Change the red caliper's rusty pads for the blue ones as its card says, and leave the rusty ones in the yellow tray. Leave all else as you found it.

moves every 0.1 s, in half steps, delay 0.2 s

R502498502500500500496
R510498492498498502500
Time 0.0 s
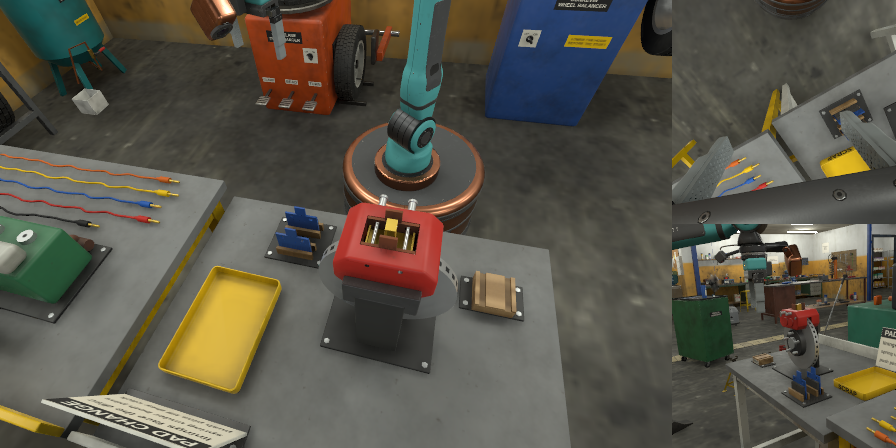C551 R452589442500600500583500444110

R521500479496498504491
R542502455490496506500
R562504430484492509491
R579504415480490511500
R585504407478490513492
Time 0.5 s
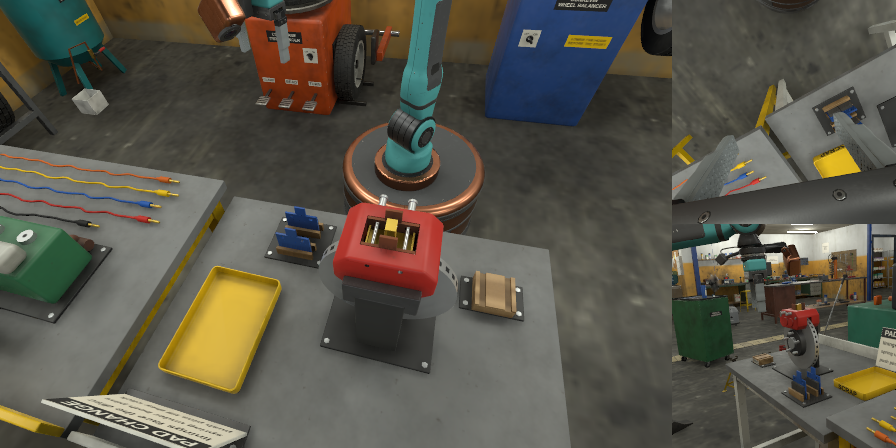C551 R456590436498600496584500446089

R585504405478490513500
R585504405478488511491
R585504405476488511500
R585504405476490511491
R587502405476490511500
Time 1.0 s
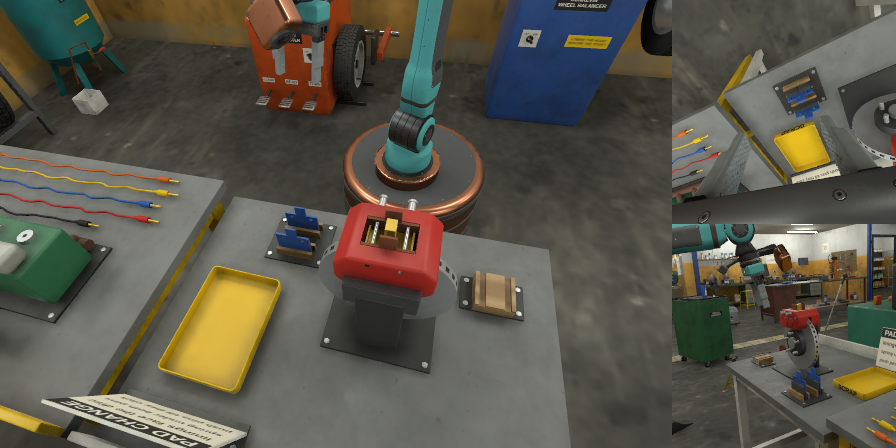C551 R474591416489598481588501453071

R585502405476490509492
R585504405476488509500
R585504405476488509491
R587502405476488509500
R587502405474488507491
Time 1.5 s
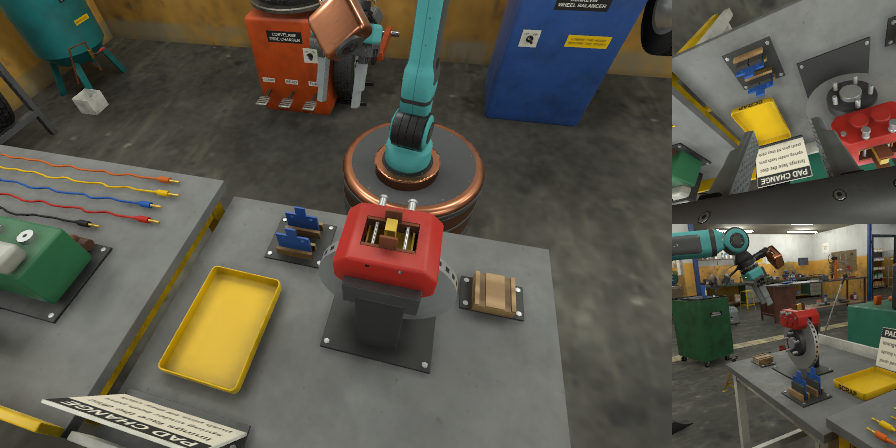C551 R495593391483590461592501461046

R587502405474488507500
R585502405474490507494
R581506409476490505500
R573510412478490505500
R552514430484492503500
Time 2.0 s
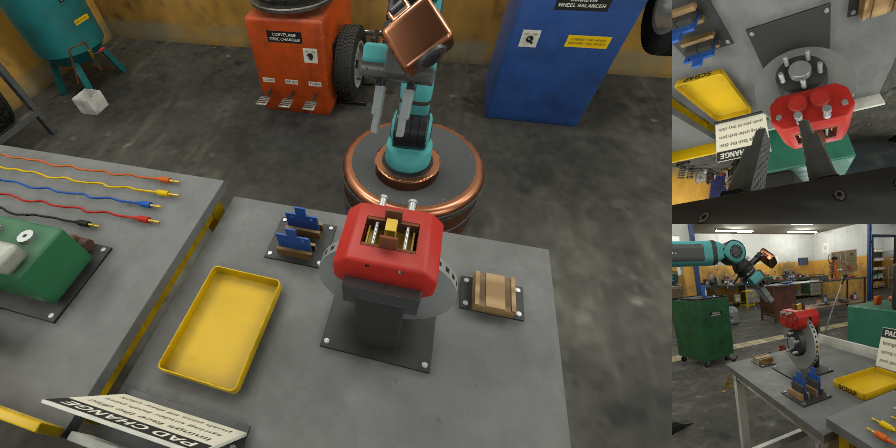C551 R515594369481580443595501469030

R526518449
R507516472496498500500
hold
hold
hold
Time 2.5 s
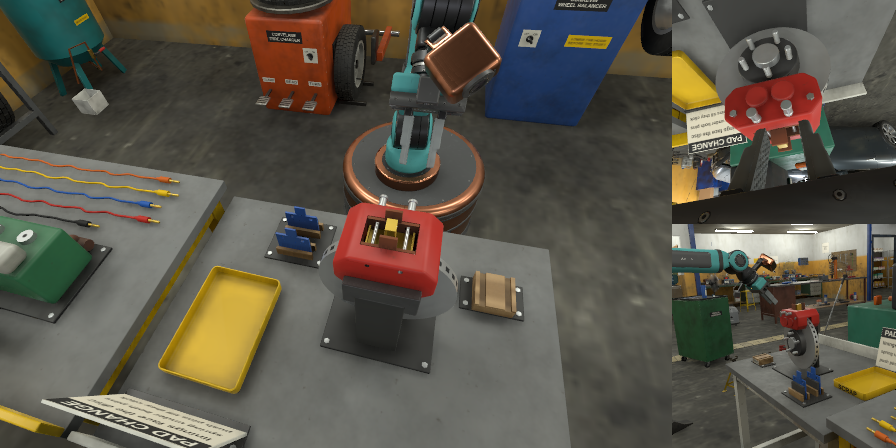C551 R523598356482574435596500473030

hold
hold
R500496504
hold
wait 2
R500510492
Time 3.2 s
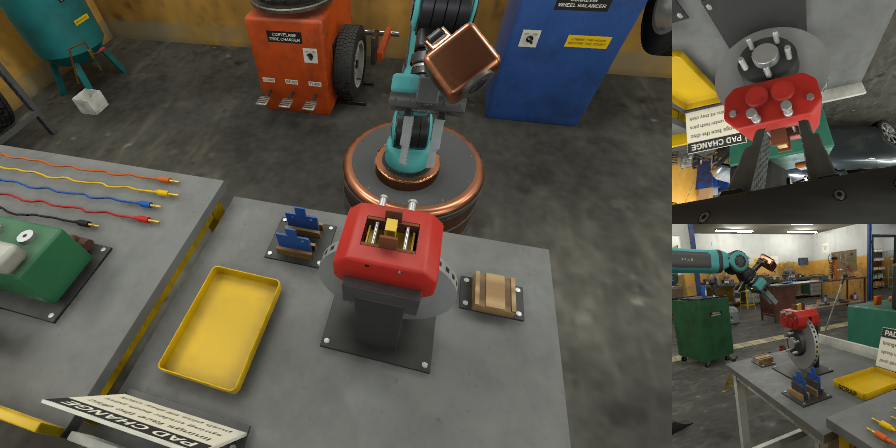C551 R523598356482574435596500473030

R499524482
R497540470
R495546464
R493546464
R491542466
R493530474
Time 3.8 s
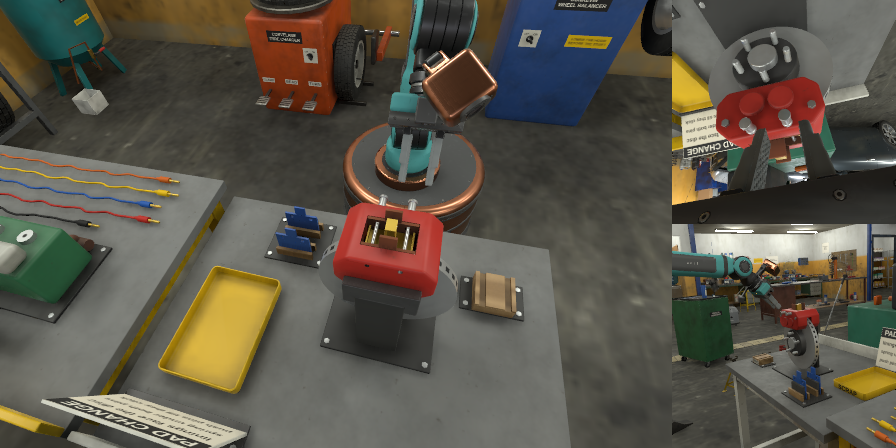C551 R523604351482574435596500473030

R495518484
R498508492
hold
hold
R500496504498500500469
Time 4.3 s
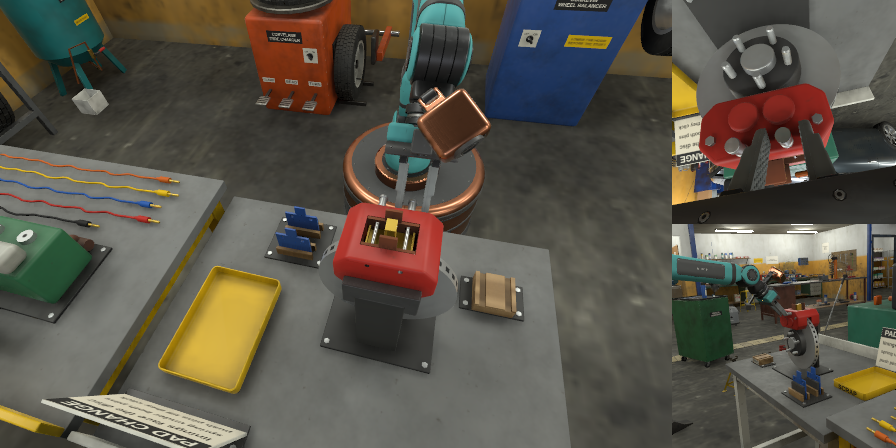C551 R521612344482574435596500473030

hold
hold
hold
hold
hold
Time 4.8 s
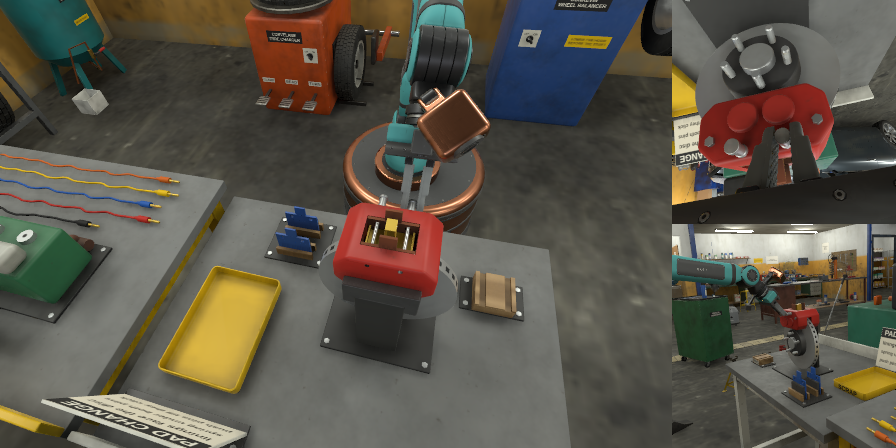C551 R521612344482573435596500473013

R504496514
R507498528
R512496550
R518496567
R519496575
R521496579
R523496589502500500500
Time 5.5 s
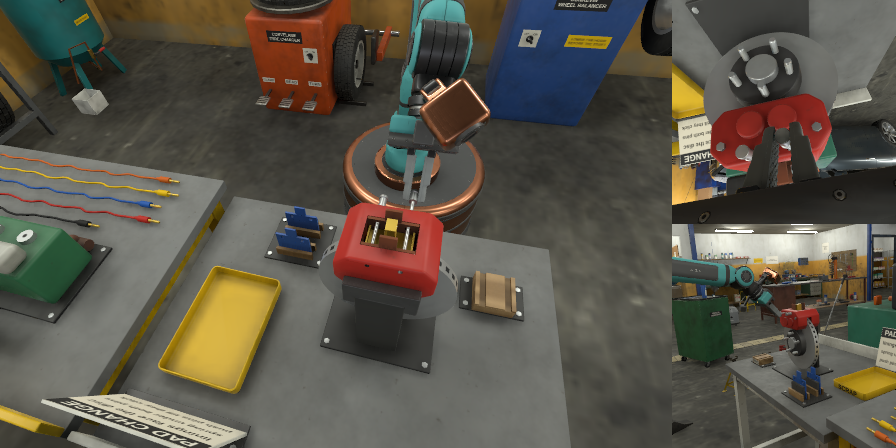C551 R523612350482573434596500473013

R527496597
R529496603
R531502597
R541514577
R552528550
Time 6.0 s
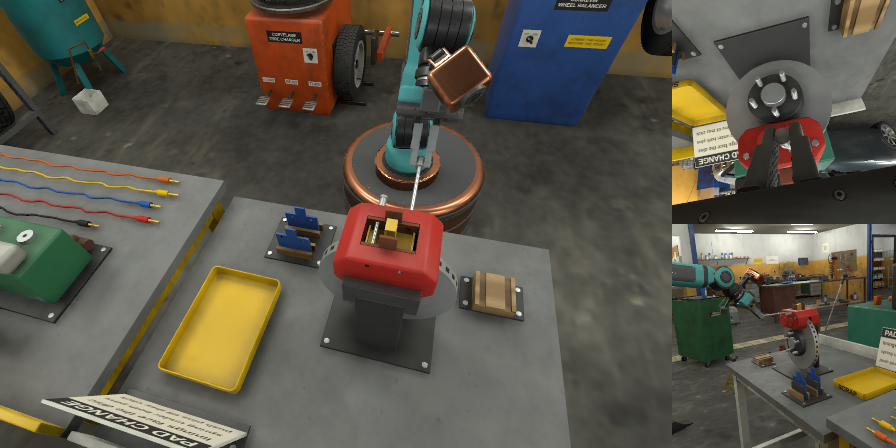C551 R528612370482573434596500473013

R568548506
R579564473
R586572451
R588576447
R588574445
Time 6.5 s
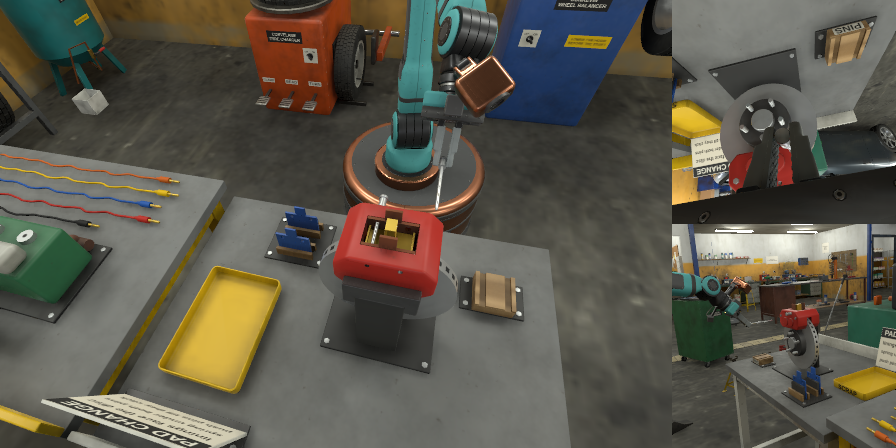C551 R541620378481573435596500473013

R588574445
R586574445
R586574447
R584576447
R580578447
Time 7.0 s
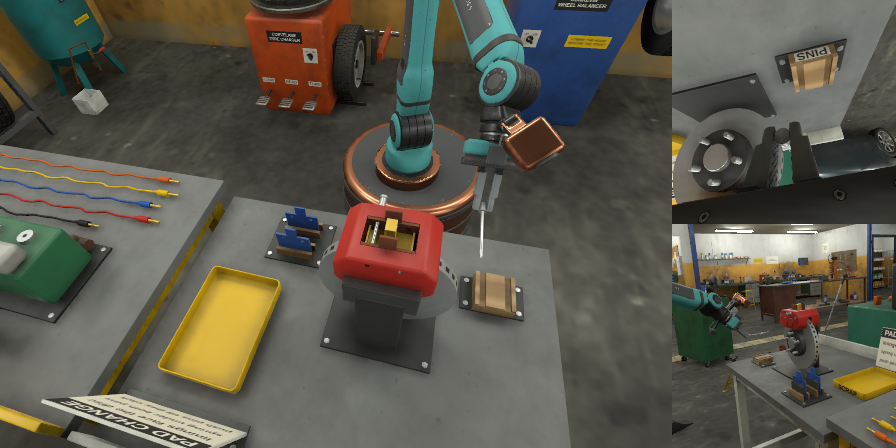C551 R562638365481574435596501473013

R564584450
R546584454
R521572467
R507550480
R498524494
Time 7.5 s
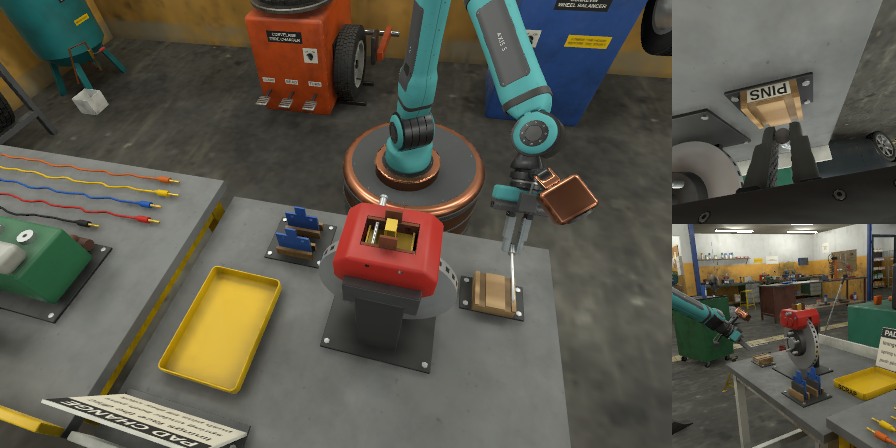C551 R579660351481574435596500473013

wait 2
R500496502
hold
R500498502
R500508502
R502520502
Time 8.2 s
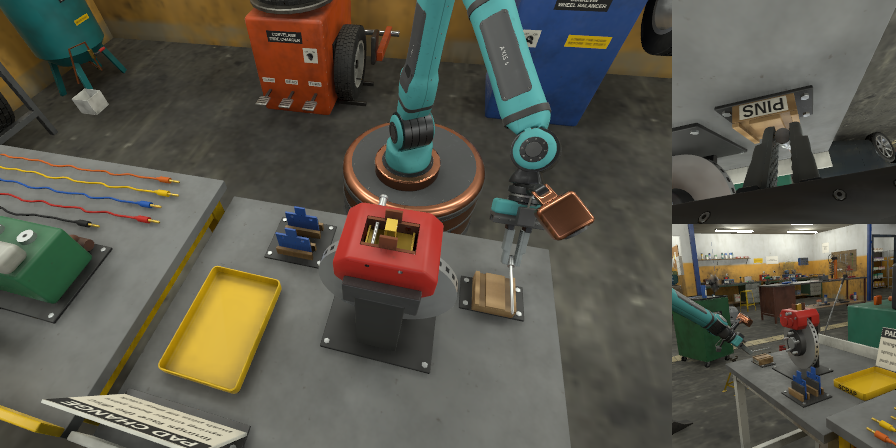C551 R579665349482574435596500473013

R504530500
R504532500
R502526500
R500520502
hold
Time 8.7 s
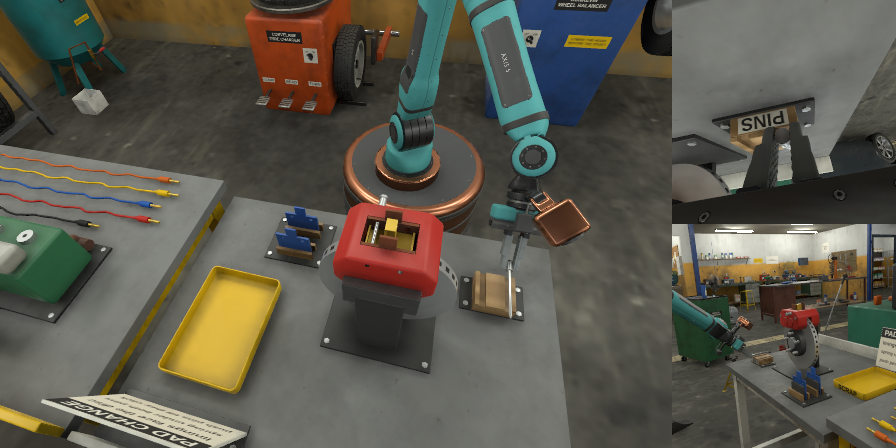C551 R580670349482574435596500473013

hold
hold
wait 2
R500498502498502500517
hold
R500498502500500500500
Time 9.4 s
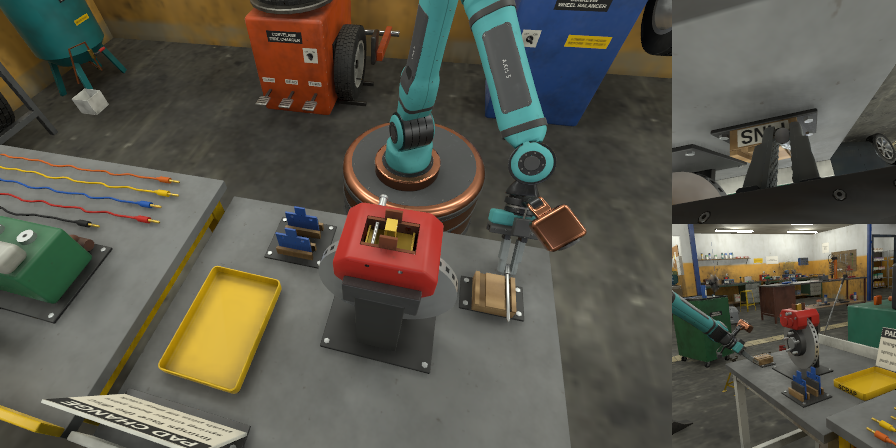C551 R580673349482574435596500473013

hold
hold
hold
R500494504
R503482516
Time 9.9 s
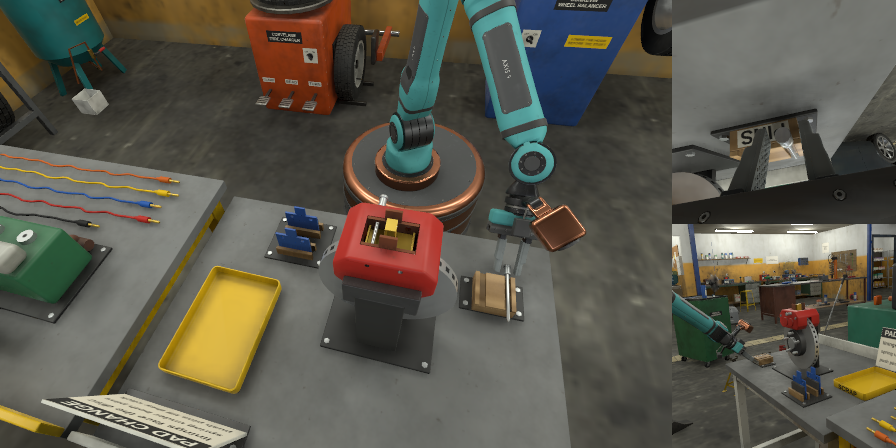C551 R580673349482574435596500473030

R505466528
R495442540
R477422541
R449412530
R427410516
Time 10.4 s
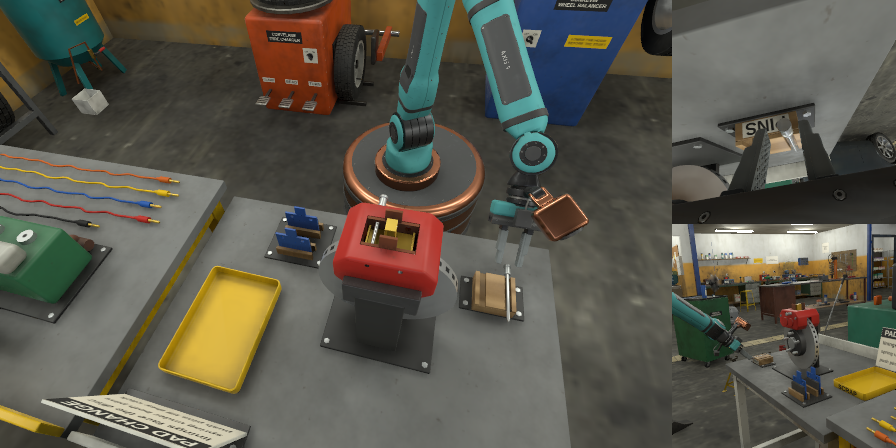C551 R580668353482573435596500473030

R414414507
R410414505
R410412505
R410412505
R410412505
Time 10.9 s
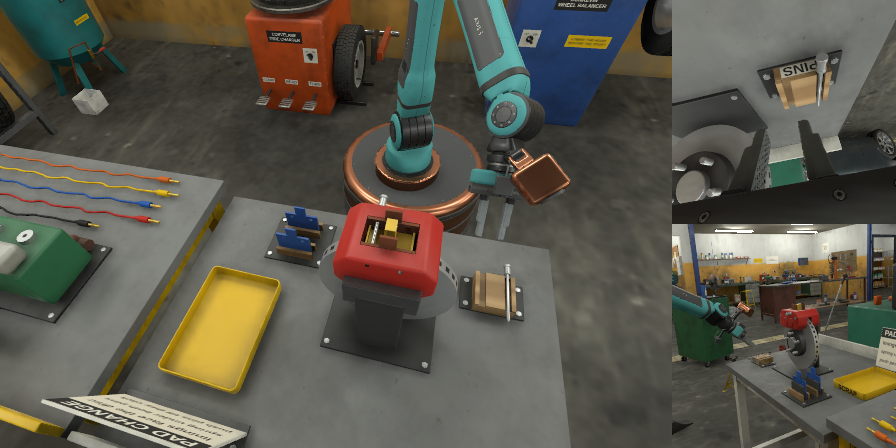C551 R564648356482574435596500473030

R410412505
R410412505
R410412505
R410414505
R410412505
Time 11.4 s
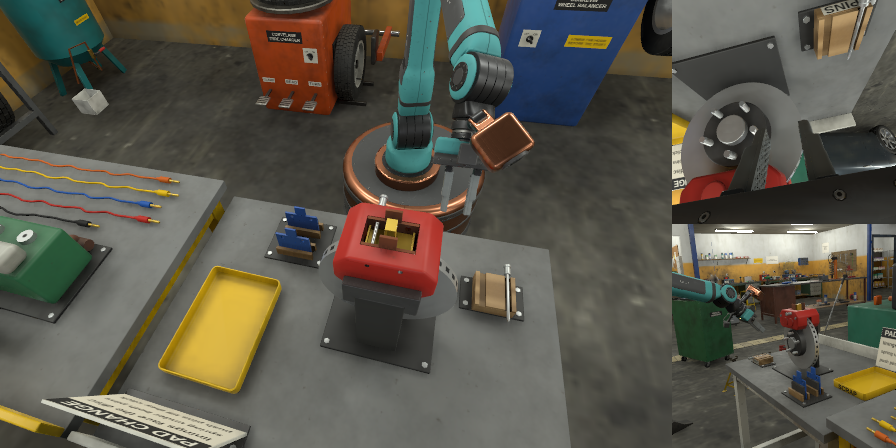C551 R543628357482574435596500473030

R410412505
R412414505
R420430501
R434448496
R454478488
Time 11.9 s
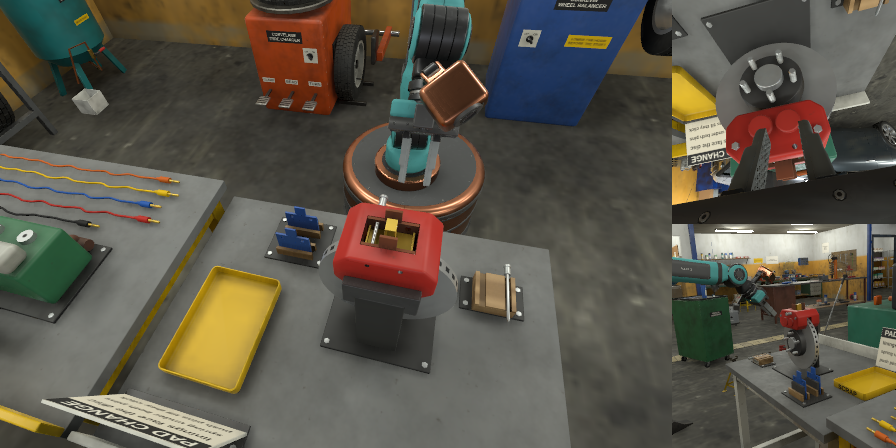C551 R522608358482574435596500473030

R474500485
R490508488
hold
R500498502
hold
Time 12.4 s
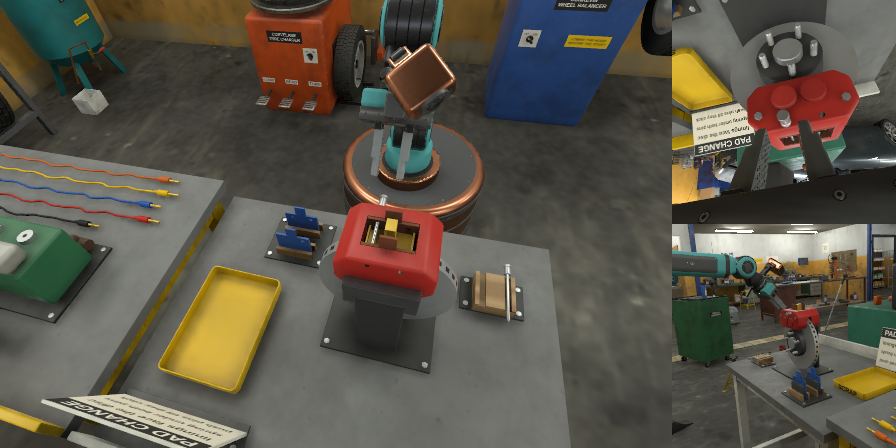C551 R512603355482574435596500473030

hold
R498508492
R495520482
R491534470
R489536468
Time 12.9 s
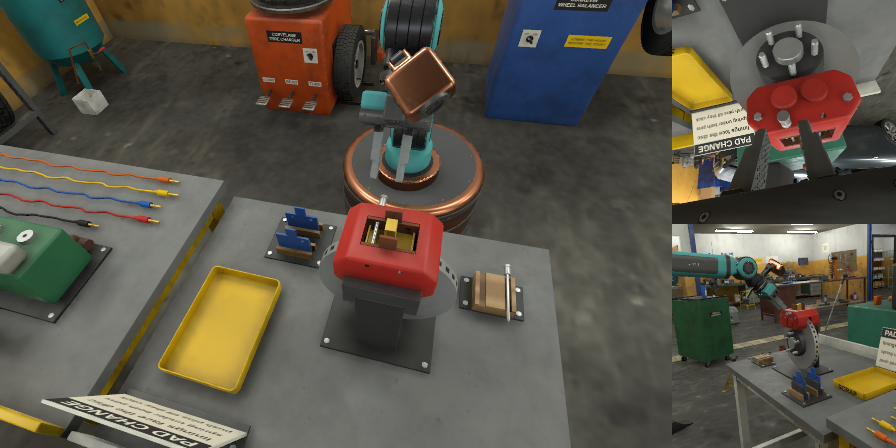C551 R512604355482573435596500473030

R493530474
R495518484
R498508494500500500500
hold
R500498502
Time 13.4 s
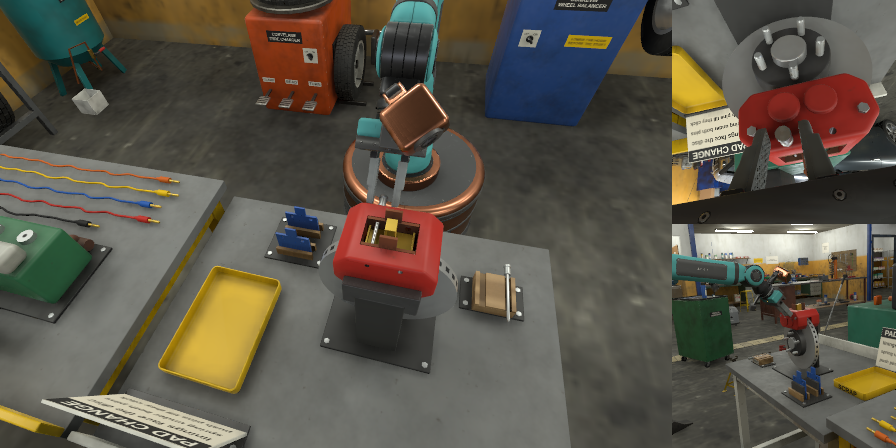C551 R510611348482574435596500473030

R500498502500500500470
hold
hold
hold
hold
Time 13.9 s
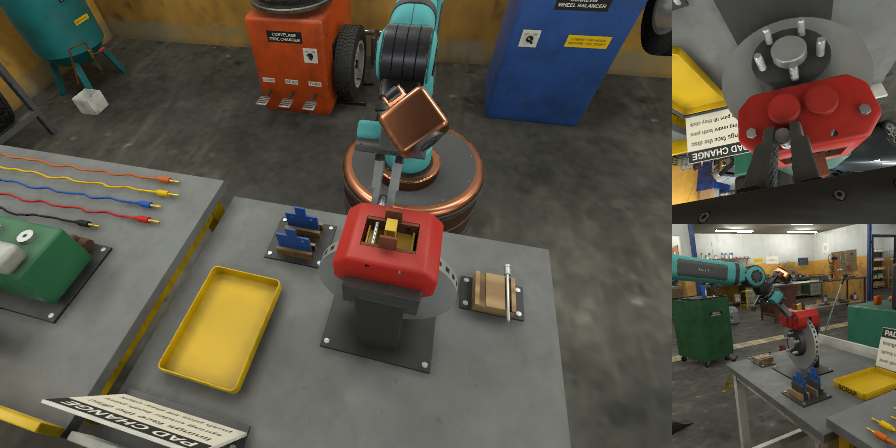C551 R510612348482574435596500473013

hold
R504496514
R507496528
R512496548
R518496567
R521496575
R521496579
R523496587
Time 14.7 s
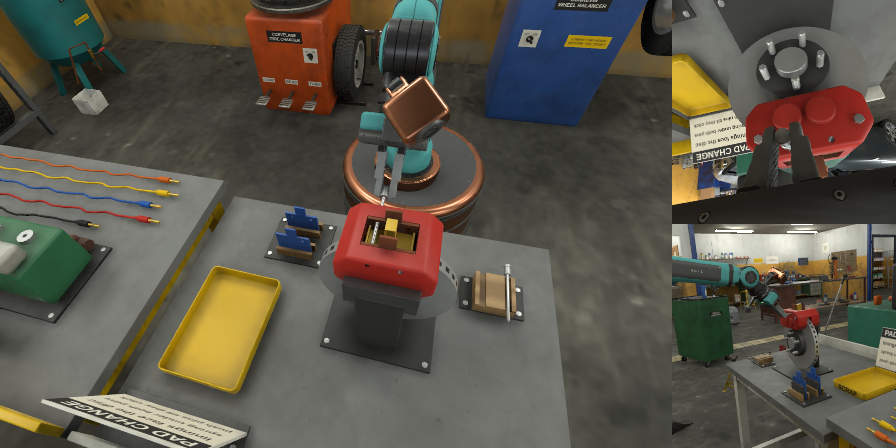C551 R512612355481573434596500473013

R527496597
R529496603
R531500597
R541514577
R554528550
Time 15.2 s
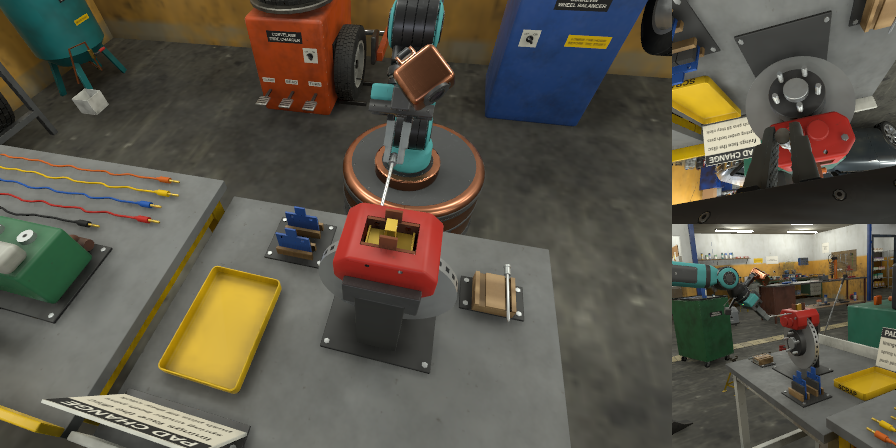C551 R517612375481573435596500473013

R570550506
R579564473
R586574451
R588574445
R588572445
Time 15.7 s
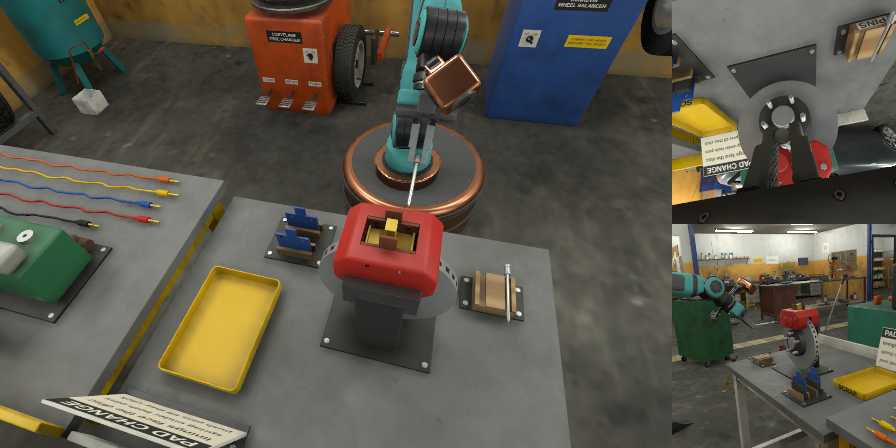C551 R532622380481574435596500472013

R588572447
R588574447
R586574445
R584576445
R580578447
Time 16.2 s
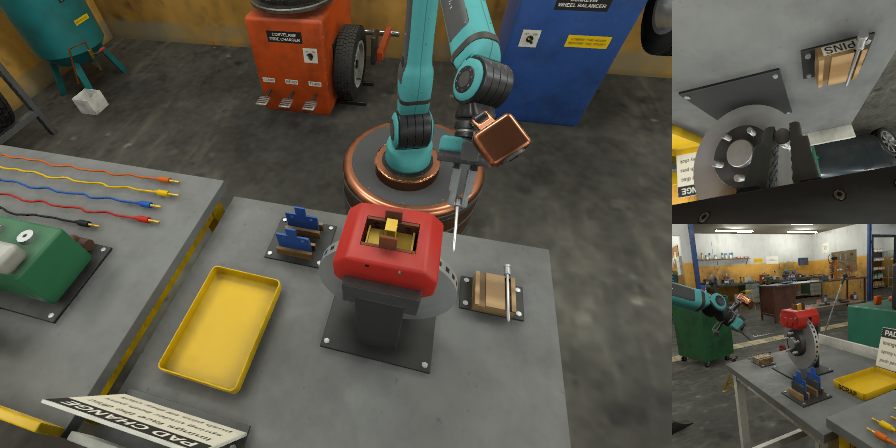C551 R552640367481574435596500472013

R566582450
R546584454
R523572467
R507550480
R498524492
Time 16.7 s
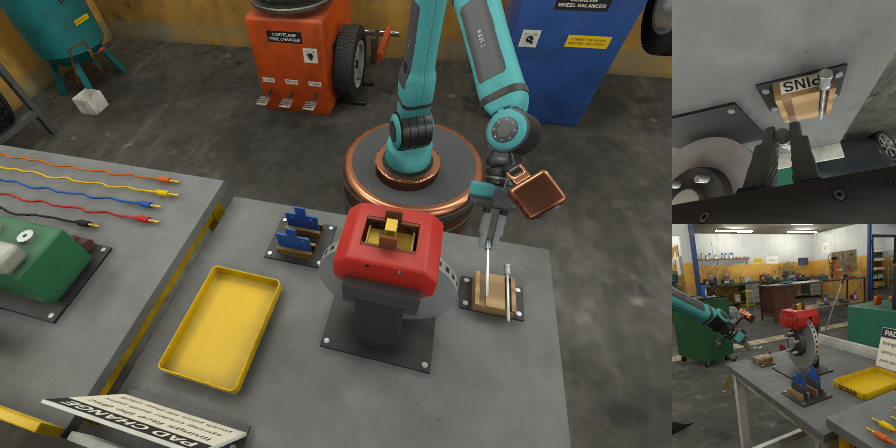C551 R568659354481574435596500473013

hold
hold
hold
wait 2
R500508502
R500522504
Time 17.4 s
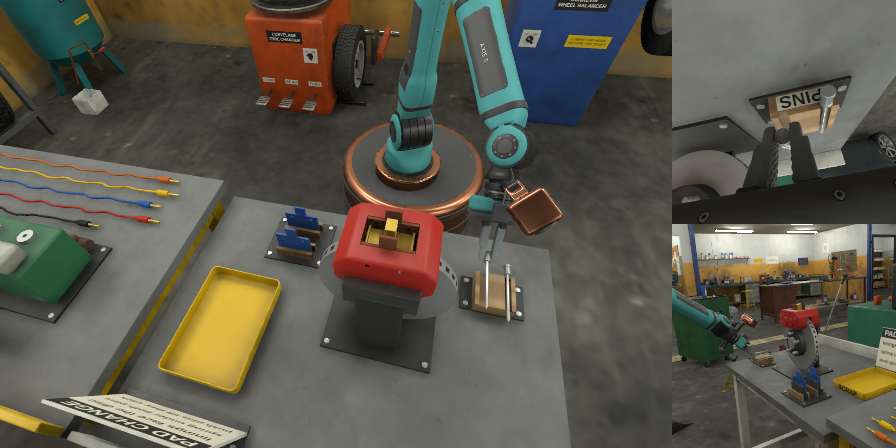C551 R568665352482574435596500473013

R500532504
R500534502
R500528502
R500520502
R500508502
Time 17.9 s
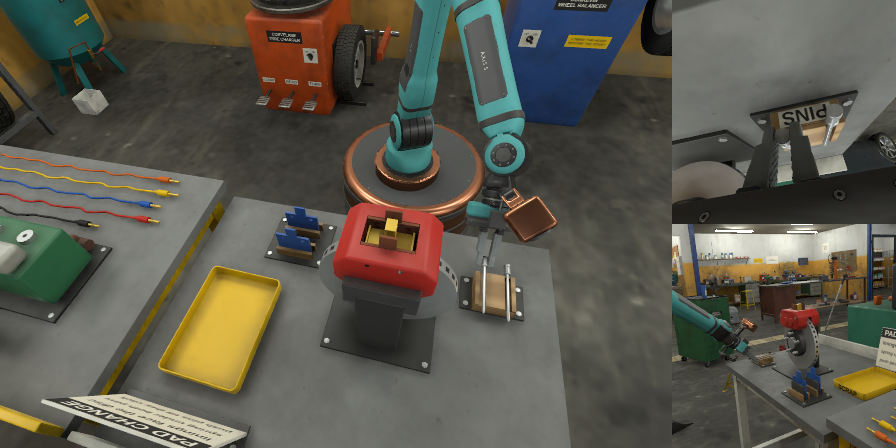C551 R568671352482574435596500473013

hold
R500498502
hold
hold
R500496502500500500517
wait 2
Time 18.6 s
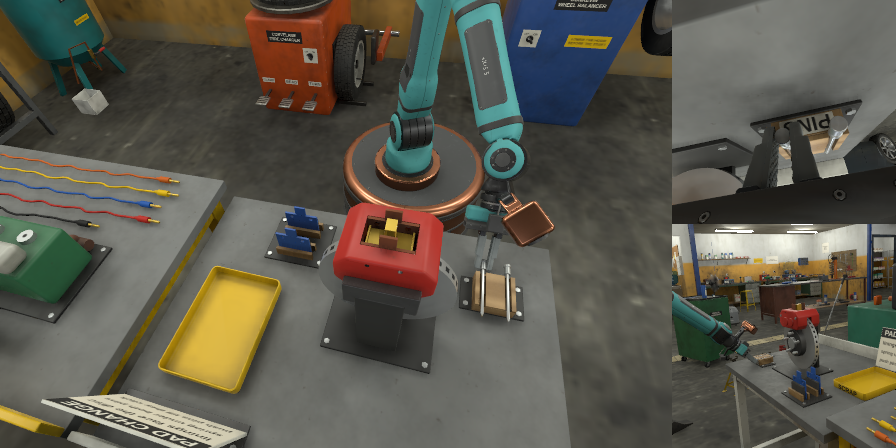C551 R568673352482574435596500473013

hold
hold
hold
hold
R502484514
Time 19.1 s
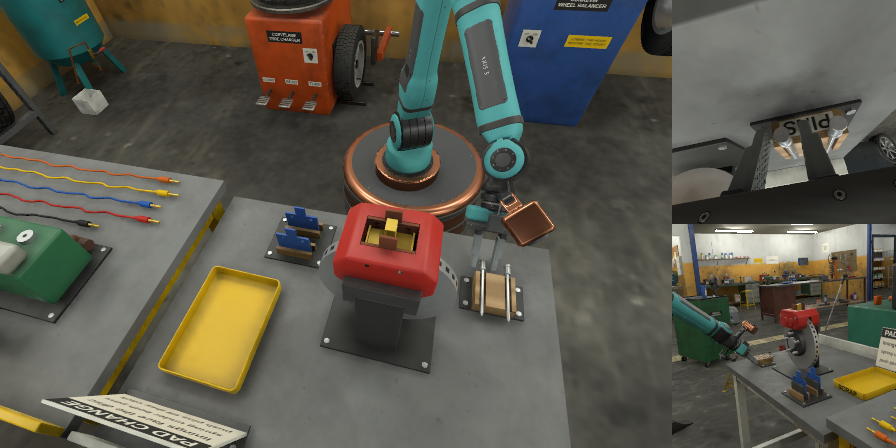C551 R568673352482574435596500473030

R505468528
R501436540
R491414542
R473398529502500500500
R458392513
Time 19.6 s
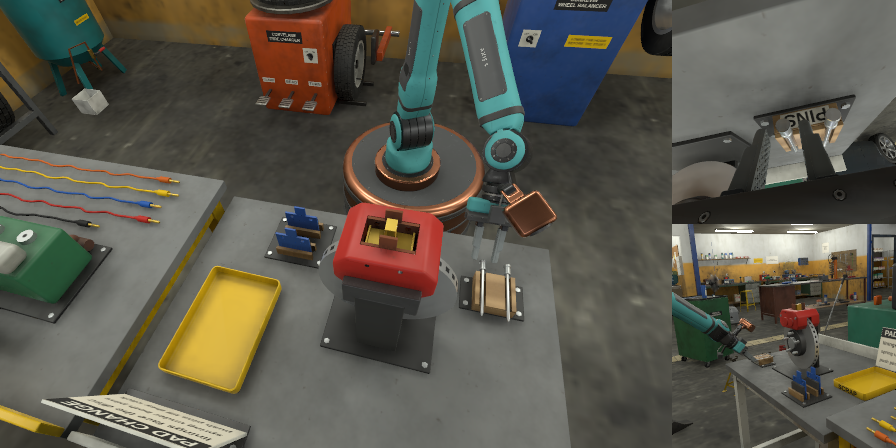C551 R568668356482574435596500473030

R448392500504500498500
R446392498502500498503
R446390500502500500500
R446390500502502500500
R446390500
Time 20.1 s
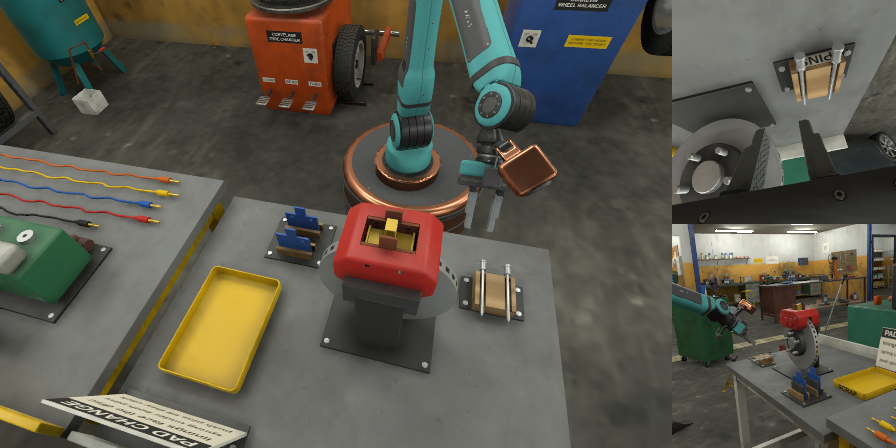C551 R559644359482575437596500473033

R446392498502500500500
R446392498502500500500
R444392498504500500500
R440396492
R436400486502500500500
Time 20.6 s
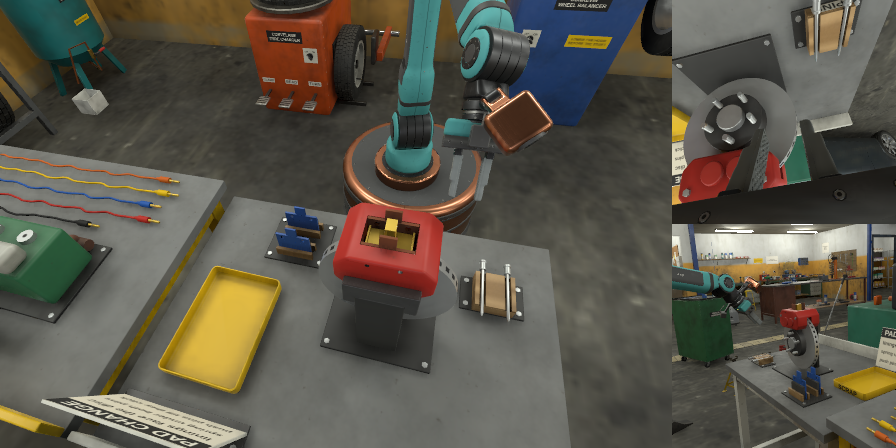C551 R547619358482577438596500473033

R429410474502500498500
R423422461504500498500
R416444445
R414464435502500500500
R418482429
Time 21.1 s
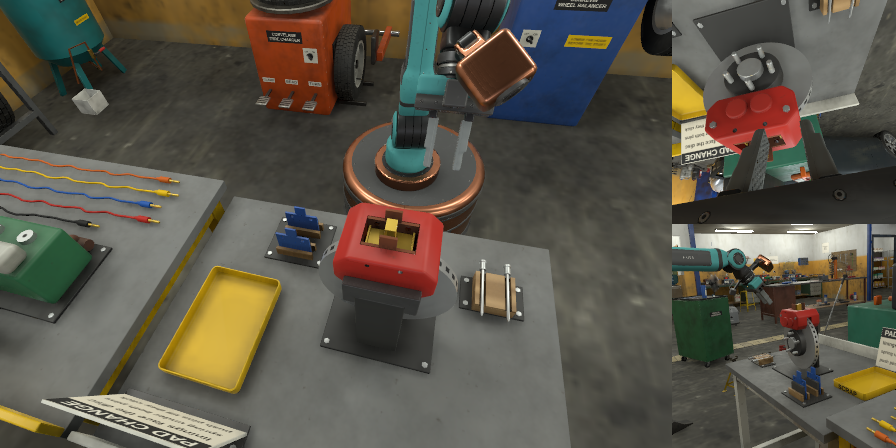C551 R531597353484579441596500473033

R430496432502502500500
R454508448
R473516467
R490510488
hold
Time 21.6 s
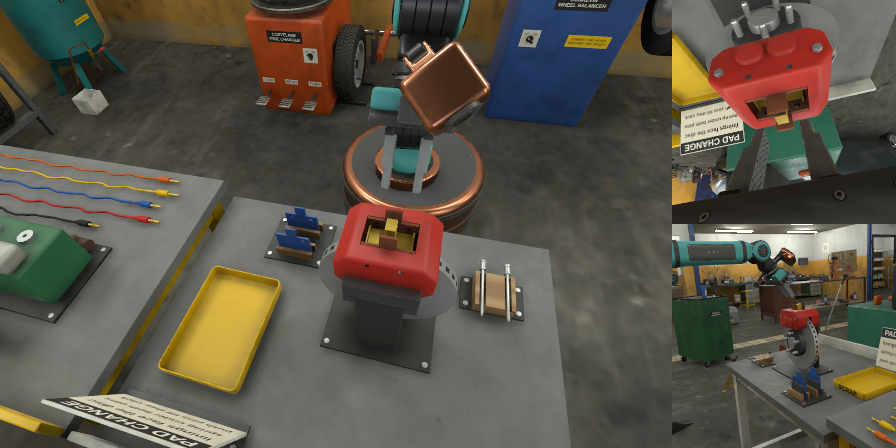C551 R514593338484580443596500472033

R500498502
hold
hold
R496510494
R495524484
R491540472
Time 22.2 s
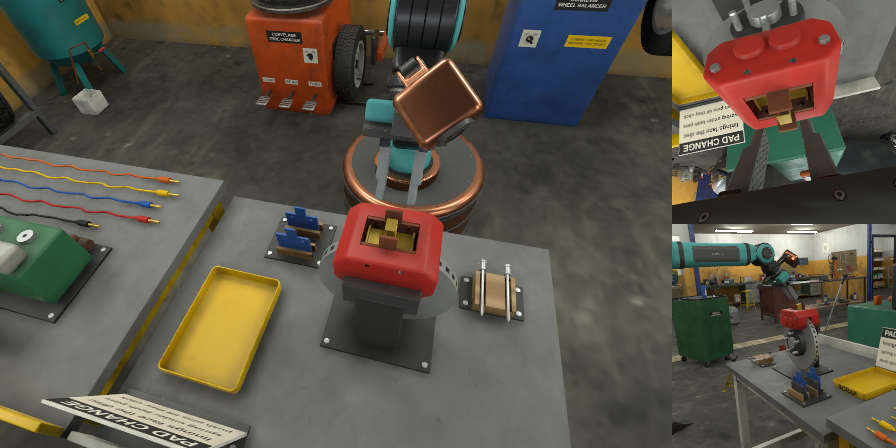C551 R512595336483580442596500472033

R491544470
R493536474
R495524484
hold
hold
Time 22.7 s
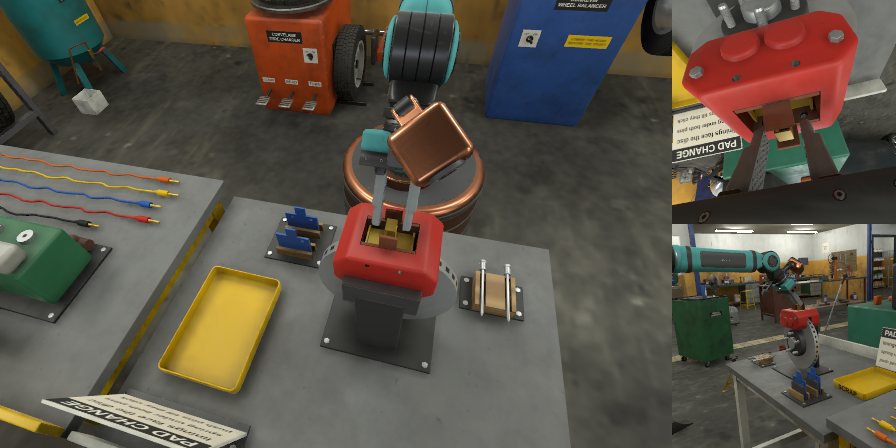C551 R511604330483580442596500472033

hold
R500498502500498500467
hold
hold
hold
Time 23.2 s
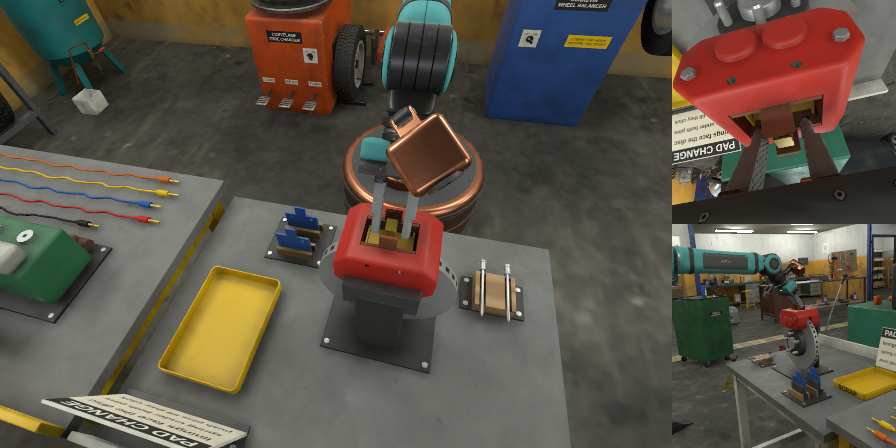C551 R511605328484580442596500473023

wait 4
R500478504
R500456504
R498428502
R500414504
R502410512
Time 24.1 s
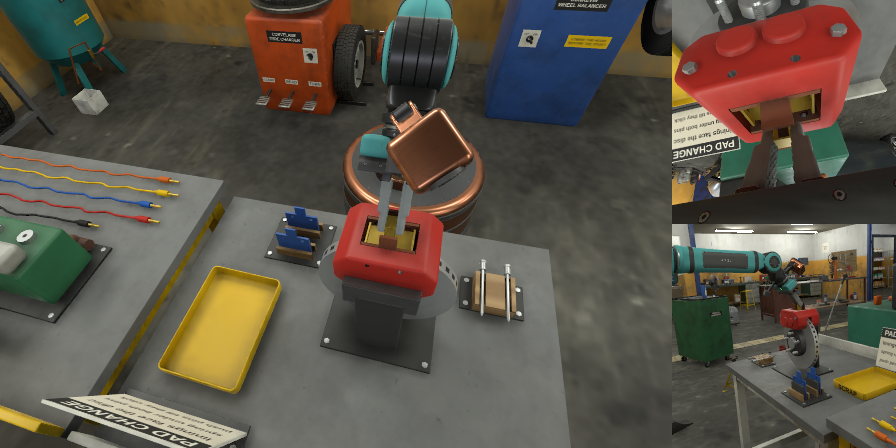C551 R511602328484580442596500473014

R507416528
R516444563
R527478595
R532500619
R534512625
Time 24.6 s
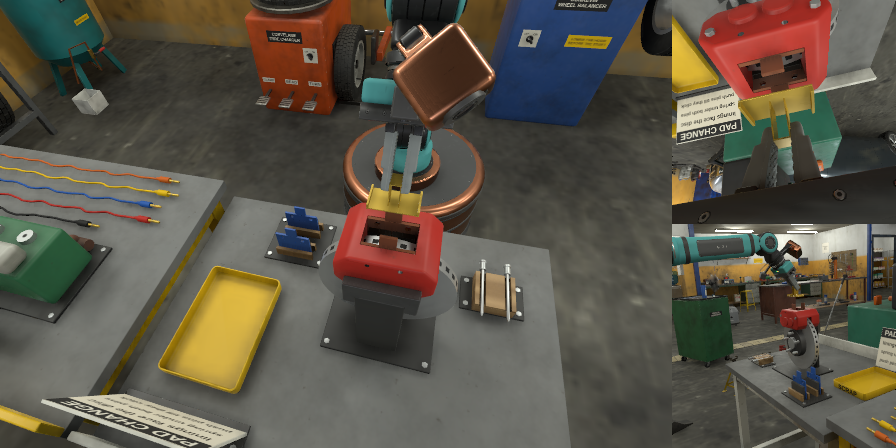C551 R512585333484580442596500473014

R532530621
R532548613
R527574595
R520596573
R510614544
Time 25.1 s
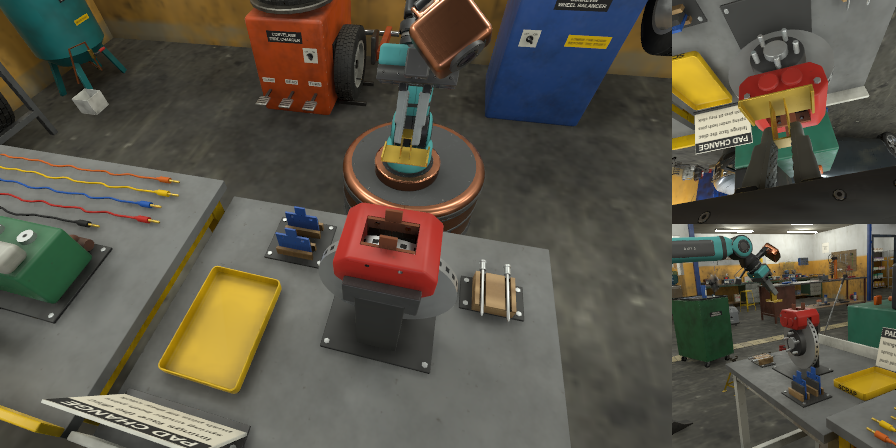C551 R519589360484580442596500473014

R505622522
R502626506
R500628500
R498628498
R498626498
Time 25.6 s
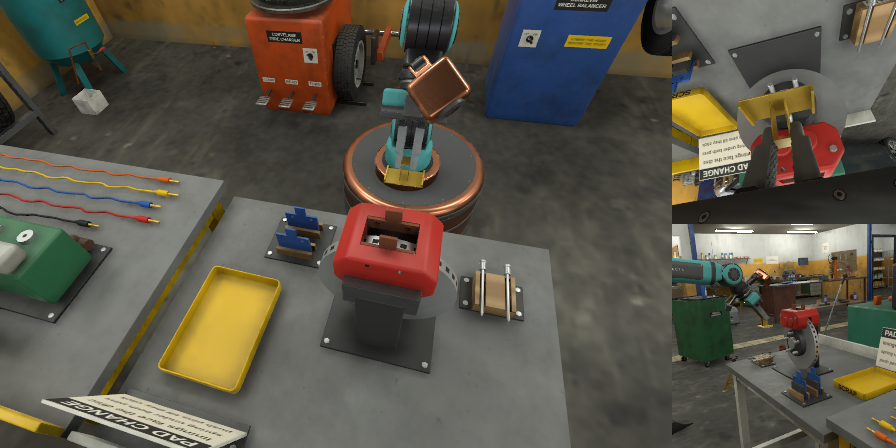C551 R522616370484580442596500473014

R500626498
R500626498
R500624500
R500614500
R500588502
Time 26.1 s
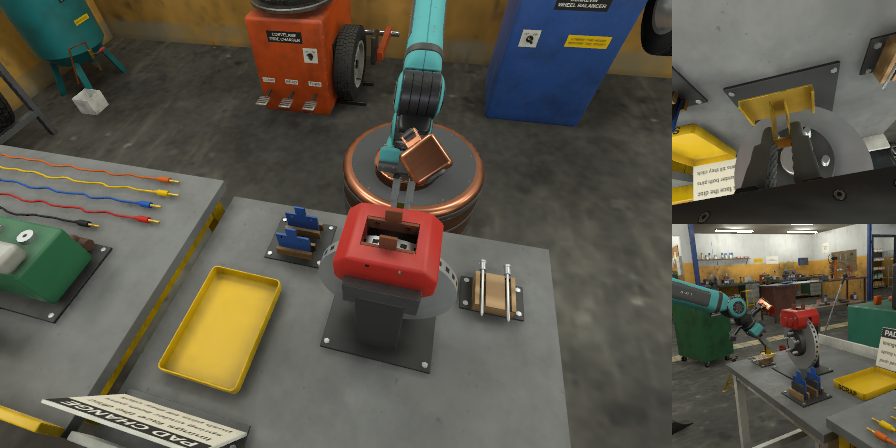C551 R522646369484580442596500473014

R500558502
R500526504
R500508502
hold
hold
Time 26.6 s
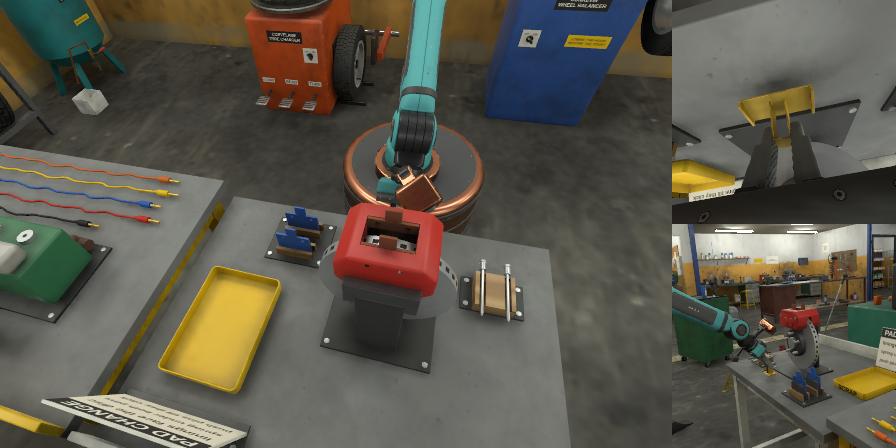C551 R522666369484580442596500473014

R500512502
R502526502
R502532502
R502524502
R500512502
hold
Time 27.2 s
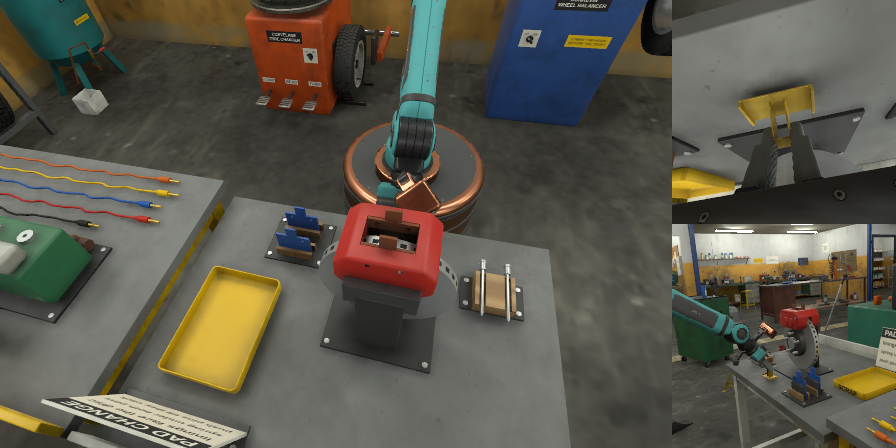C551 R522670369484580442596500473014

hold
R500498502
hold
R500498502500500500525
hold
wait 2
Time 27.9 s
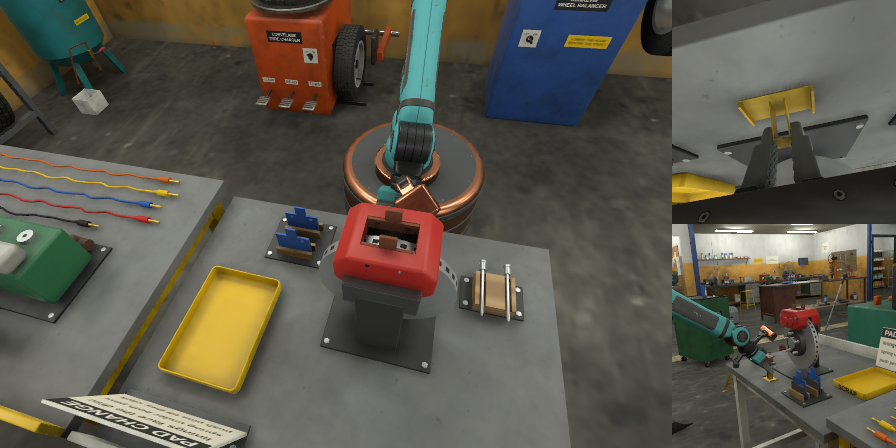C551 R522672369484580442596500473018

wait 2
R504480514
R507460526
R511424538498500500500
R511398538
R507378526498500502500
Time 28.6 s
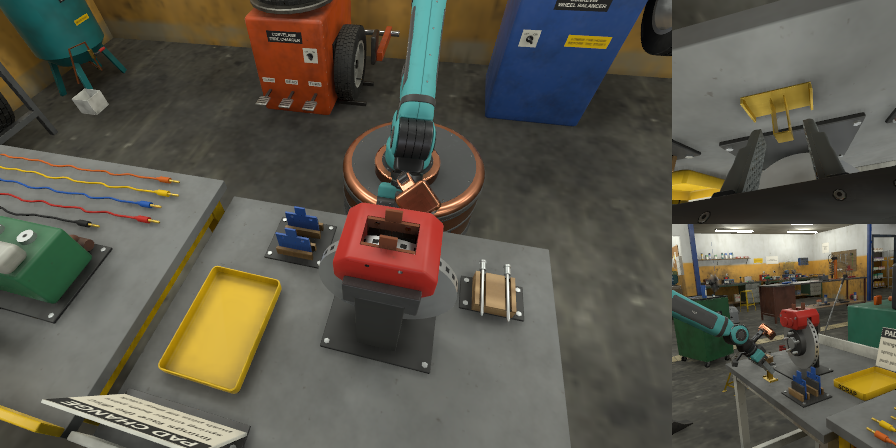C551 R522669371484580442596500473039

R502372510498500502503
R500368498496500502500
R498368494496500500500
R500368496496500500500
R498368494496500502500
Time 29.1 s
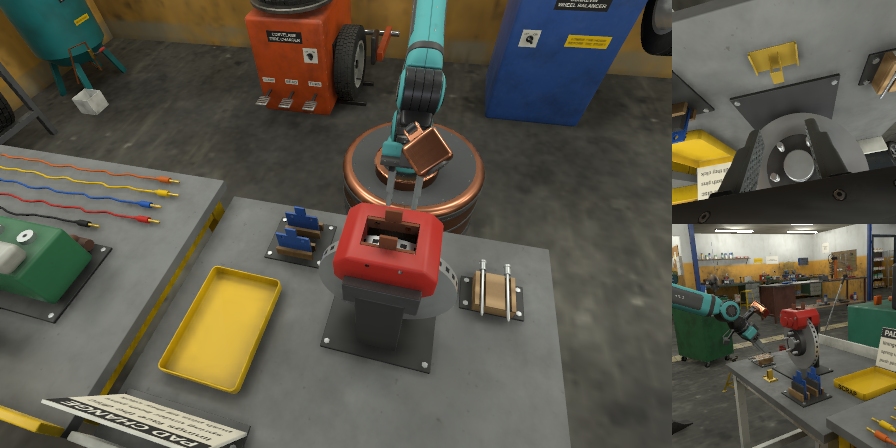C551 R524642375483579441596500473042

R498368492496500502500
R495372484496500502500
R491376468494500502500
R486386447
R479414421494500502500
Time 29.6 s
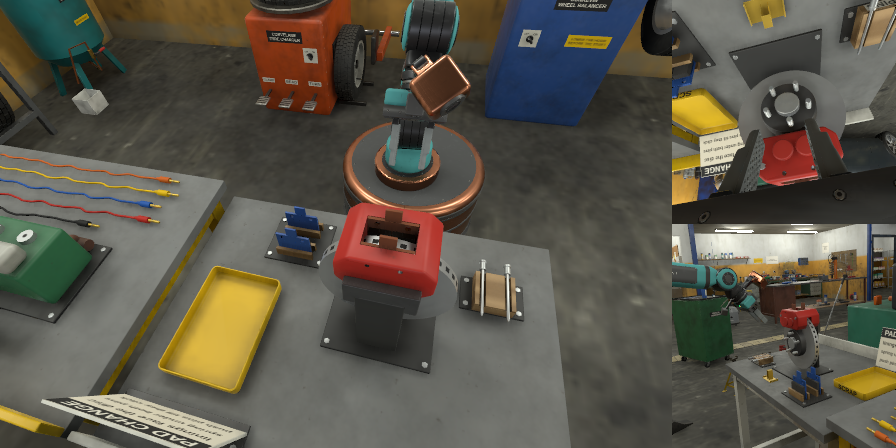C551 R523612373483577439596500473042

R471444399
R468474389496502500500
R470492391496502500500
R477508419496500502500
R486514449
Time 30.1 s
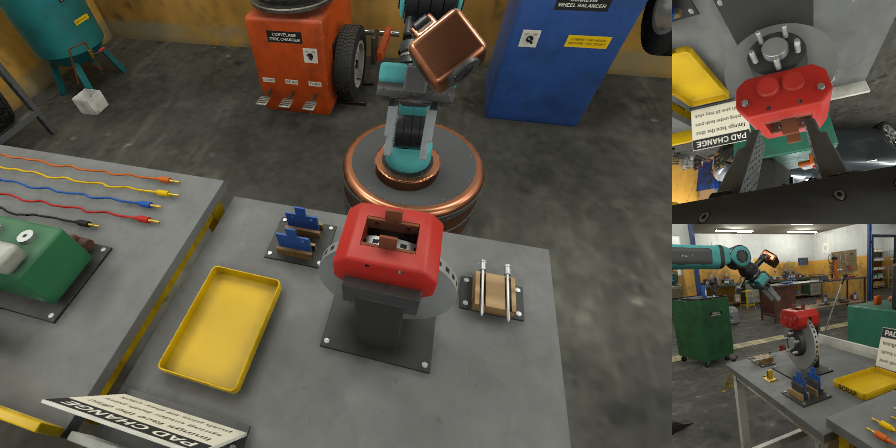C551 R518594354482575436596500473042

R495510480
R498504494498500500500
hold
hold
hold
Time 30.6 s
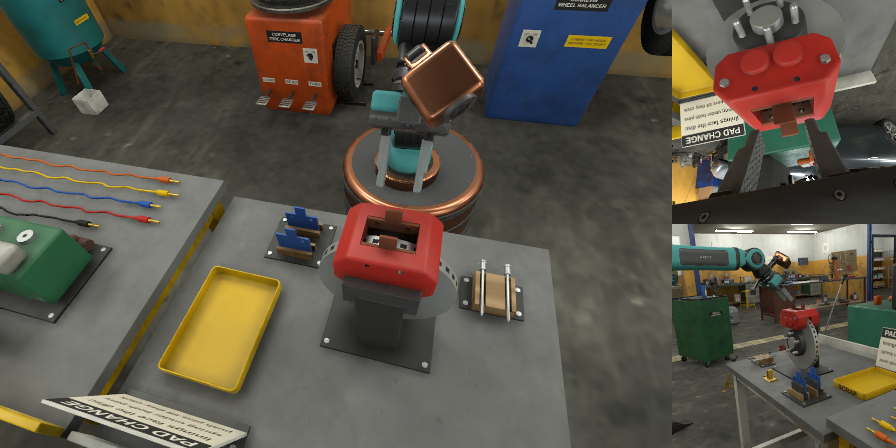C551 R514596342481574435596500473042

R498508494
R495520482
R491534472
R489536470
R493530476
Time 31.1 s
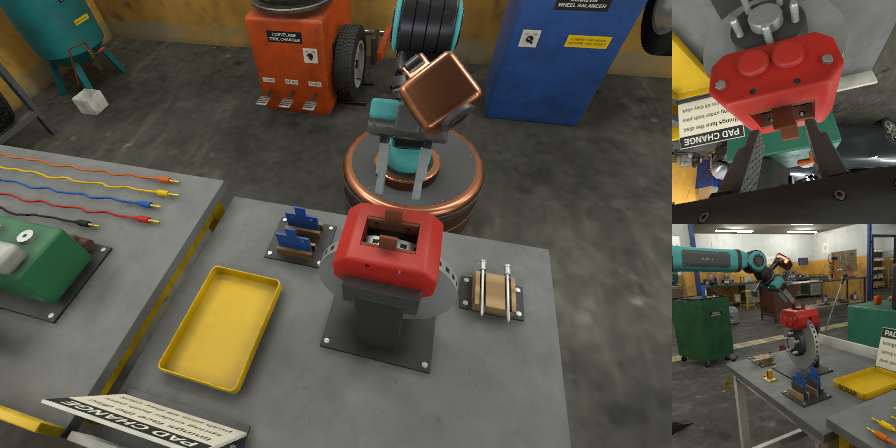C551 R514599340481574435596500473042

R495518484
R498506492
R498500500
R500498502
R500498504500500500460
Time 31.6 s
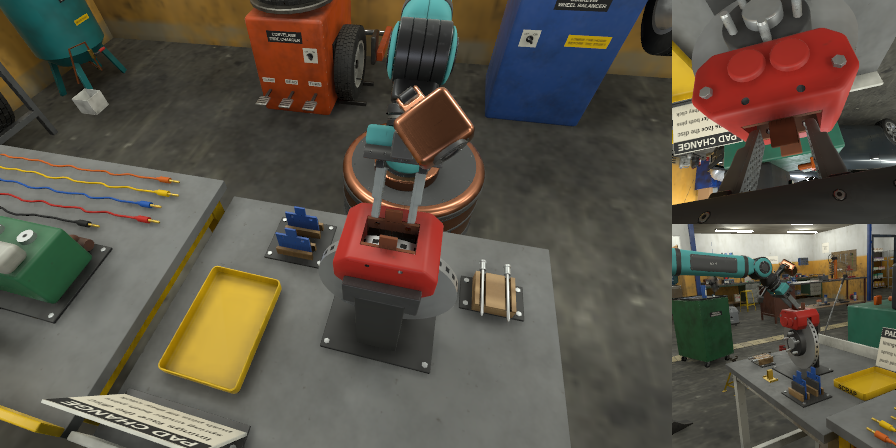C551 R512605335481574435596500473042

R500496502500500500460
R500496502500500500463
hold
hold
hold
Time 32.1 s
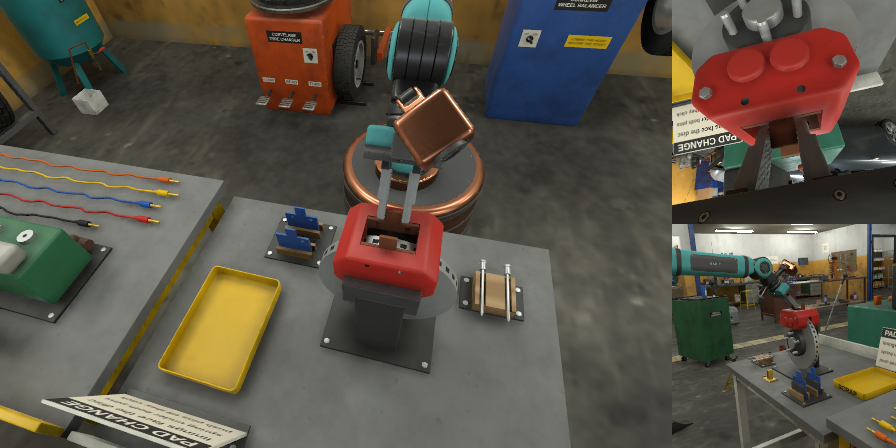C551 R512605335481574435596500473025

hold
hold
R500496504
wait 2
R500476504
R500456504
R500432504
R500418502
R500402502
R498394502
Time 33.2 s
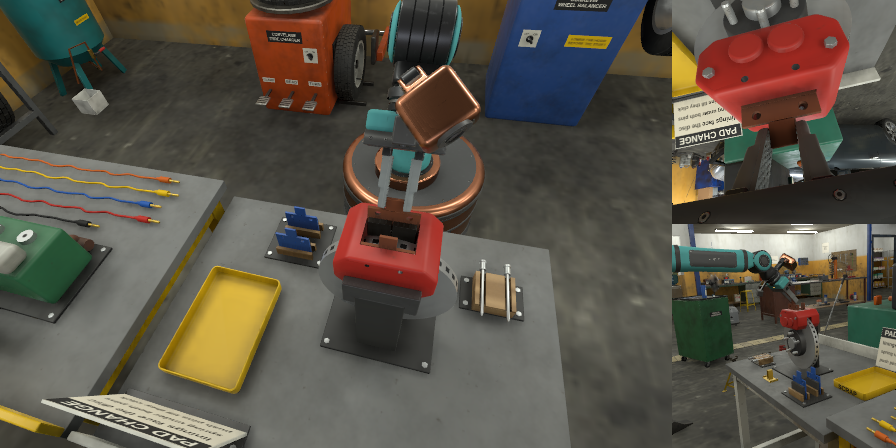C551 R512597335481574435596500473025

R482402503
R460422503500500500500
R428456502502500500500
R400482501504500498500
R384500502504500498500
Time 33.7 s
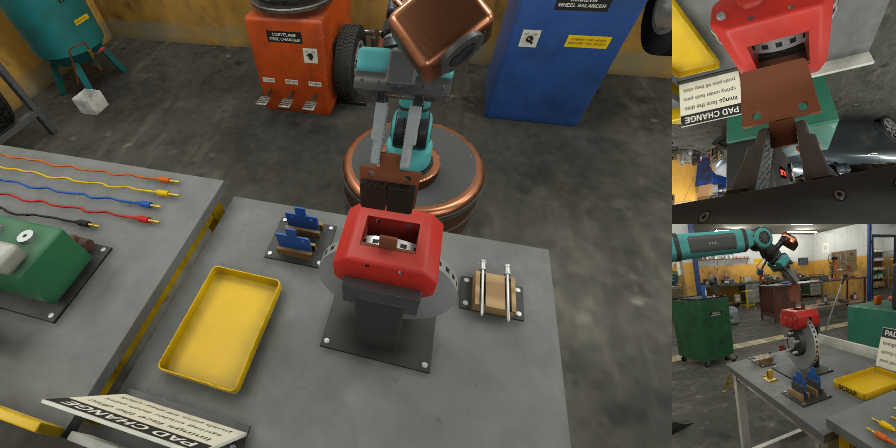C551 R508576335482574436596500473025

R378506502504500498500
R378506504504500500500
R378506504504500500500
R380512502506502500500
R382520498506502498500
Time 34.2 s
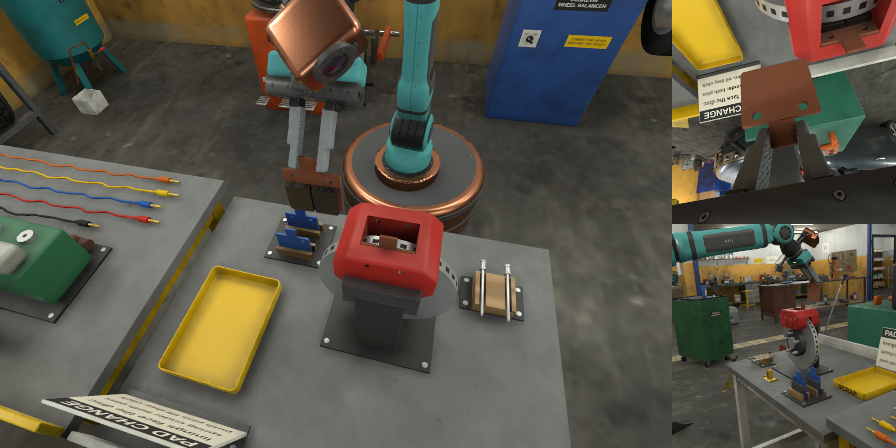C551 R484577334483577438596500473025

R386534494506502498500
R392548492508500498500
R402562489508500498500
R410574485508500498500
R421584483508502498500
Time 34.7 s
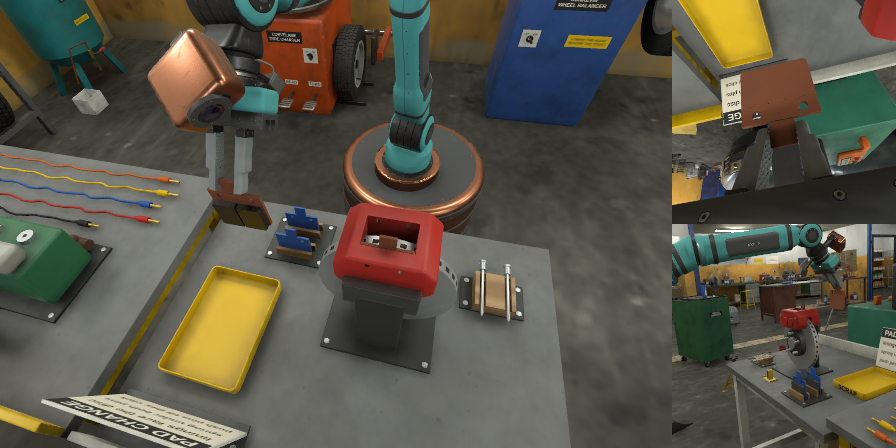C551 R454585333484581443596500473025

R433594482510502498500
R439600480510502498500
R443600478510500498500
R445600478510500496500
R445600478510500496500
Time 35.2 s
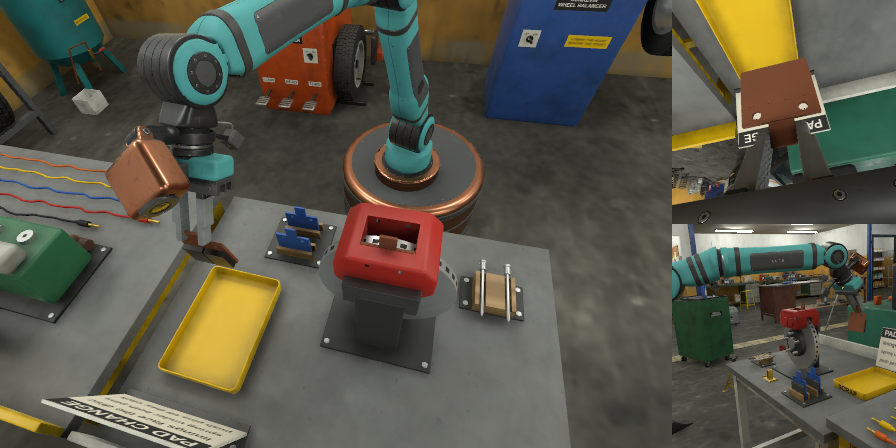C551 R436607328485585450596500472025

R449602480508502498500
R455604482508502498500
R468604489
R480598493
R492576498
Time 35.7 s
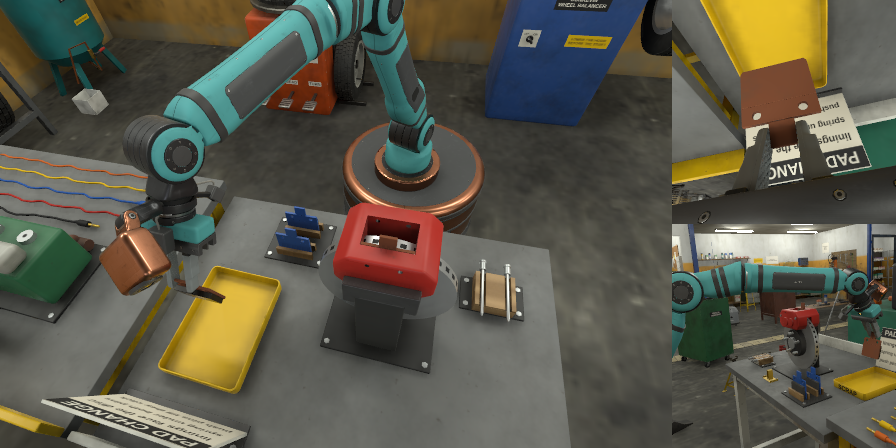C551 R424632323487589456596500471025

R498550502
R502522502
R502506502
hold
hold
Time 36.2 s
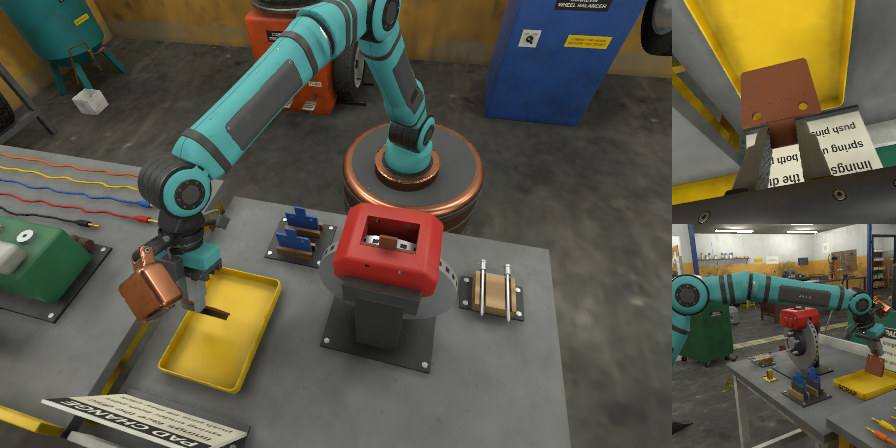C551 R422647322487589457596500471025

hold
hold
R502496500
hold
R502496500502500500500
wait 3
R504510502
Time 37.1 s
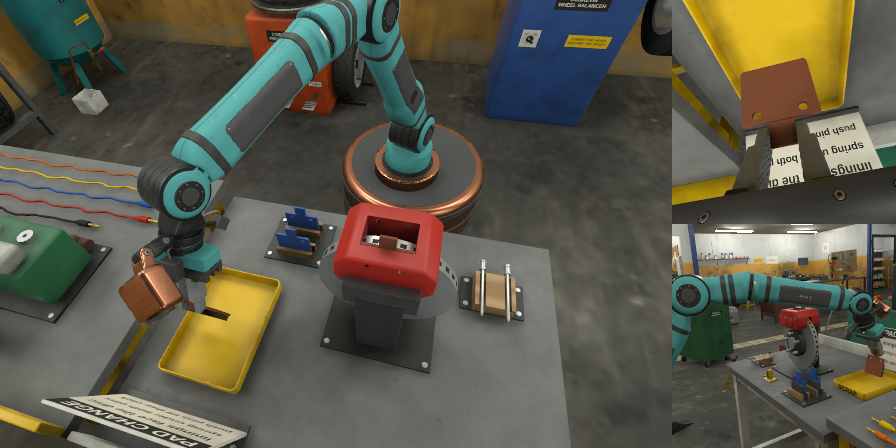C551 R422647322487590458596500471025

R506528500
R508542500
R508544500500500500508
R504538494
R499530484496500500500
R491524468492500502500
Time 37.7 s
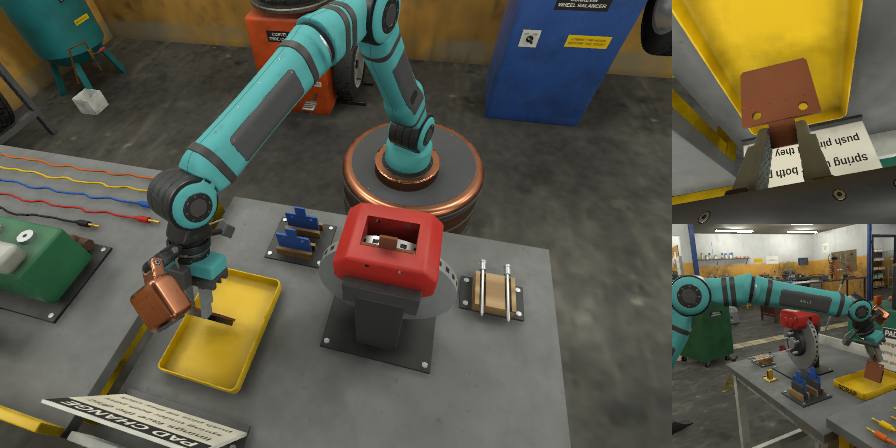C551 R423654322487590458596500471025

R488520456490500504500
R486526447488500504500
R484538447486500504500
R486544453486500504500
R487548460486500504500
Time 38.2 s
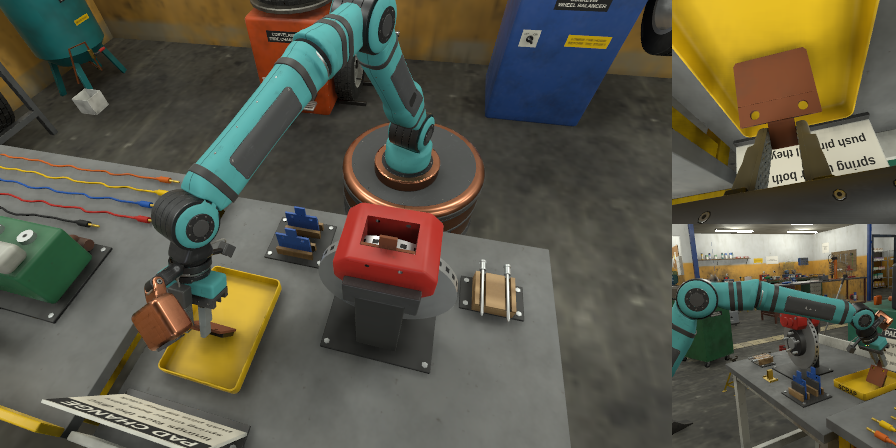C551 R421660314486587453596500471026

R491546468488500504500
R493546476488500504500
R496538486490500504500
R498530492492500504500
R498516498
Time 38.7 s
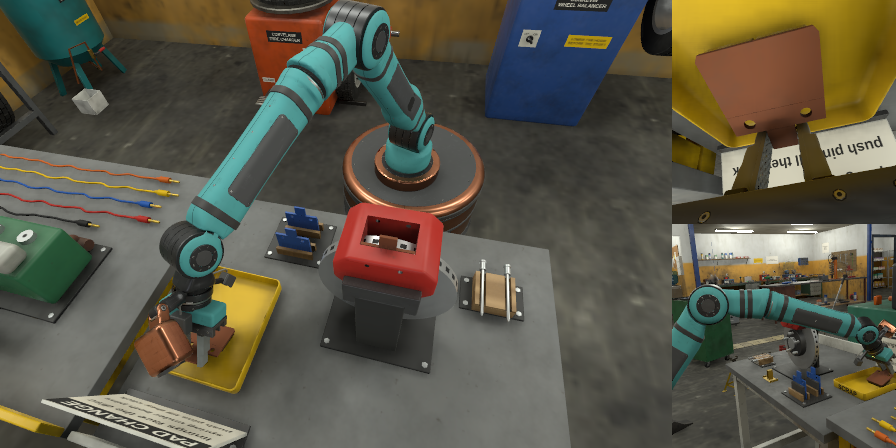C551 R418671305483581444596500471026

hold
hold
R500496500498500500500
hold
hold
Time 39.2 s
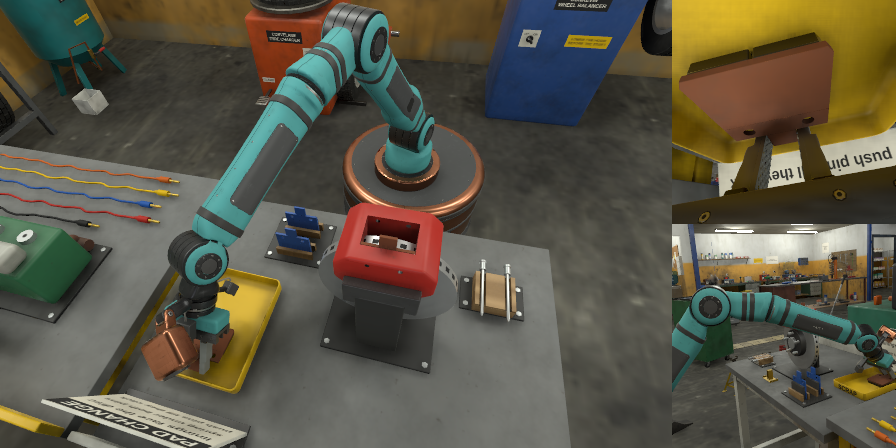C551 R417676303482579441596500471026

R502498502500500500514
hold
hold
hold
hold
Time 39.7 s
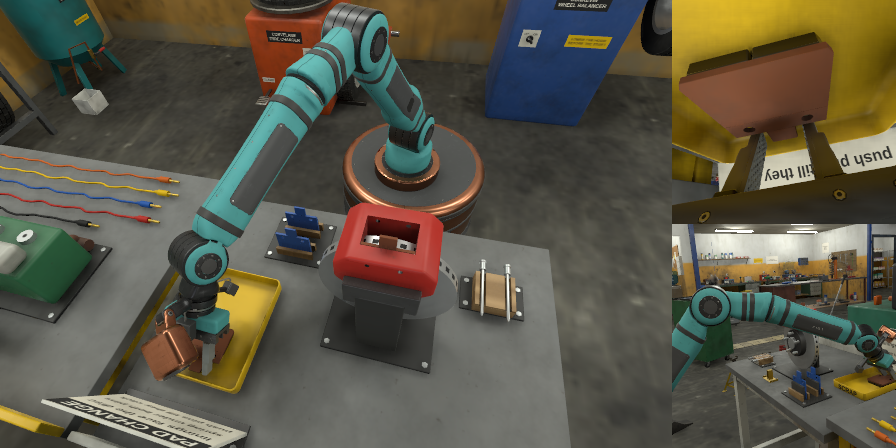C551 R417676303482579441596500471040

hold
R502478504
R504456510
R509424524502506500500
R515402537506514498495
R524392551510528494500
R532396561516542493496
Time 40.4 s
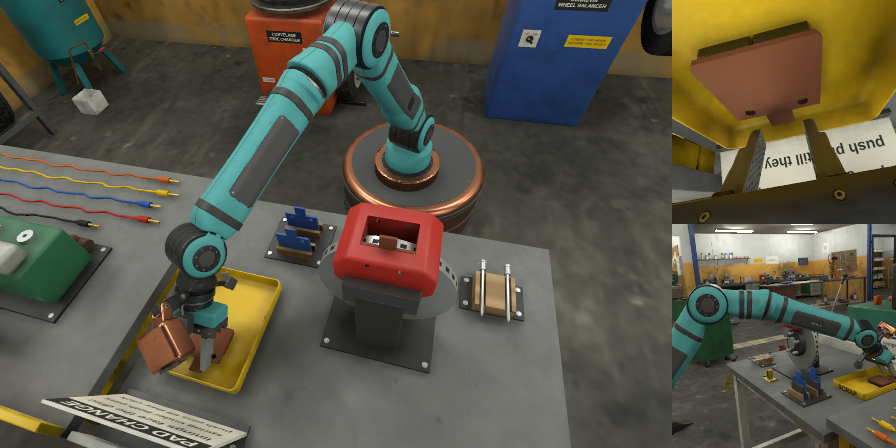C551 R418671304482579441596500471040

R536402569518550491500
R540404571520552489497
R543412580518554487500
R549422588519556485500
R557442598519558483500
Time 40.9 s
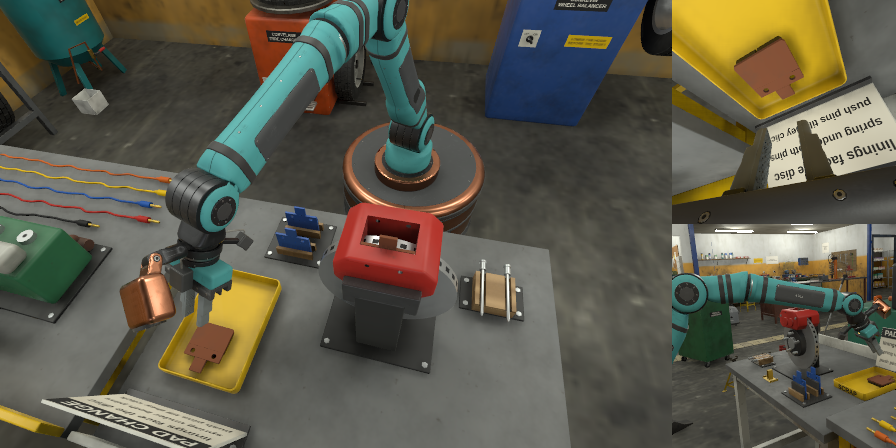C551 R425646319471586459581499442028

R562462604517558481500
R564488610515556478500
R566504612513554478497
R568514612511552478497
R570518610509552478500
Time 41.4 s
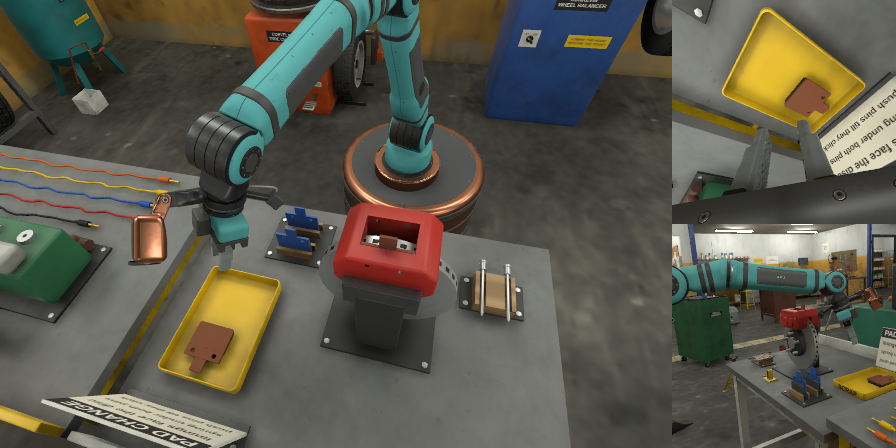C551 R438634341472595484547499412028

R570518610507552478500
R570518610505552476500
R570516608501550476500
R568516604499548476500
R561520590499542480500
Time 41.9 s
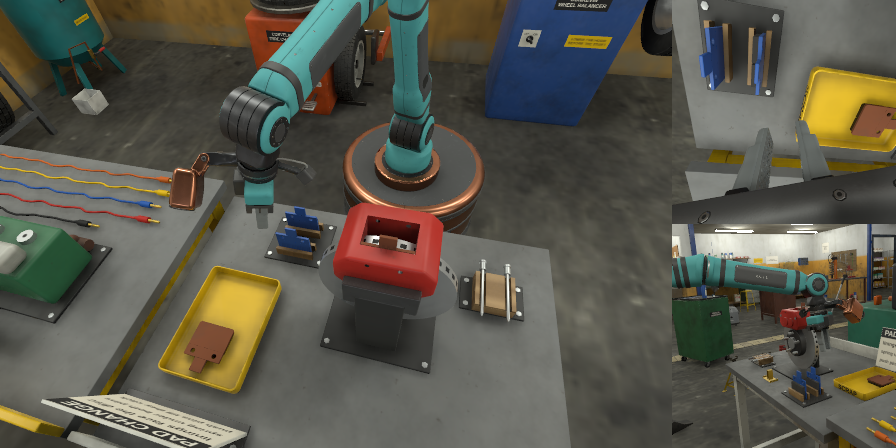C551 R454638367485599499506500400025

R548524570499534484500
R529530543500522490500
R515530521
R506522506
hold
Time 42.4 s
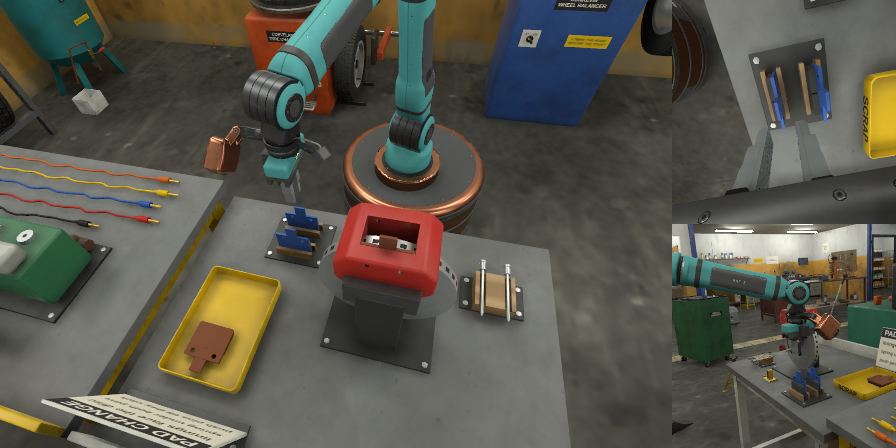C551 R465642385498600500476499403025

R502500502
hold
R502498502
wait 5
R502516502
R502534502500502500500
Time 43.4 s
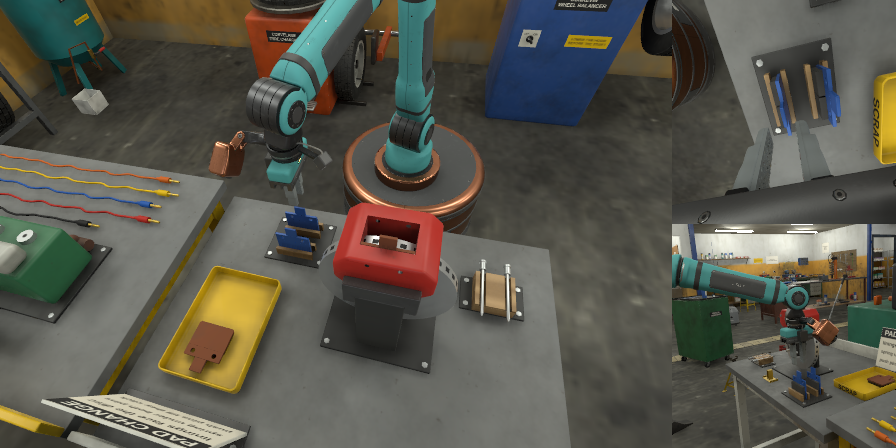C551 R466646386500600500473500404025

R504550500
R504554500
R504546500
R502532502
R500514502
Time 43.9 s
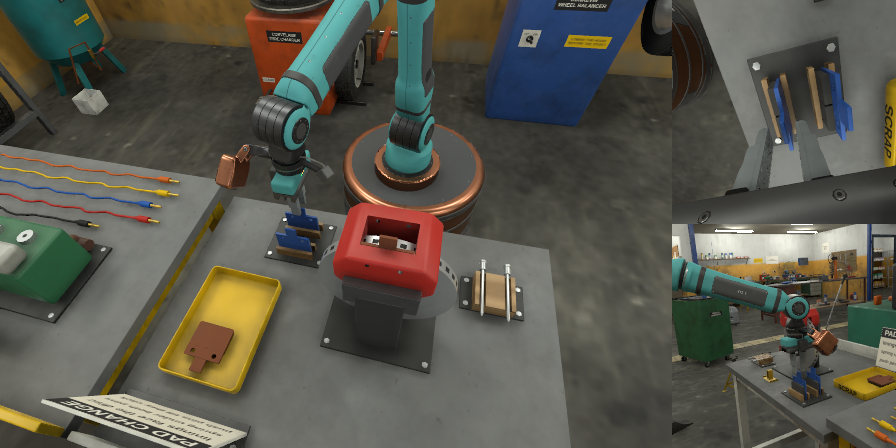C551 R467656386500600501473500404025

R500504502
hold
R502498500498500500475
hold
hold
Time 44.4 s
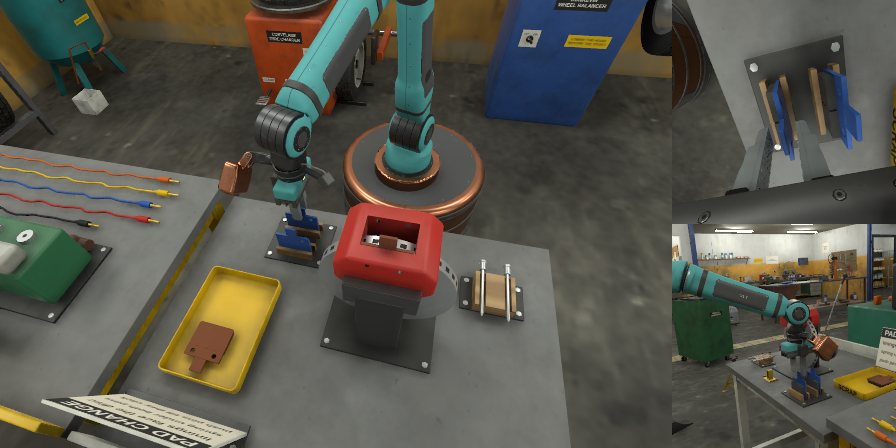C551 R467659386500600500473500404025

hold
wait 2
R500476502
R500454502
R502426502500496500500
R504412498500488500500
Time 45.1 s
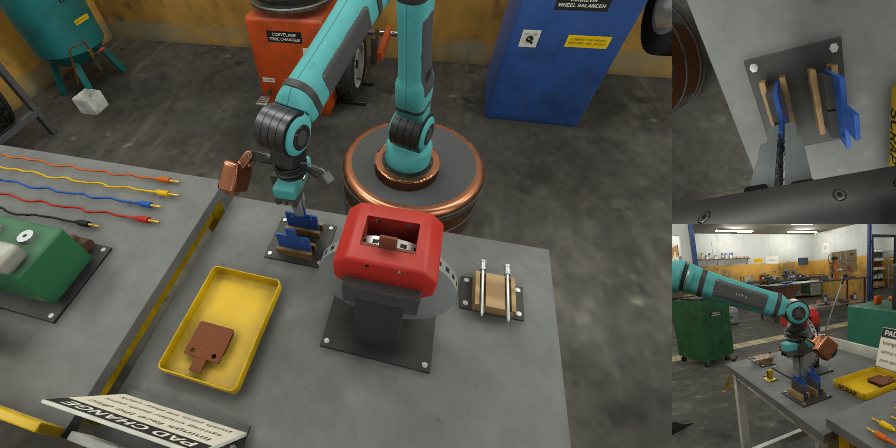C551 R467657386500600500473500404004

R504402494500468500500
R506398490500446500500
R508390486500428500500
R511382482500418500500
R511376482500414500500
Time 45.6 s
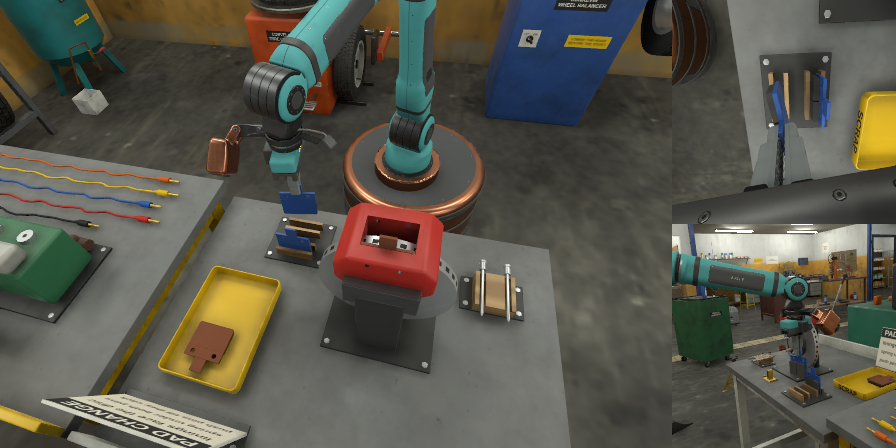C551 R468637385500600500497500400004

R511374482500414500500
R511374482500414500500
R511376480498412500500
R513378480500412498500
R515382480500412498500
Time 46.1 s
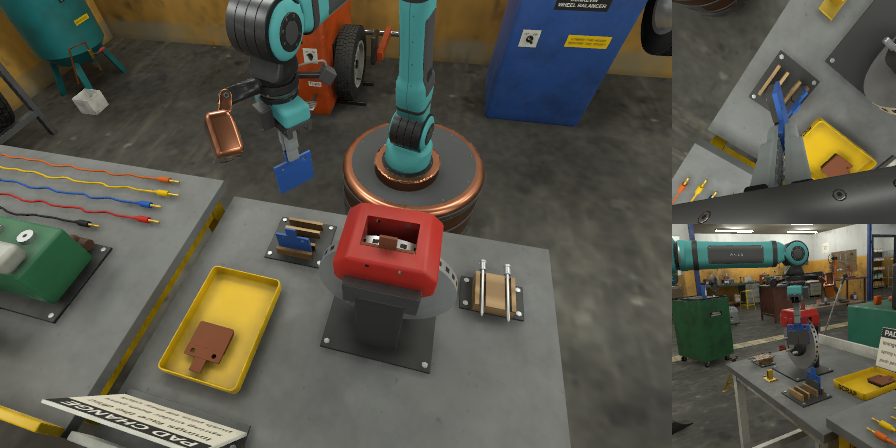C551 R470608380499600500562501422004

R521394473500414500500
R531406465500414500500
R544424455500412500500
R552442446500412498500
R566460436500412498500
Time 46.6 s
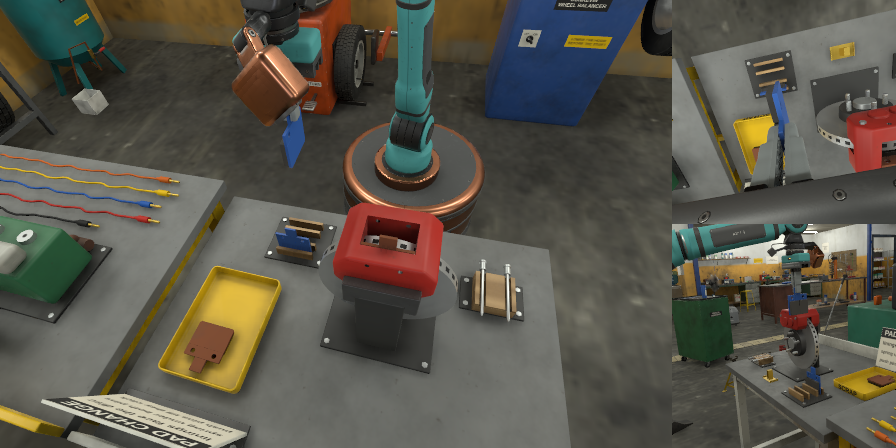C551 R475583373499600500598501482004

R574474428500414498500
R583484421500414500500
R585490419500412500500
R587492417500412500500
R585492419500414498500
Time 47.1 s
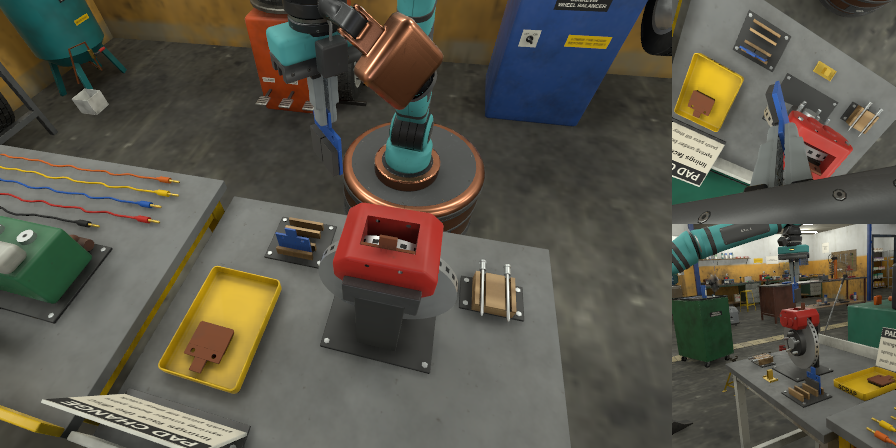C551 R491576357500600500586500552004

R577494427500422498500
R566498436500432498500
R550518454498450500500
R533538471498466500500
R516546489
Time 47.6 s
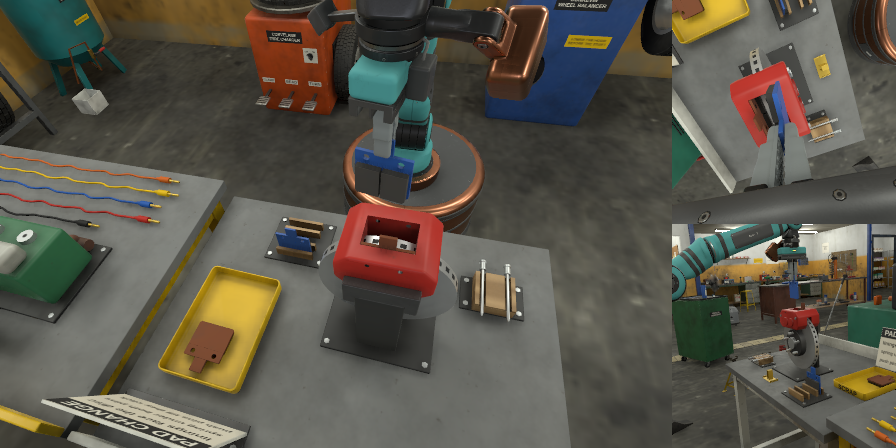C551 R509576338500600500537500593004

R504540498500494498500
R500524502
hold
hold
hold
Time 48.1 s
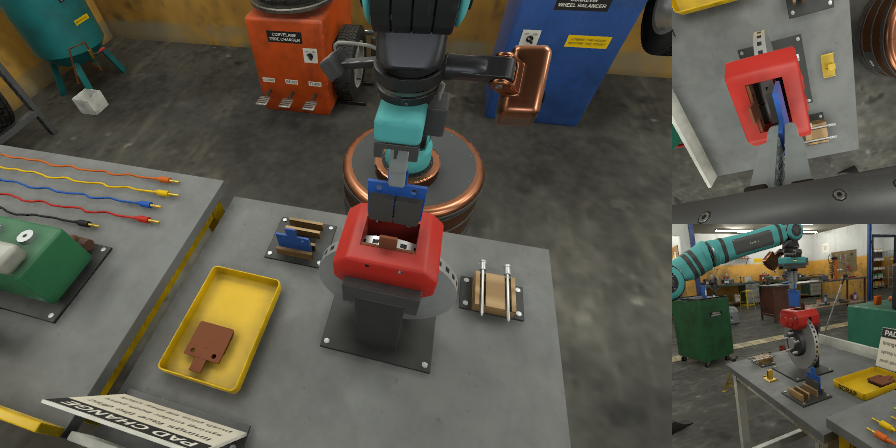C551 R513585335500600500527500596004

hold
hold
hold
R498494504
hold
hold
R498496504
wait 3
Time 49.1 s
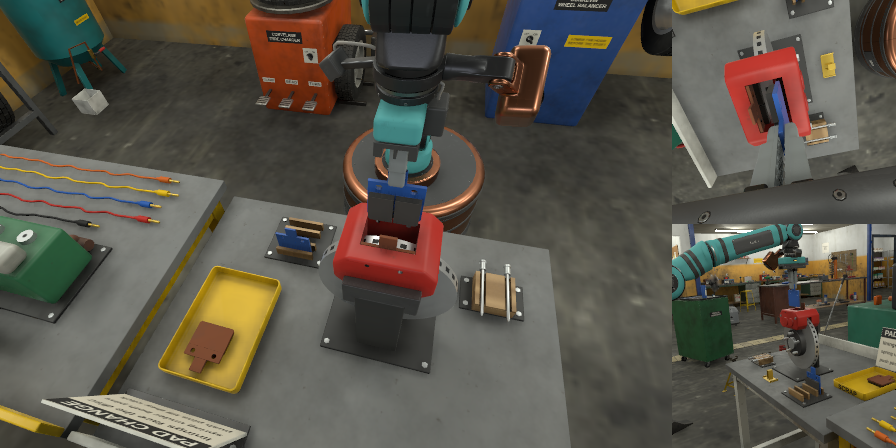C551 R512585336500600500527500596004

R500504504
R500514504
R500520504
R500522504
R500524506
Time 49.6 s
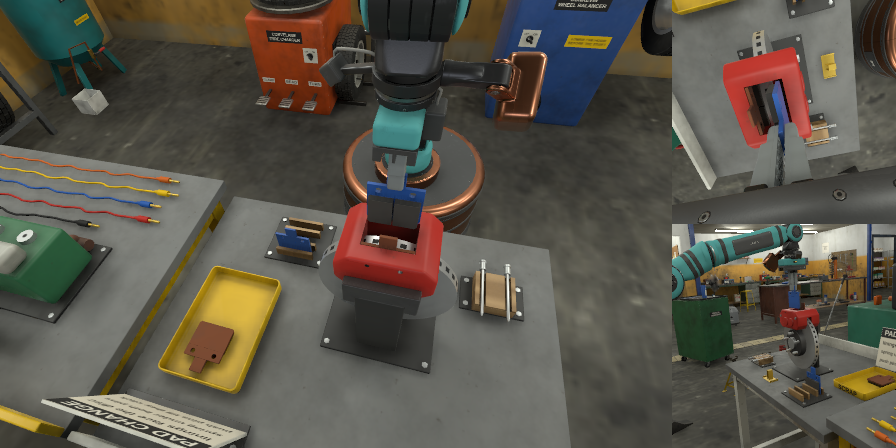C551 R512587336500600500527500596004

R502524508
R502524508
R500524504
R500524502
R500524502
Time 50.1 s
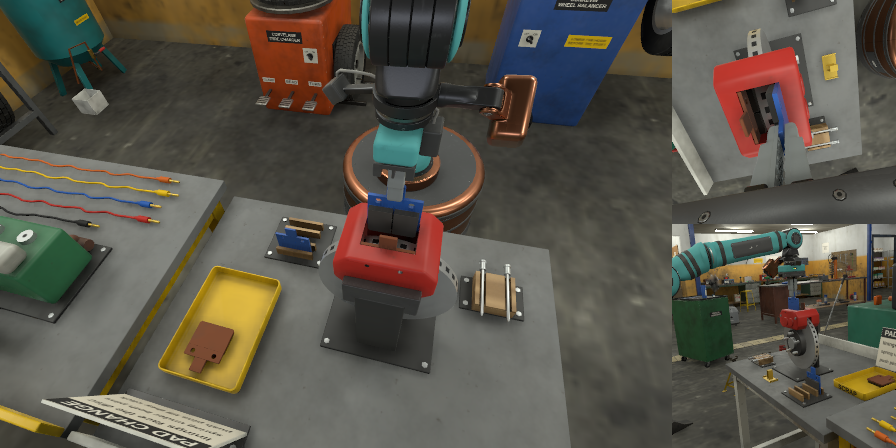C551 R513593336500600500527500596004

R500524504
R500526504
R498528504
R498528502
R500524504
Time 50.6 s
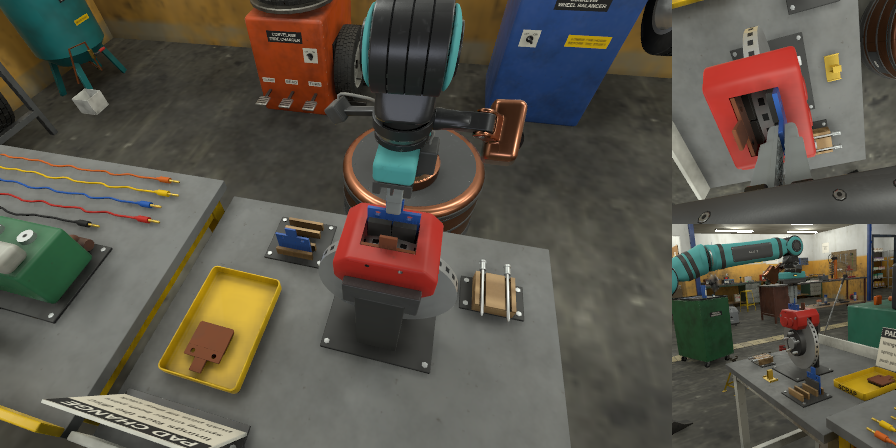C551 R513600336500600500527500596004

R500518504
R500508504
hold
hold
hold
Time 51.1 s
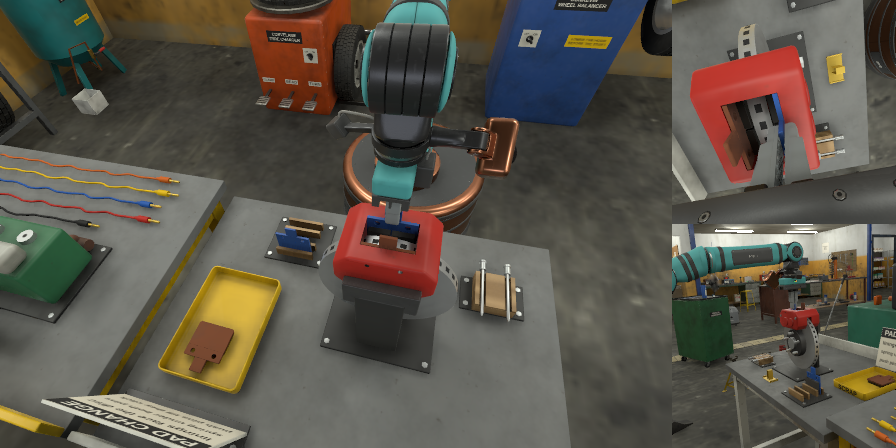C551 R512606336500600500527500596004

R500496502500500500516
hold
hold
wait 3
R500480504
R500460504
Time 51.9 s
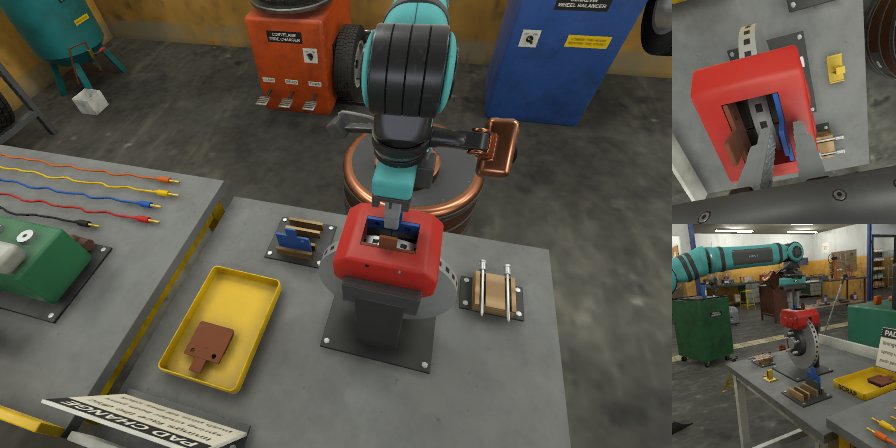C551 R513606336500600500527500596020

R500438504498506498500
R500432502498514494503
R502448502494532486500
R504474502491548480507
R506492500485562475500
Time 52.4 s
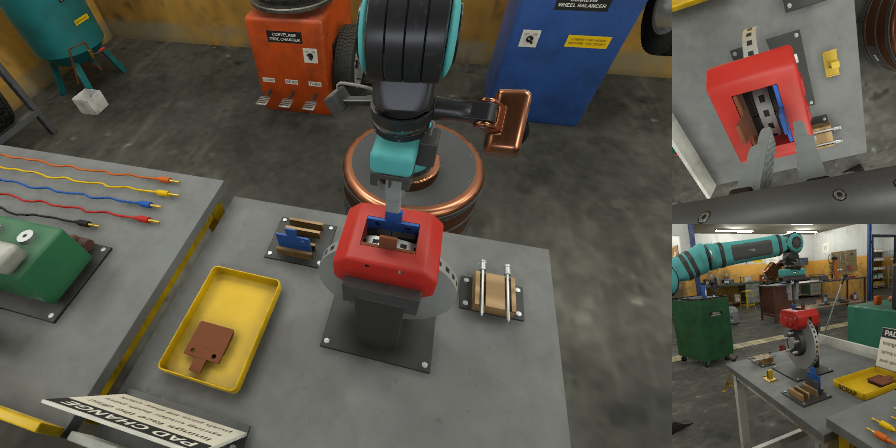C551 R513595336503600499533500594020

R506496500481568473511
R506494498477570475500
R504496496473570477503
R502496496471570481500
R498496496469572483504
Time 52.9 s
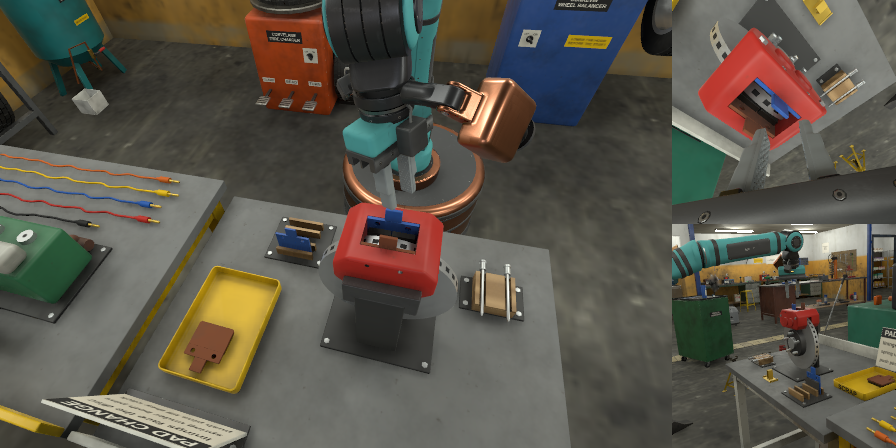C551 R514594336517597483571500570031

R496496496466572487500
R494494496466572491503
R492494498464570497500
R490494498466568501500
R490500496470560503500
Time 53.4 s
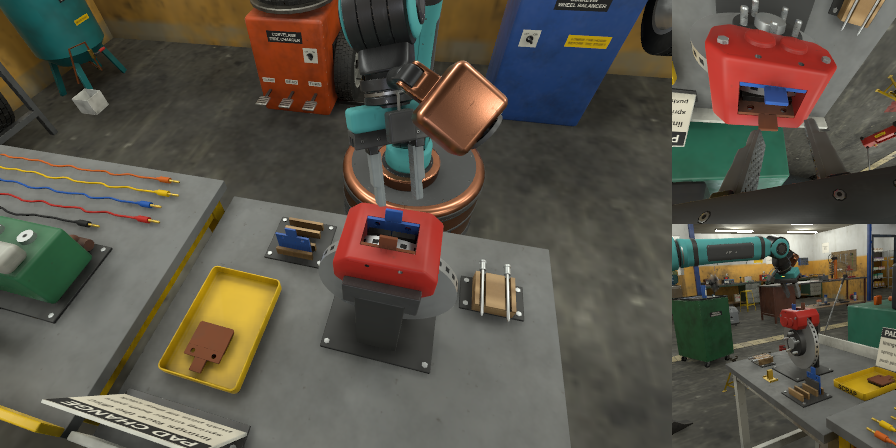C551 R513593334507586449599499513041

R492506492476548505500
R490514486484530505500
R493516484492514504503
R494512490
R498504496
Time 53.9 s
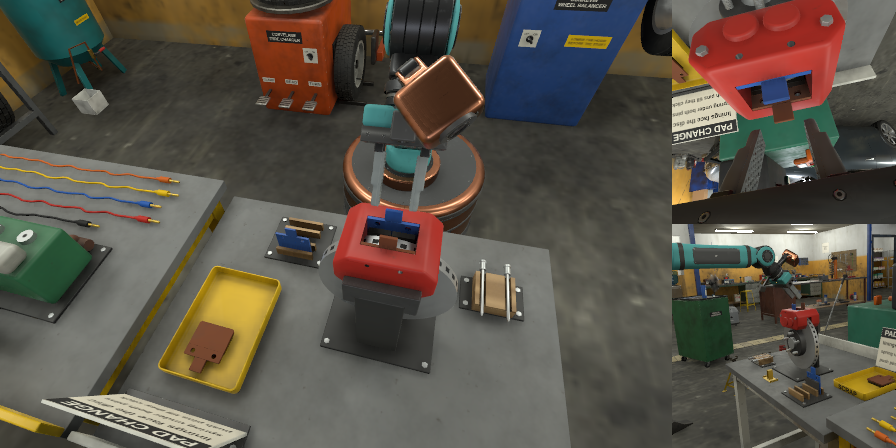C551 R511595331483574435597500474042

R500498502
hold
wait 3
R498508494
R495520482
R491532472
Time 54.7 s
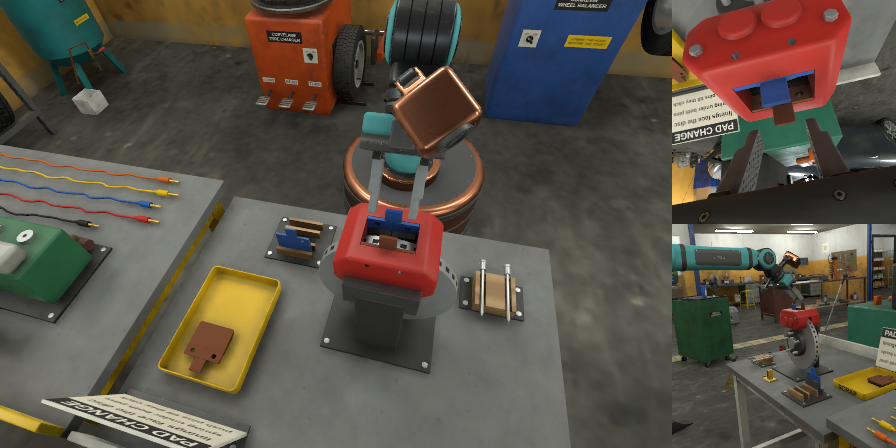C551 R511596330482574435596500473044

R489536468
R493528476
R495518484
hold
R498500500
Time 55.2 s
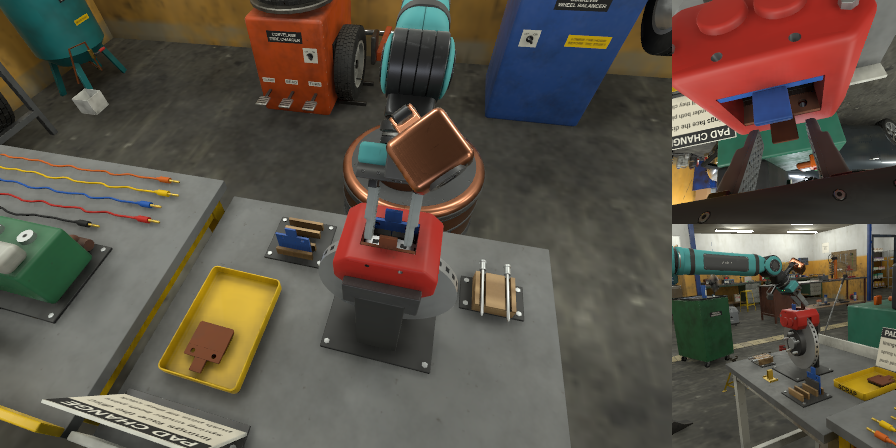C551 R509604324482574435596500473044

hold
R500498502498500500460
R500496502498500500460
R500496504500500500466
hold
hold
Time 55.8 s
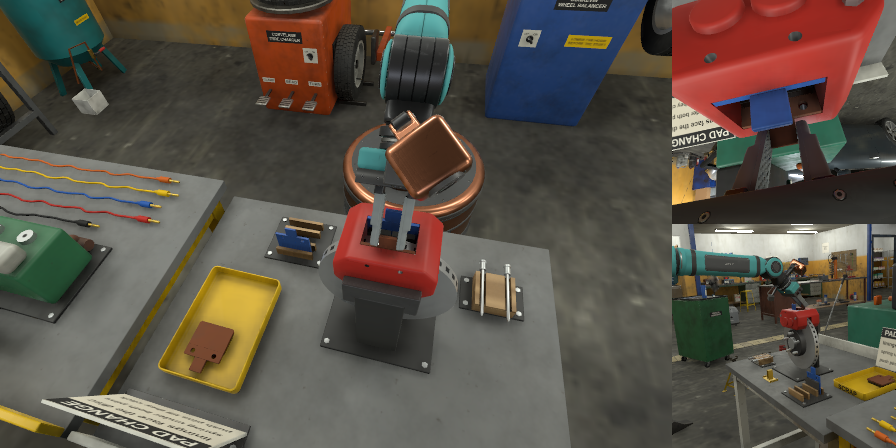C551 R509605323482573435596500473025

hold
R500496502
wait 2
R500478504
R500456504
R500430504
R500414504
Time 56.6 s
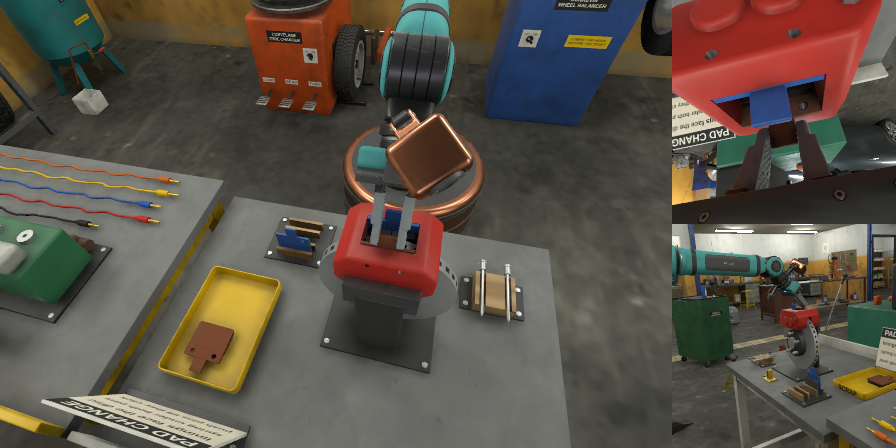C551 R509603323482574435596500473025

R498400502
R494392504
R478402507
R456424512500500500500
R421460519502500498500
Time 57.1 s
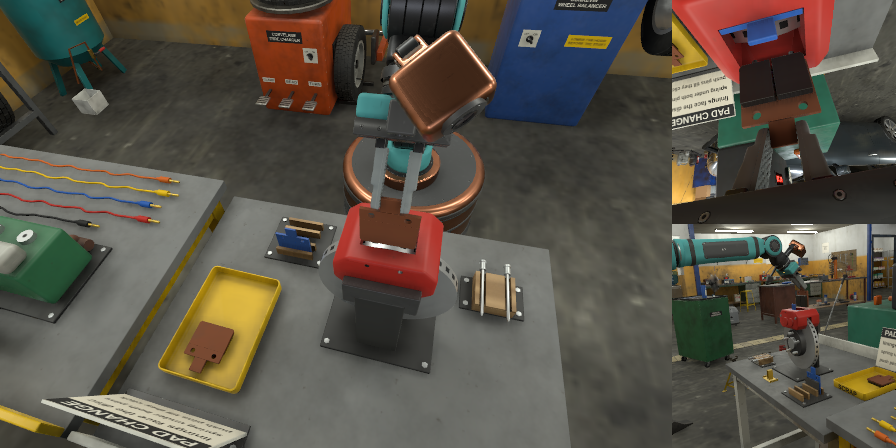C551 R508582323482574435596500473025

R397488525504500498500
R381504528506502498500
R377506530506502498500
R377508530506500500500
R379512530506500500500
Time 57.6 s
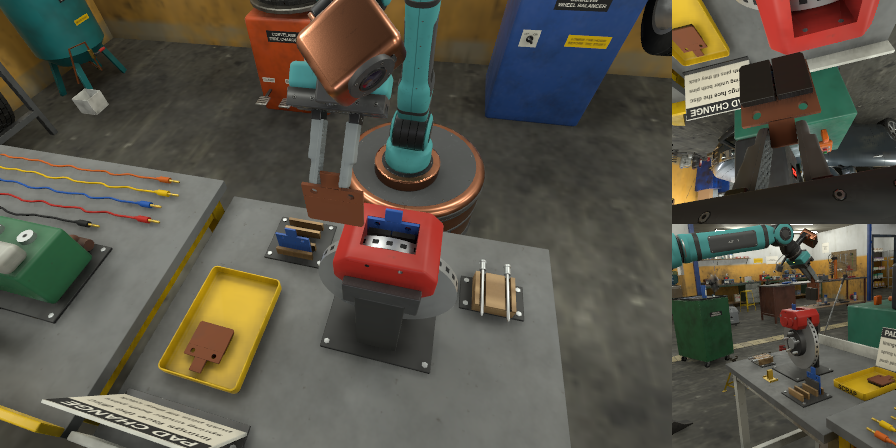C551 R490576327483576437596500473025

R383524528506500498500
R387536528508502498500
R393554526508502498500
R403570525510502498500
R417586525510500498500
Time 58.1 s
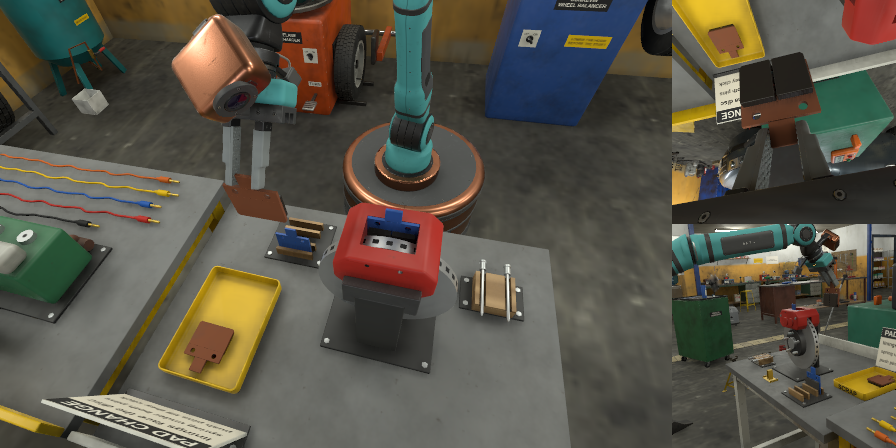C551 R460583334484580442596500473025

R429596522510500496500
R439604520510502496500
R445608518510502496500
R451612516512502498500
R453610516512502498500
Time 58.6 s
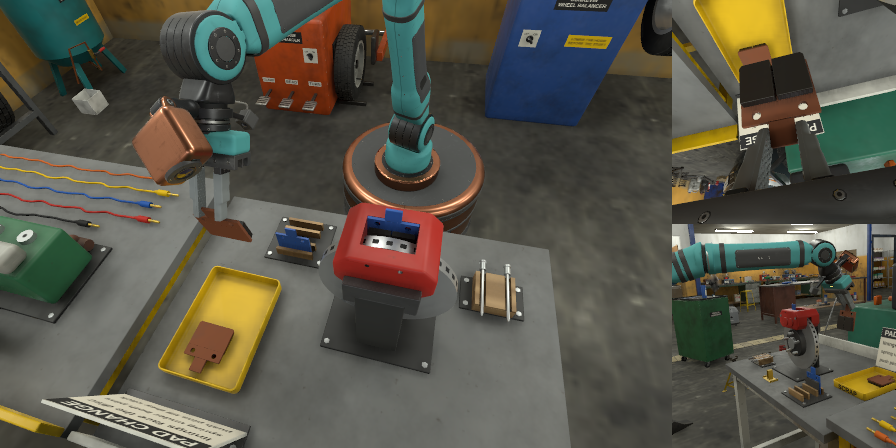C551 R441605338486585449596500472025

R455610516510502498500
R459614515508502496500
R470610511506500498500
R484604507
R494580506504500500500
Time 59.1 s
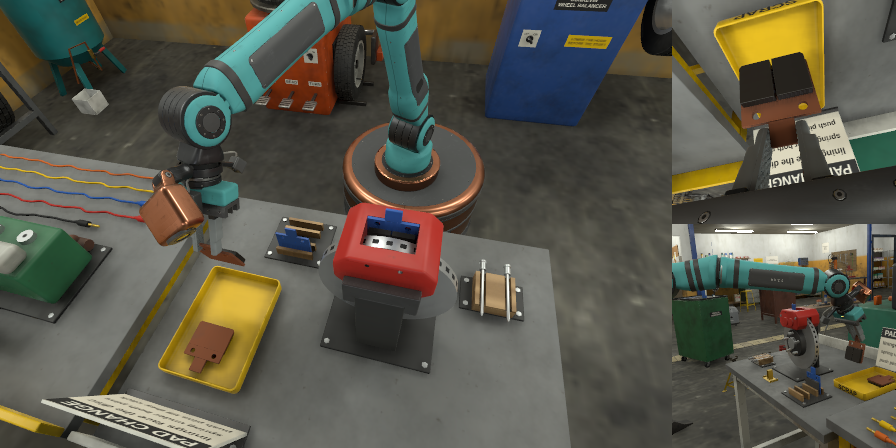C551 R431630341487588455596500471025

R500552504
R502522502
hold
hold
hold
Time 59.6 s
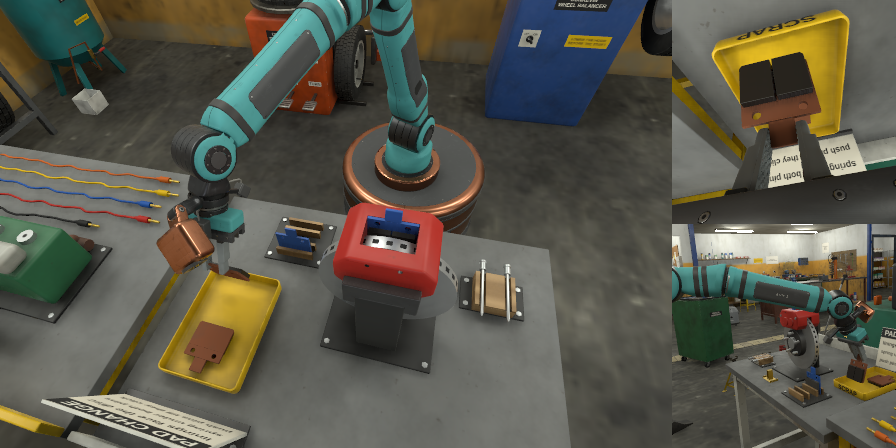C551 R429648342487590458596500471025

hold
hold
R502496500
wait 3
R502512500
R502530500
R500544498
R500546496500500500508
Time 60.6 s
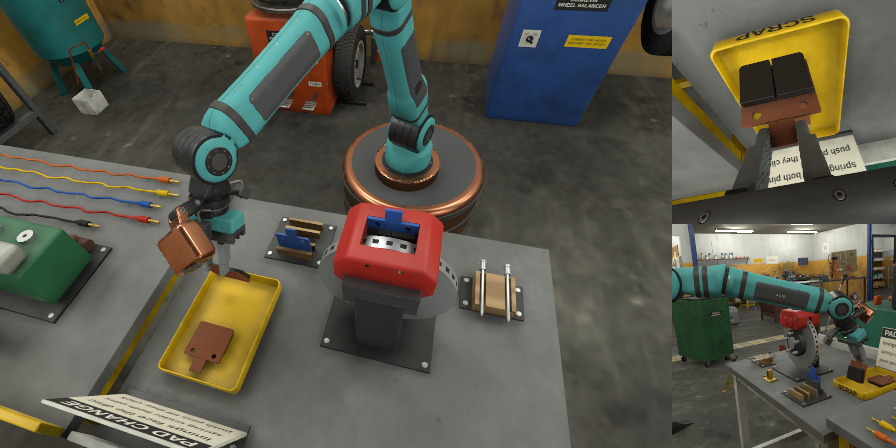C551 R429649342487590458596500471025

R498540492498500500500
R497532482494500502500
R491528468490500504500
R489532458486500504500
R488546456484500503500
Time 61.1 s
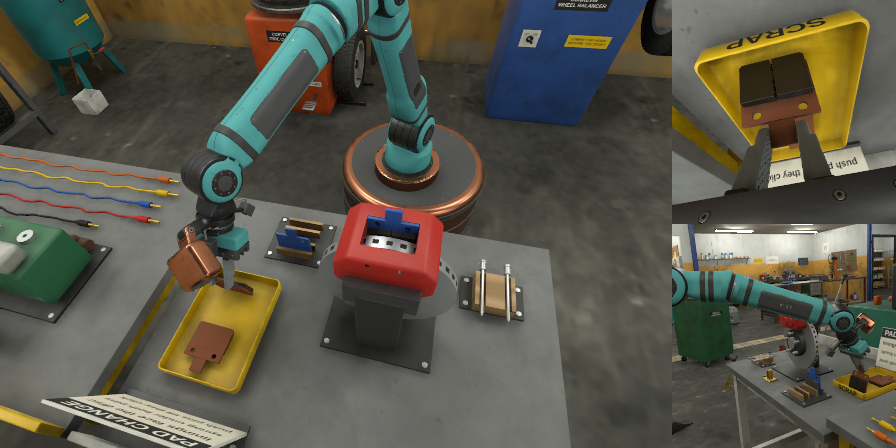C551 R428659339486588455596500471026

R489556460484500505500
R493556470484500503500
R495552480486500504500
R496542488488500504500
R498534494492500504500
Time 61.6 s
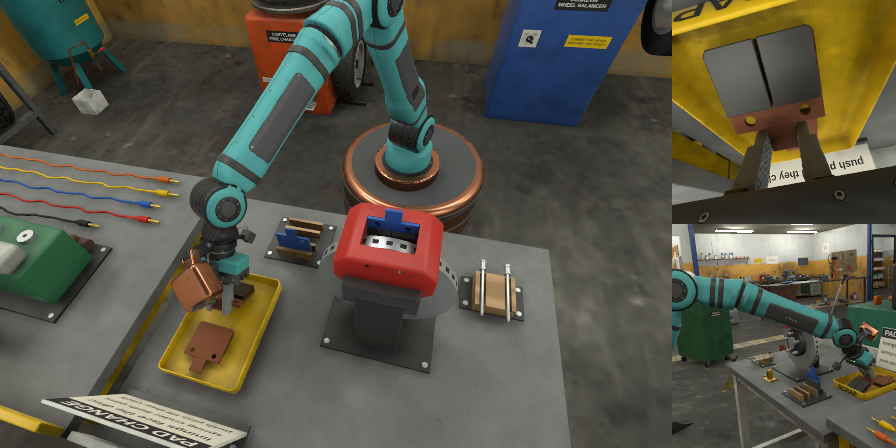C551 R425670330484582445596500471026

hold
hold
R502498502498500500500
hold
hold
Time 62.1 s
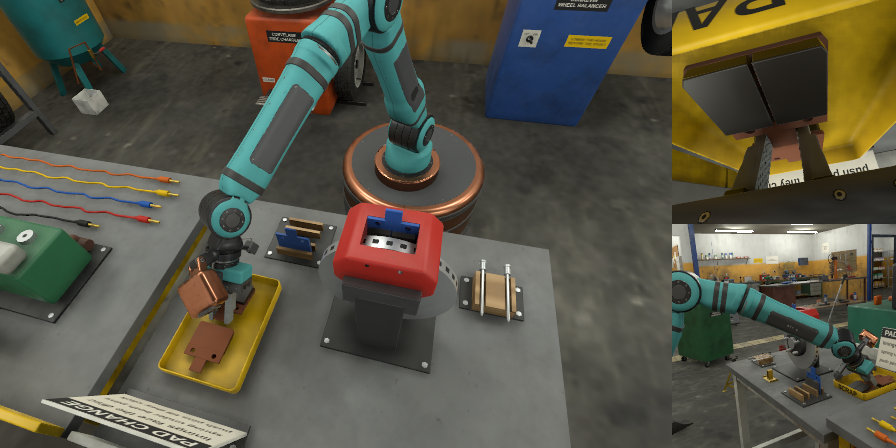C551 R425676328482579442596500471026

R502498500500500500514
hold
hold
hold
hold
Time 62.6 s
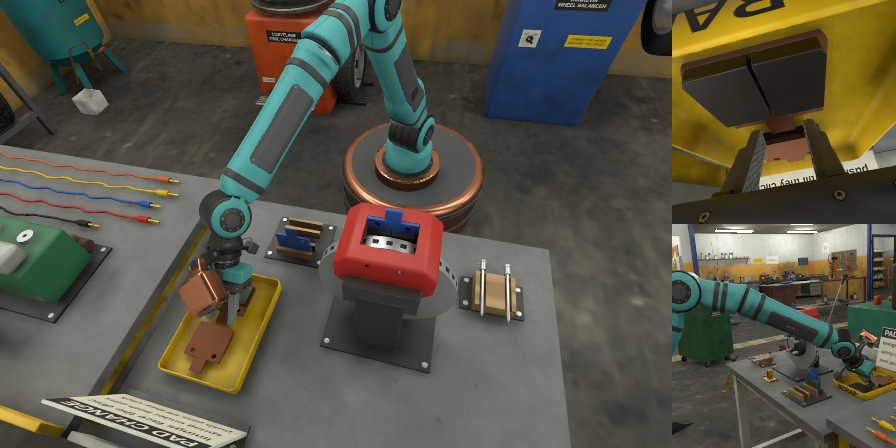C551 R425676328482579441596500471040

hold
R502476506
R506452512
R511416522
R521394533498500500503
R531382541
R540384549498498502500
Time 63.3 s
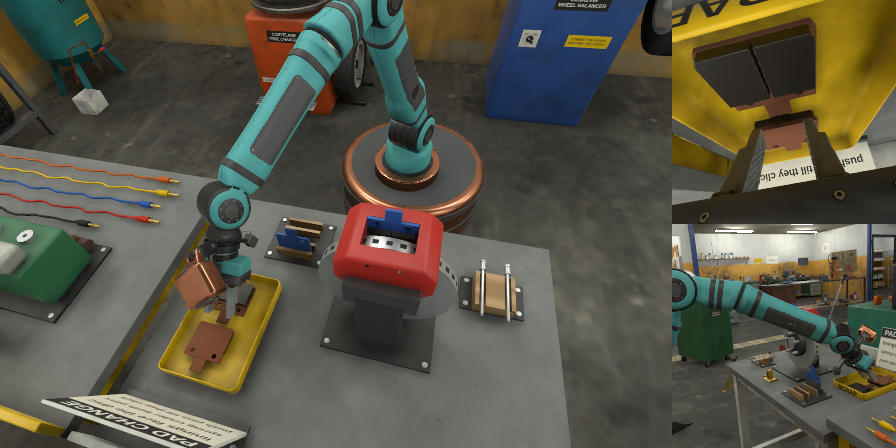C551 R426669330482579441596500471040

R550394558498498502500
R560408568
R569434580496500500500
R575462591
R579490599498498500500
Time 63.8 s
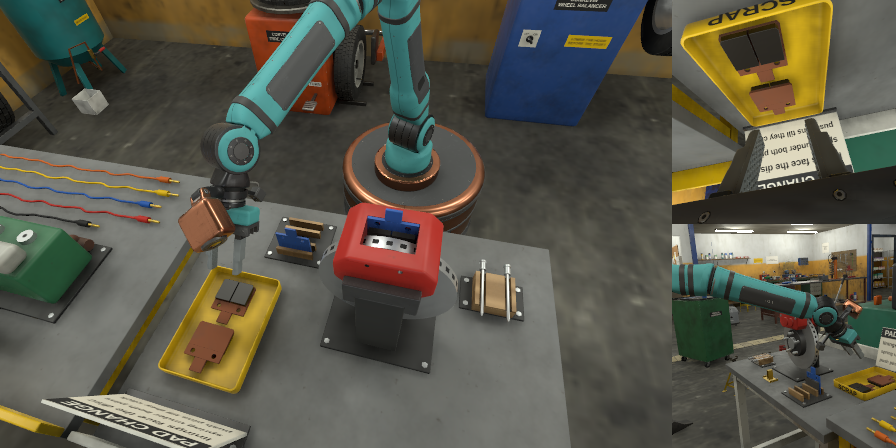C551 R435644342482578440596500472043

R579508601498498500500
R579520601
R577524597498500500500
R569526584
R556526566
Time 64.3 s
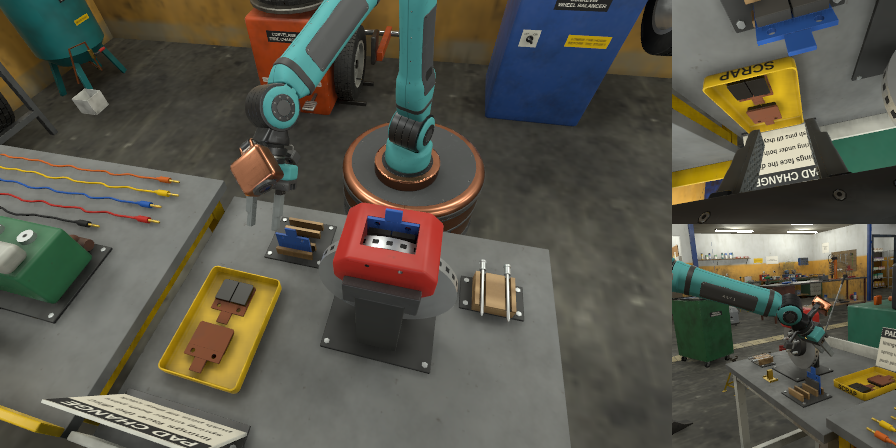C551 R451641362482576437596500473043

R533528533500498500500
R514528506
R502520494
R500508496
hold
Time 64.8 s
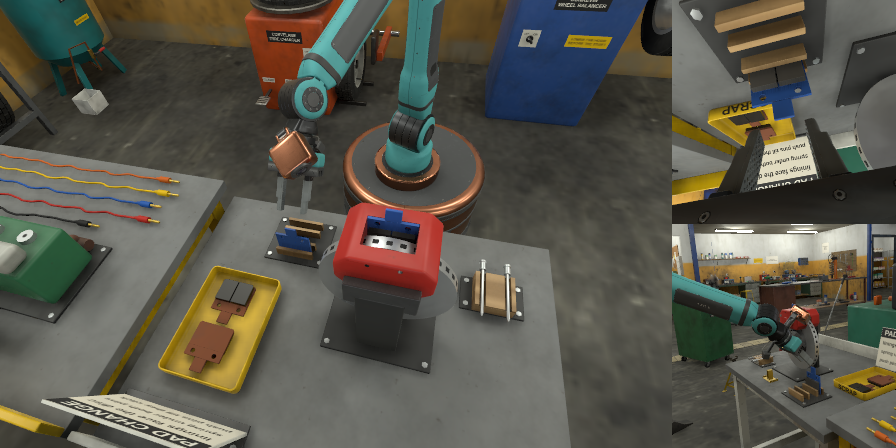C551 R464648377483575436596500473043

R502496502
hold
R500500500
R498510492
R495520482
R493532472
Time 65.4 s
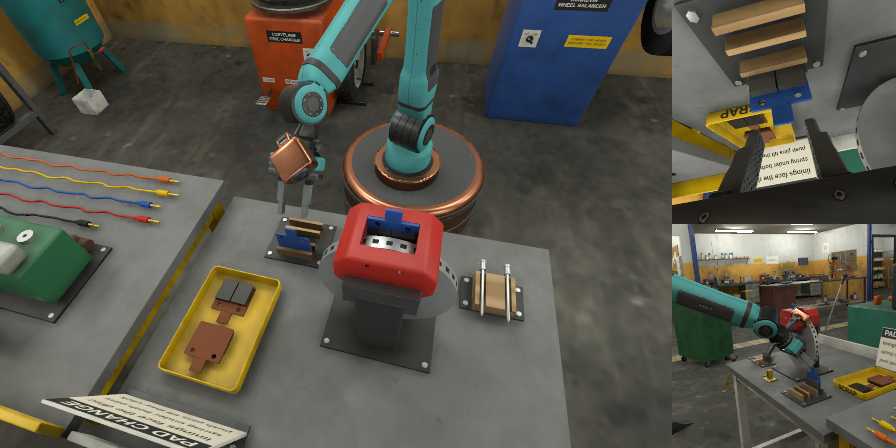C551 R464649376483575437596500474043

R491536468500502500500
R493532474
R497520482
R498508492
hold
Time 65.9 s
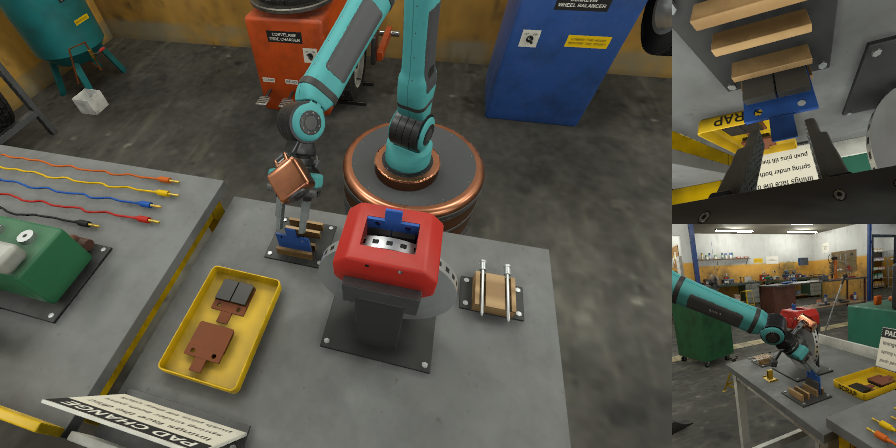C551 R462656370482576437596500473043

hold
hold
R502496502500500502460
R502498502500500502460
R502498502500500500467
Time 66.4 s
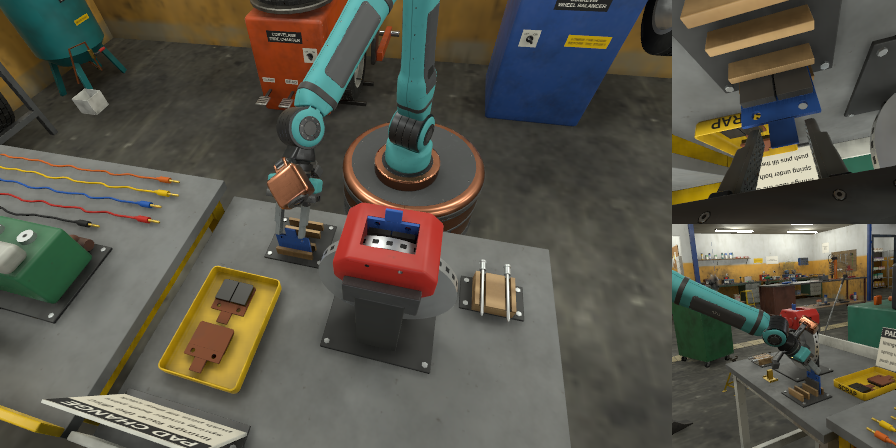C551 R462658369482576437596500473042

hold
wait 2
R502478502
R502454500
R502420500
R504396498
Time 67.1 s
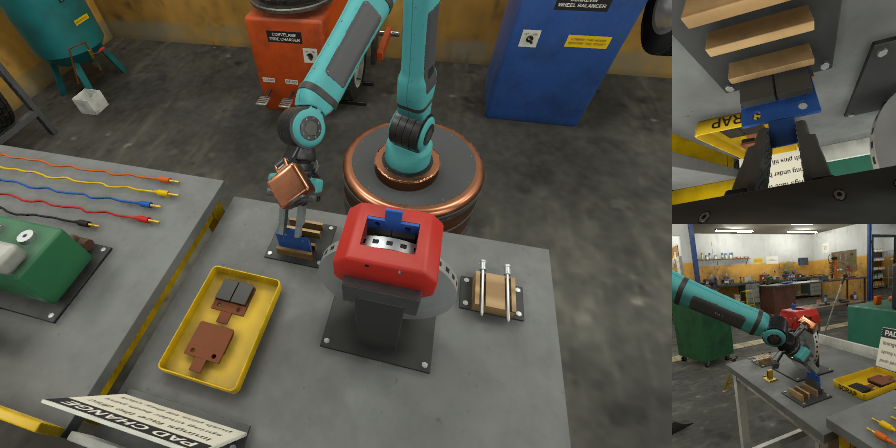C551 R462657369482576437596500473025

R506380492
R510372486
R511372482
R513372482
R513370484
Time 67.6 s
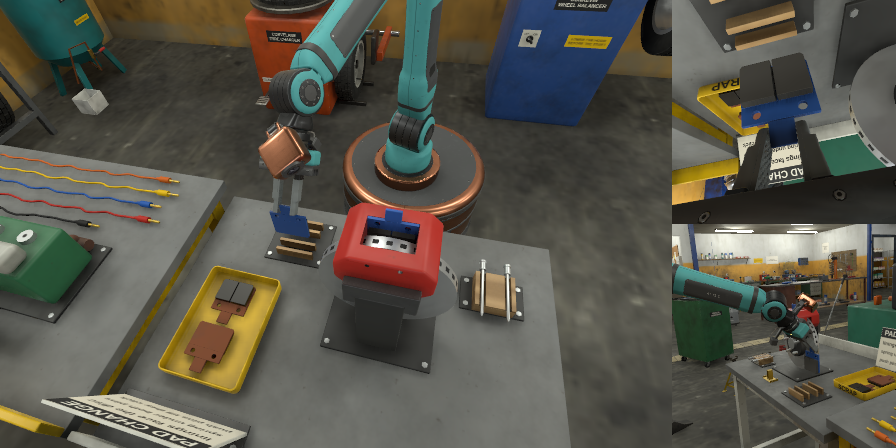C551 R463634367482576437596500473025

R513370484
R515370482
R519374477
R529378469
R539386461
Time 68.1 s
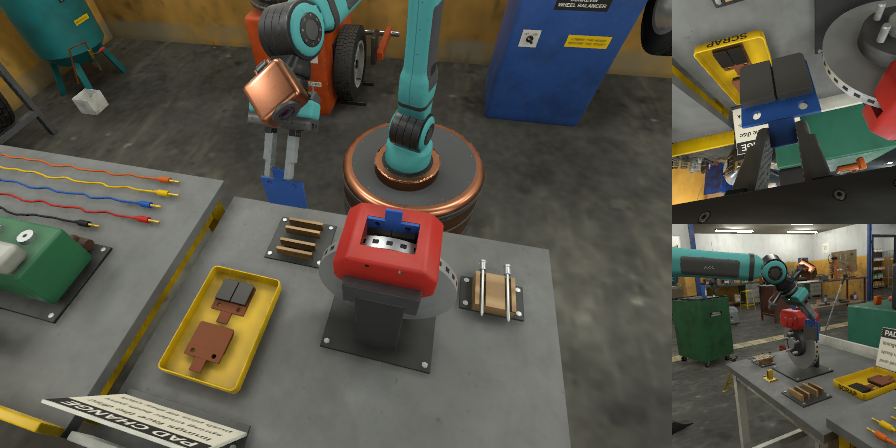C551 R466605363482576437596500473025

R556400450
R568414438
R580436429
R589454423
R595472421498498500500
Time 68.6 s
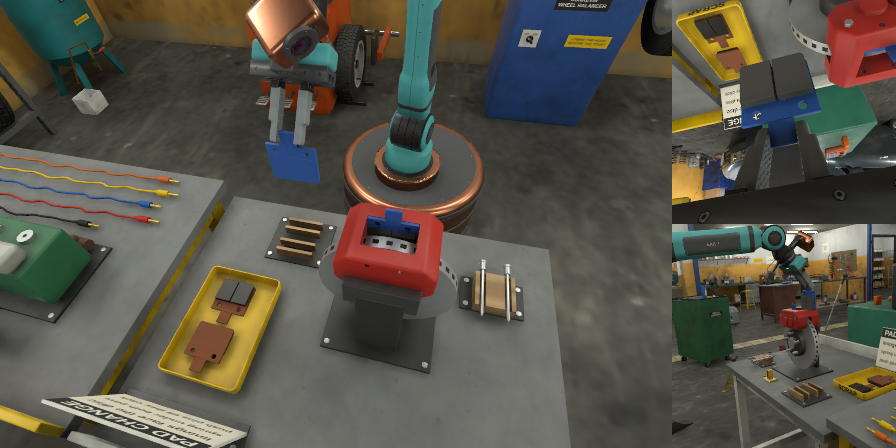C551 R476580353482576437596500472025

R595484419
R595490419
R593496423
R576516437
R556538456
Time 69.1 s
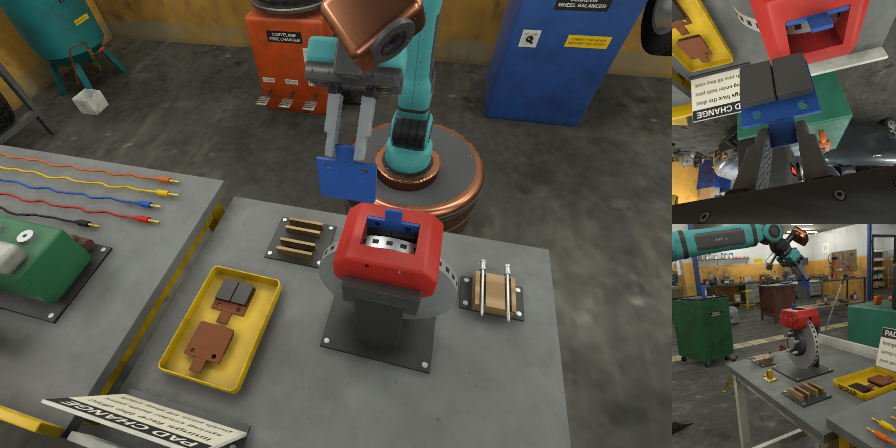C551 R495574336482576437596500473025

R529546479
R512540494
R500522502
hold
hold
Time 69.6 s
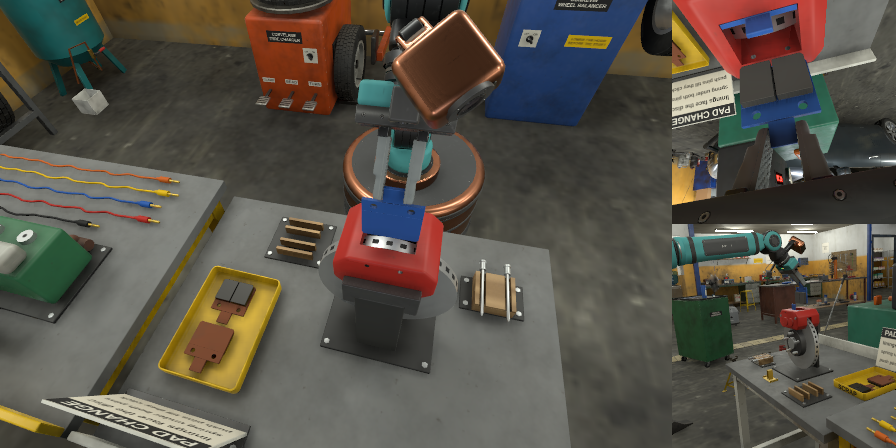C551 R509581323482575437596500473025

R500496504
hold
hold
hold
R498494504
R498494506
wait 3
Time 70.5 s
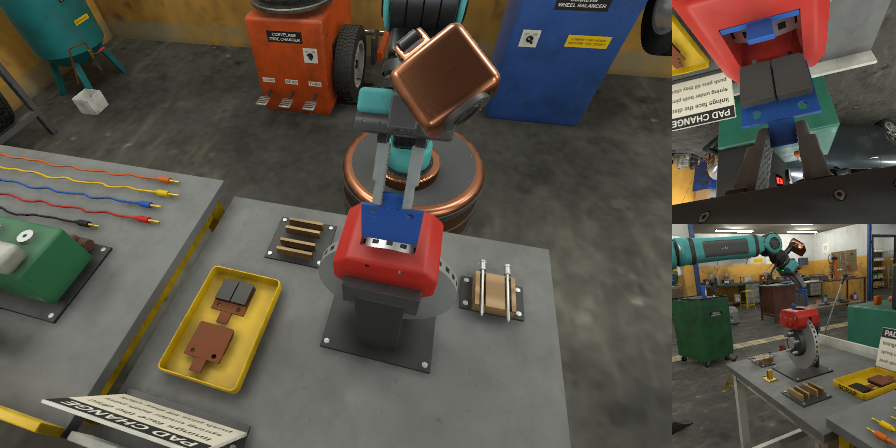C551 R509583323483576437596500473025

R498506504
R498514502
R500522502
R500524502
R500524500
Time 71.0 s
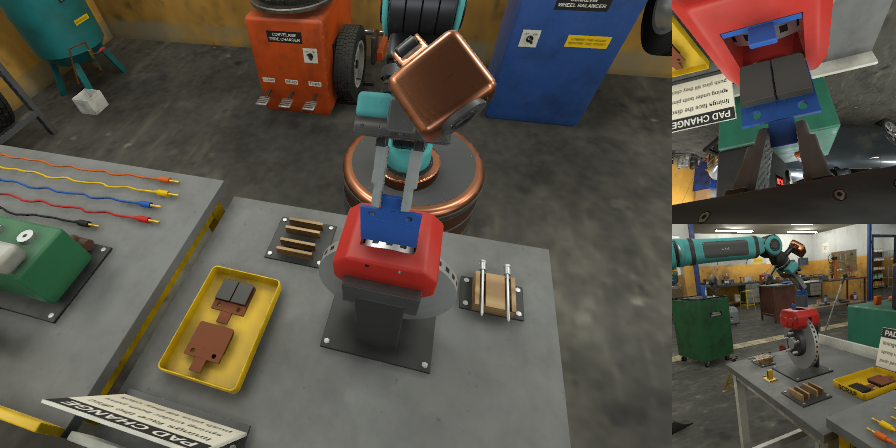C551 R509585323482575437596500473025

R498522498
R498524500
R498526502
R500524504
R500524504
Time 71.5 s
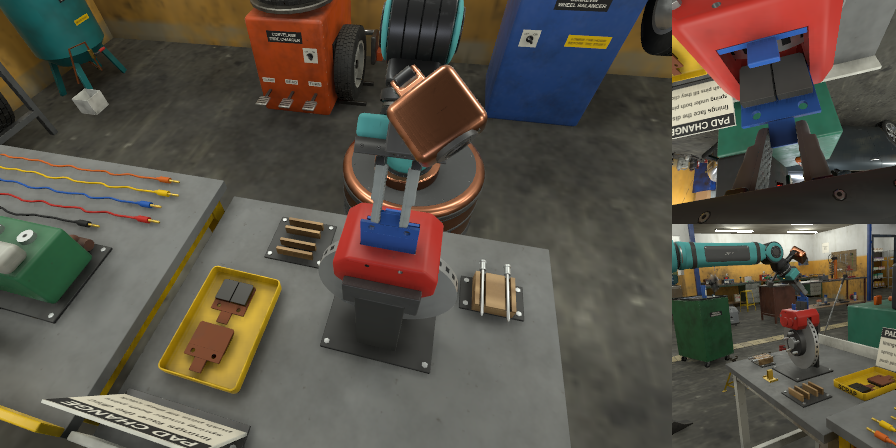C551 R509592323483576437596500473025

R500526504
R500526502
R500528504
R500528504
R498524504
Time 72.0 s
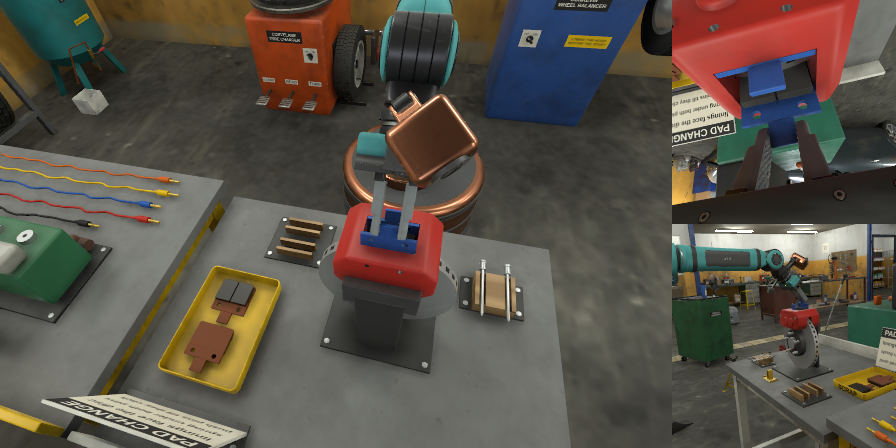C551 R509599323482575437596500473025

R500518504
R500510504
hold
hold
hold
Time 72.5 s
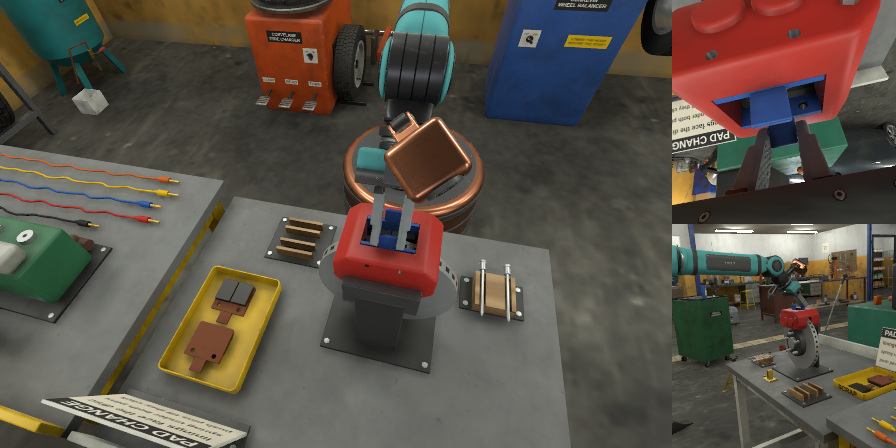C551 R509605323482575437596500473025

R500496502500500500519
hold
hold
hold
hold
hold
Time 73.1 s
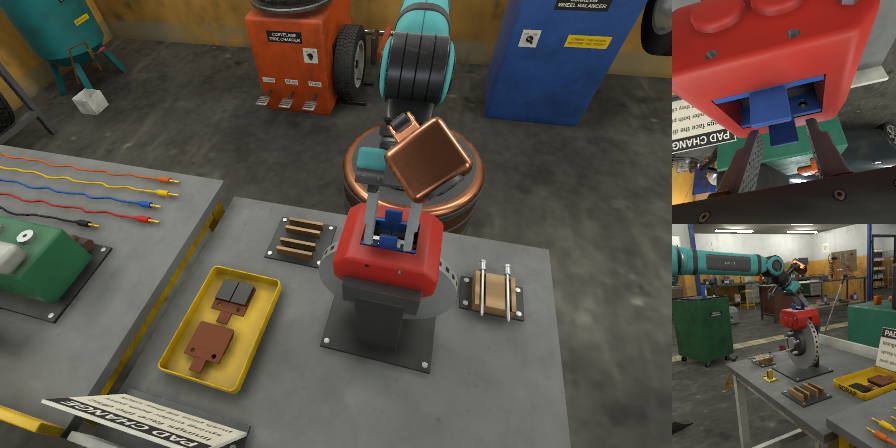C551 R509604323482576437596500473044

hold
R502482514
R507468530
R514448559
R521444583500500500497
R527454603
R530472613502500500500
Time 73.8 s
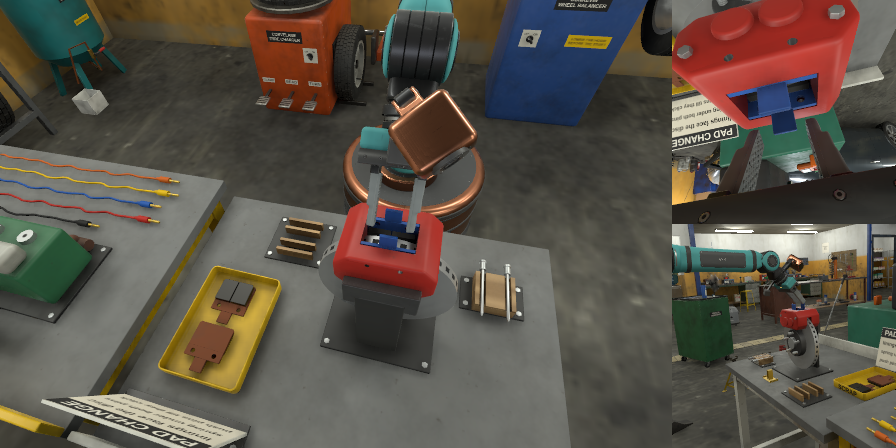C551 R511599329482576437596500473044

R532486617
R532492617502500498496
R532504617504500498500
R532518613
R529546603
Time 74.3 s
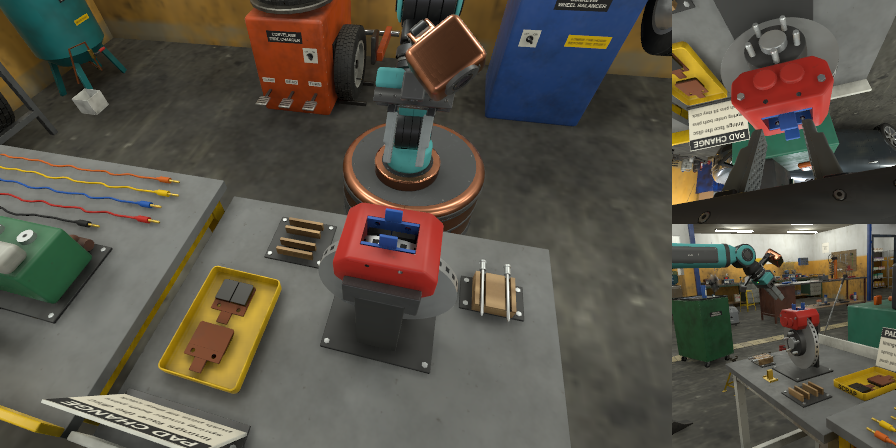C551 R518593355483576437596500473037

R523570587504500498500
R516594563
R511608540
R507616524504500500500
R506616514
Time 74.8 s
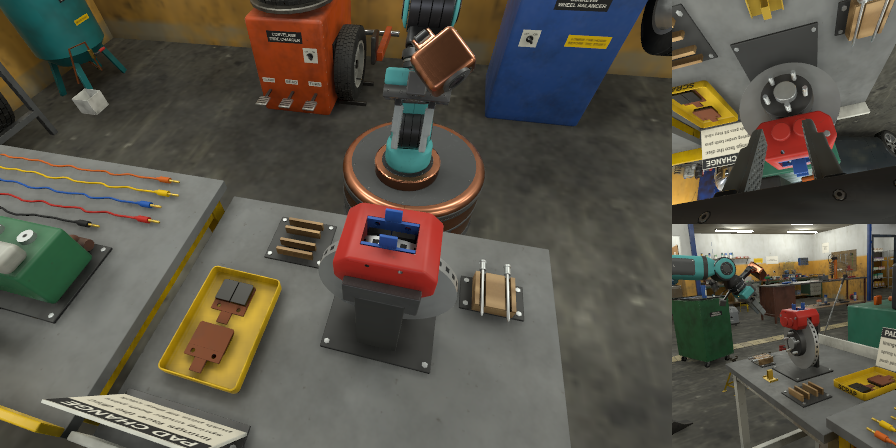C551 R523606375483577439596500473037

R504618510
R502618508502502498500
R502618508
R502616506502500500500
R502612502502500500500
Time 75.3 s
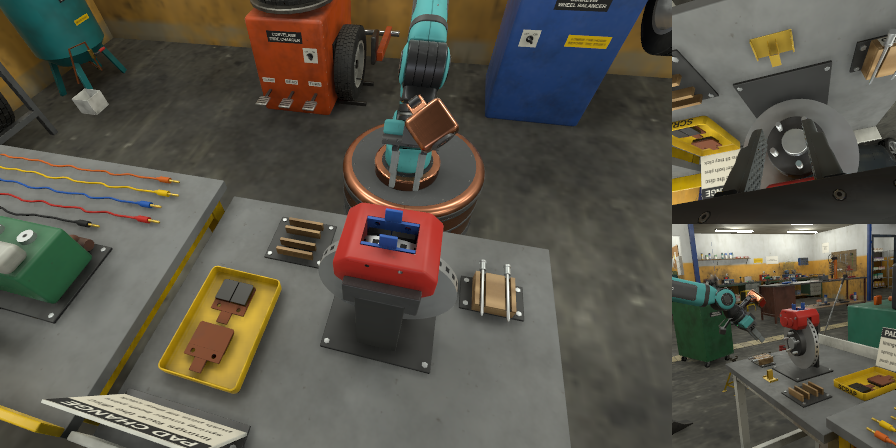C551 R524637378483579441596500473037

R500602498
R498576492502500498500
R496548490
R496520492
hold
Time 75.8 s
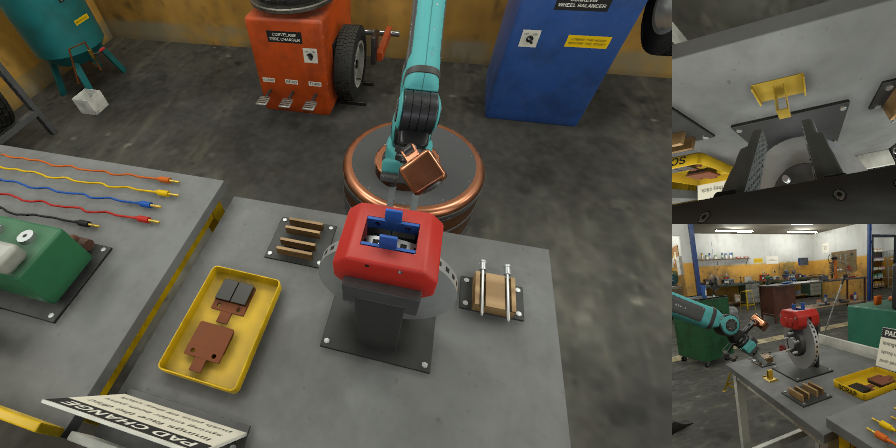C551 R524660377484580442596500473037

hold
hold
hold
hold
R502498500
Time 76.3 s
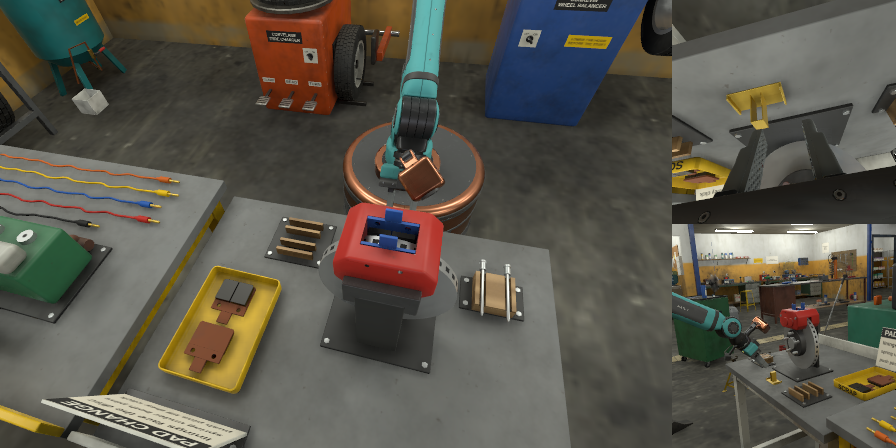C551 R524662376484580442596500473037

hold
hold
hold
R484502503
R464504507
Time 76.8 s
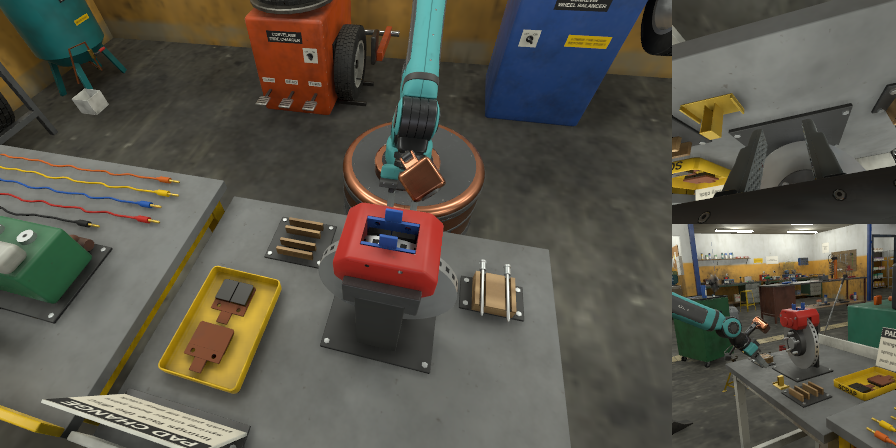C551 R524662376484580442596500473037

R444508510
R434510510
R432514510
R438516504500500502500
R456526493
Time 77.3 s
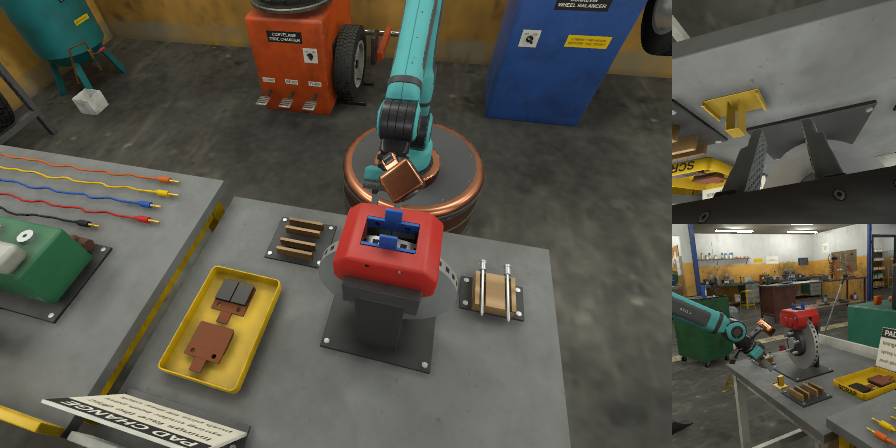C551 R513664377484580442596499473037

R475536479
R489534478
R495534484
R498534490
R502534494502500494462
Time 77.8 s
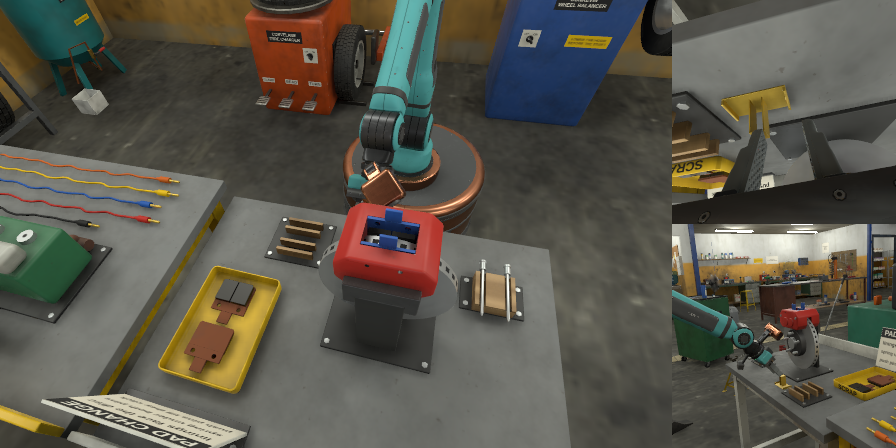C551 R505668375483579441596501473037

hold
R504534496504500492500
hold
hold
hold
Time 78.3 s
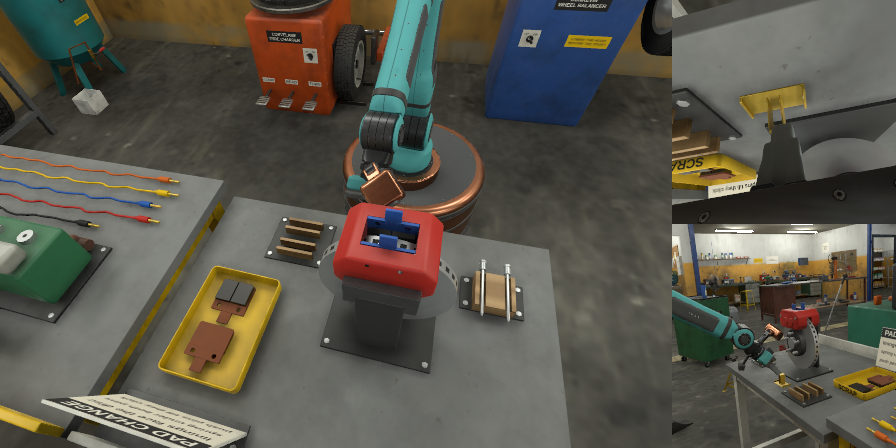C551 R504669374482578441596502473000

R504514498
R504502500
R502488502
R498474506502502496500
R496468512502504498500
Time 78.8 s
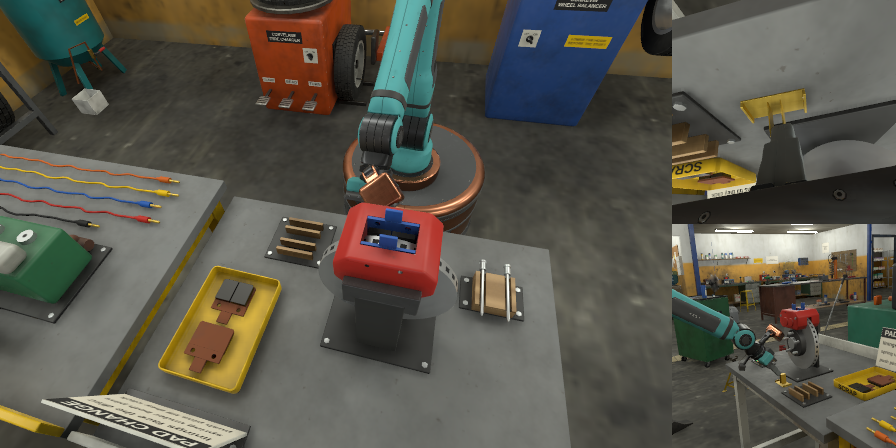C551 R504669374483579441596501473000

R494472514500506500538
R496484510
hold
hold
hold
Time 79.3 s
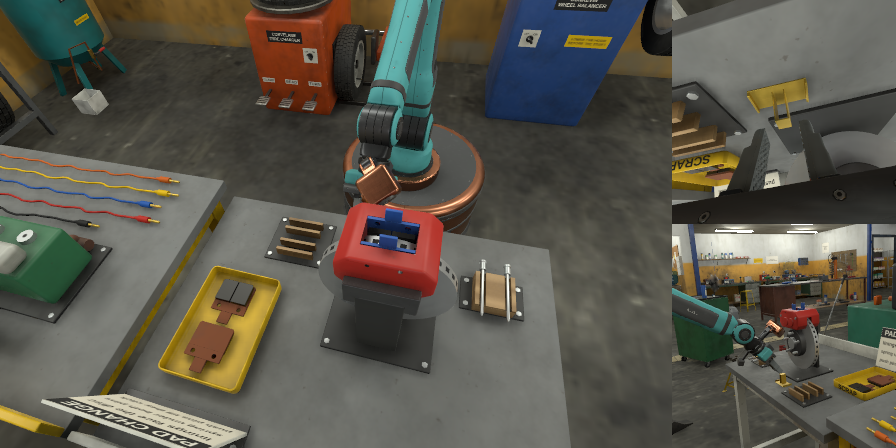C551 R503664375482580442595500470031

hold
R498508494
R494520486
R493532476
R493534474
R495528478
R494518486
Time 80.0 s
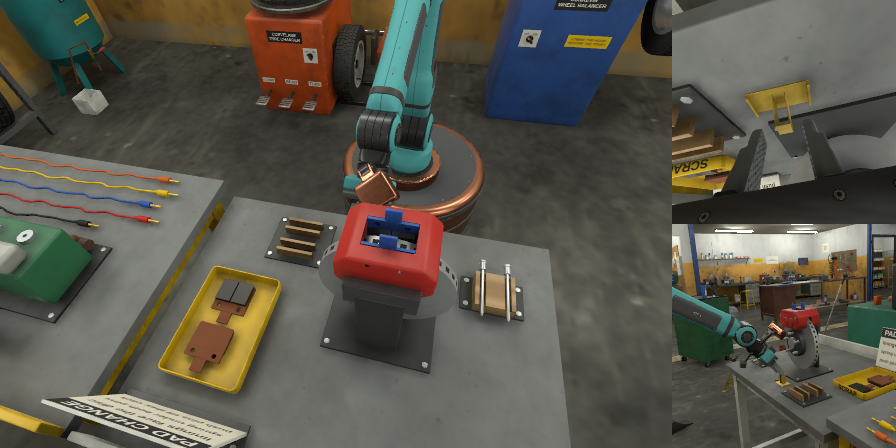C551 R502668373482580442595500470038

R498506494
hold
R500498502
hold
R500498502500500500462
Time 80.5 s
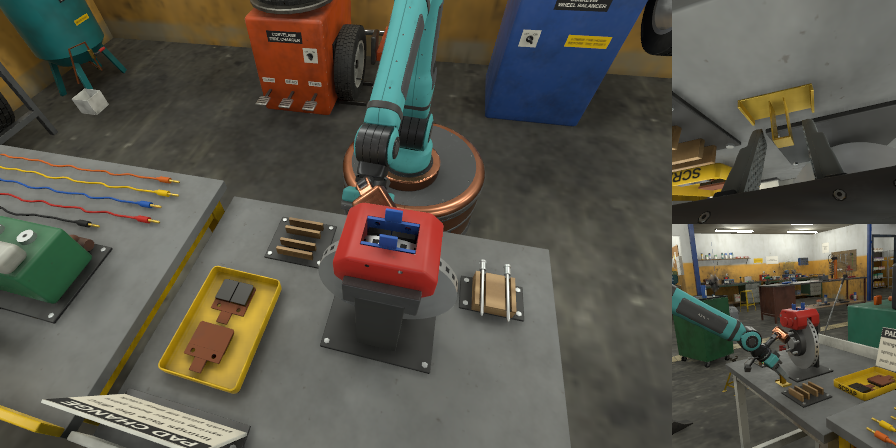C551 R502672369482580442595500470038

hold
hold
hold
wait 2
R500476502
R500452502
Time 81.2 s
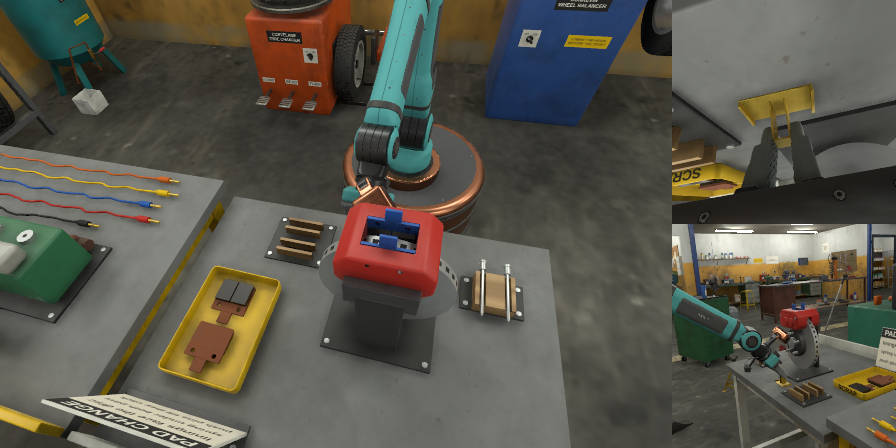C551 R502672369482580442595500470014

R504414502
R508390504500498500500
R512372506
R514370506
R516370507
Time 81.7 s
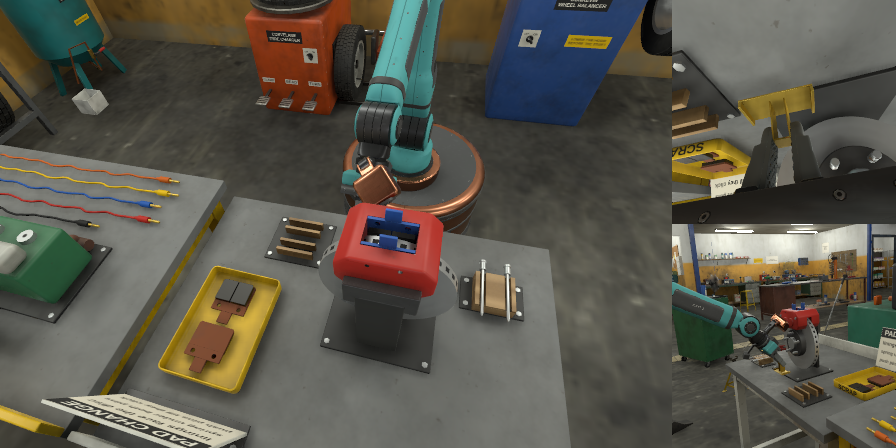C551 R502659370482580442595500470014

R516372507500498500500
R516372507
R516370507
R516370507
R516372505498498500500
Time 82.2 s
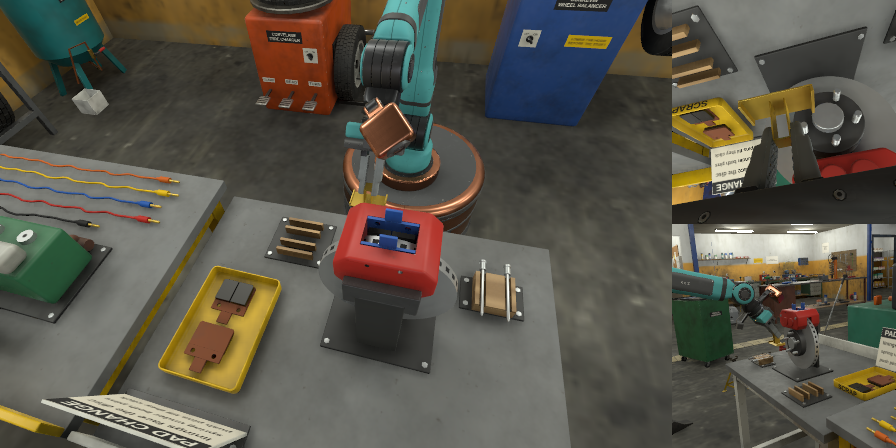C551 R506626371483580443596500472014

R516372495
R515374480
R514388454
R512404428500498500500
R509432402
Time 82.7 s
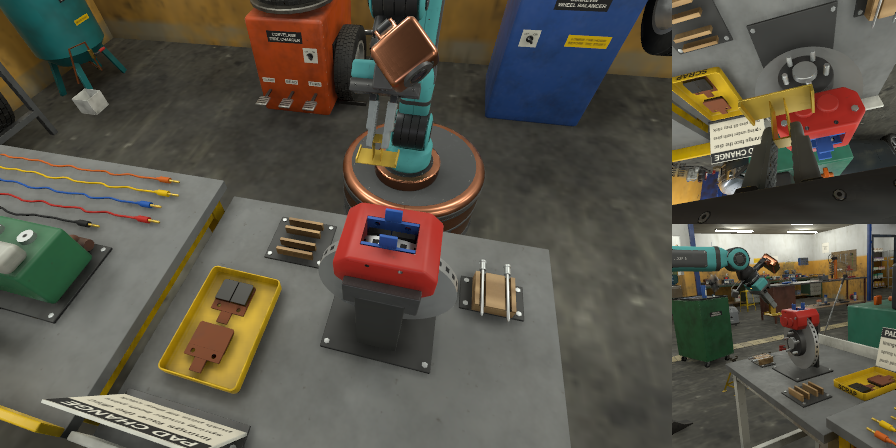C551 R509596369483580442596500472014

R504456386
R502476376
R502488376
R502502390
R501518410
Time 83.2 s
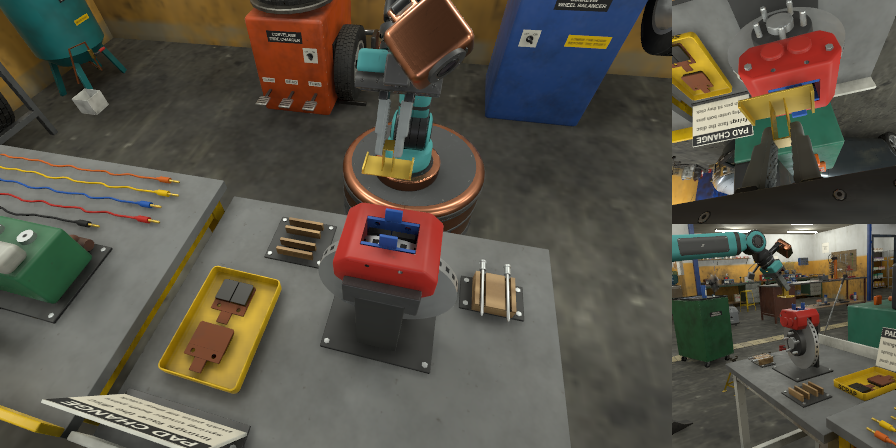C551 R511584345484580442596500473014

R498530446
R497534474
R498522494
hold
hold
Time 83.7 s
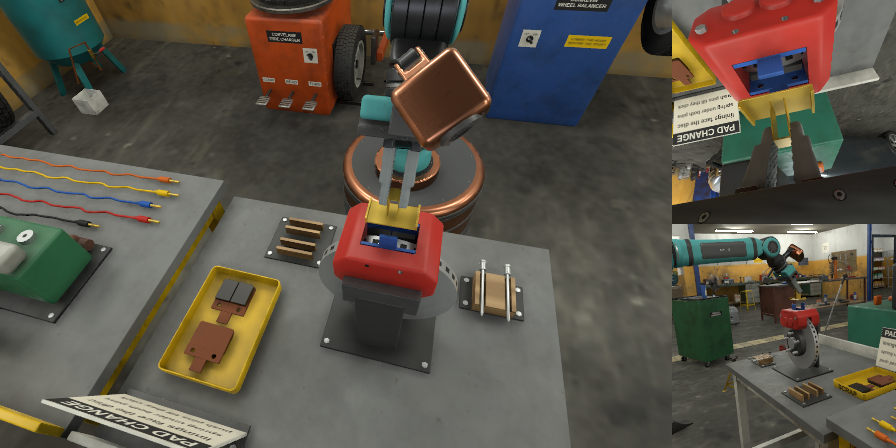C551 R511590328484580442596500473014

hold
hold
hold
R500496504
R498496506
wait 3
R500506502
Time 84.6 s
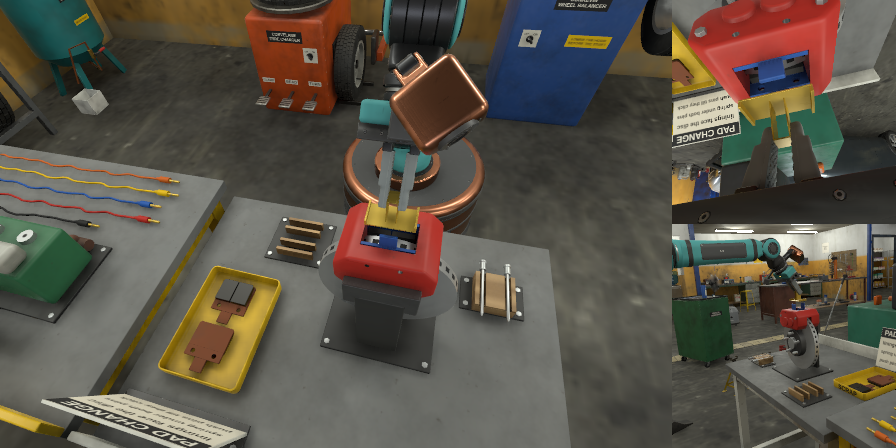C551 R510590329484580442596500473014

R500516502
R500526502
R500528502
R500530502
R500532502
R500536504
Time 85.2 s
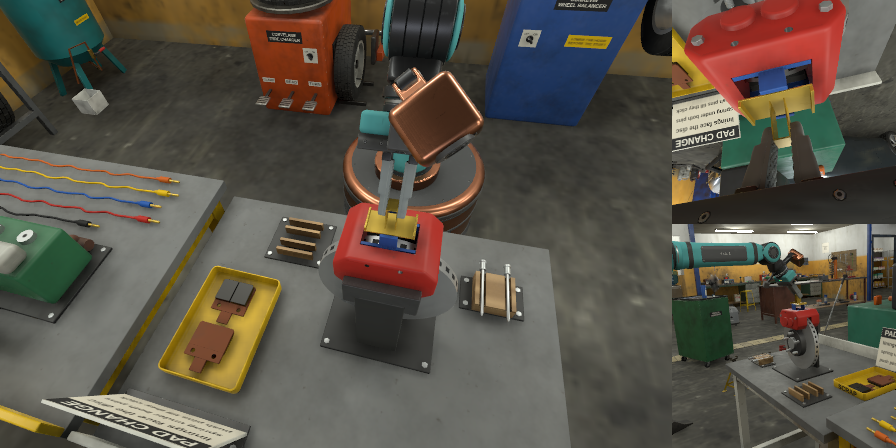C551 R510595328484580442596500473014

R500536504
R500528504
R500520502
R500510502
hold
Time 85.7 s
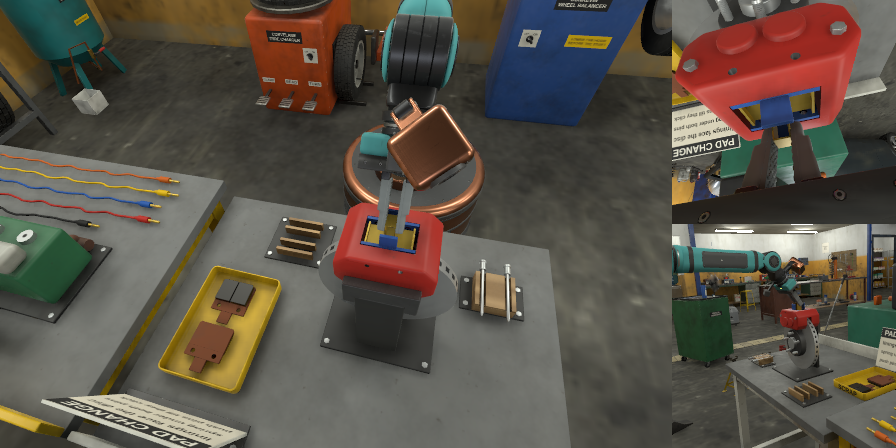C551 R510604328484580442596500473014

hold
hold
R498496504500500500519
hold
hold
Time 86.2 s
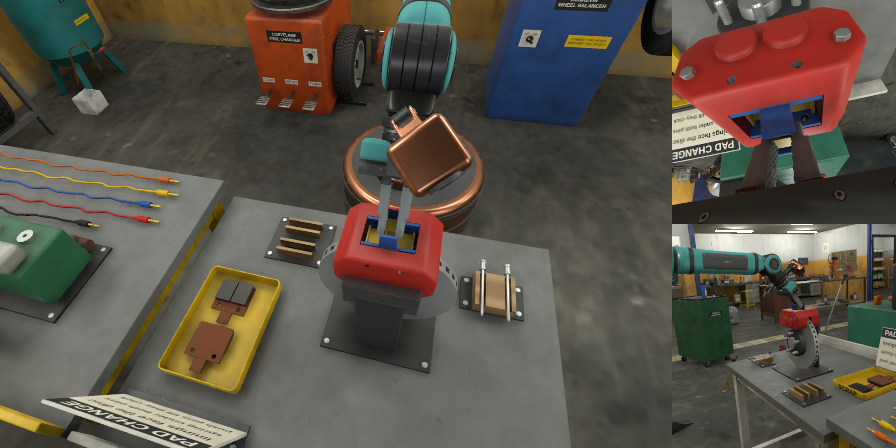C551 R511605328484580442596500473015

R500498502
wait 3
R504482514
R507466526
R516444547
R528438561
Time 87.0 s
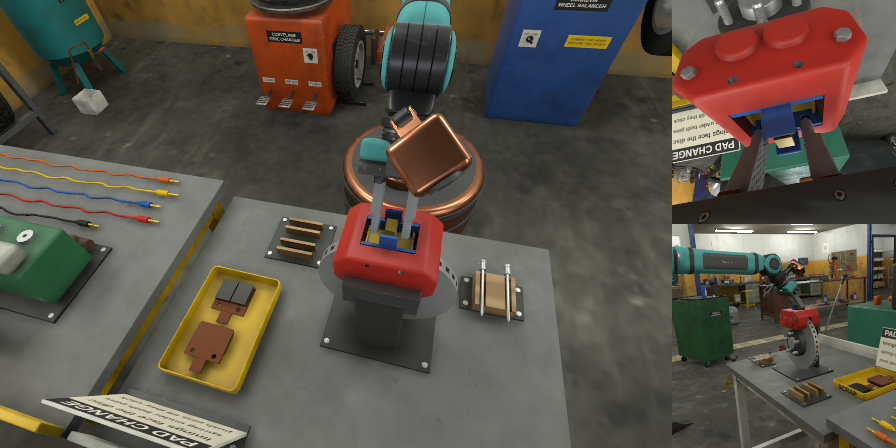C551 R510605329484580442596500473033

R550458570498500500500
R570488570498500500497
R586516569496500500500
R592528569
R590540565498500500500
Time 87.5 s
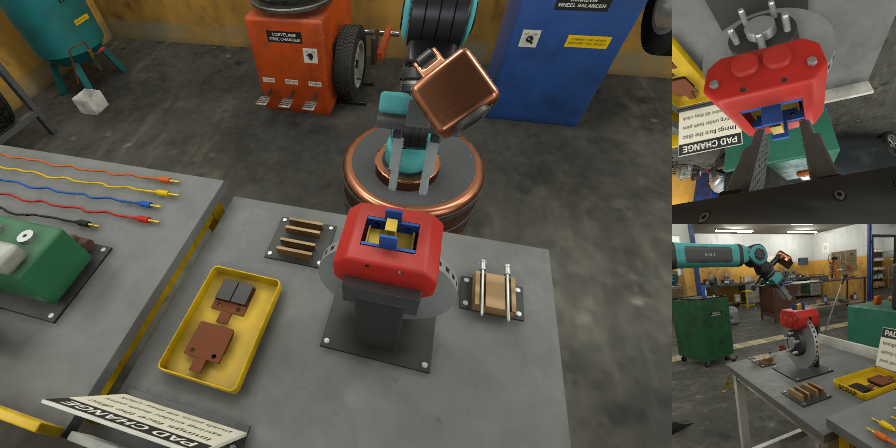C551 R517595340484579441596500473032

R586552557498500500500
R582568549498500500500
R579578541496500500500
R571588530
R563596522498500500500
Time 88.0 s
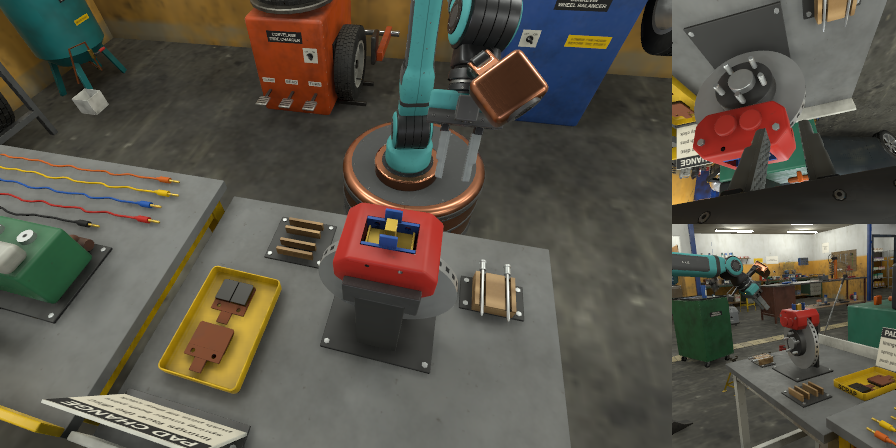C551 R540606355483578439596500473030

R557602516498500500500
R556602514496500500500
R554604512
R554604512498500500500
R552606510498500502500
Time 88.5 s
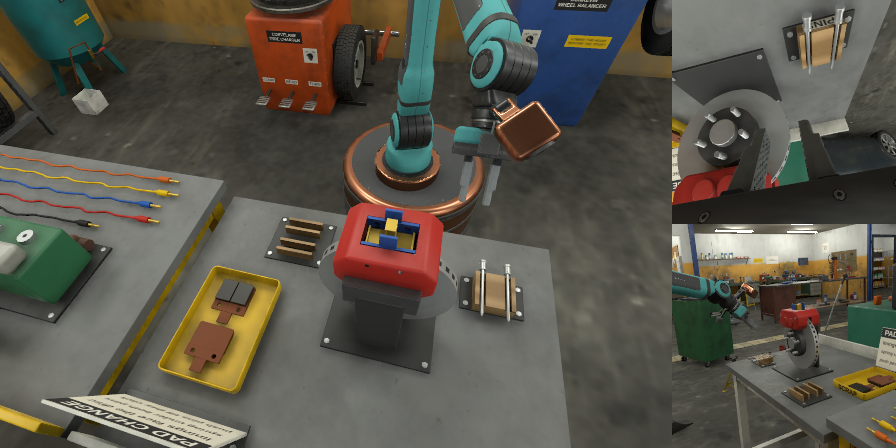C551 R555629360482576437596500472030

R552604510
R546600506498500500500
R538592499498500500500
R522570491
R508544486
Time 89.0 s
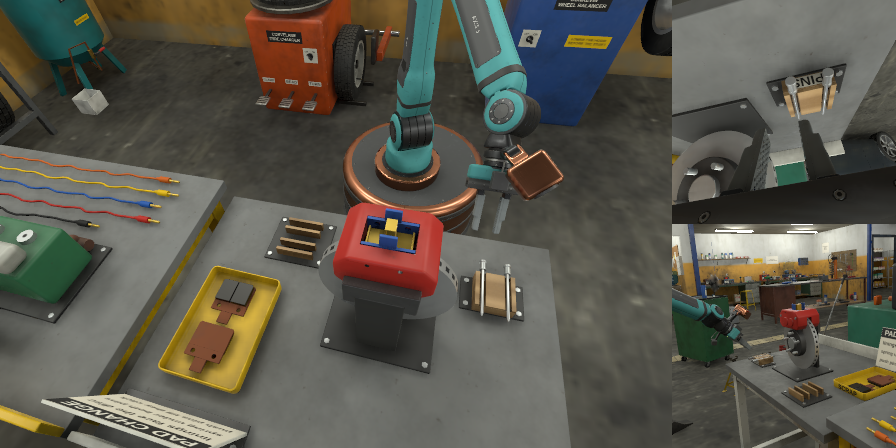C551 R567654362481574436596501472030

R498518490
hold
hold
R500498502
hold
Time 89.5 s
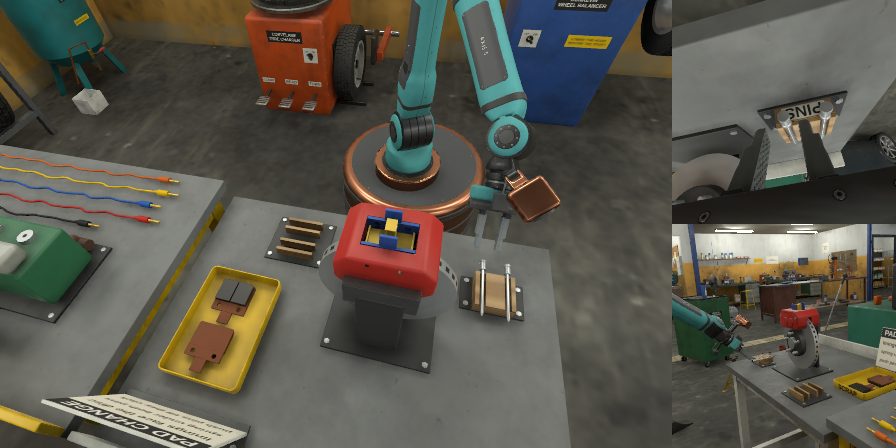C551 R570665359481574435596500472030

R500500500
R496508494
R495518484
R491530474
R491534468498500500500
R491528474
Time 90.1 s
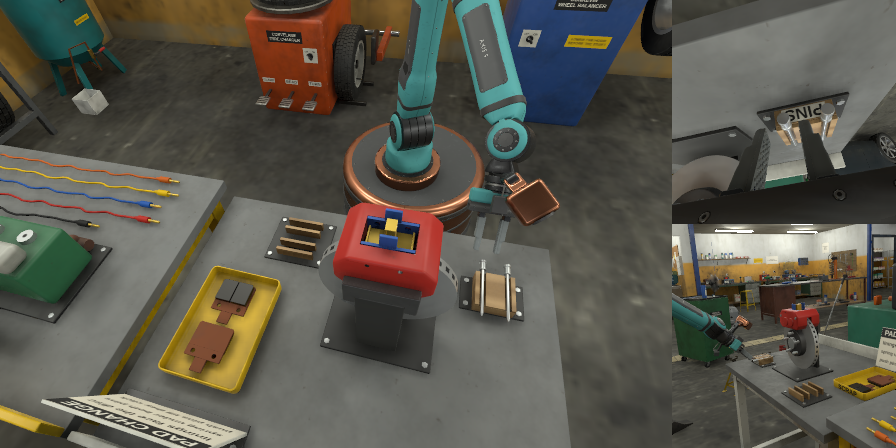C551 R569667358481574435596500472030

R495518482
R496506494
hold
hold
R500498502
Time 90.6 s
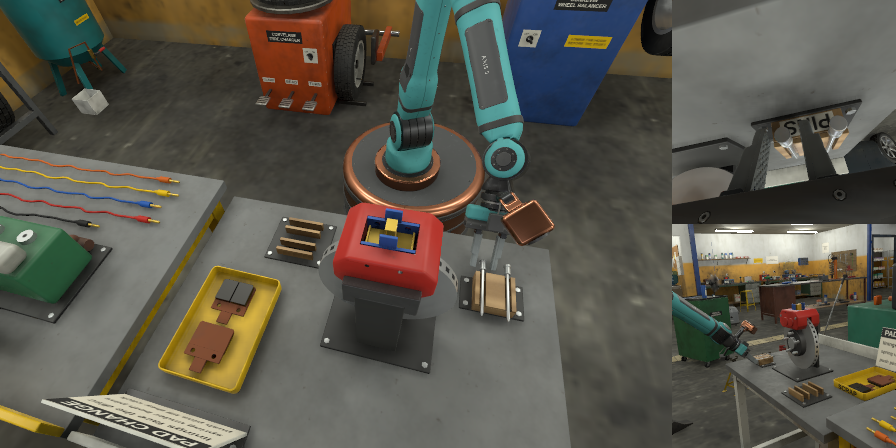C551 R568673352481574435596500472030

R500498502500500500469
hold
hold
hold
hold
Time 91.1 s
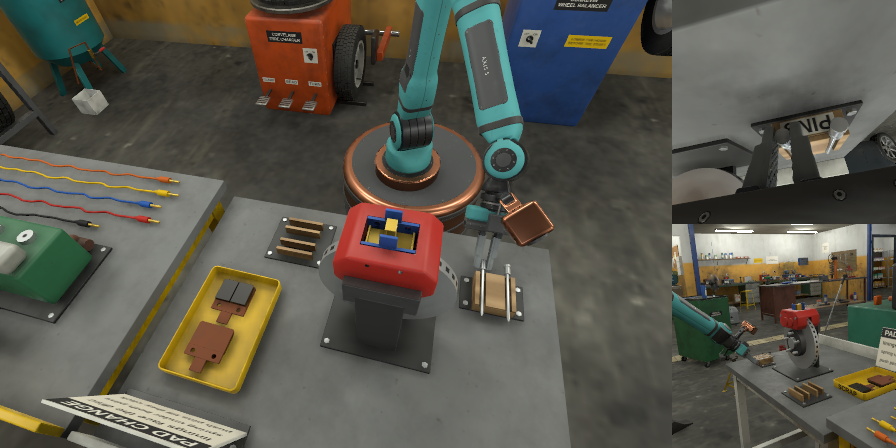C551 R568673352481574435596500472013

hold
R500478506
R500458512
R491428524
R477408535
R454402544
R436408548
R426416550
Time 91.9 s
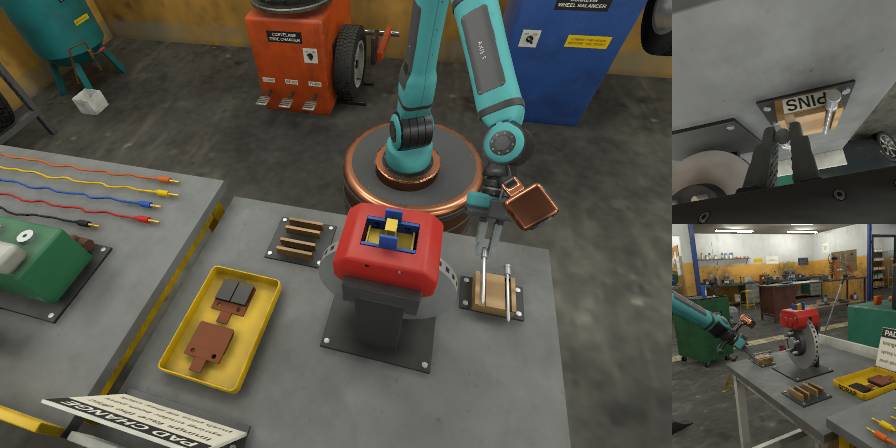C551 R567665355481574435596500472013

R424418549
R422418549
R422418549
R422418549
R424418549
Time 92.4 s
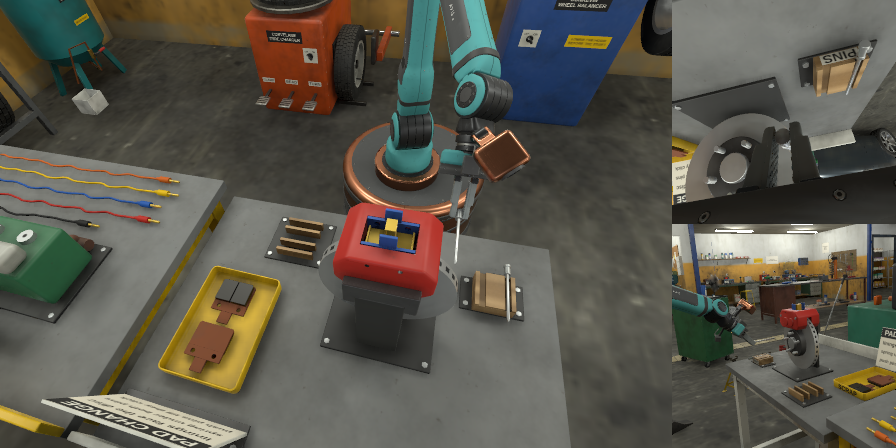C551 R550643367482574435596500473013

R422418549
R422418549
R424422545
R429426538
R438442508
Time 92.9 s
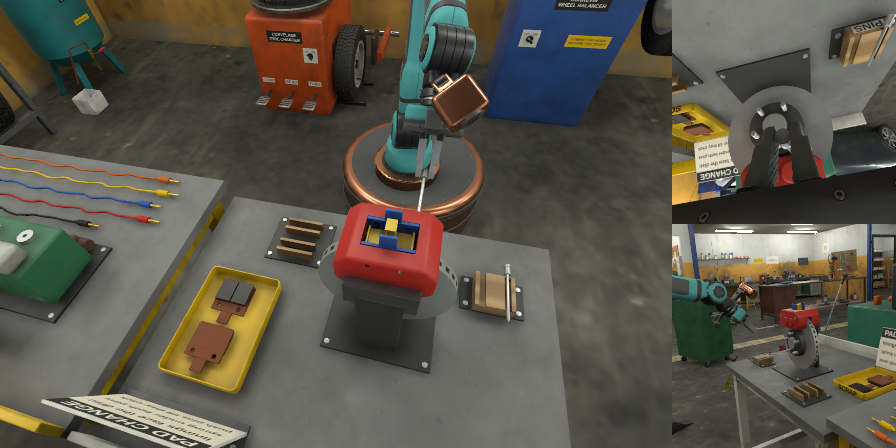C551 R532624378482574435596500473013

R451458478
R467480463
R483490463
R495496480
R498496492
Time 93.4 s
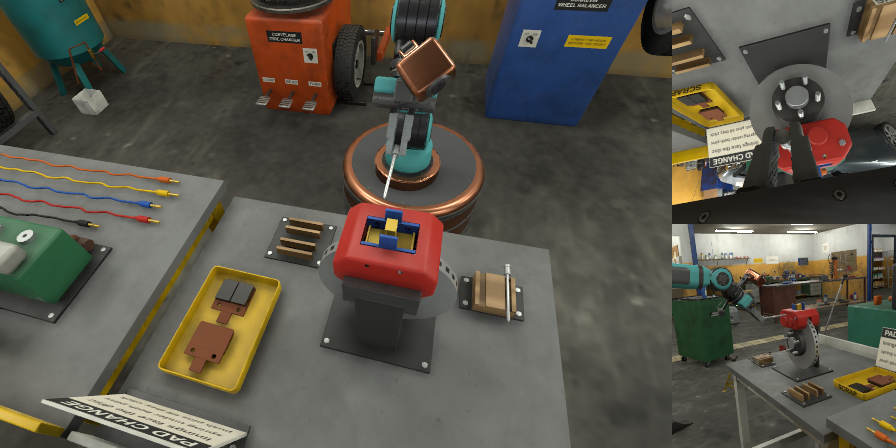C551 R518612378481574435596500472013

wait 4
R502498502
hold
R502498502
hold
hold
R500498500
R500498496
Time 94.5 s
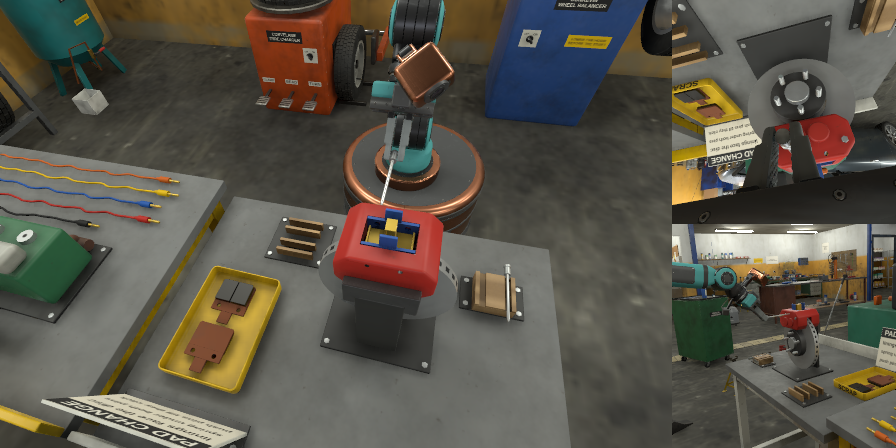C551 R517612375481574435596500472013

R498496494502498500500
R498496492
R498496492
R498498492
R498496492
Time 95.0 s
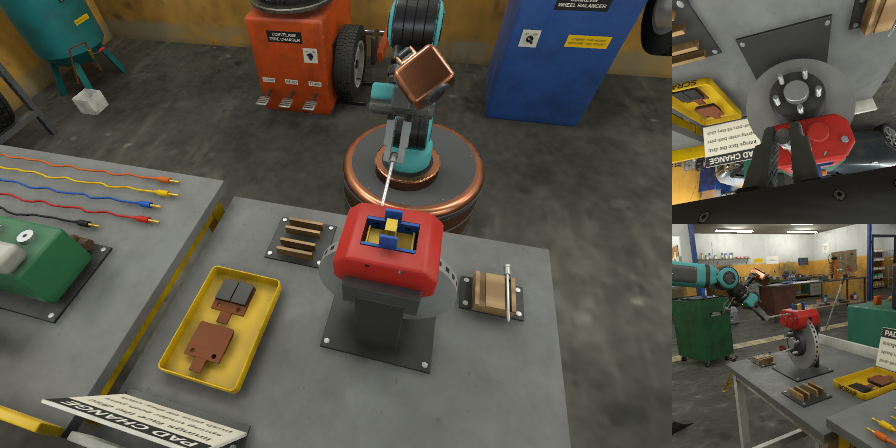C551 R517612374482574436596500473013

R498498494
R498498496
hold
hold
hold
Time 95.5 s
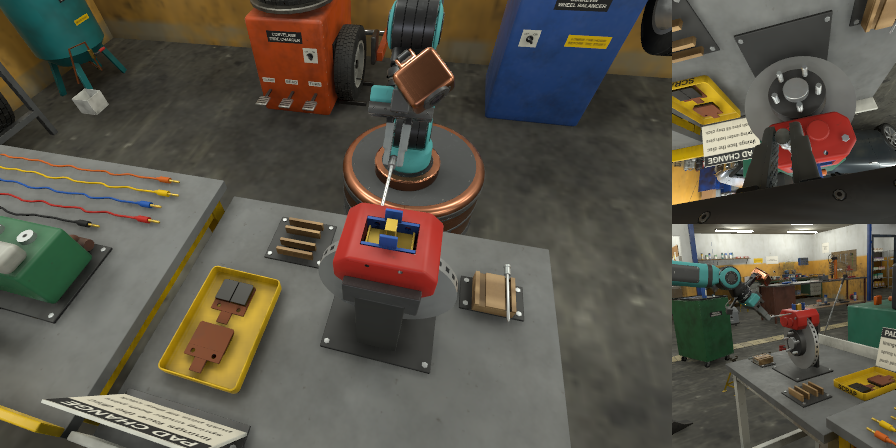C551 R516612372482574435596500473013

R496498490
R495498478
R491498468
R491496466
R489496464
R489496464
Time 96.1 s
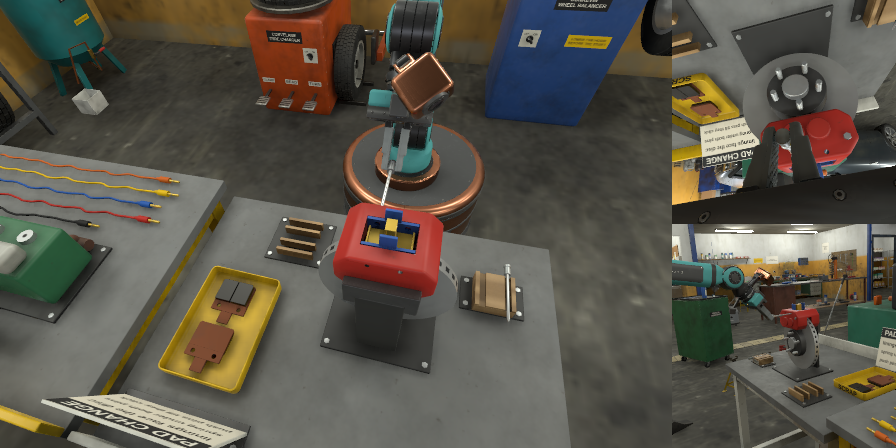C551 R515612368482574436596500473013

R489498464
R491496464
R489498462
R487498458
R488500454
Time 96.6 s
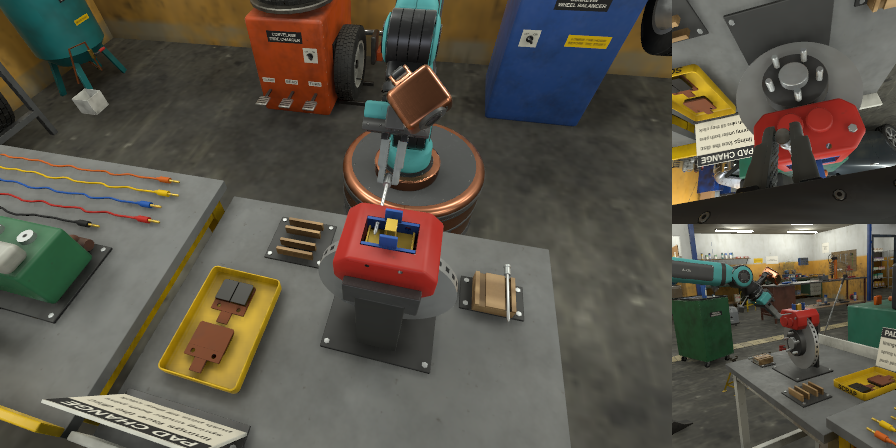C551 R513612360482575436596500473013

R488500456
R489500460
R489498464
R491498468
R493498472
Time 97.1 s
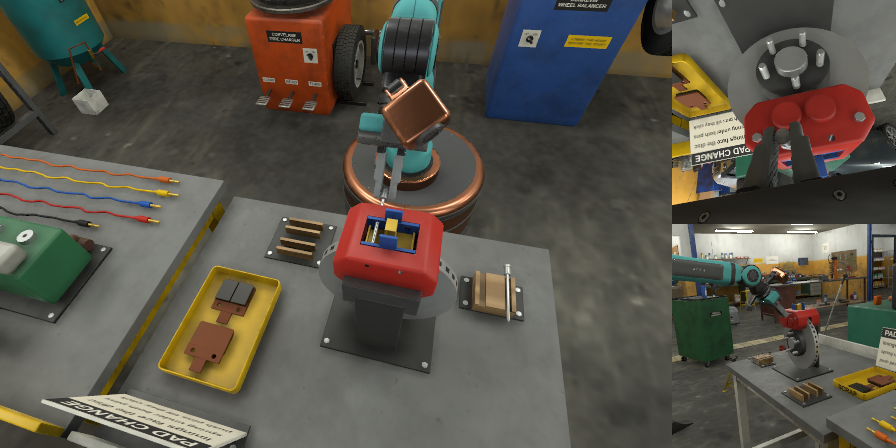C551 R511612352482575436596500473013

R495498482
hold
R496498488
hold
hold
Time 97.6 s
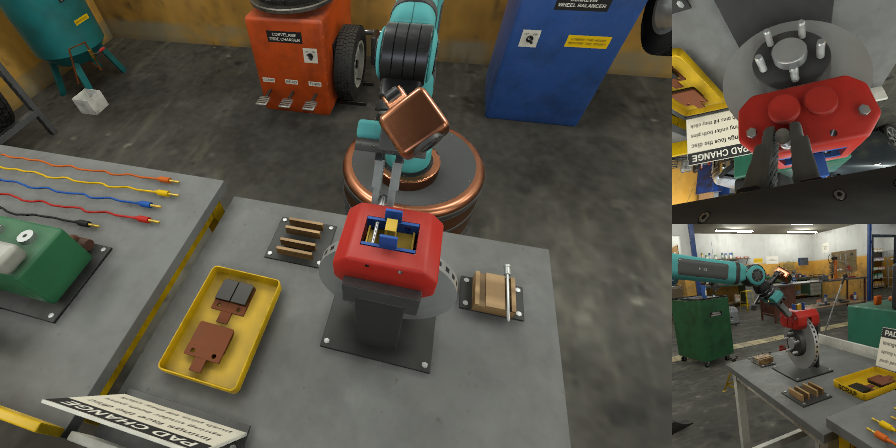C551 R510612348482575437596500473013

R498498492
R500498498
R500498502
R502498504
R502498506
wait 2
R502496506500500500517
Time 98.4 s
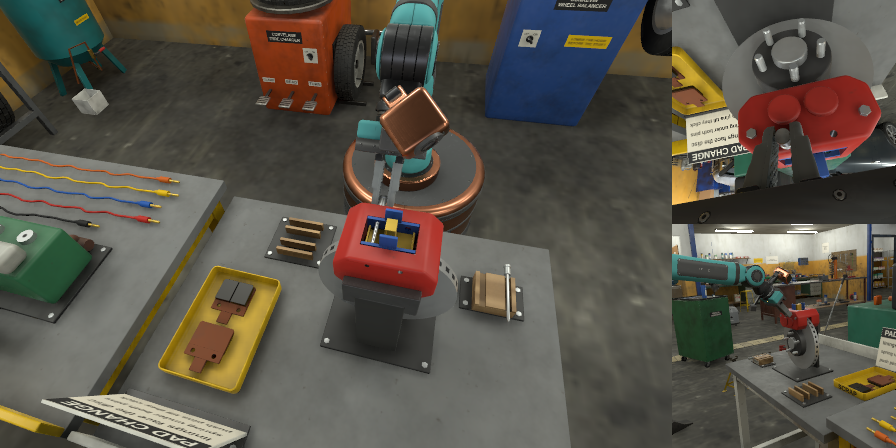C551 R510612348482574435596500473013

hold
hold
hold
hold
hold
R504484514
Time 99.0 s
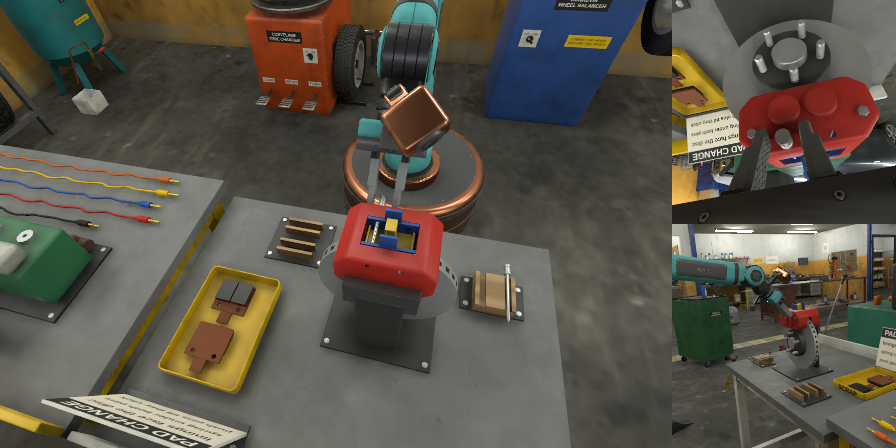C551 R510612348482574435596501473030

R509470526
R521464539
R535474541
R557506532
R575540519
R588566509
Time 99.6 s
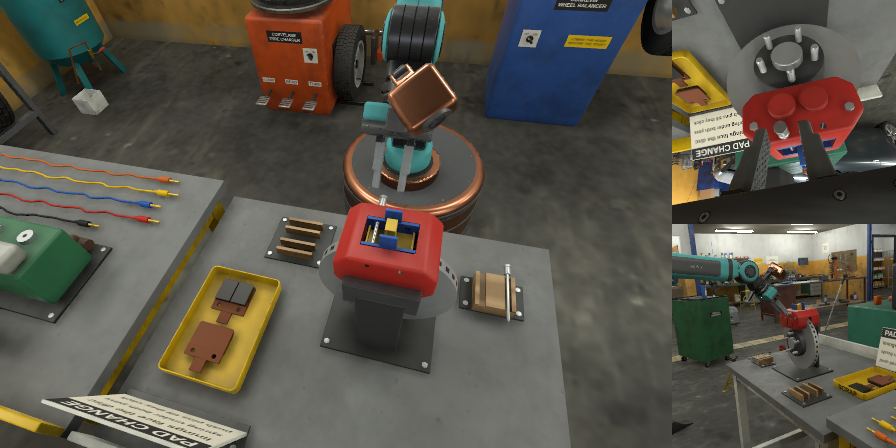C551 R513607354481574435596501473030

R592574507
R594574507
R594574507
R594574507
R594574507498500498500
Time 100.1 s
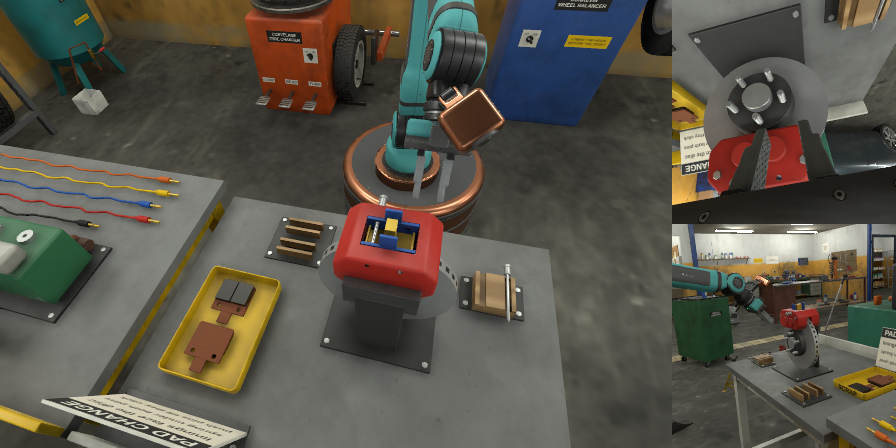C551 R533621356481574435596501473030

R594574507
R594574507
R594574507
R594574507
R594574509
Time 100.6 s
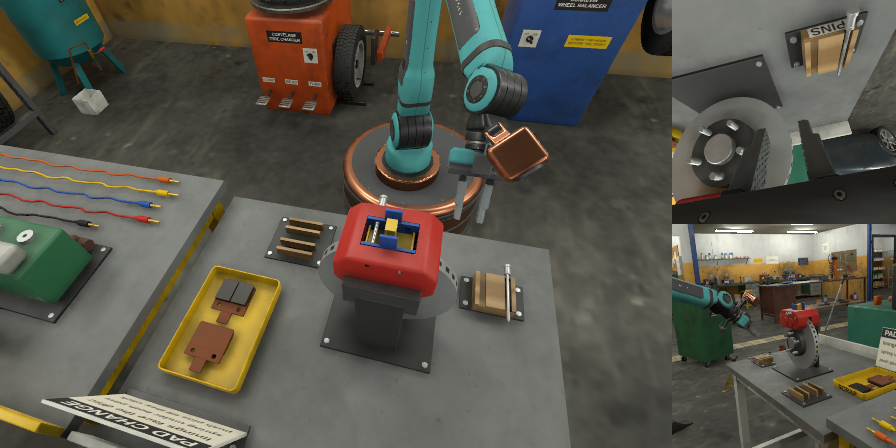C551 R553637357481574435596500472030

R592574507
R584572503
R570568496
R542554489
R519536485
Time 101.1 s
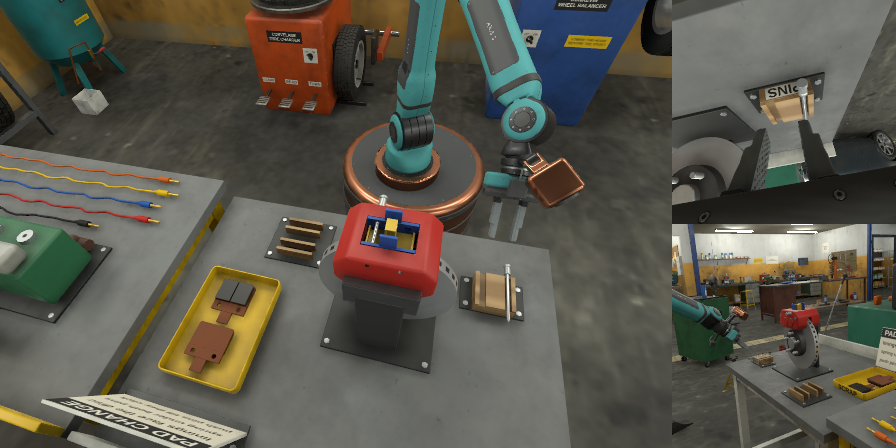C551 R577657358481573435596500473030

R502516490
hold
hold
hold
hold
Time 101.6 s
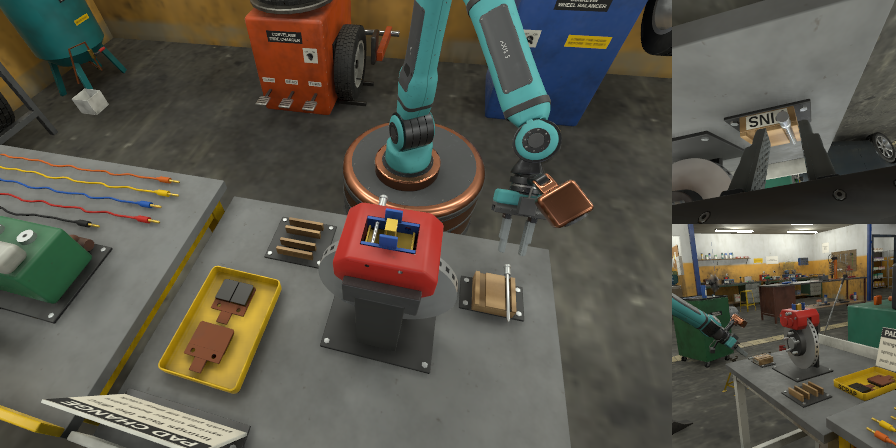C551 R582665356482574435596500473030

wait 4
R496506492
R495518482
R491532472
R491534470
R491528476
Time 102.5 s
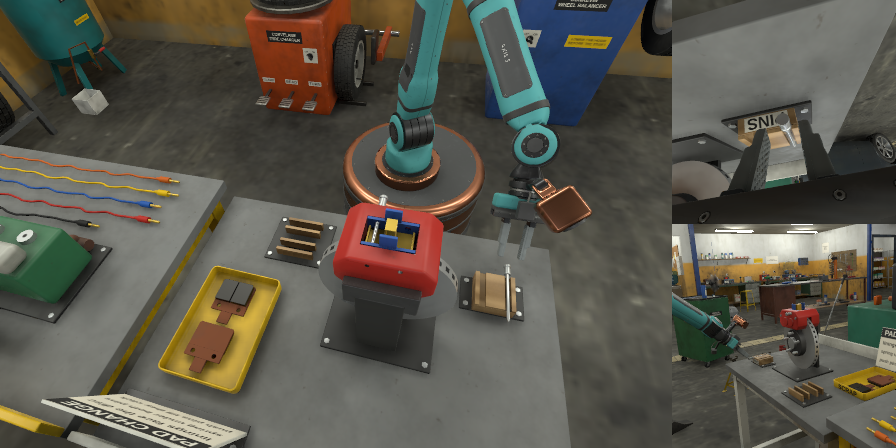C551 R582668353482574435596500473030

R495518484
R496508494
R498502498
hold
hold
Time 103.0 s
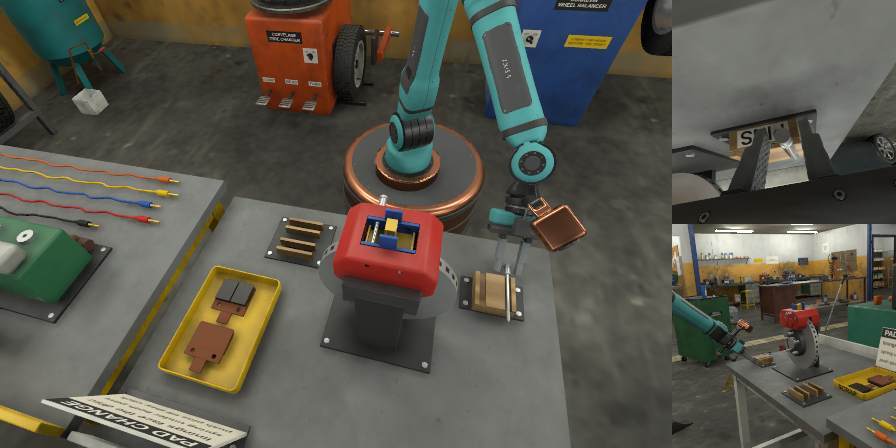C551 R580673349482574435596500473030

R500496502500500500470
hold
hold
hold
hold
hold
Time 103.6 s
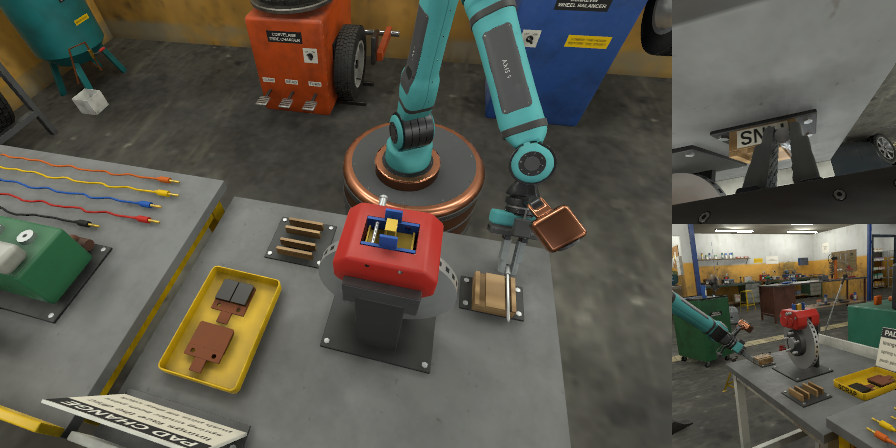C551 R580673348482574435596500473013

R502480508
R500458514
R491426526
R475408535
R455402542
R436410546
R424416547
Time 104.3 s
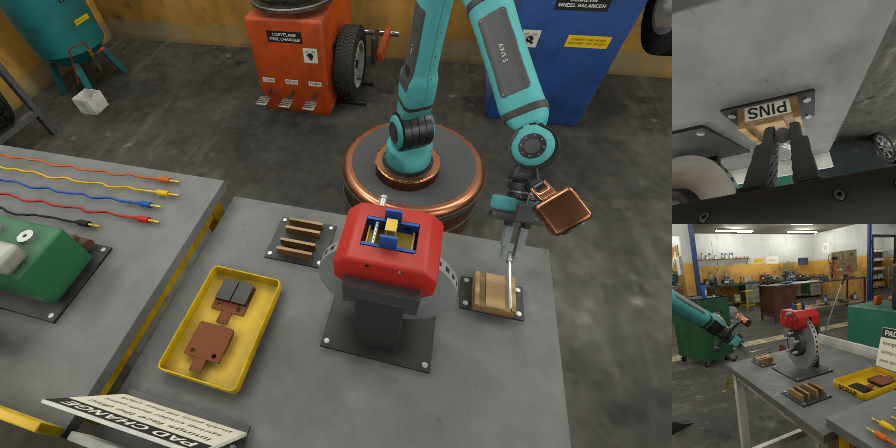C551 R578662352482574435596500473013

R422418549
R422418549
R422418549
R420418549
R420418549
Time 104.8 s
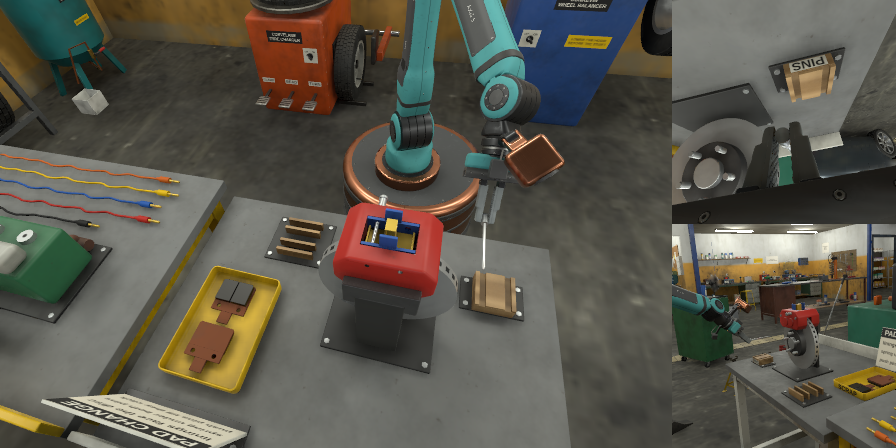C551 R562643363482574435596499473013

R422418549
R422418547
R424420545
R427426538
R438440510
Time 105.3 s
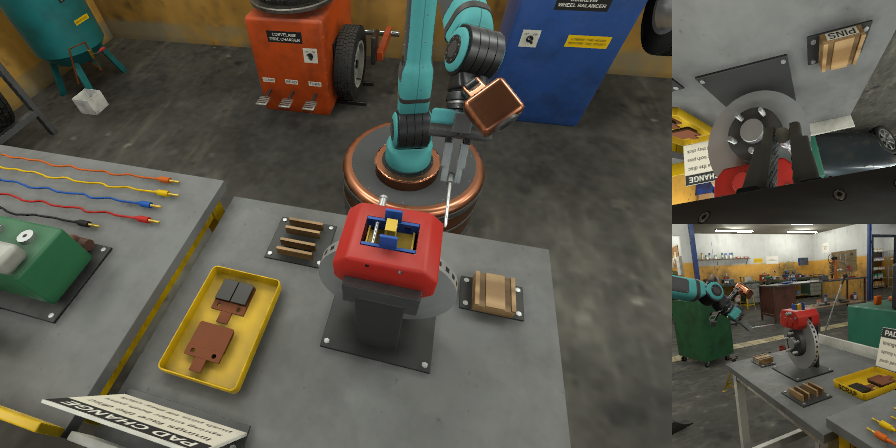C551 R545626373482574435596499473013

R449458478
R465480461
R481492463
R493496480
hold
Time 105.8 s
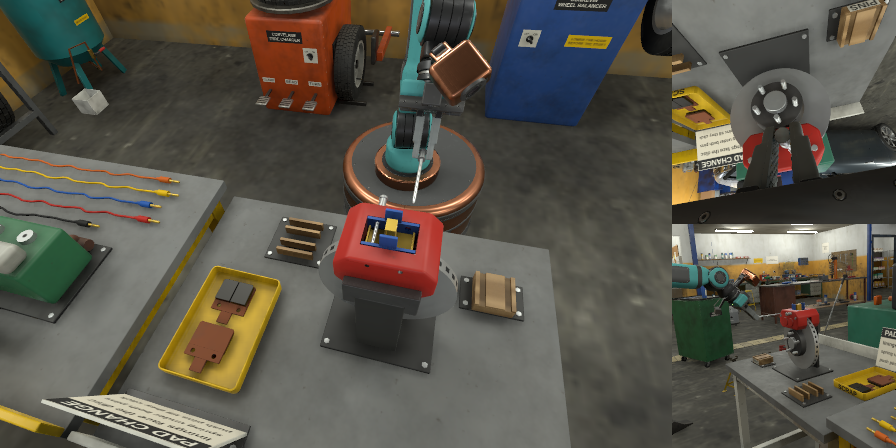C551 R530612376482574435596500473013

hold
R502496502500498500500
hold
hold
hold
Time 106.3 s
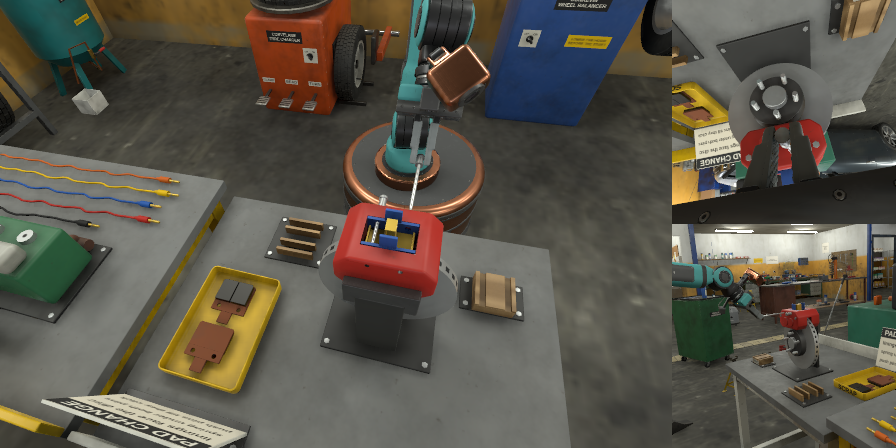C551 R529612372482574435596500473013

hold
R500498500
R498496498
R498496494
R498496492
R498498492
R496498492
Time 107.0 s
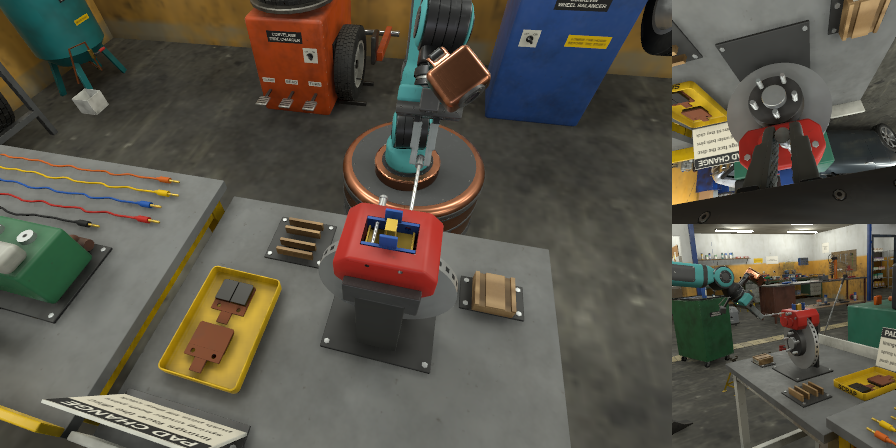C551 R528612371482574435596500474013

R496498492
R498498494
R500498496
hold
hold
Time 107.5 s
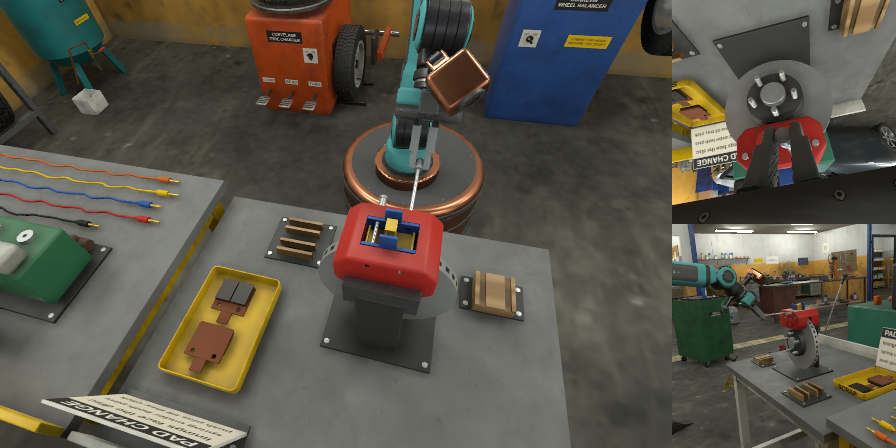C551 R528612368482574435596500474013

hold
R496496492
R493496480
R491498468
R491498466
R489498464
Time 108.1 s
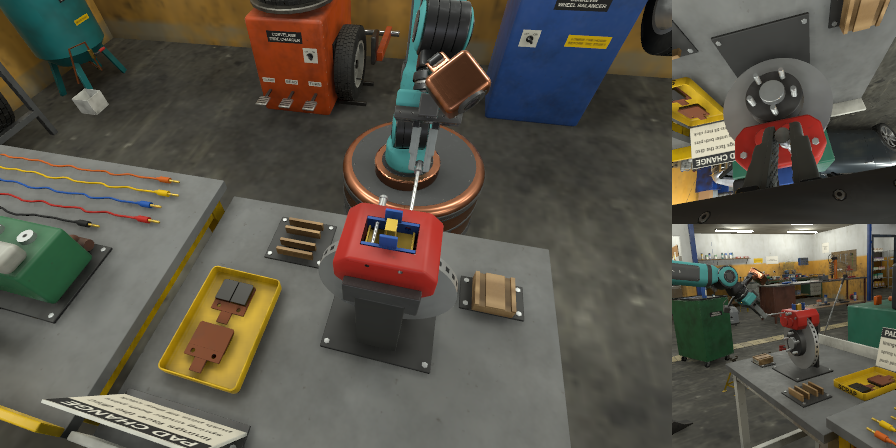C551 R527611366482574435596500474013

R489496464
R489496464
R489496464
R489498462
R488500456
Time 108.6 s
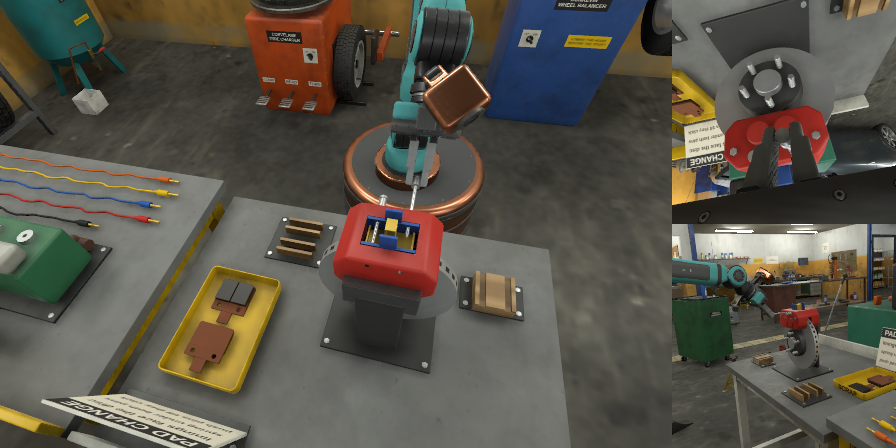C551 R525611358482574436596500474013

R488500454
R488498456
R487498460
R489498464
R491498468
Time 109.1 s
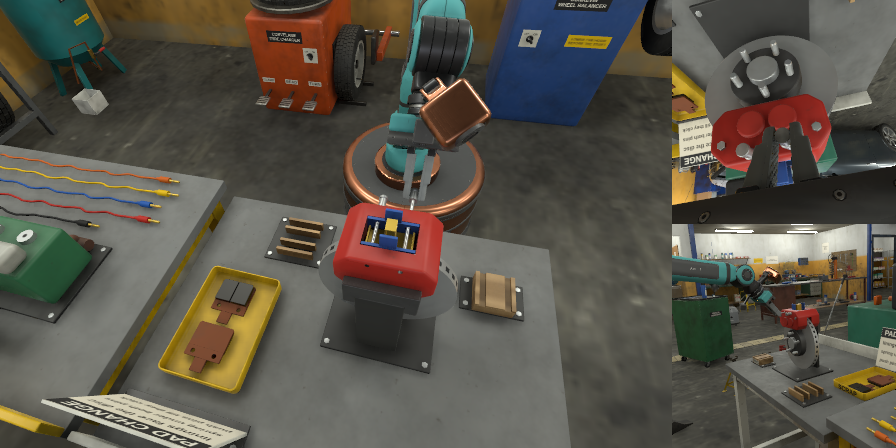C551 R523611349483575436596500474013

R493498472
R495498482
hold
hold
R498498492
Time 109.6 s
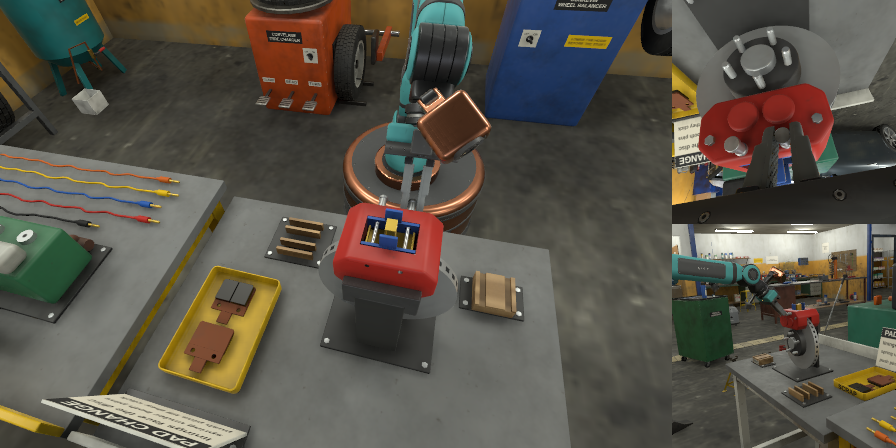C551 R521611344483575436596500474013

R498498496
R500498502
R502498506
hold
hold
hold
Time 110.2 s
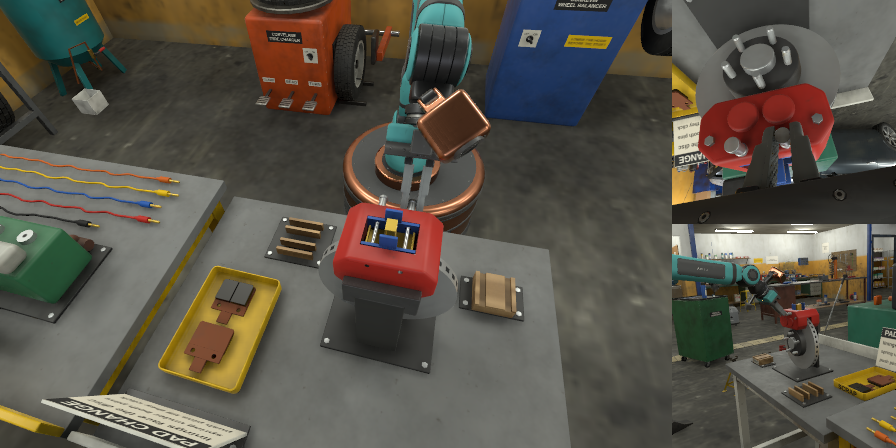C551 R521612344482574435596500474013

R500496506502500500517
hold
R500496504
hold
hold
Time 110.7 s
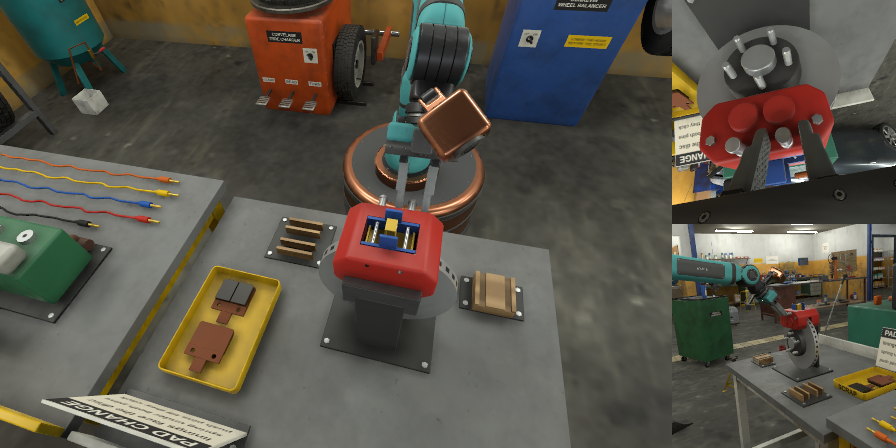C551 R521612345482574436596500474030

hold
R504484514
R507468528498500500514
R512444548
R516428563500500500535
R518420569
R518424567500500500515
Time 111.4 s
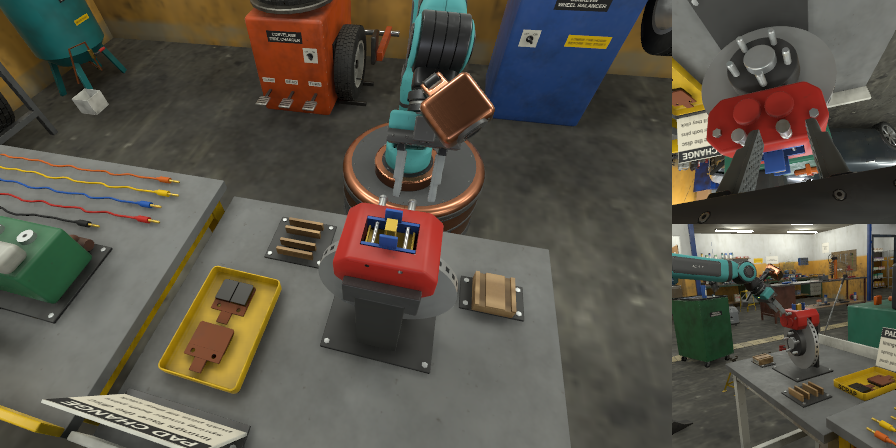C551 R522607349482574435596500474044

R514442551
R509460534
R503480516
R502492508
hold
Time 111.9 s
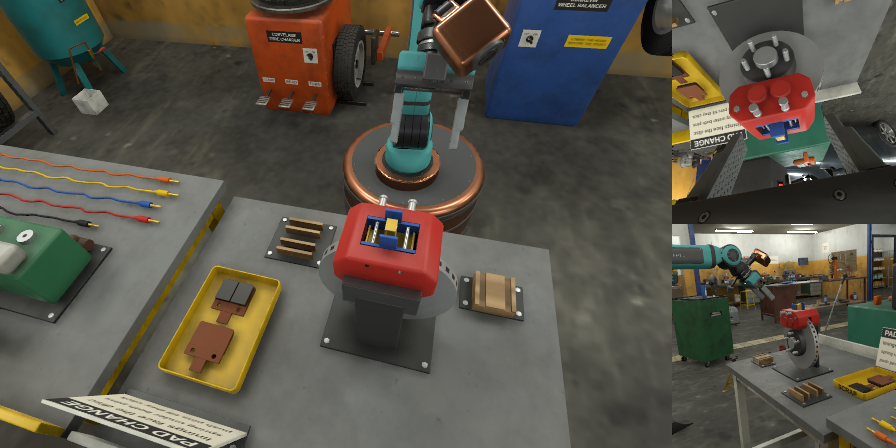C551 R526592361482574435596500474080

hold
hold
hold
hold
hold
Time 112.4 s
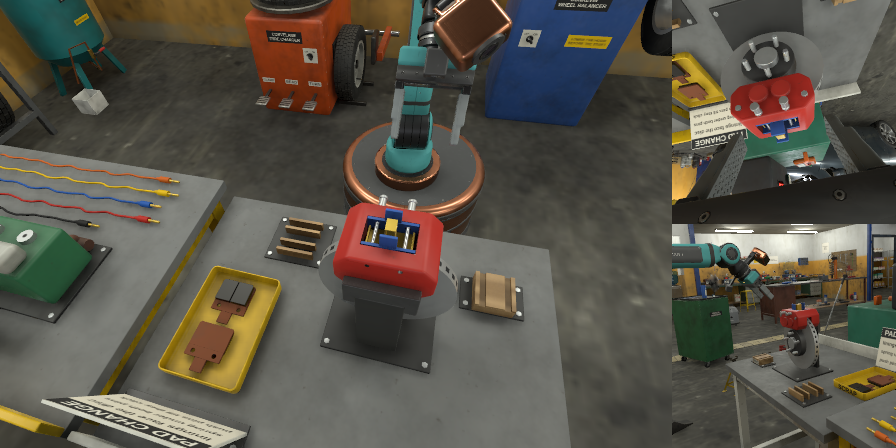C551 R526591363482574435596500474080

hold
hold
hold
hold
hold
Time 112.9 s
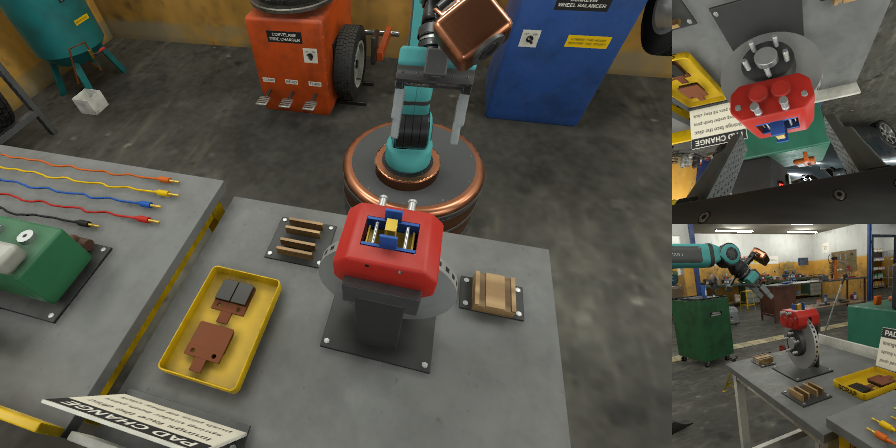C551 R526591363482574435596500474080

done
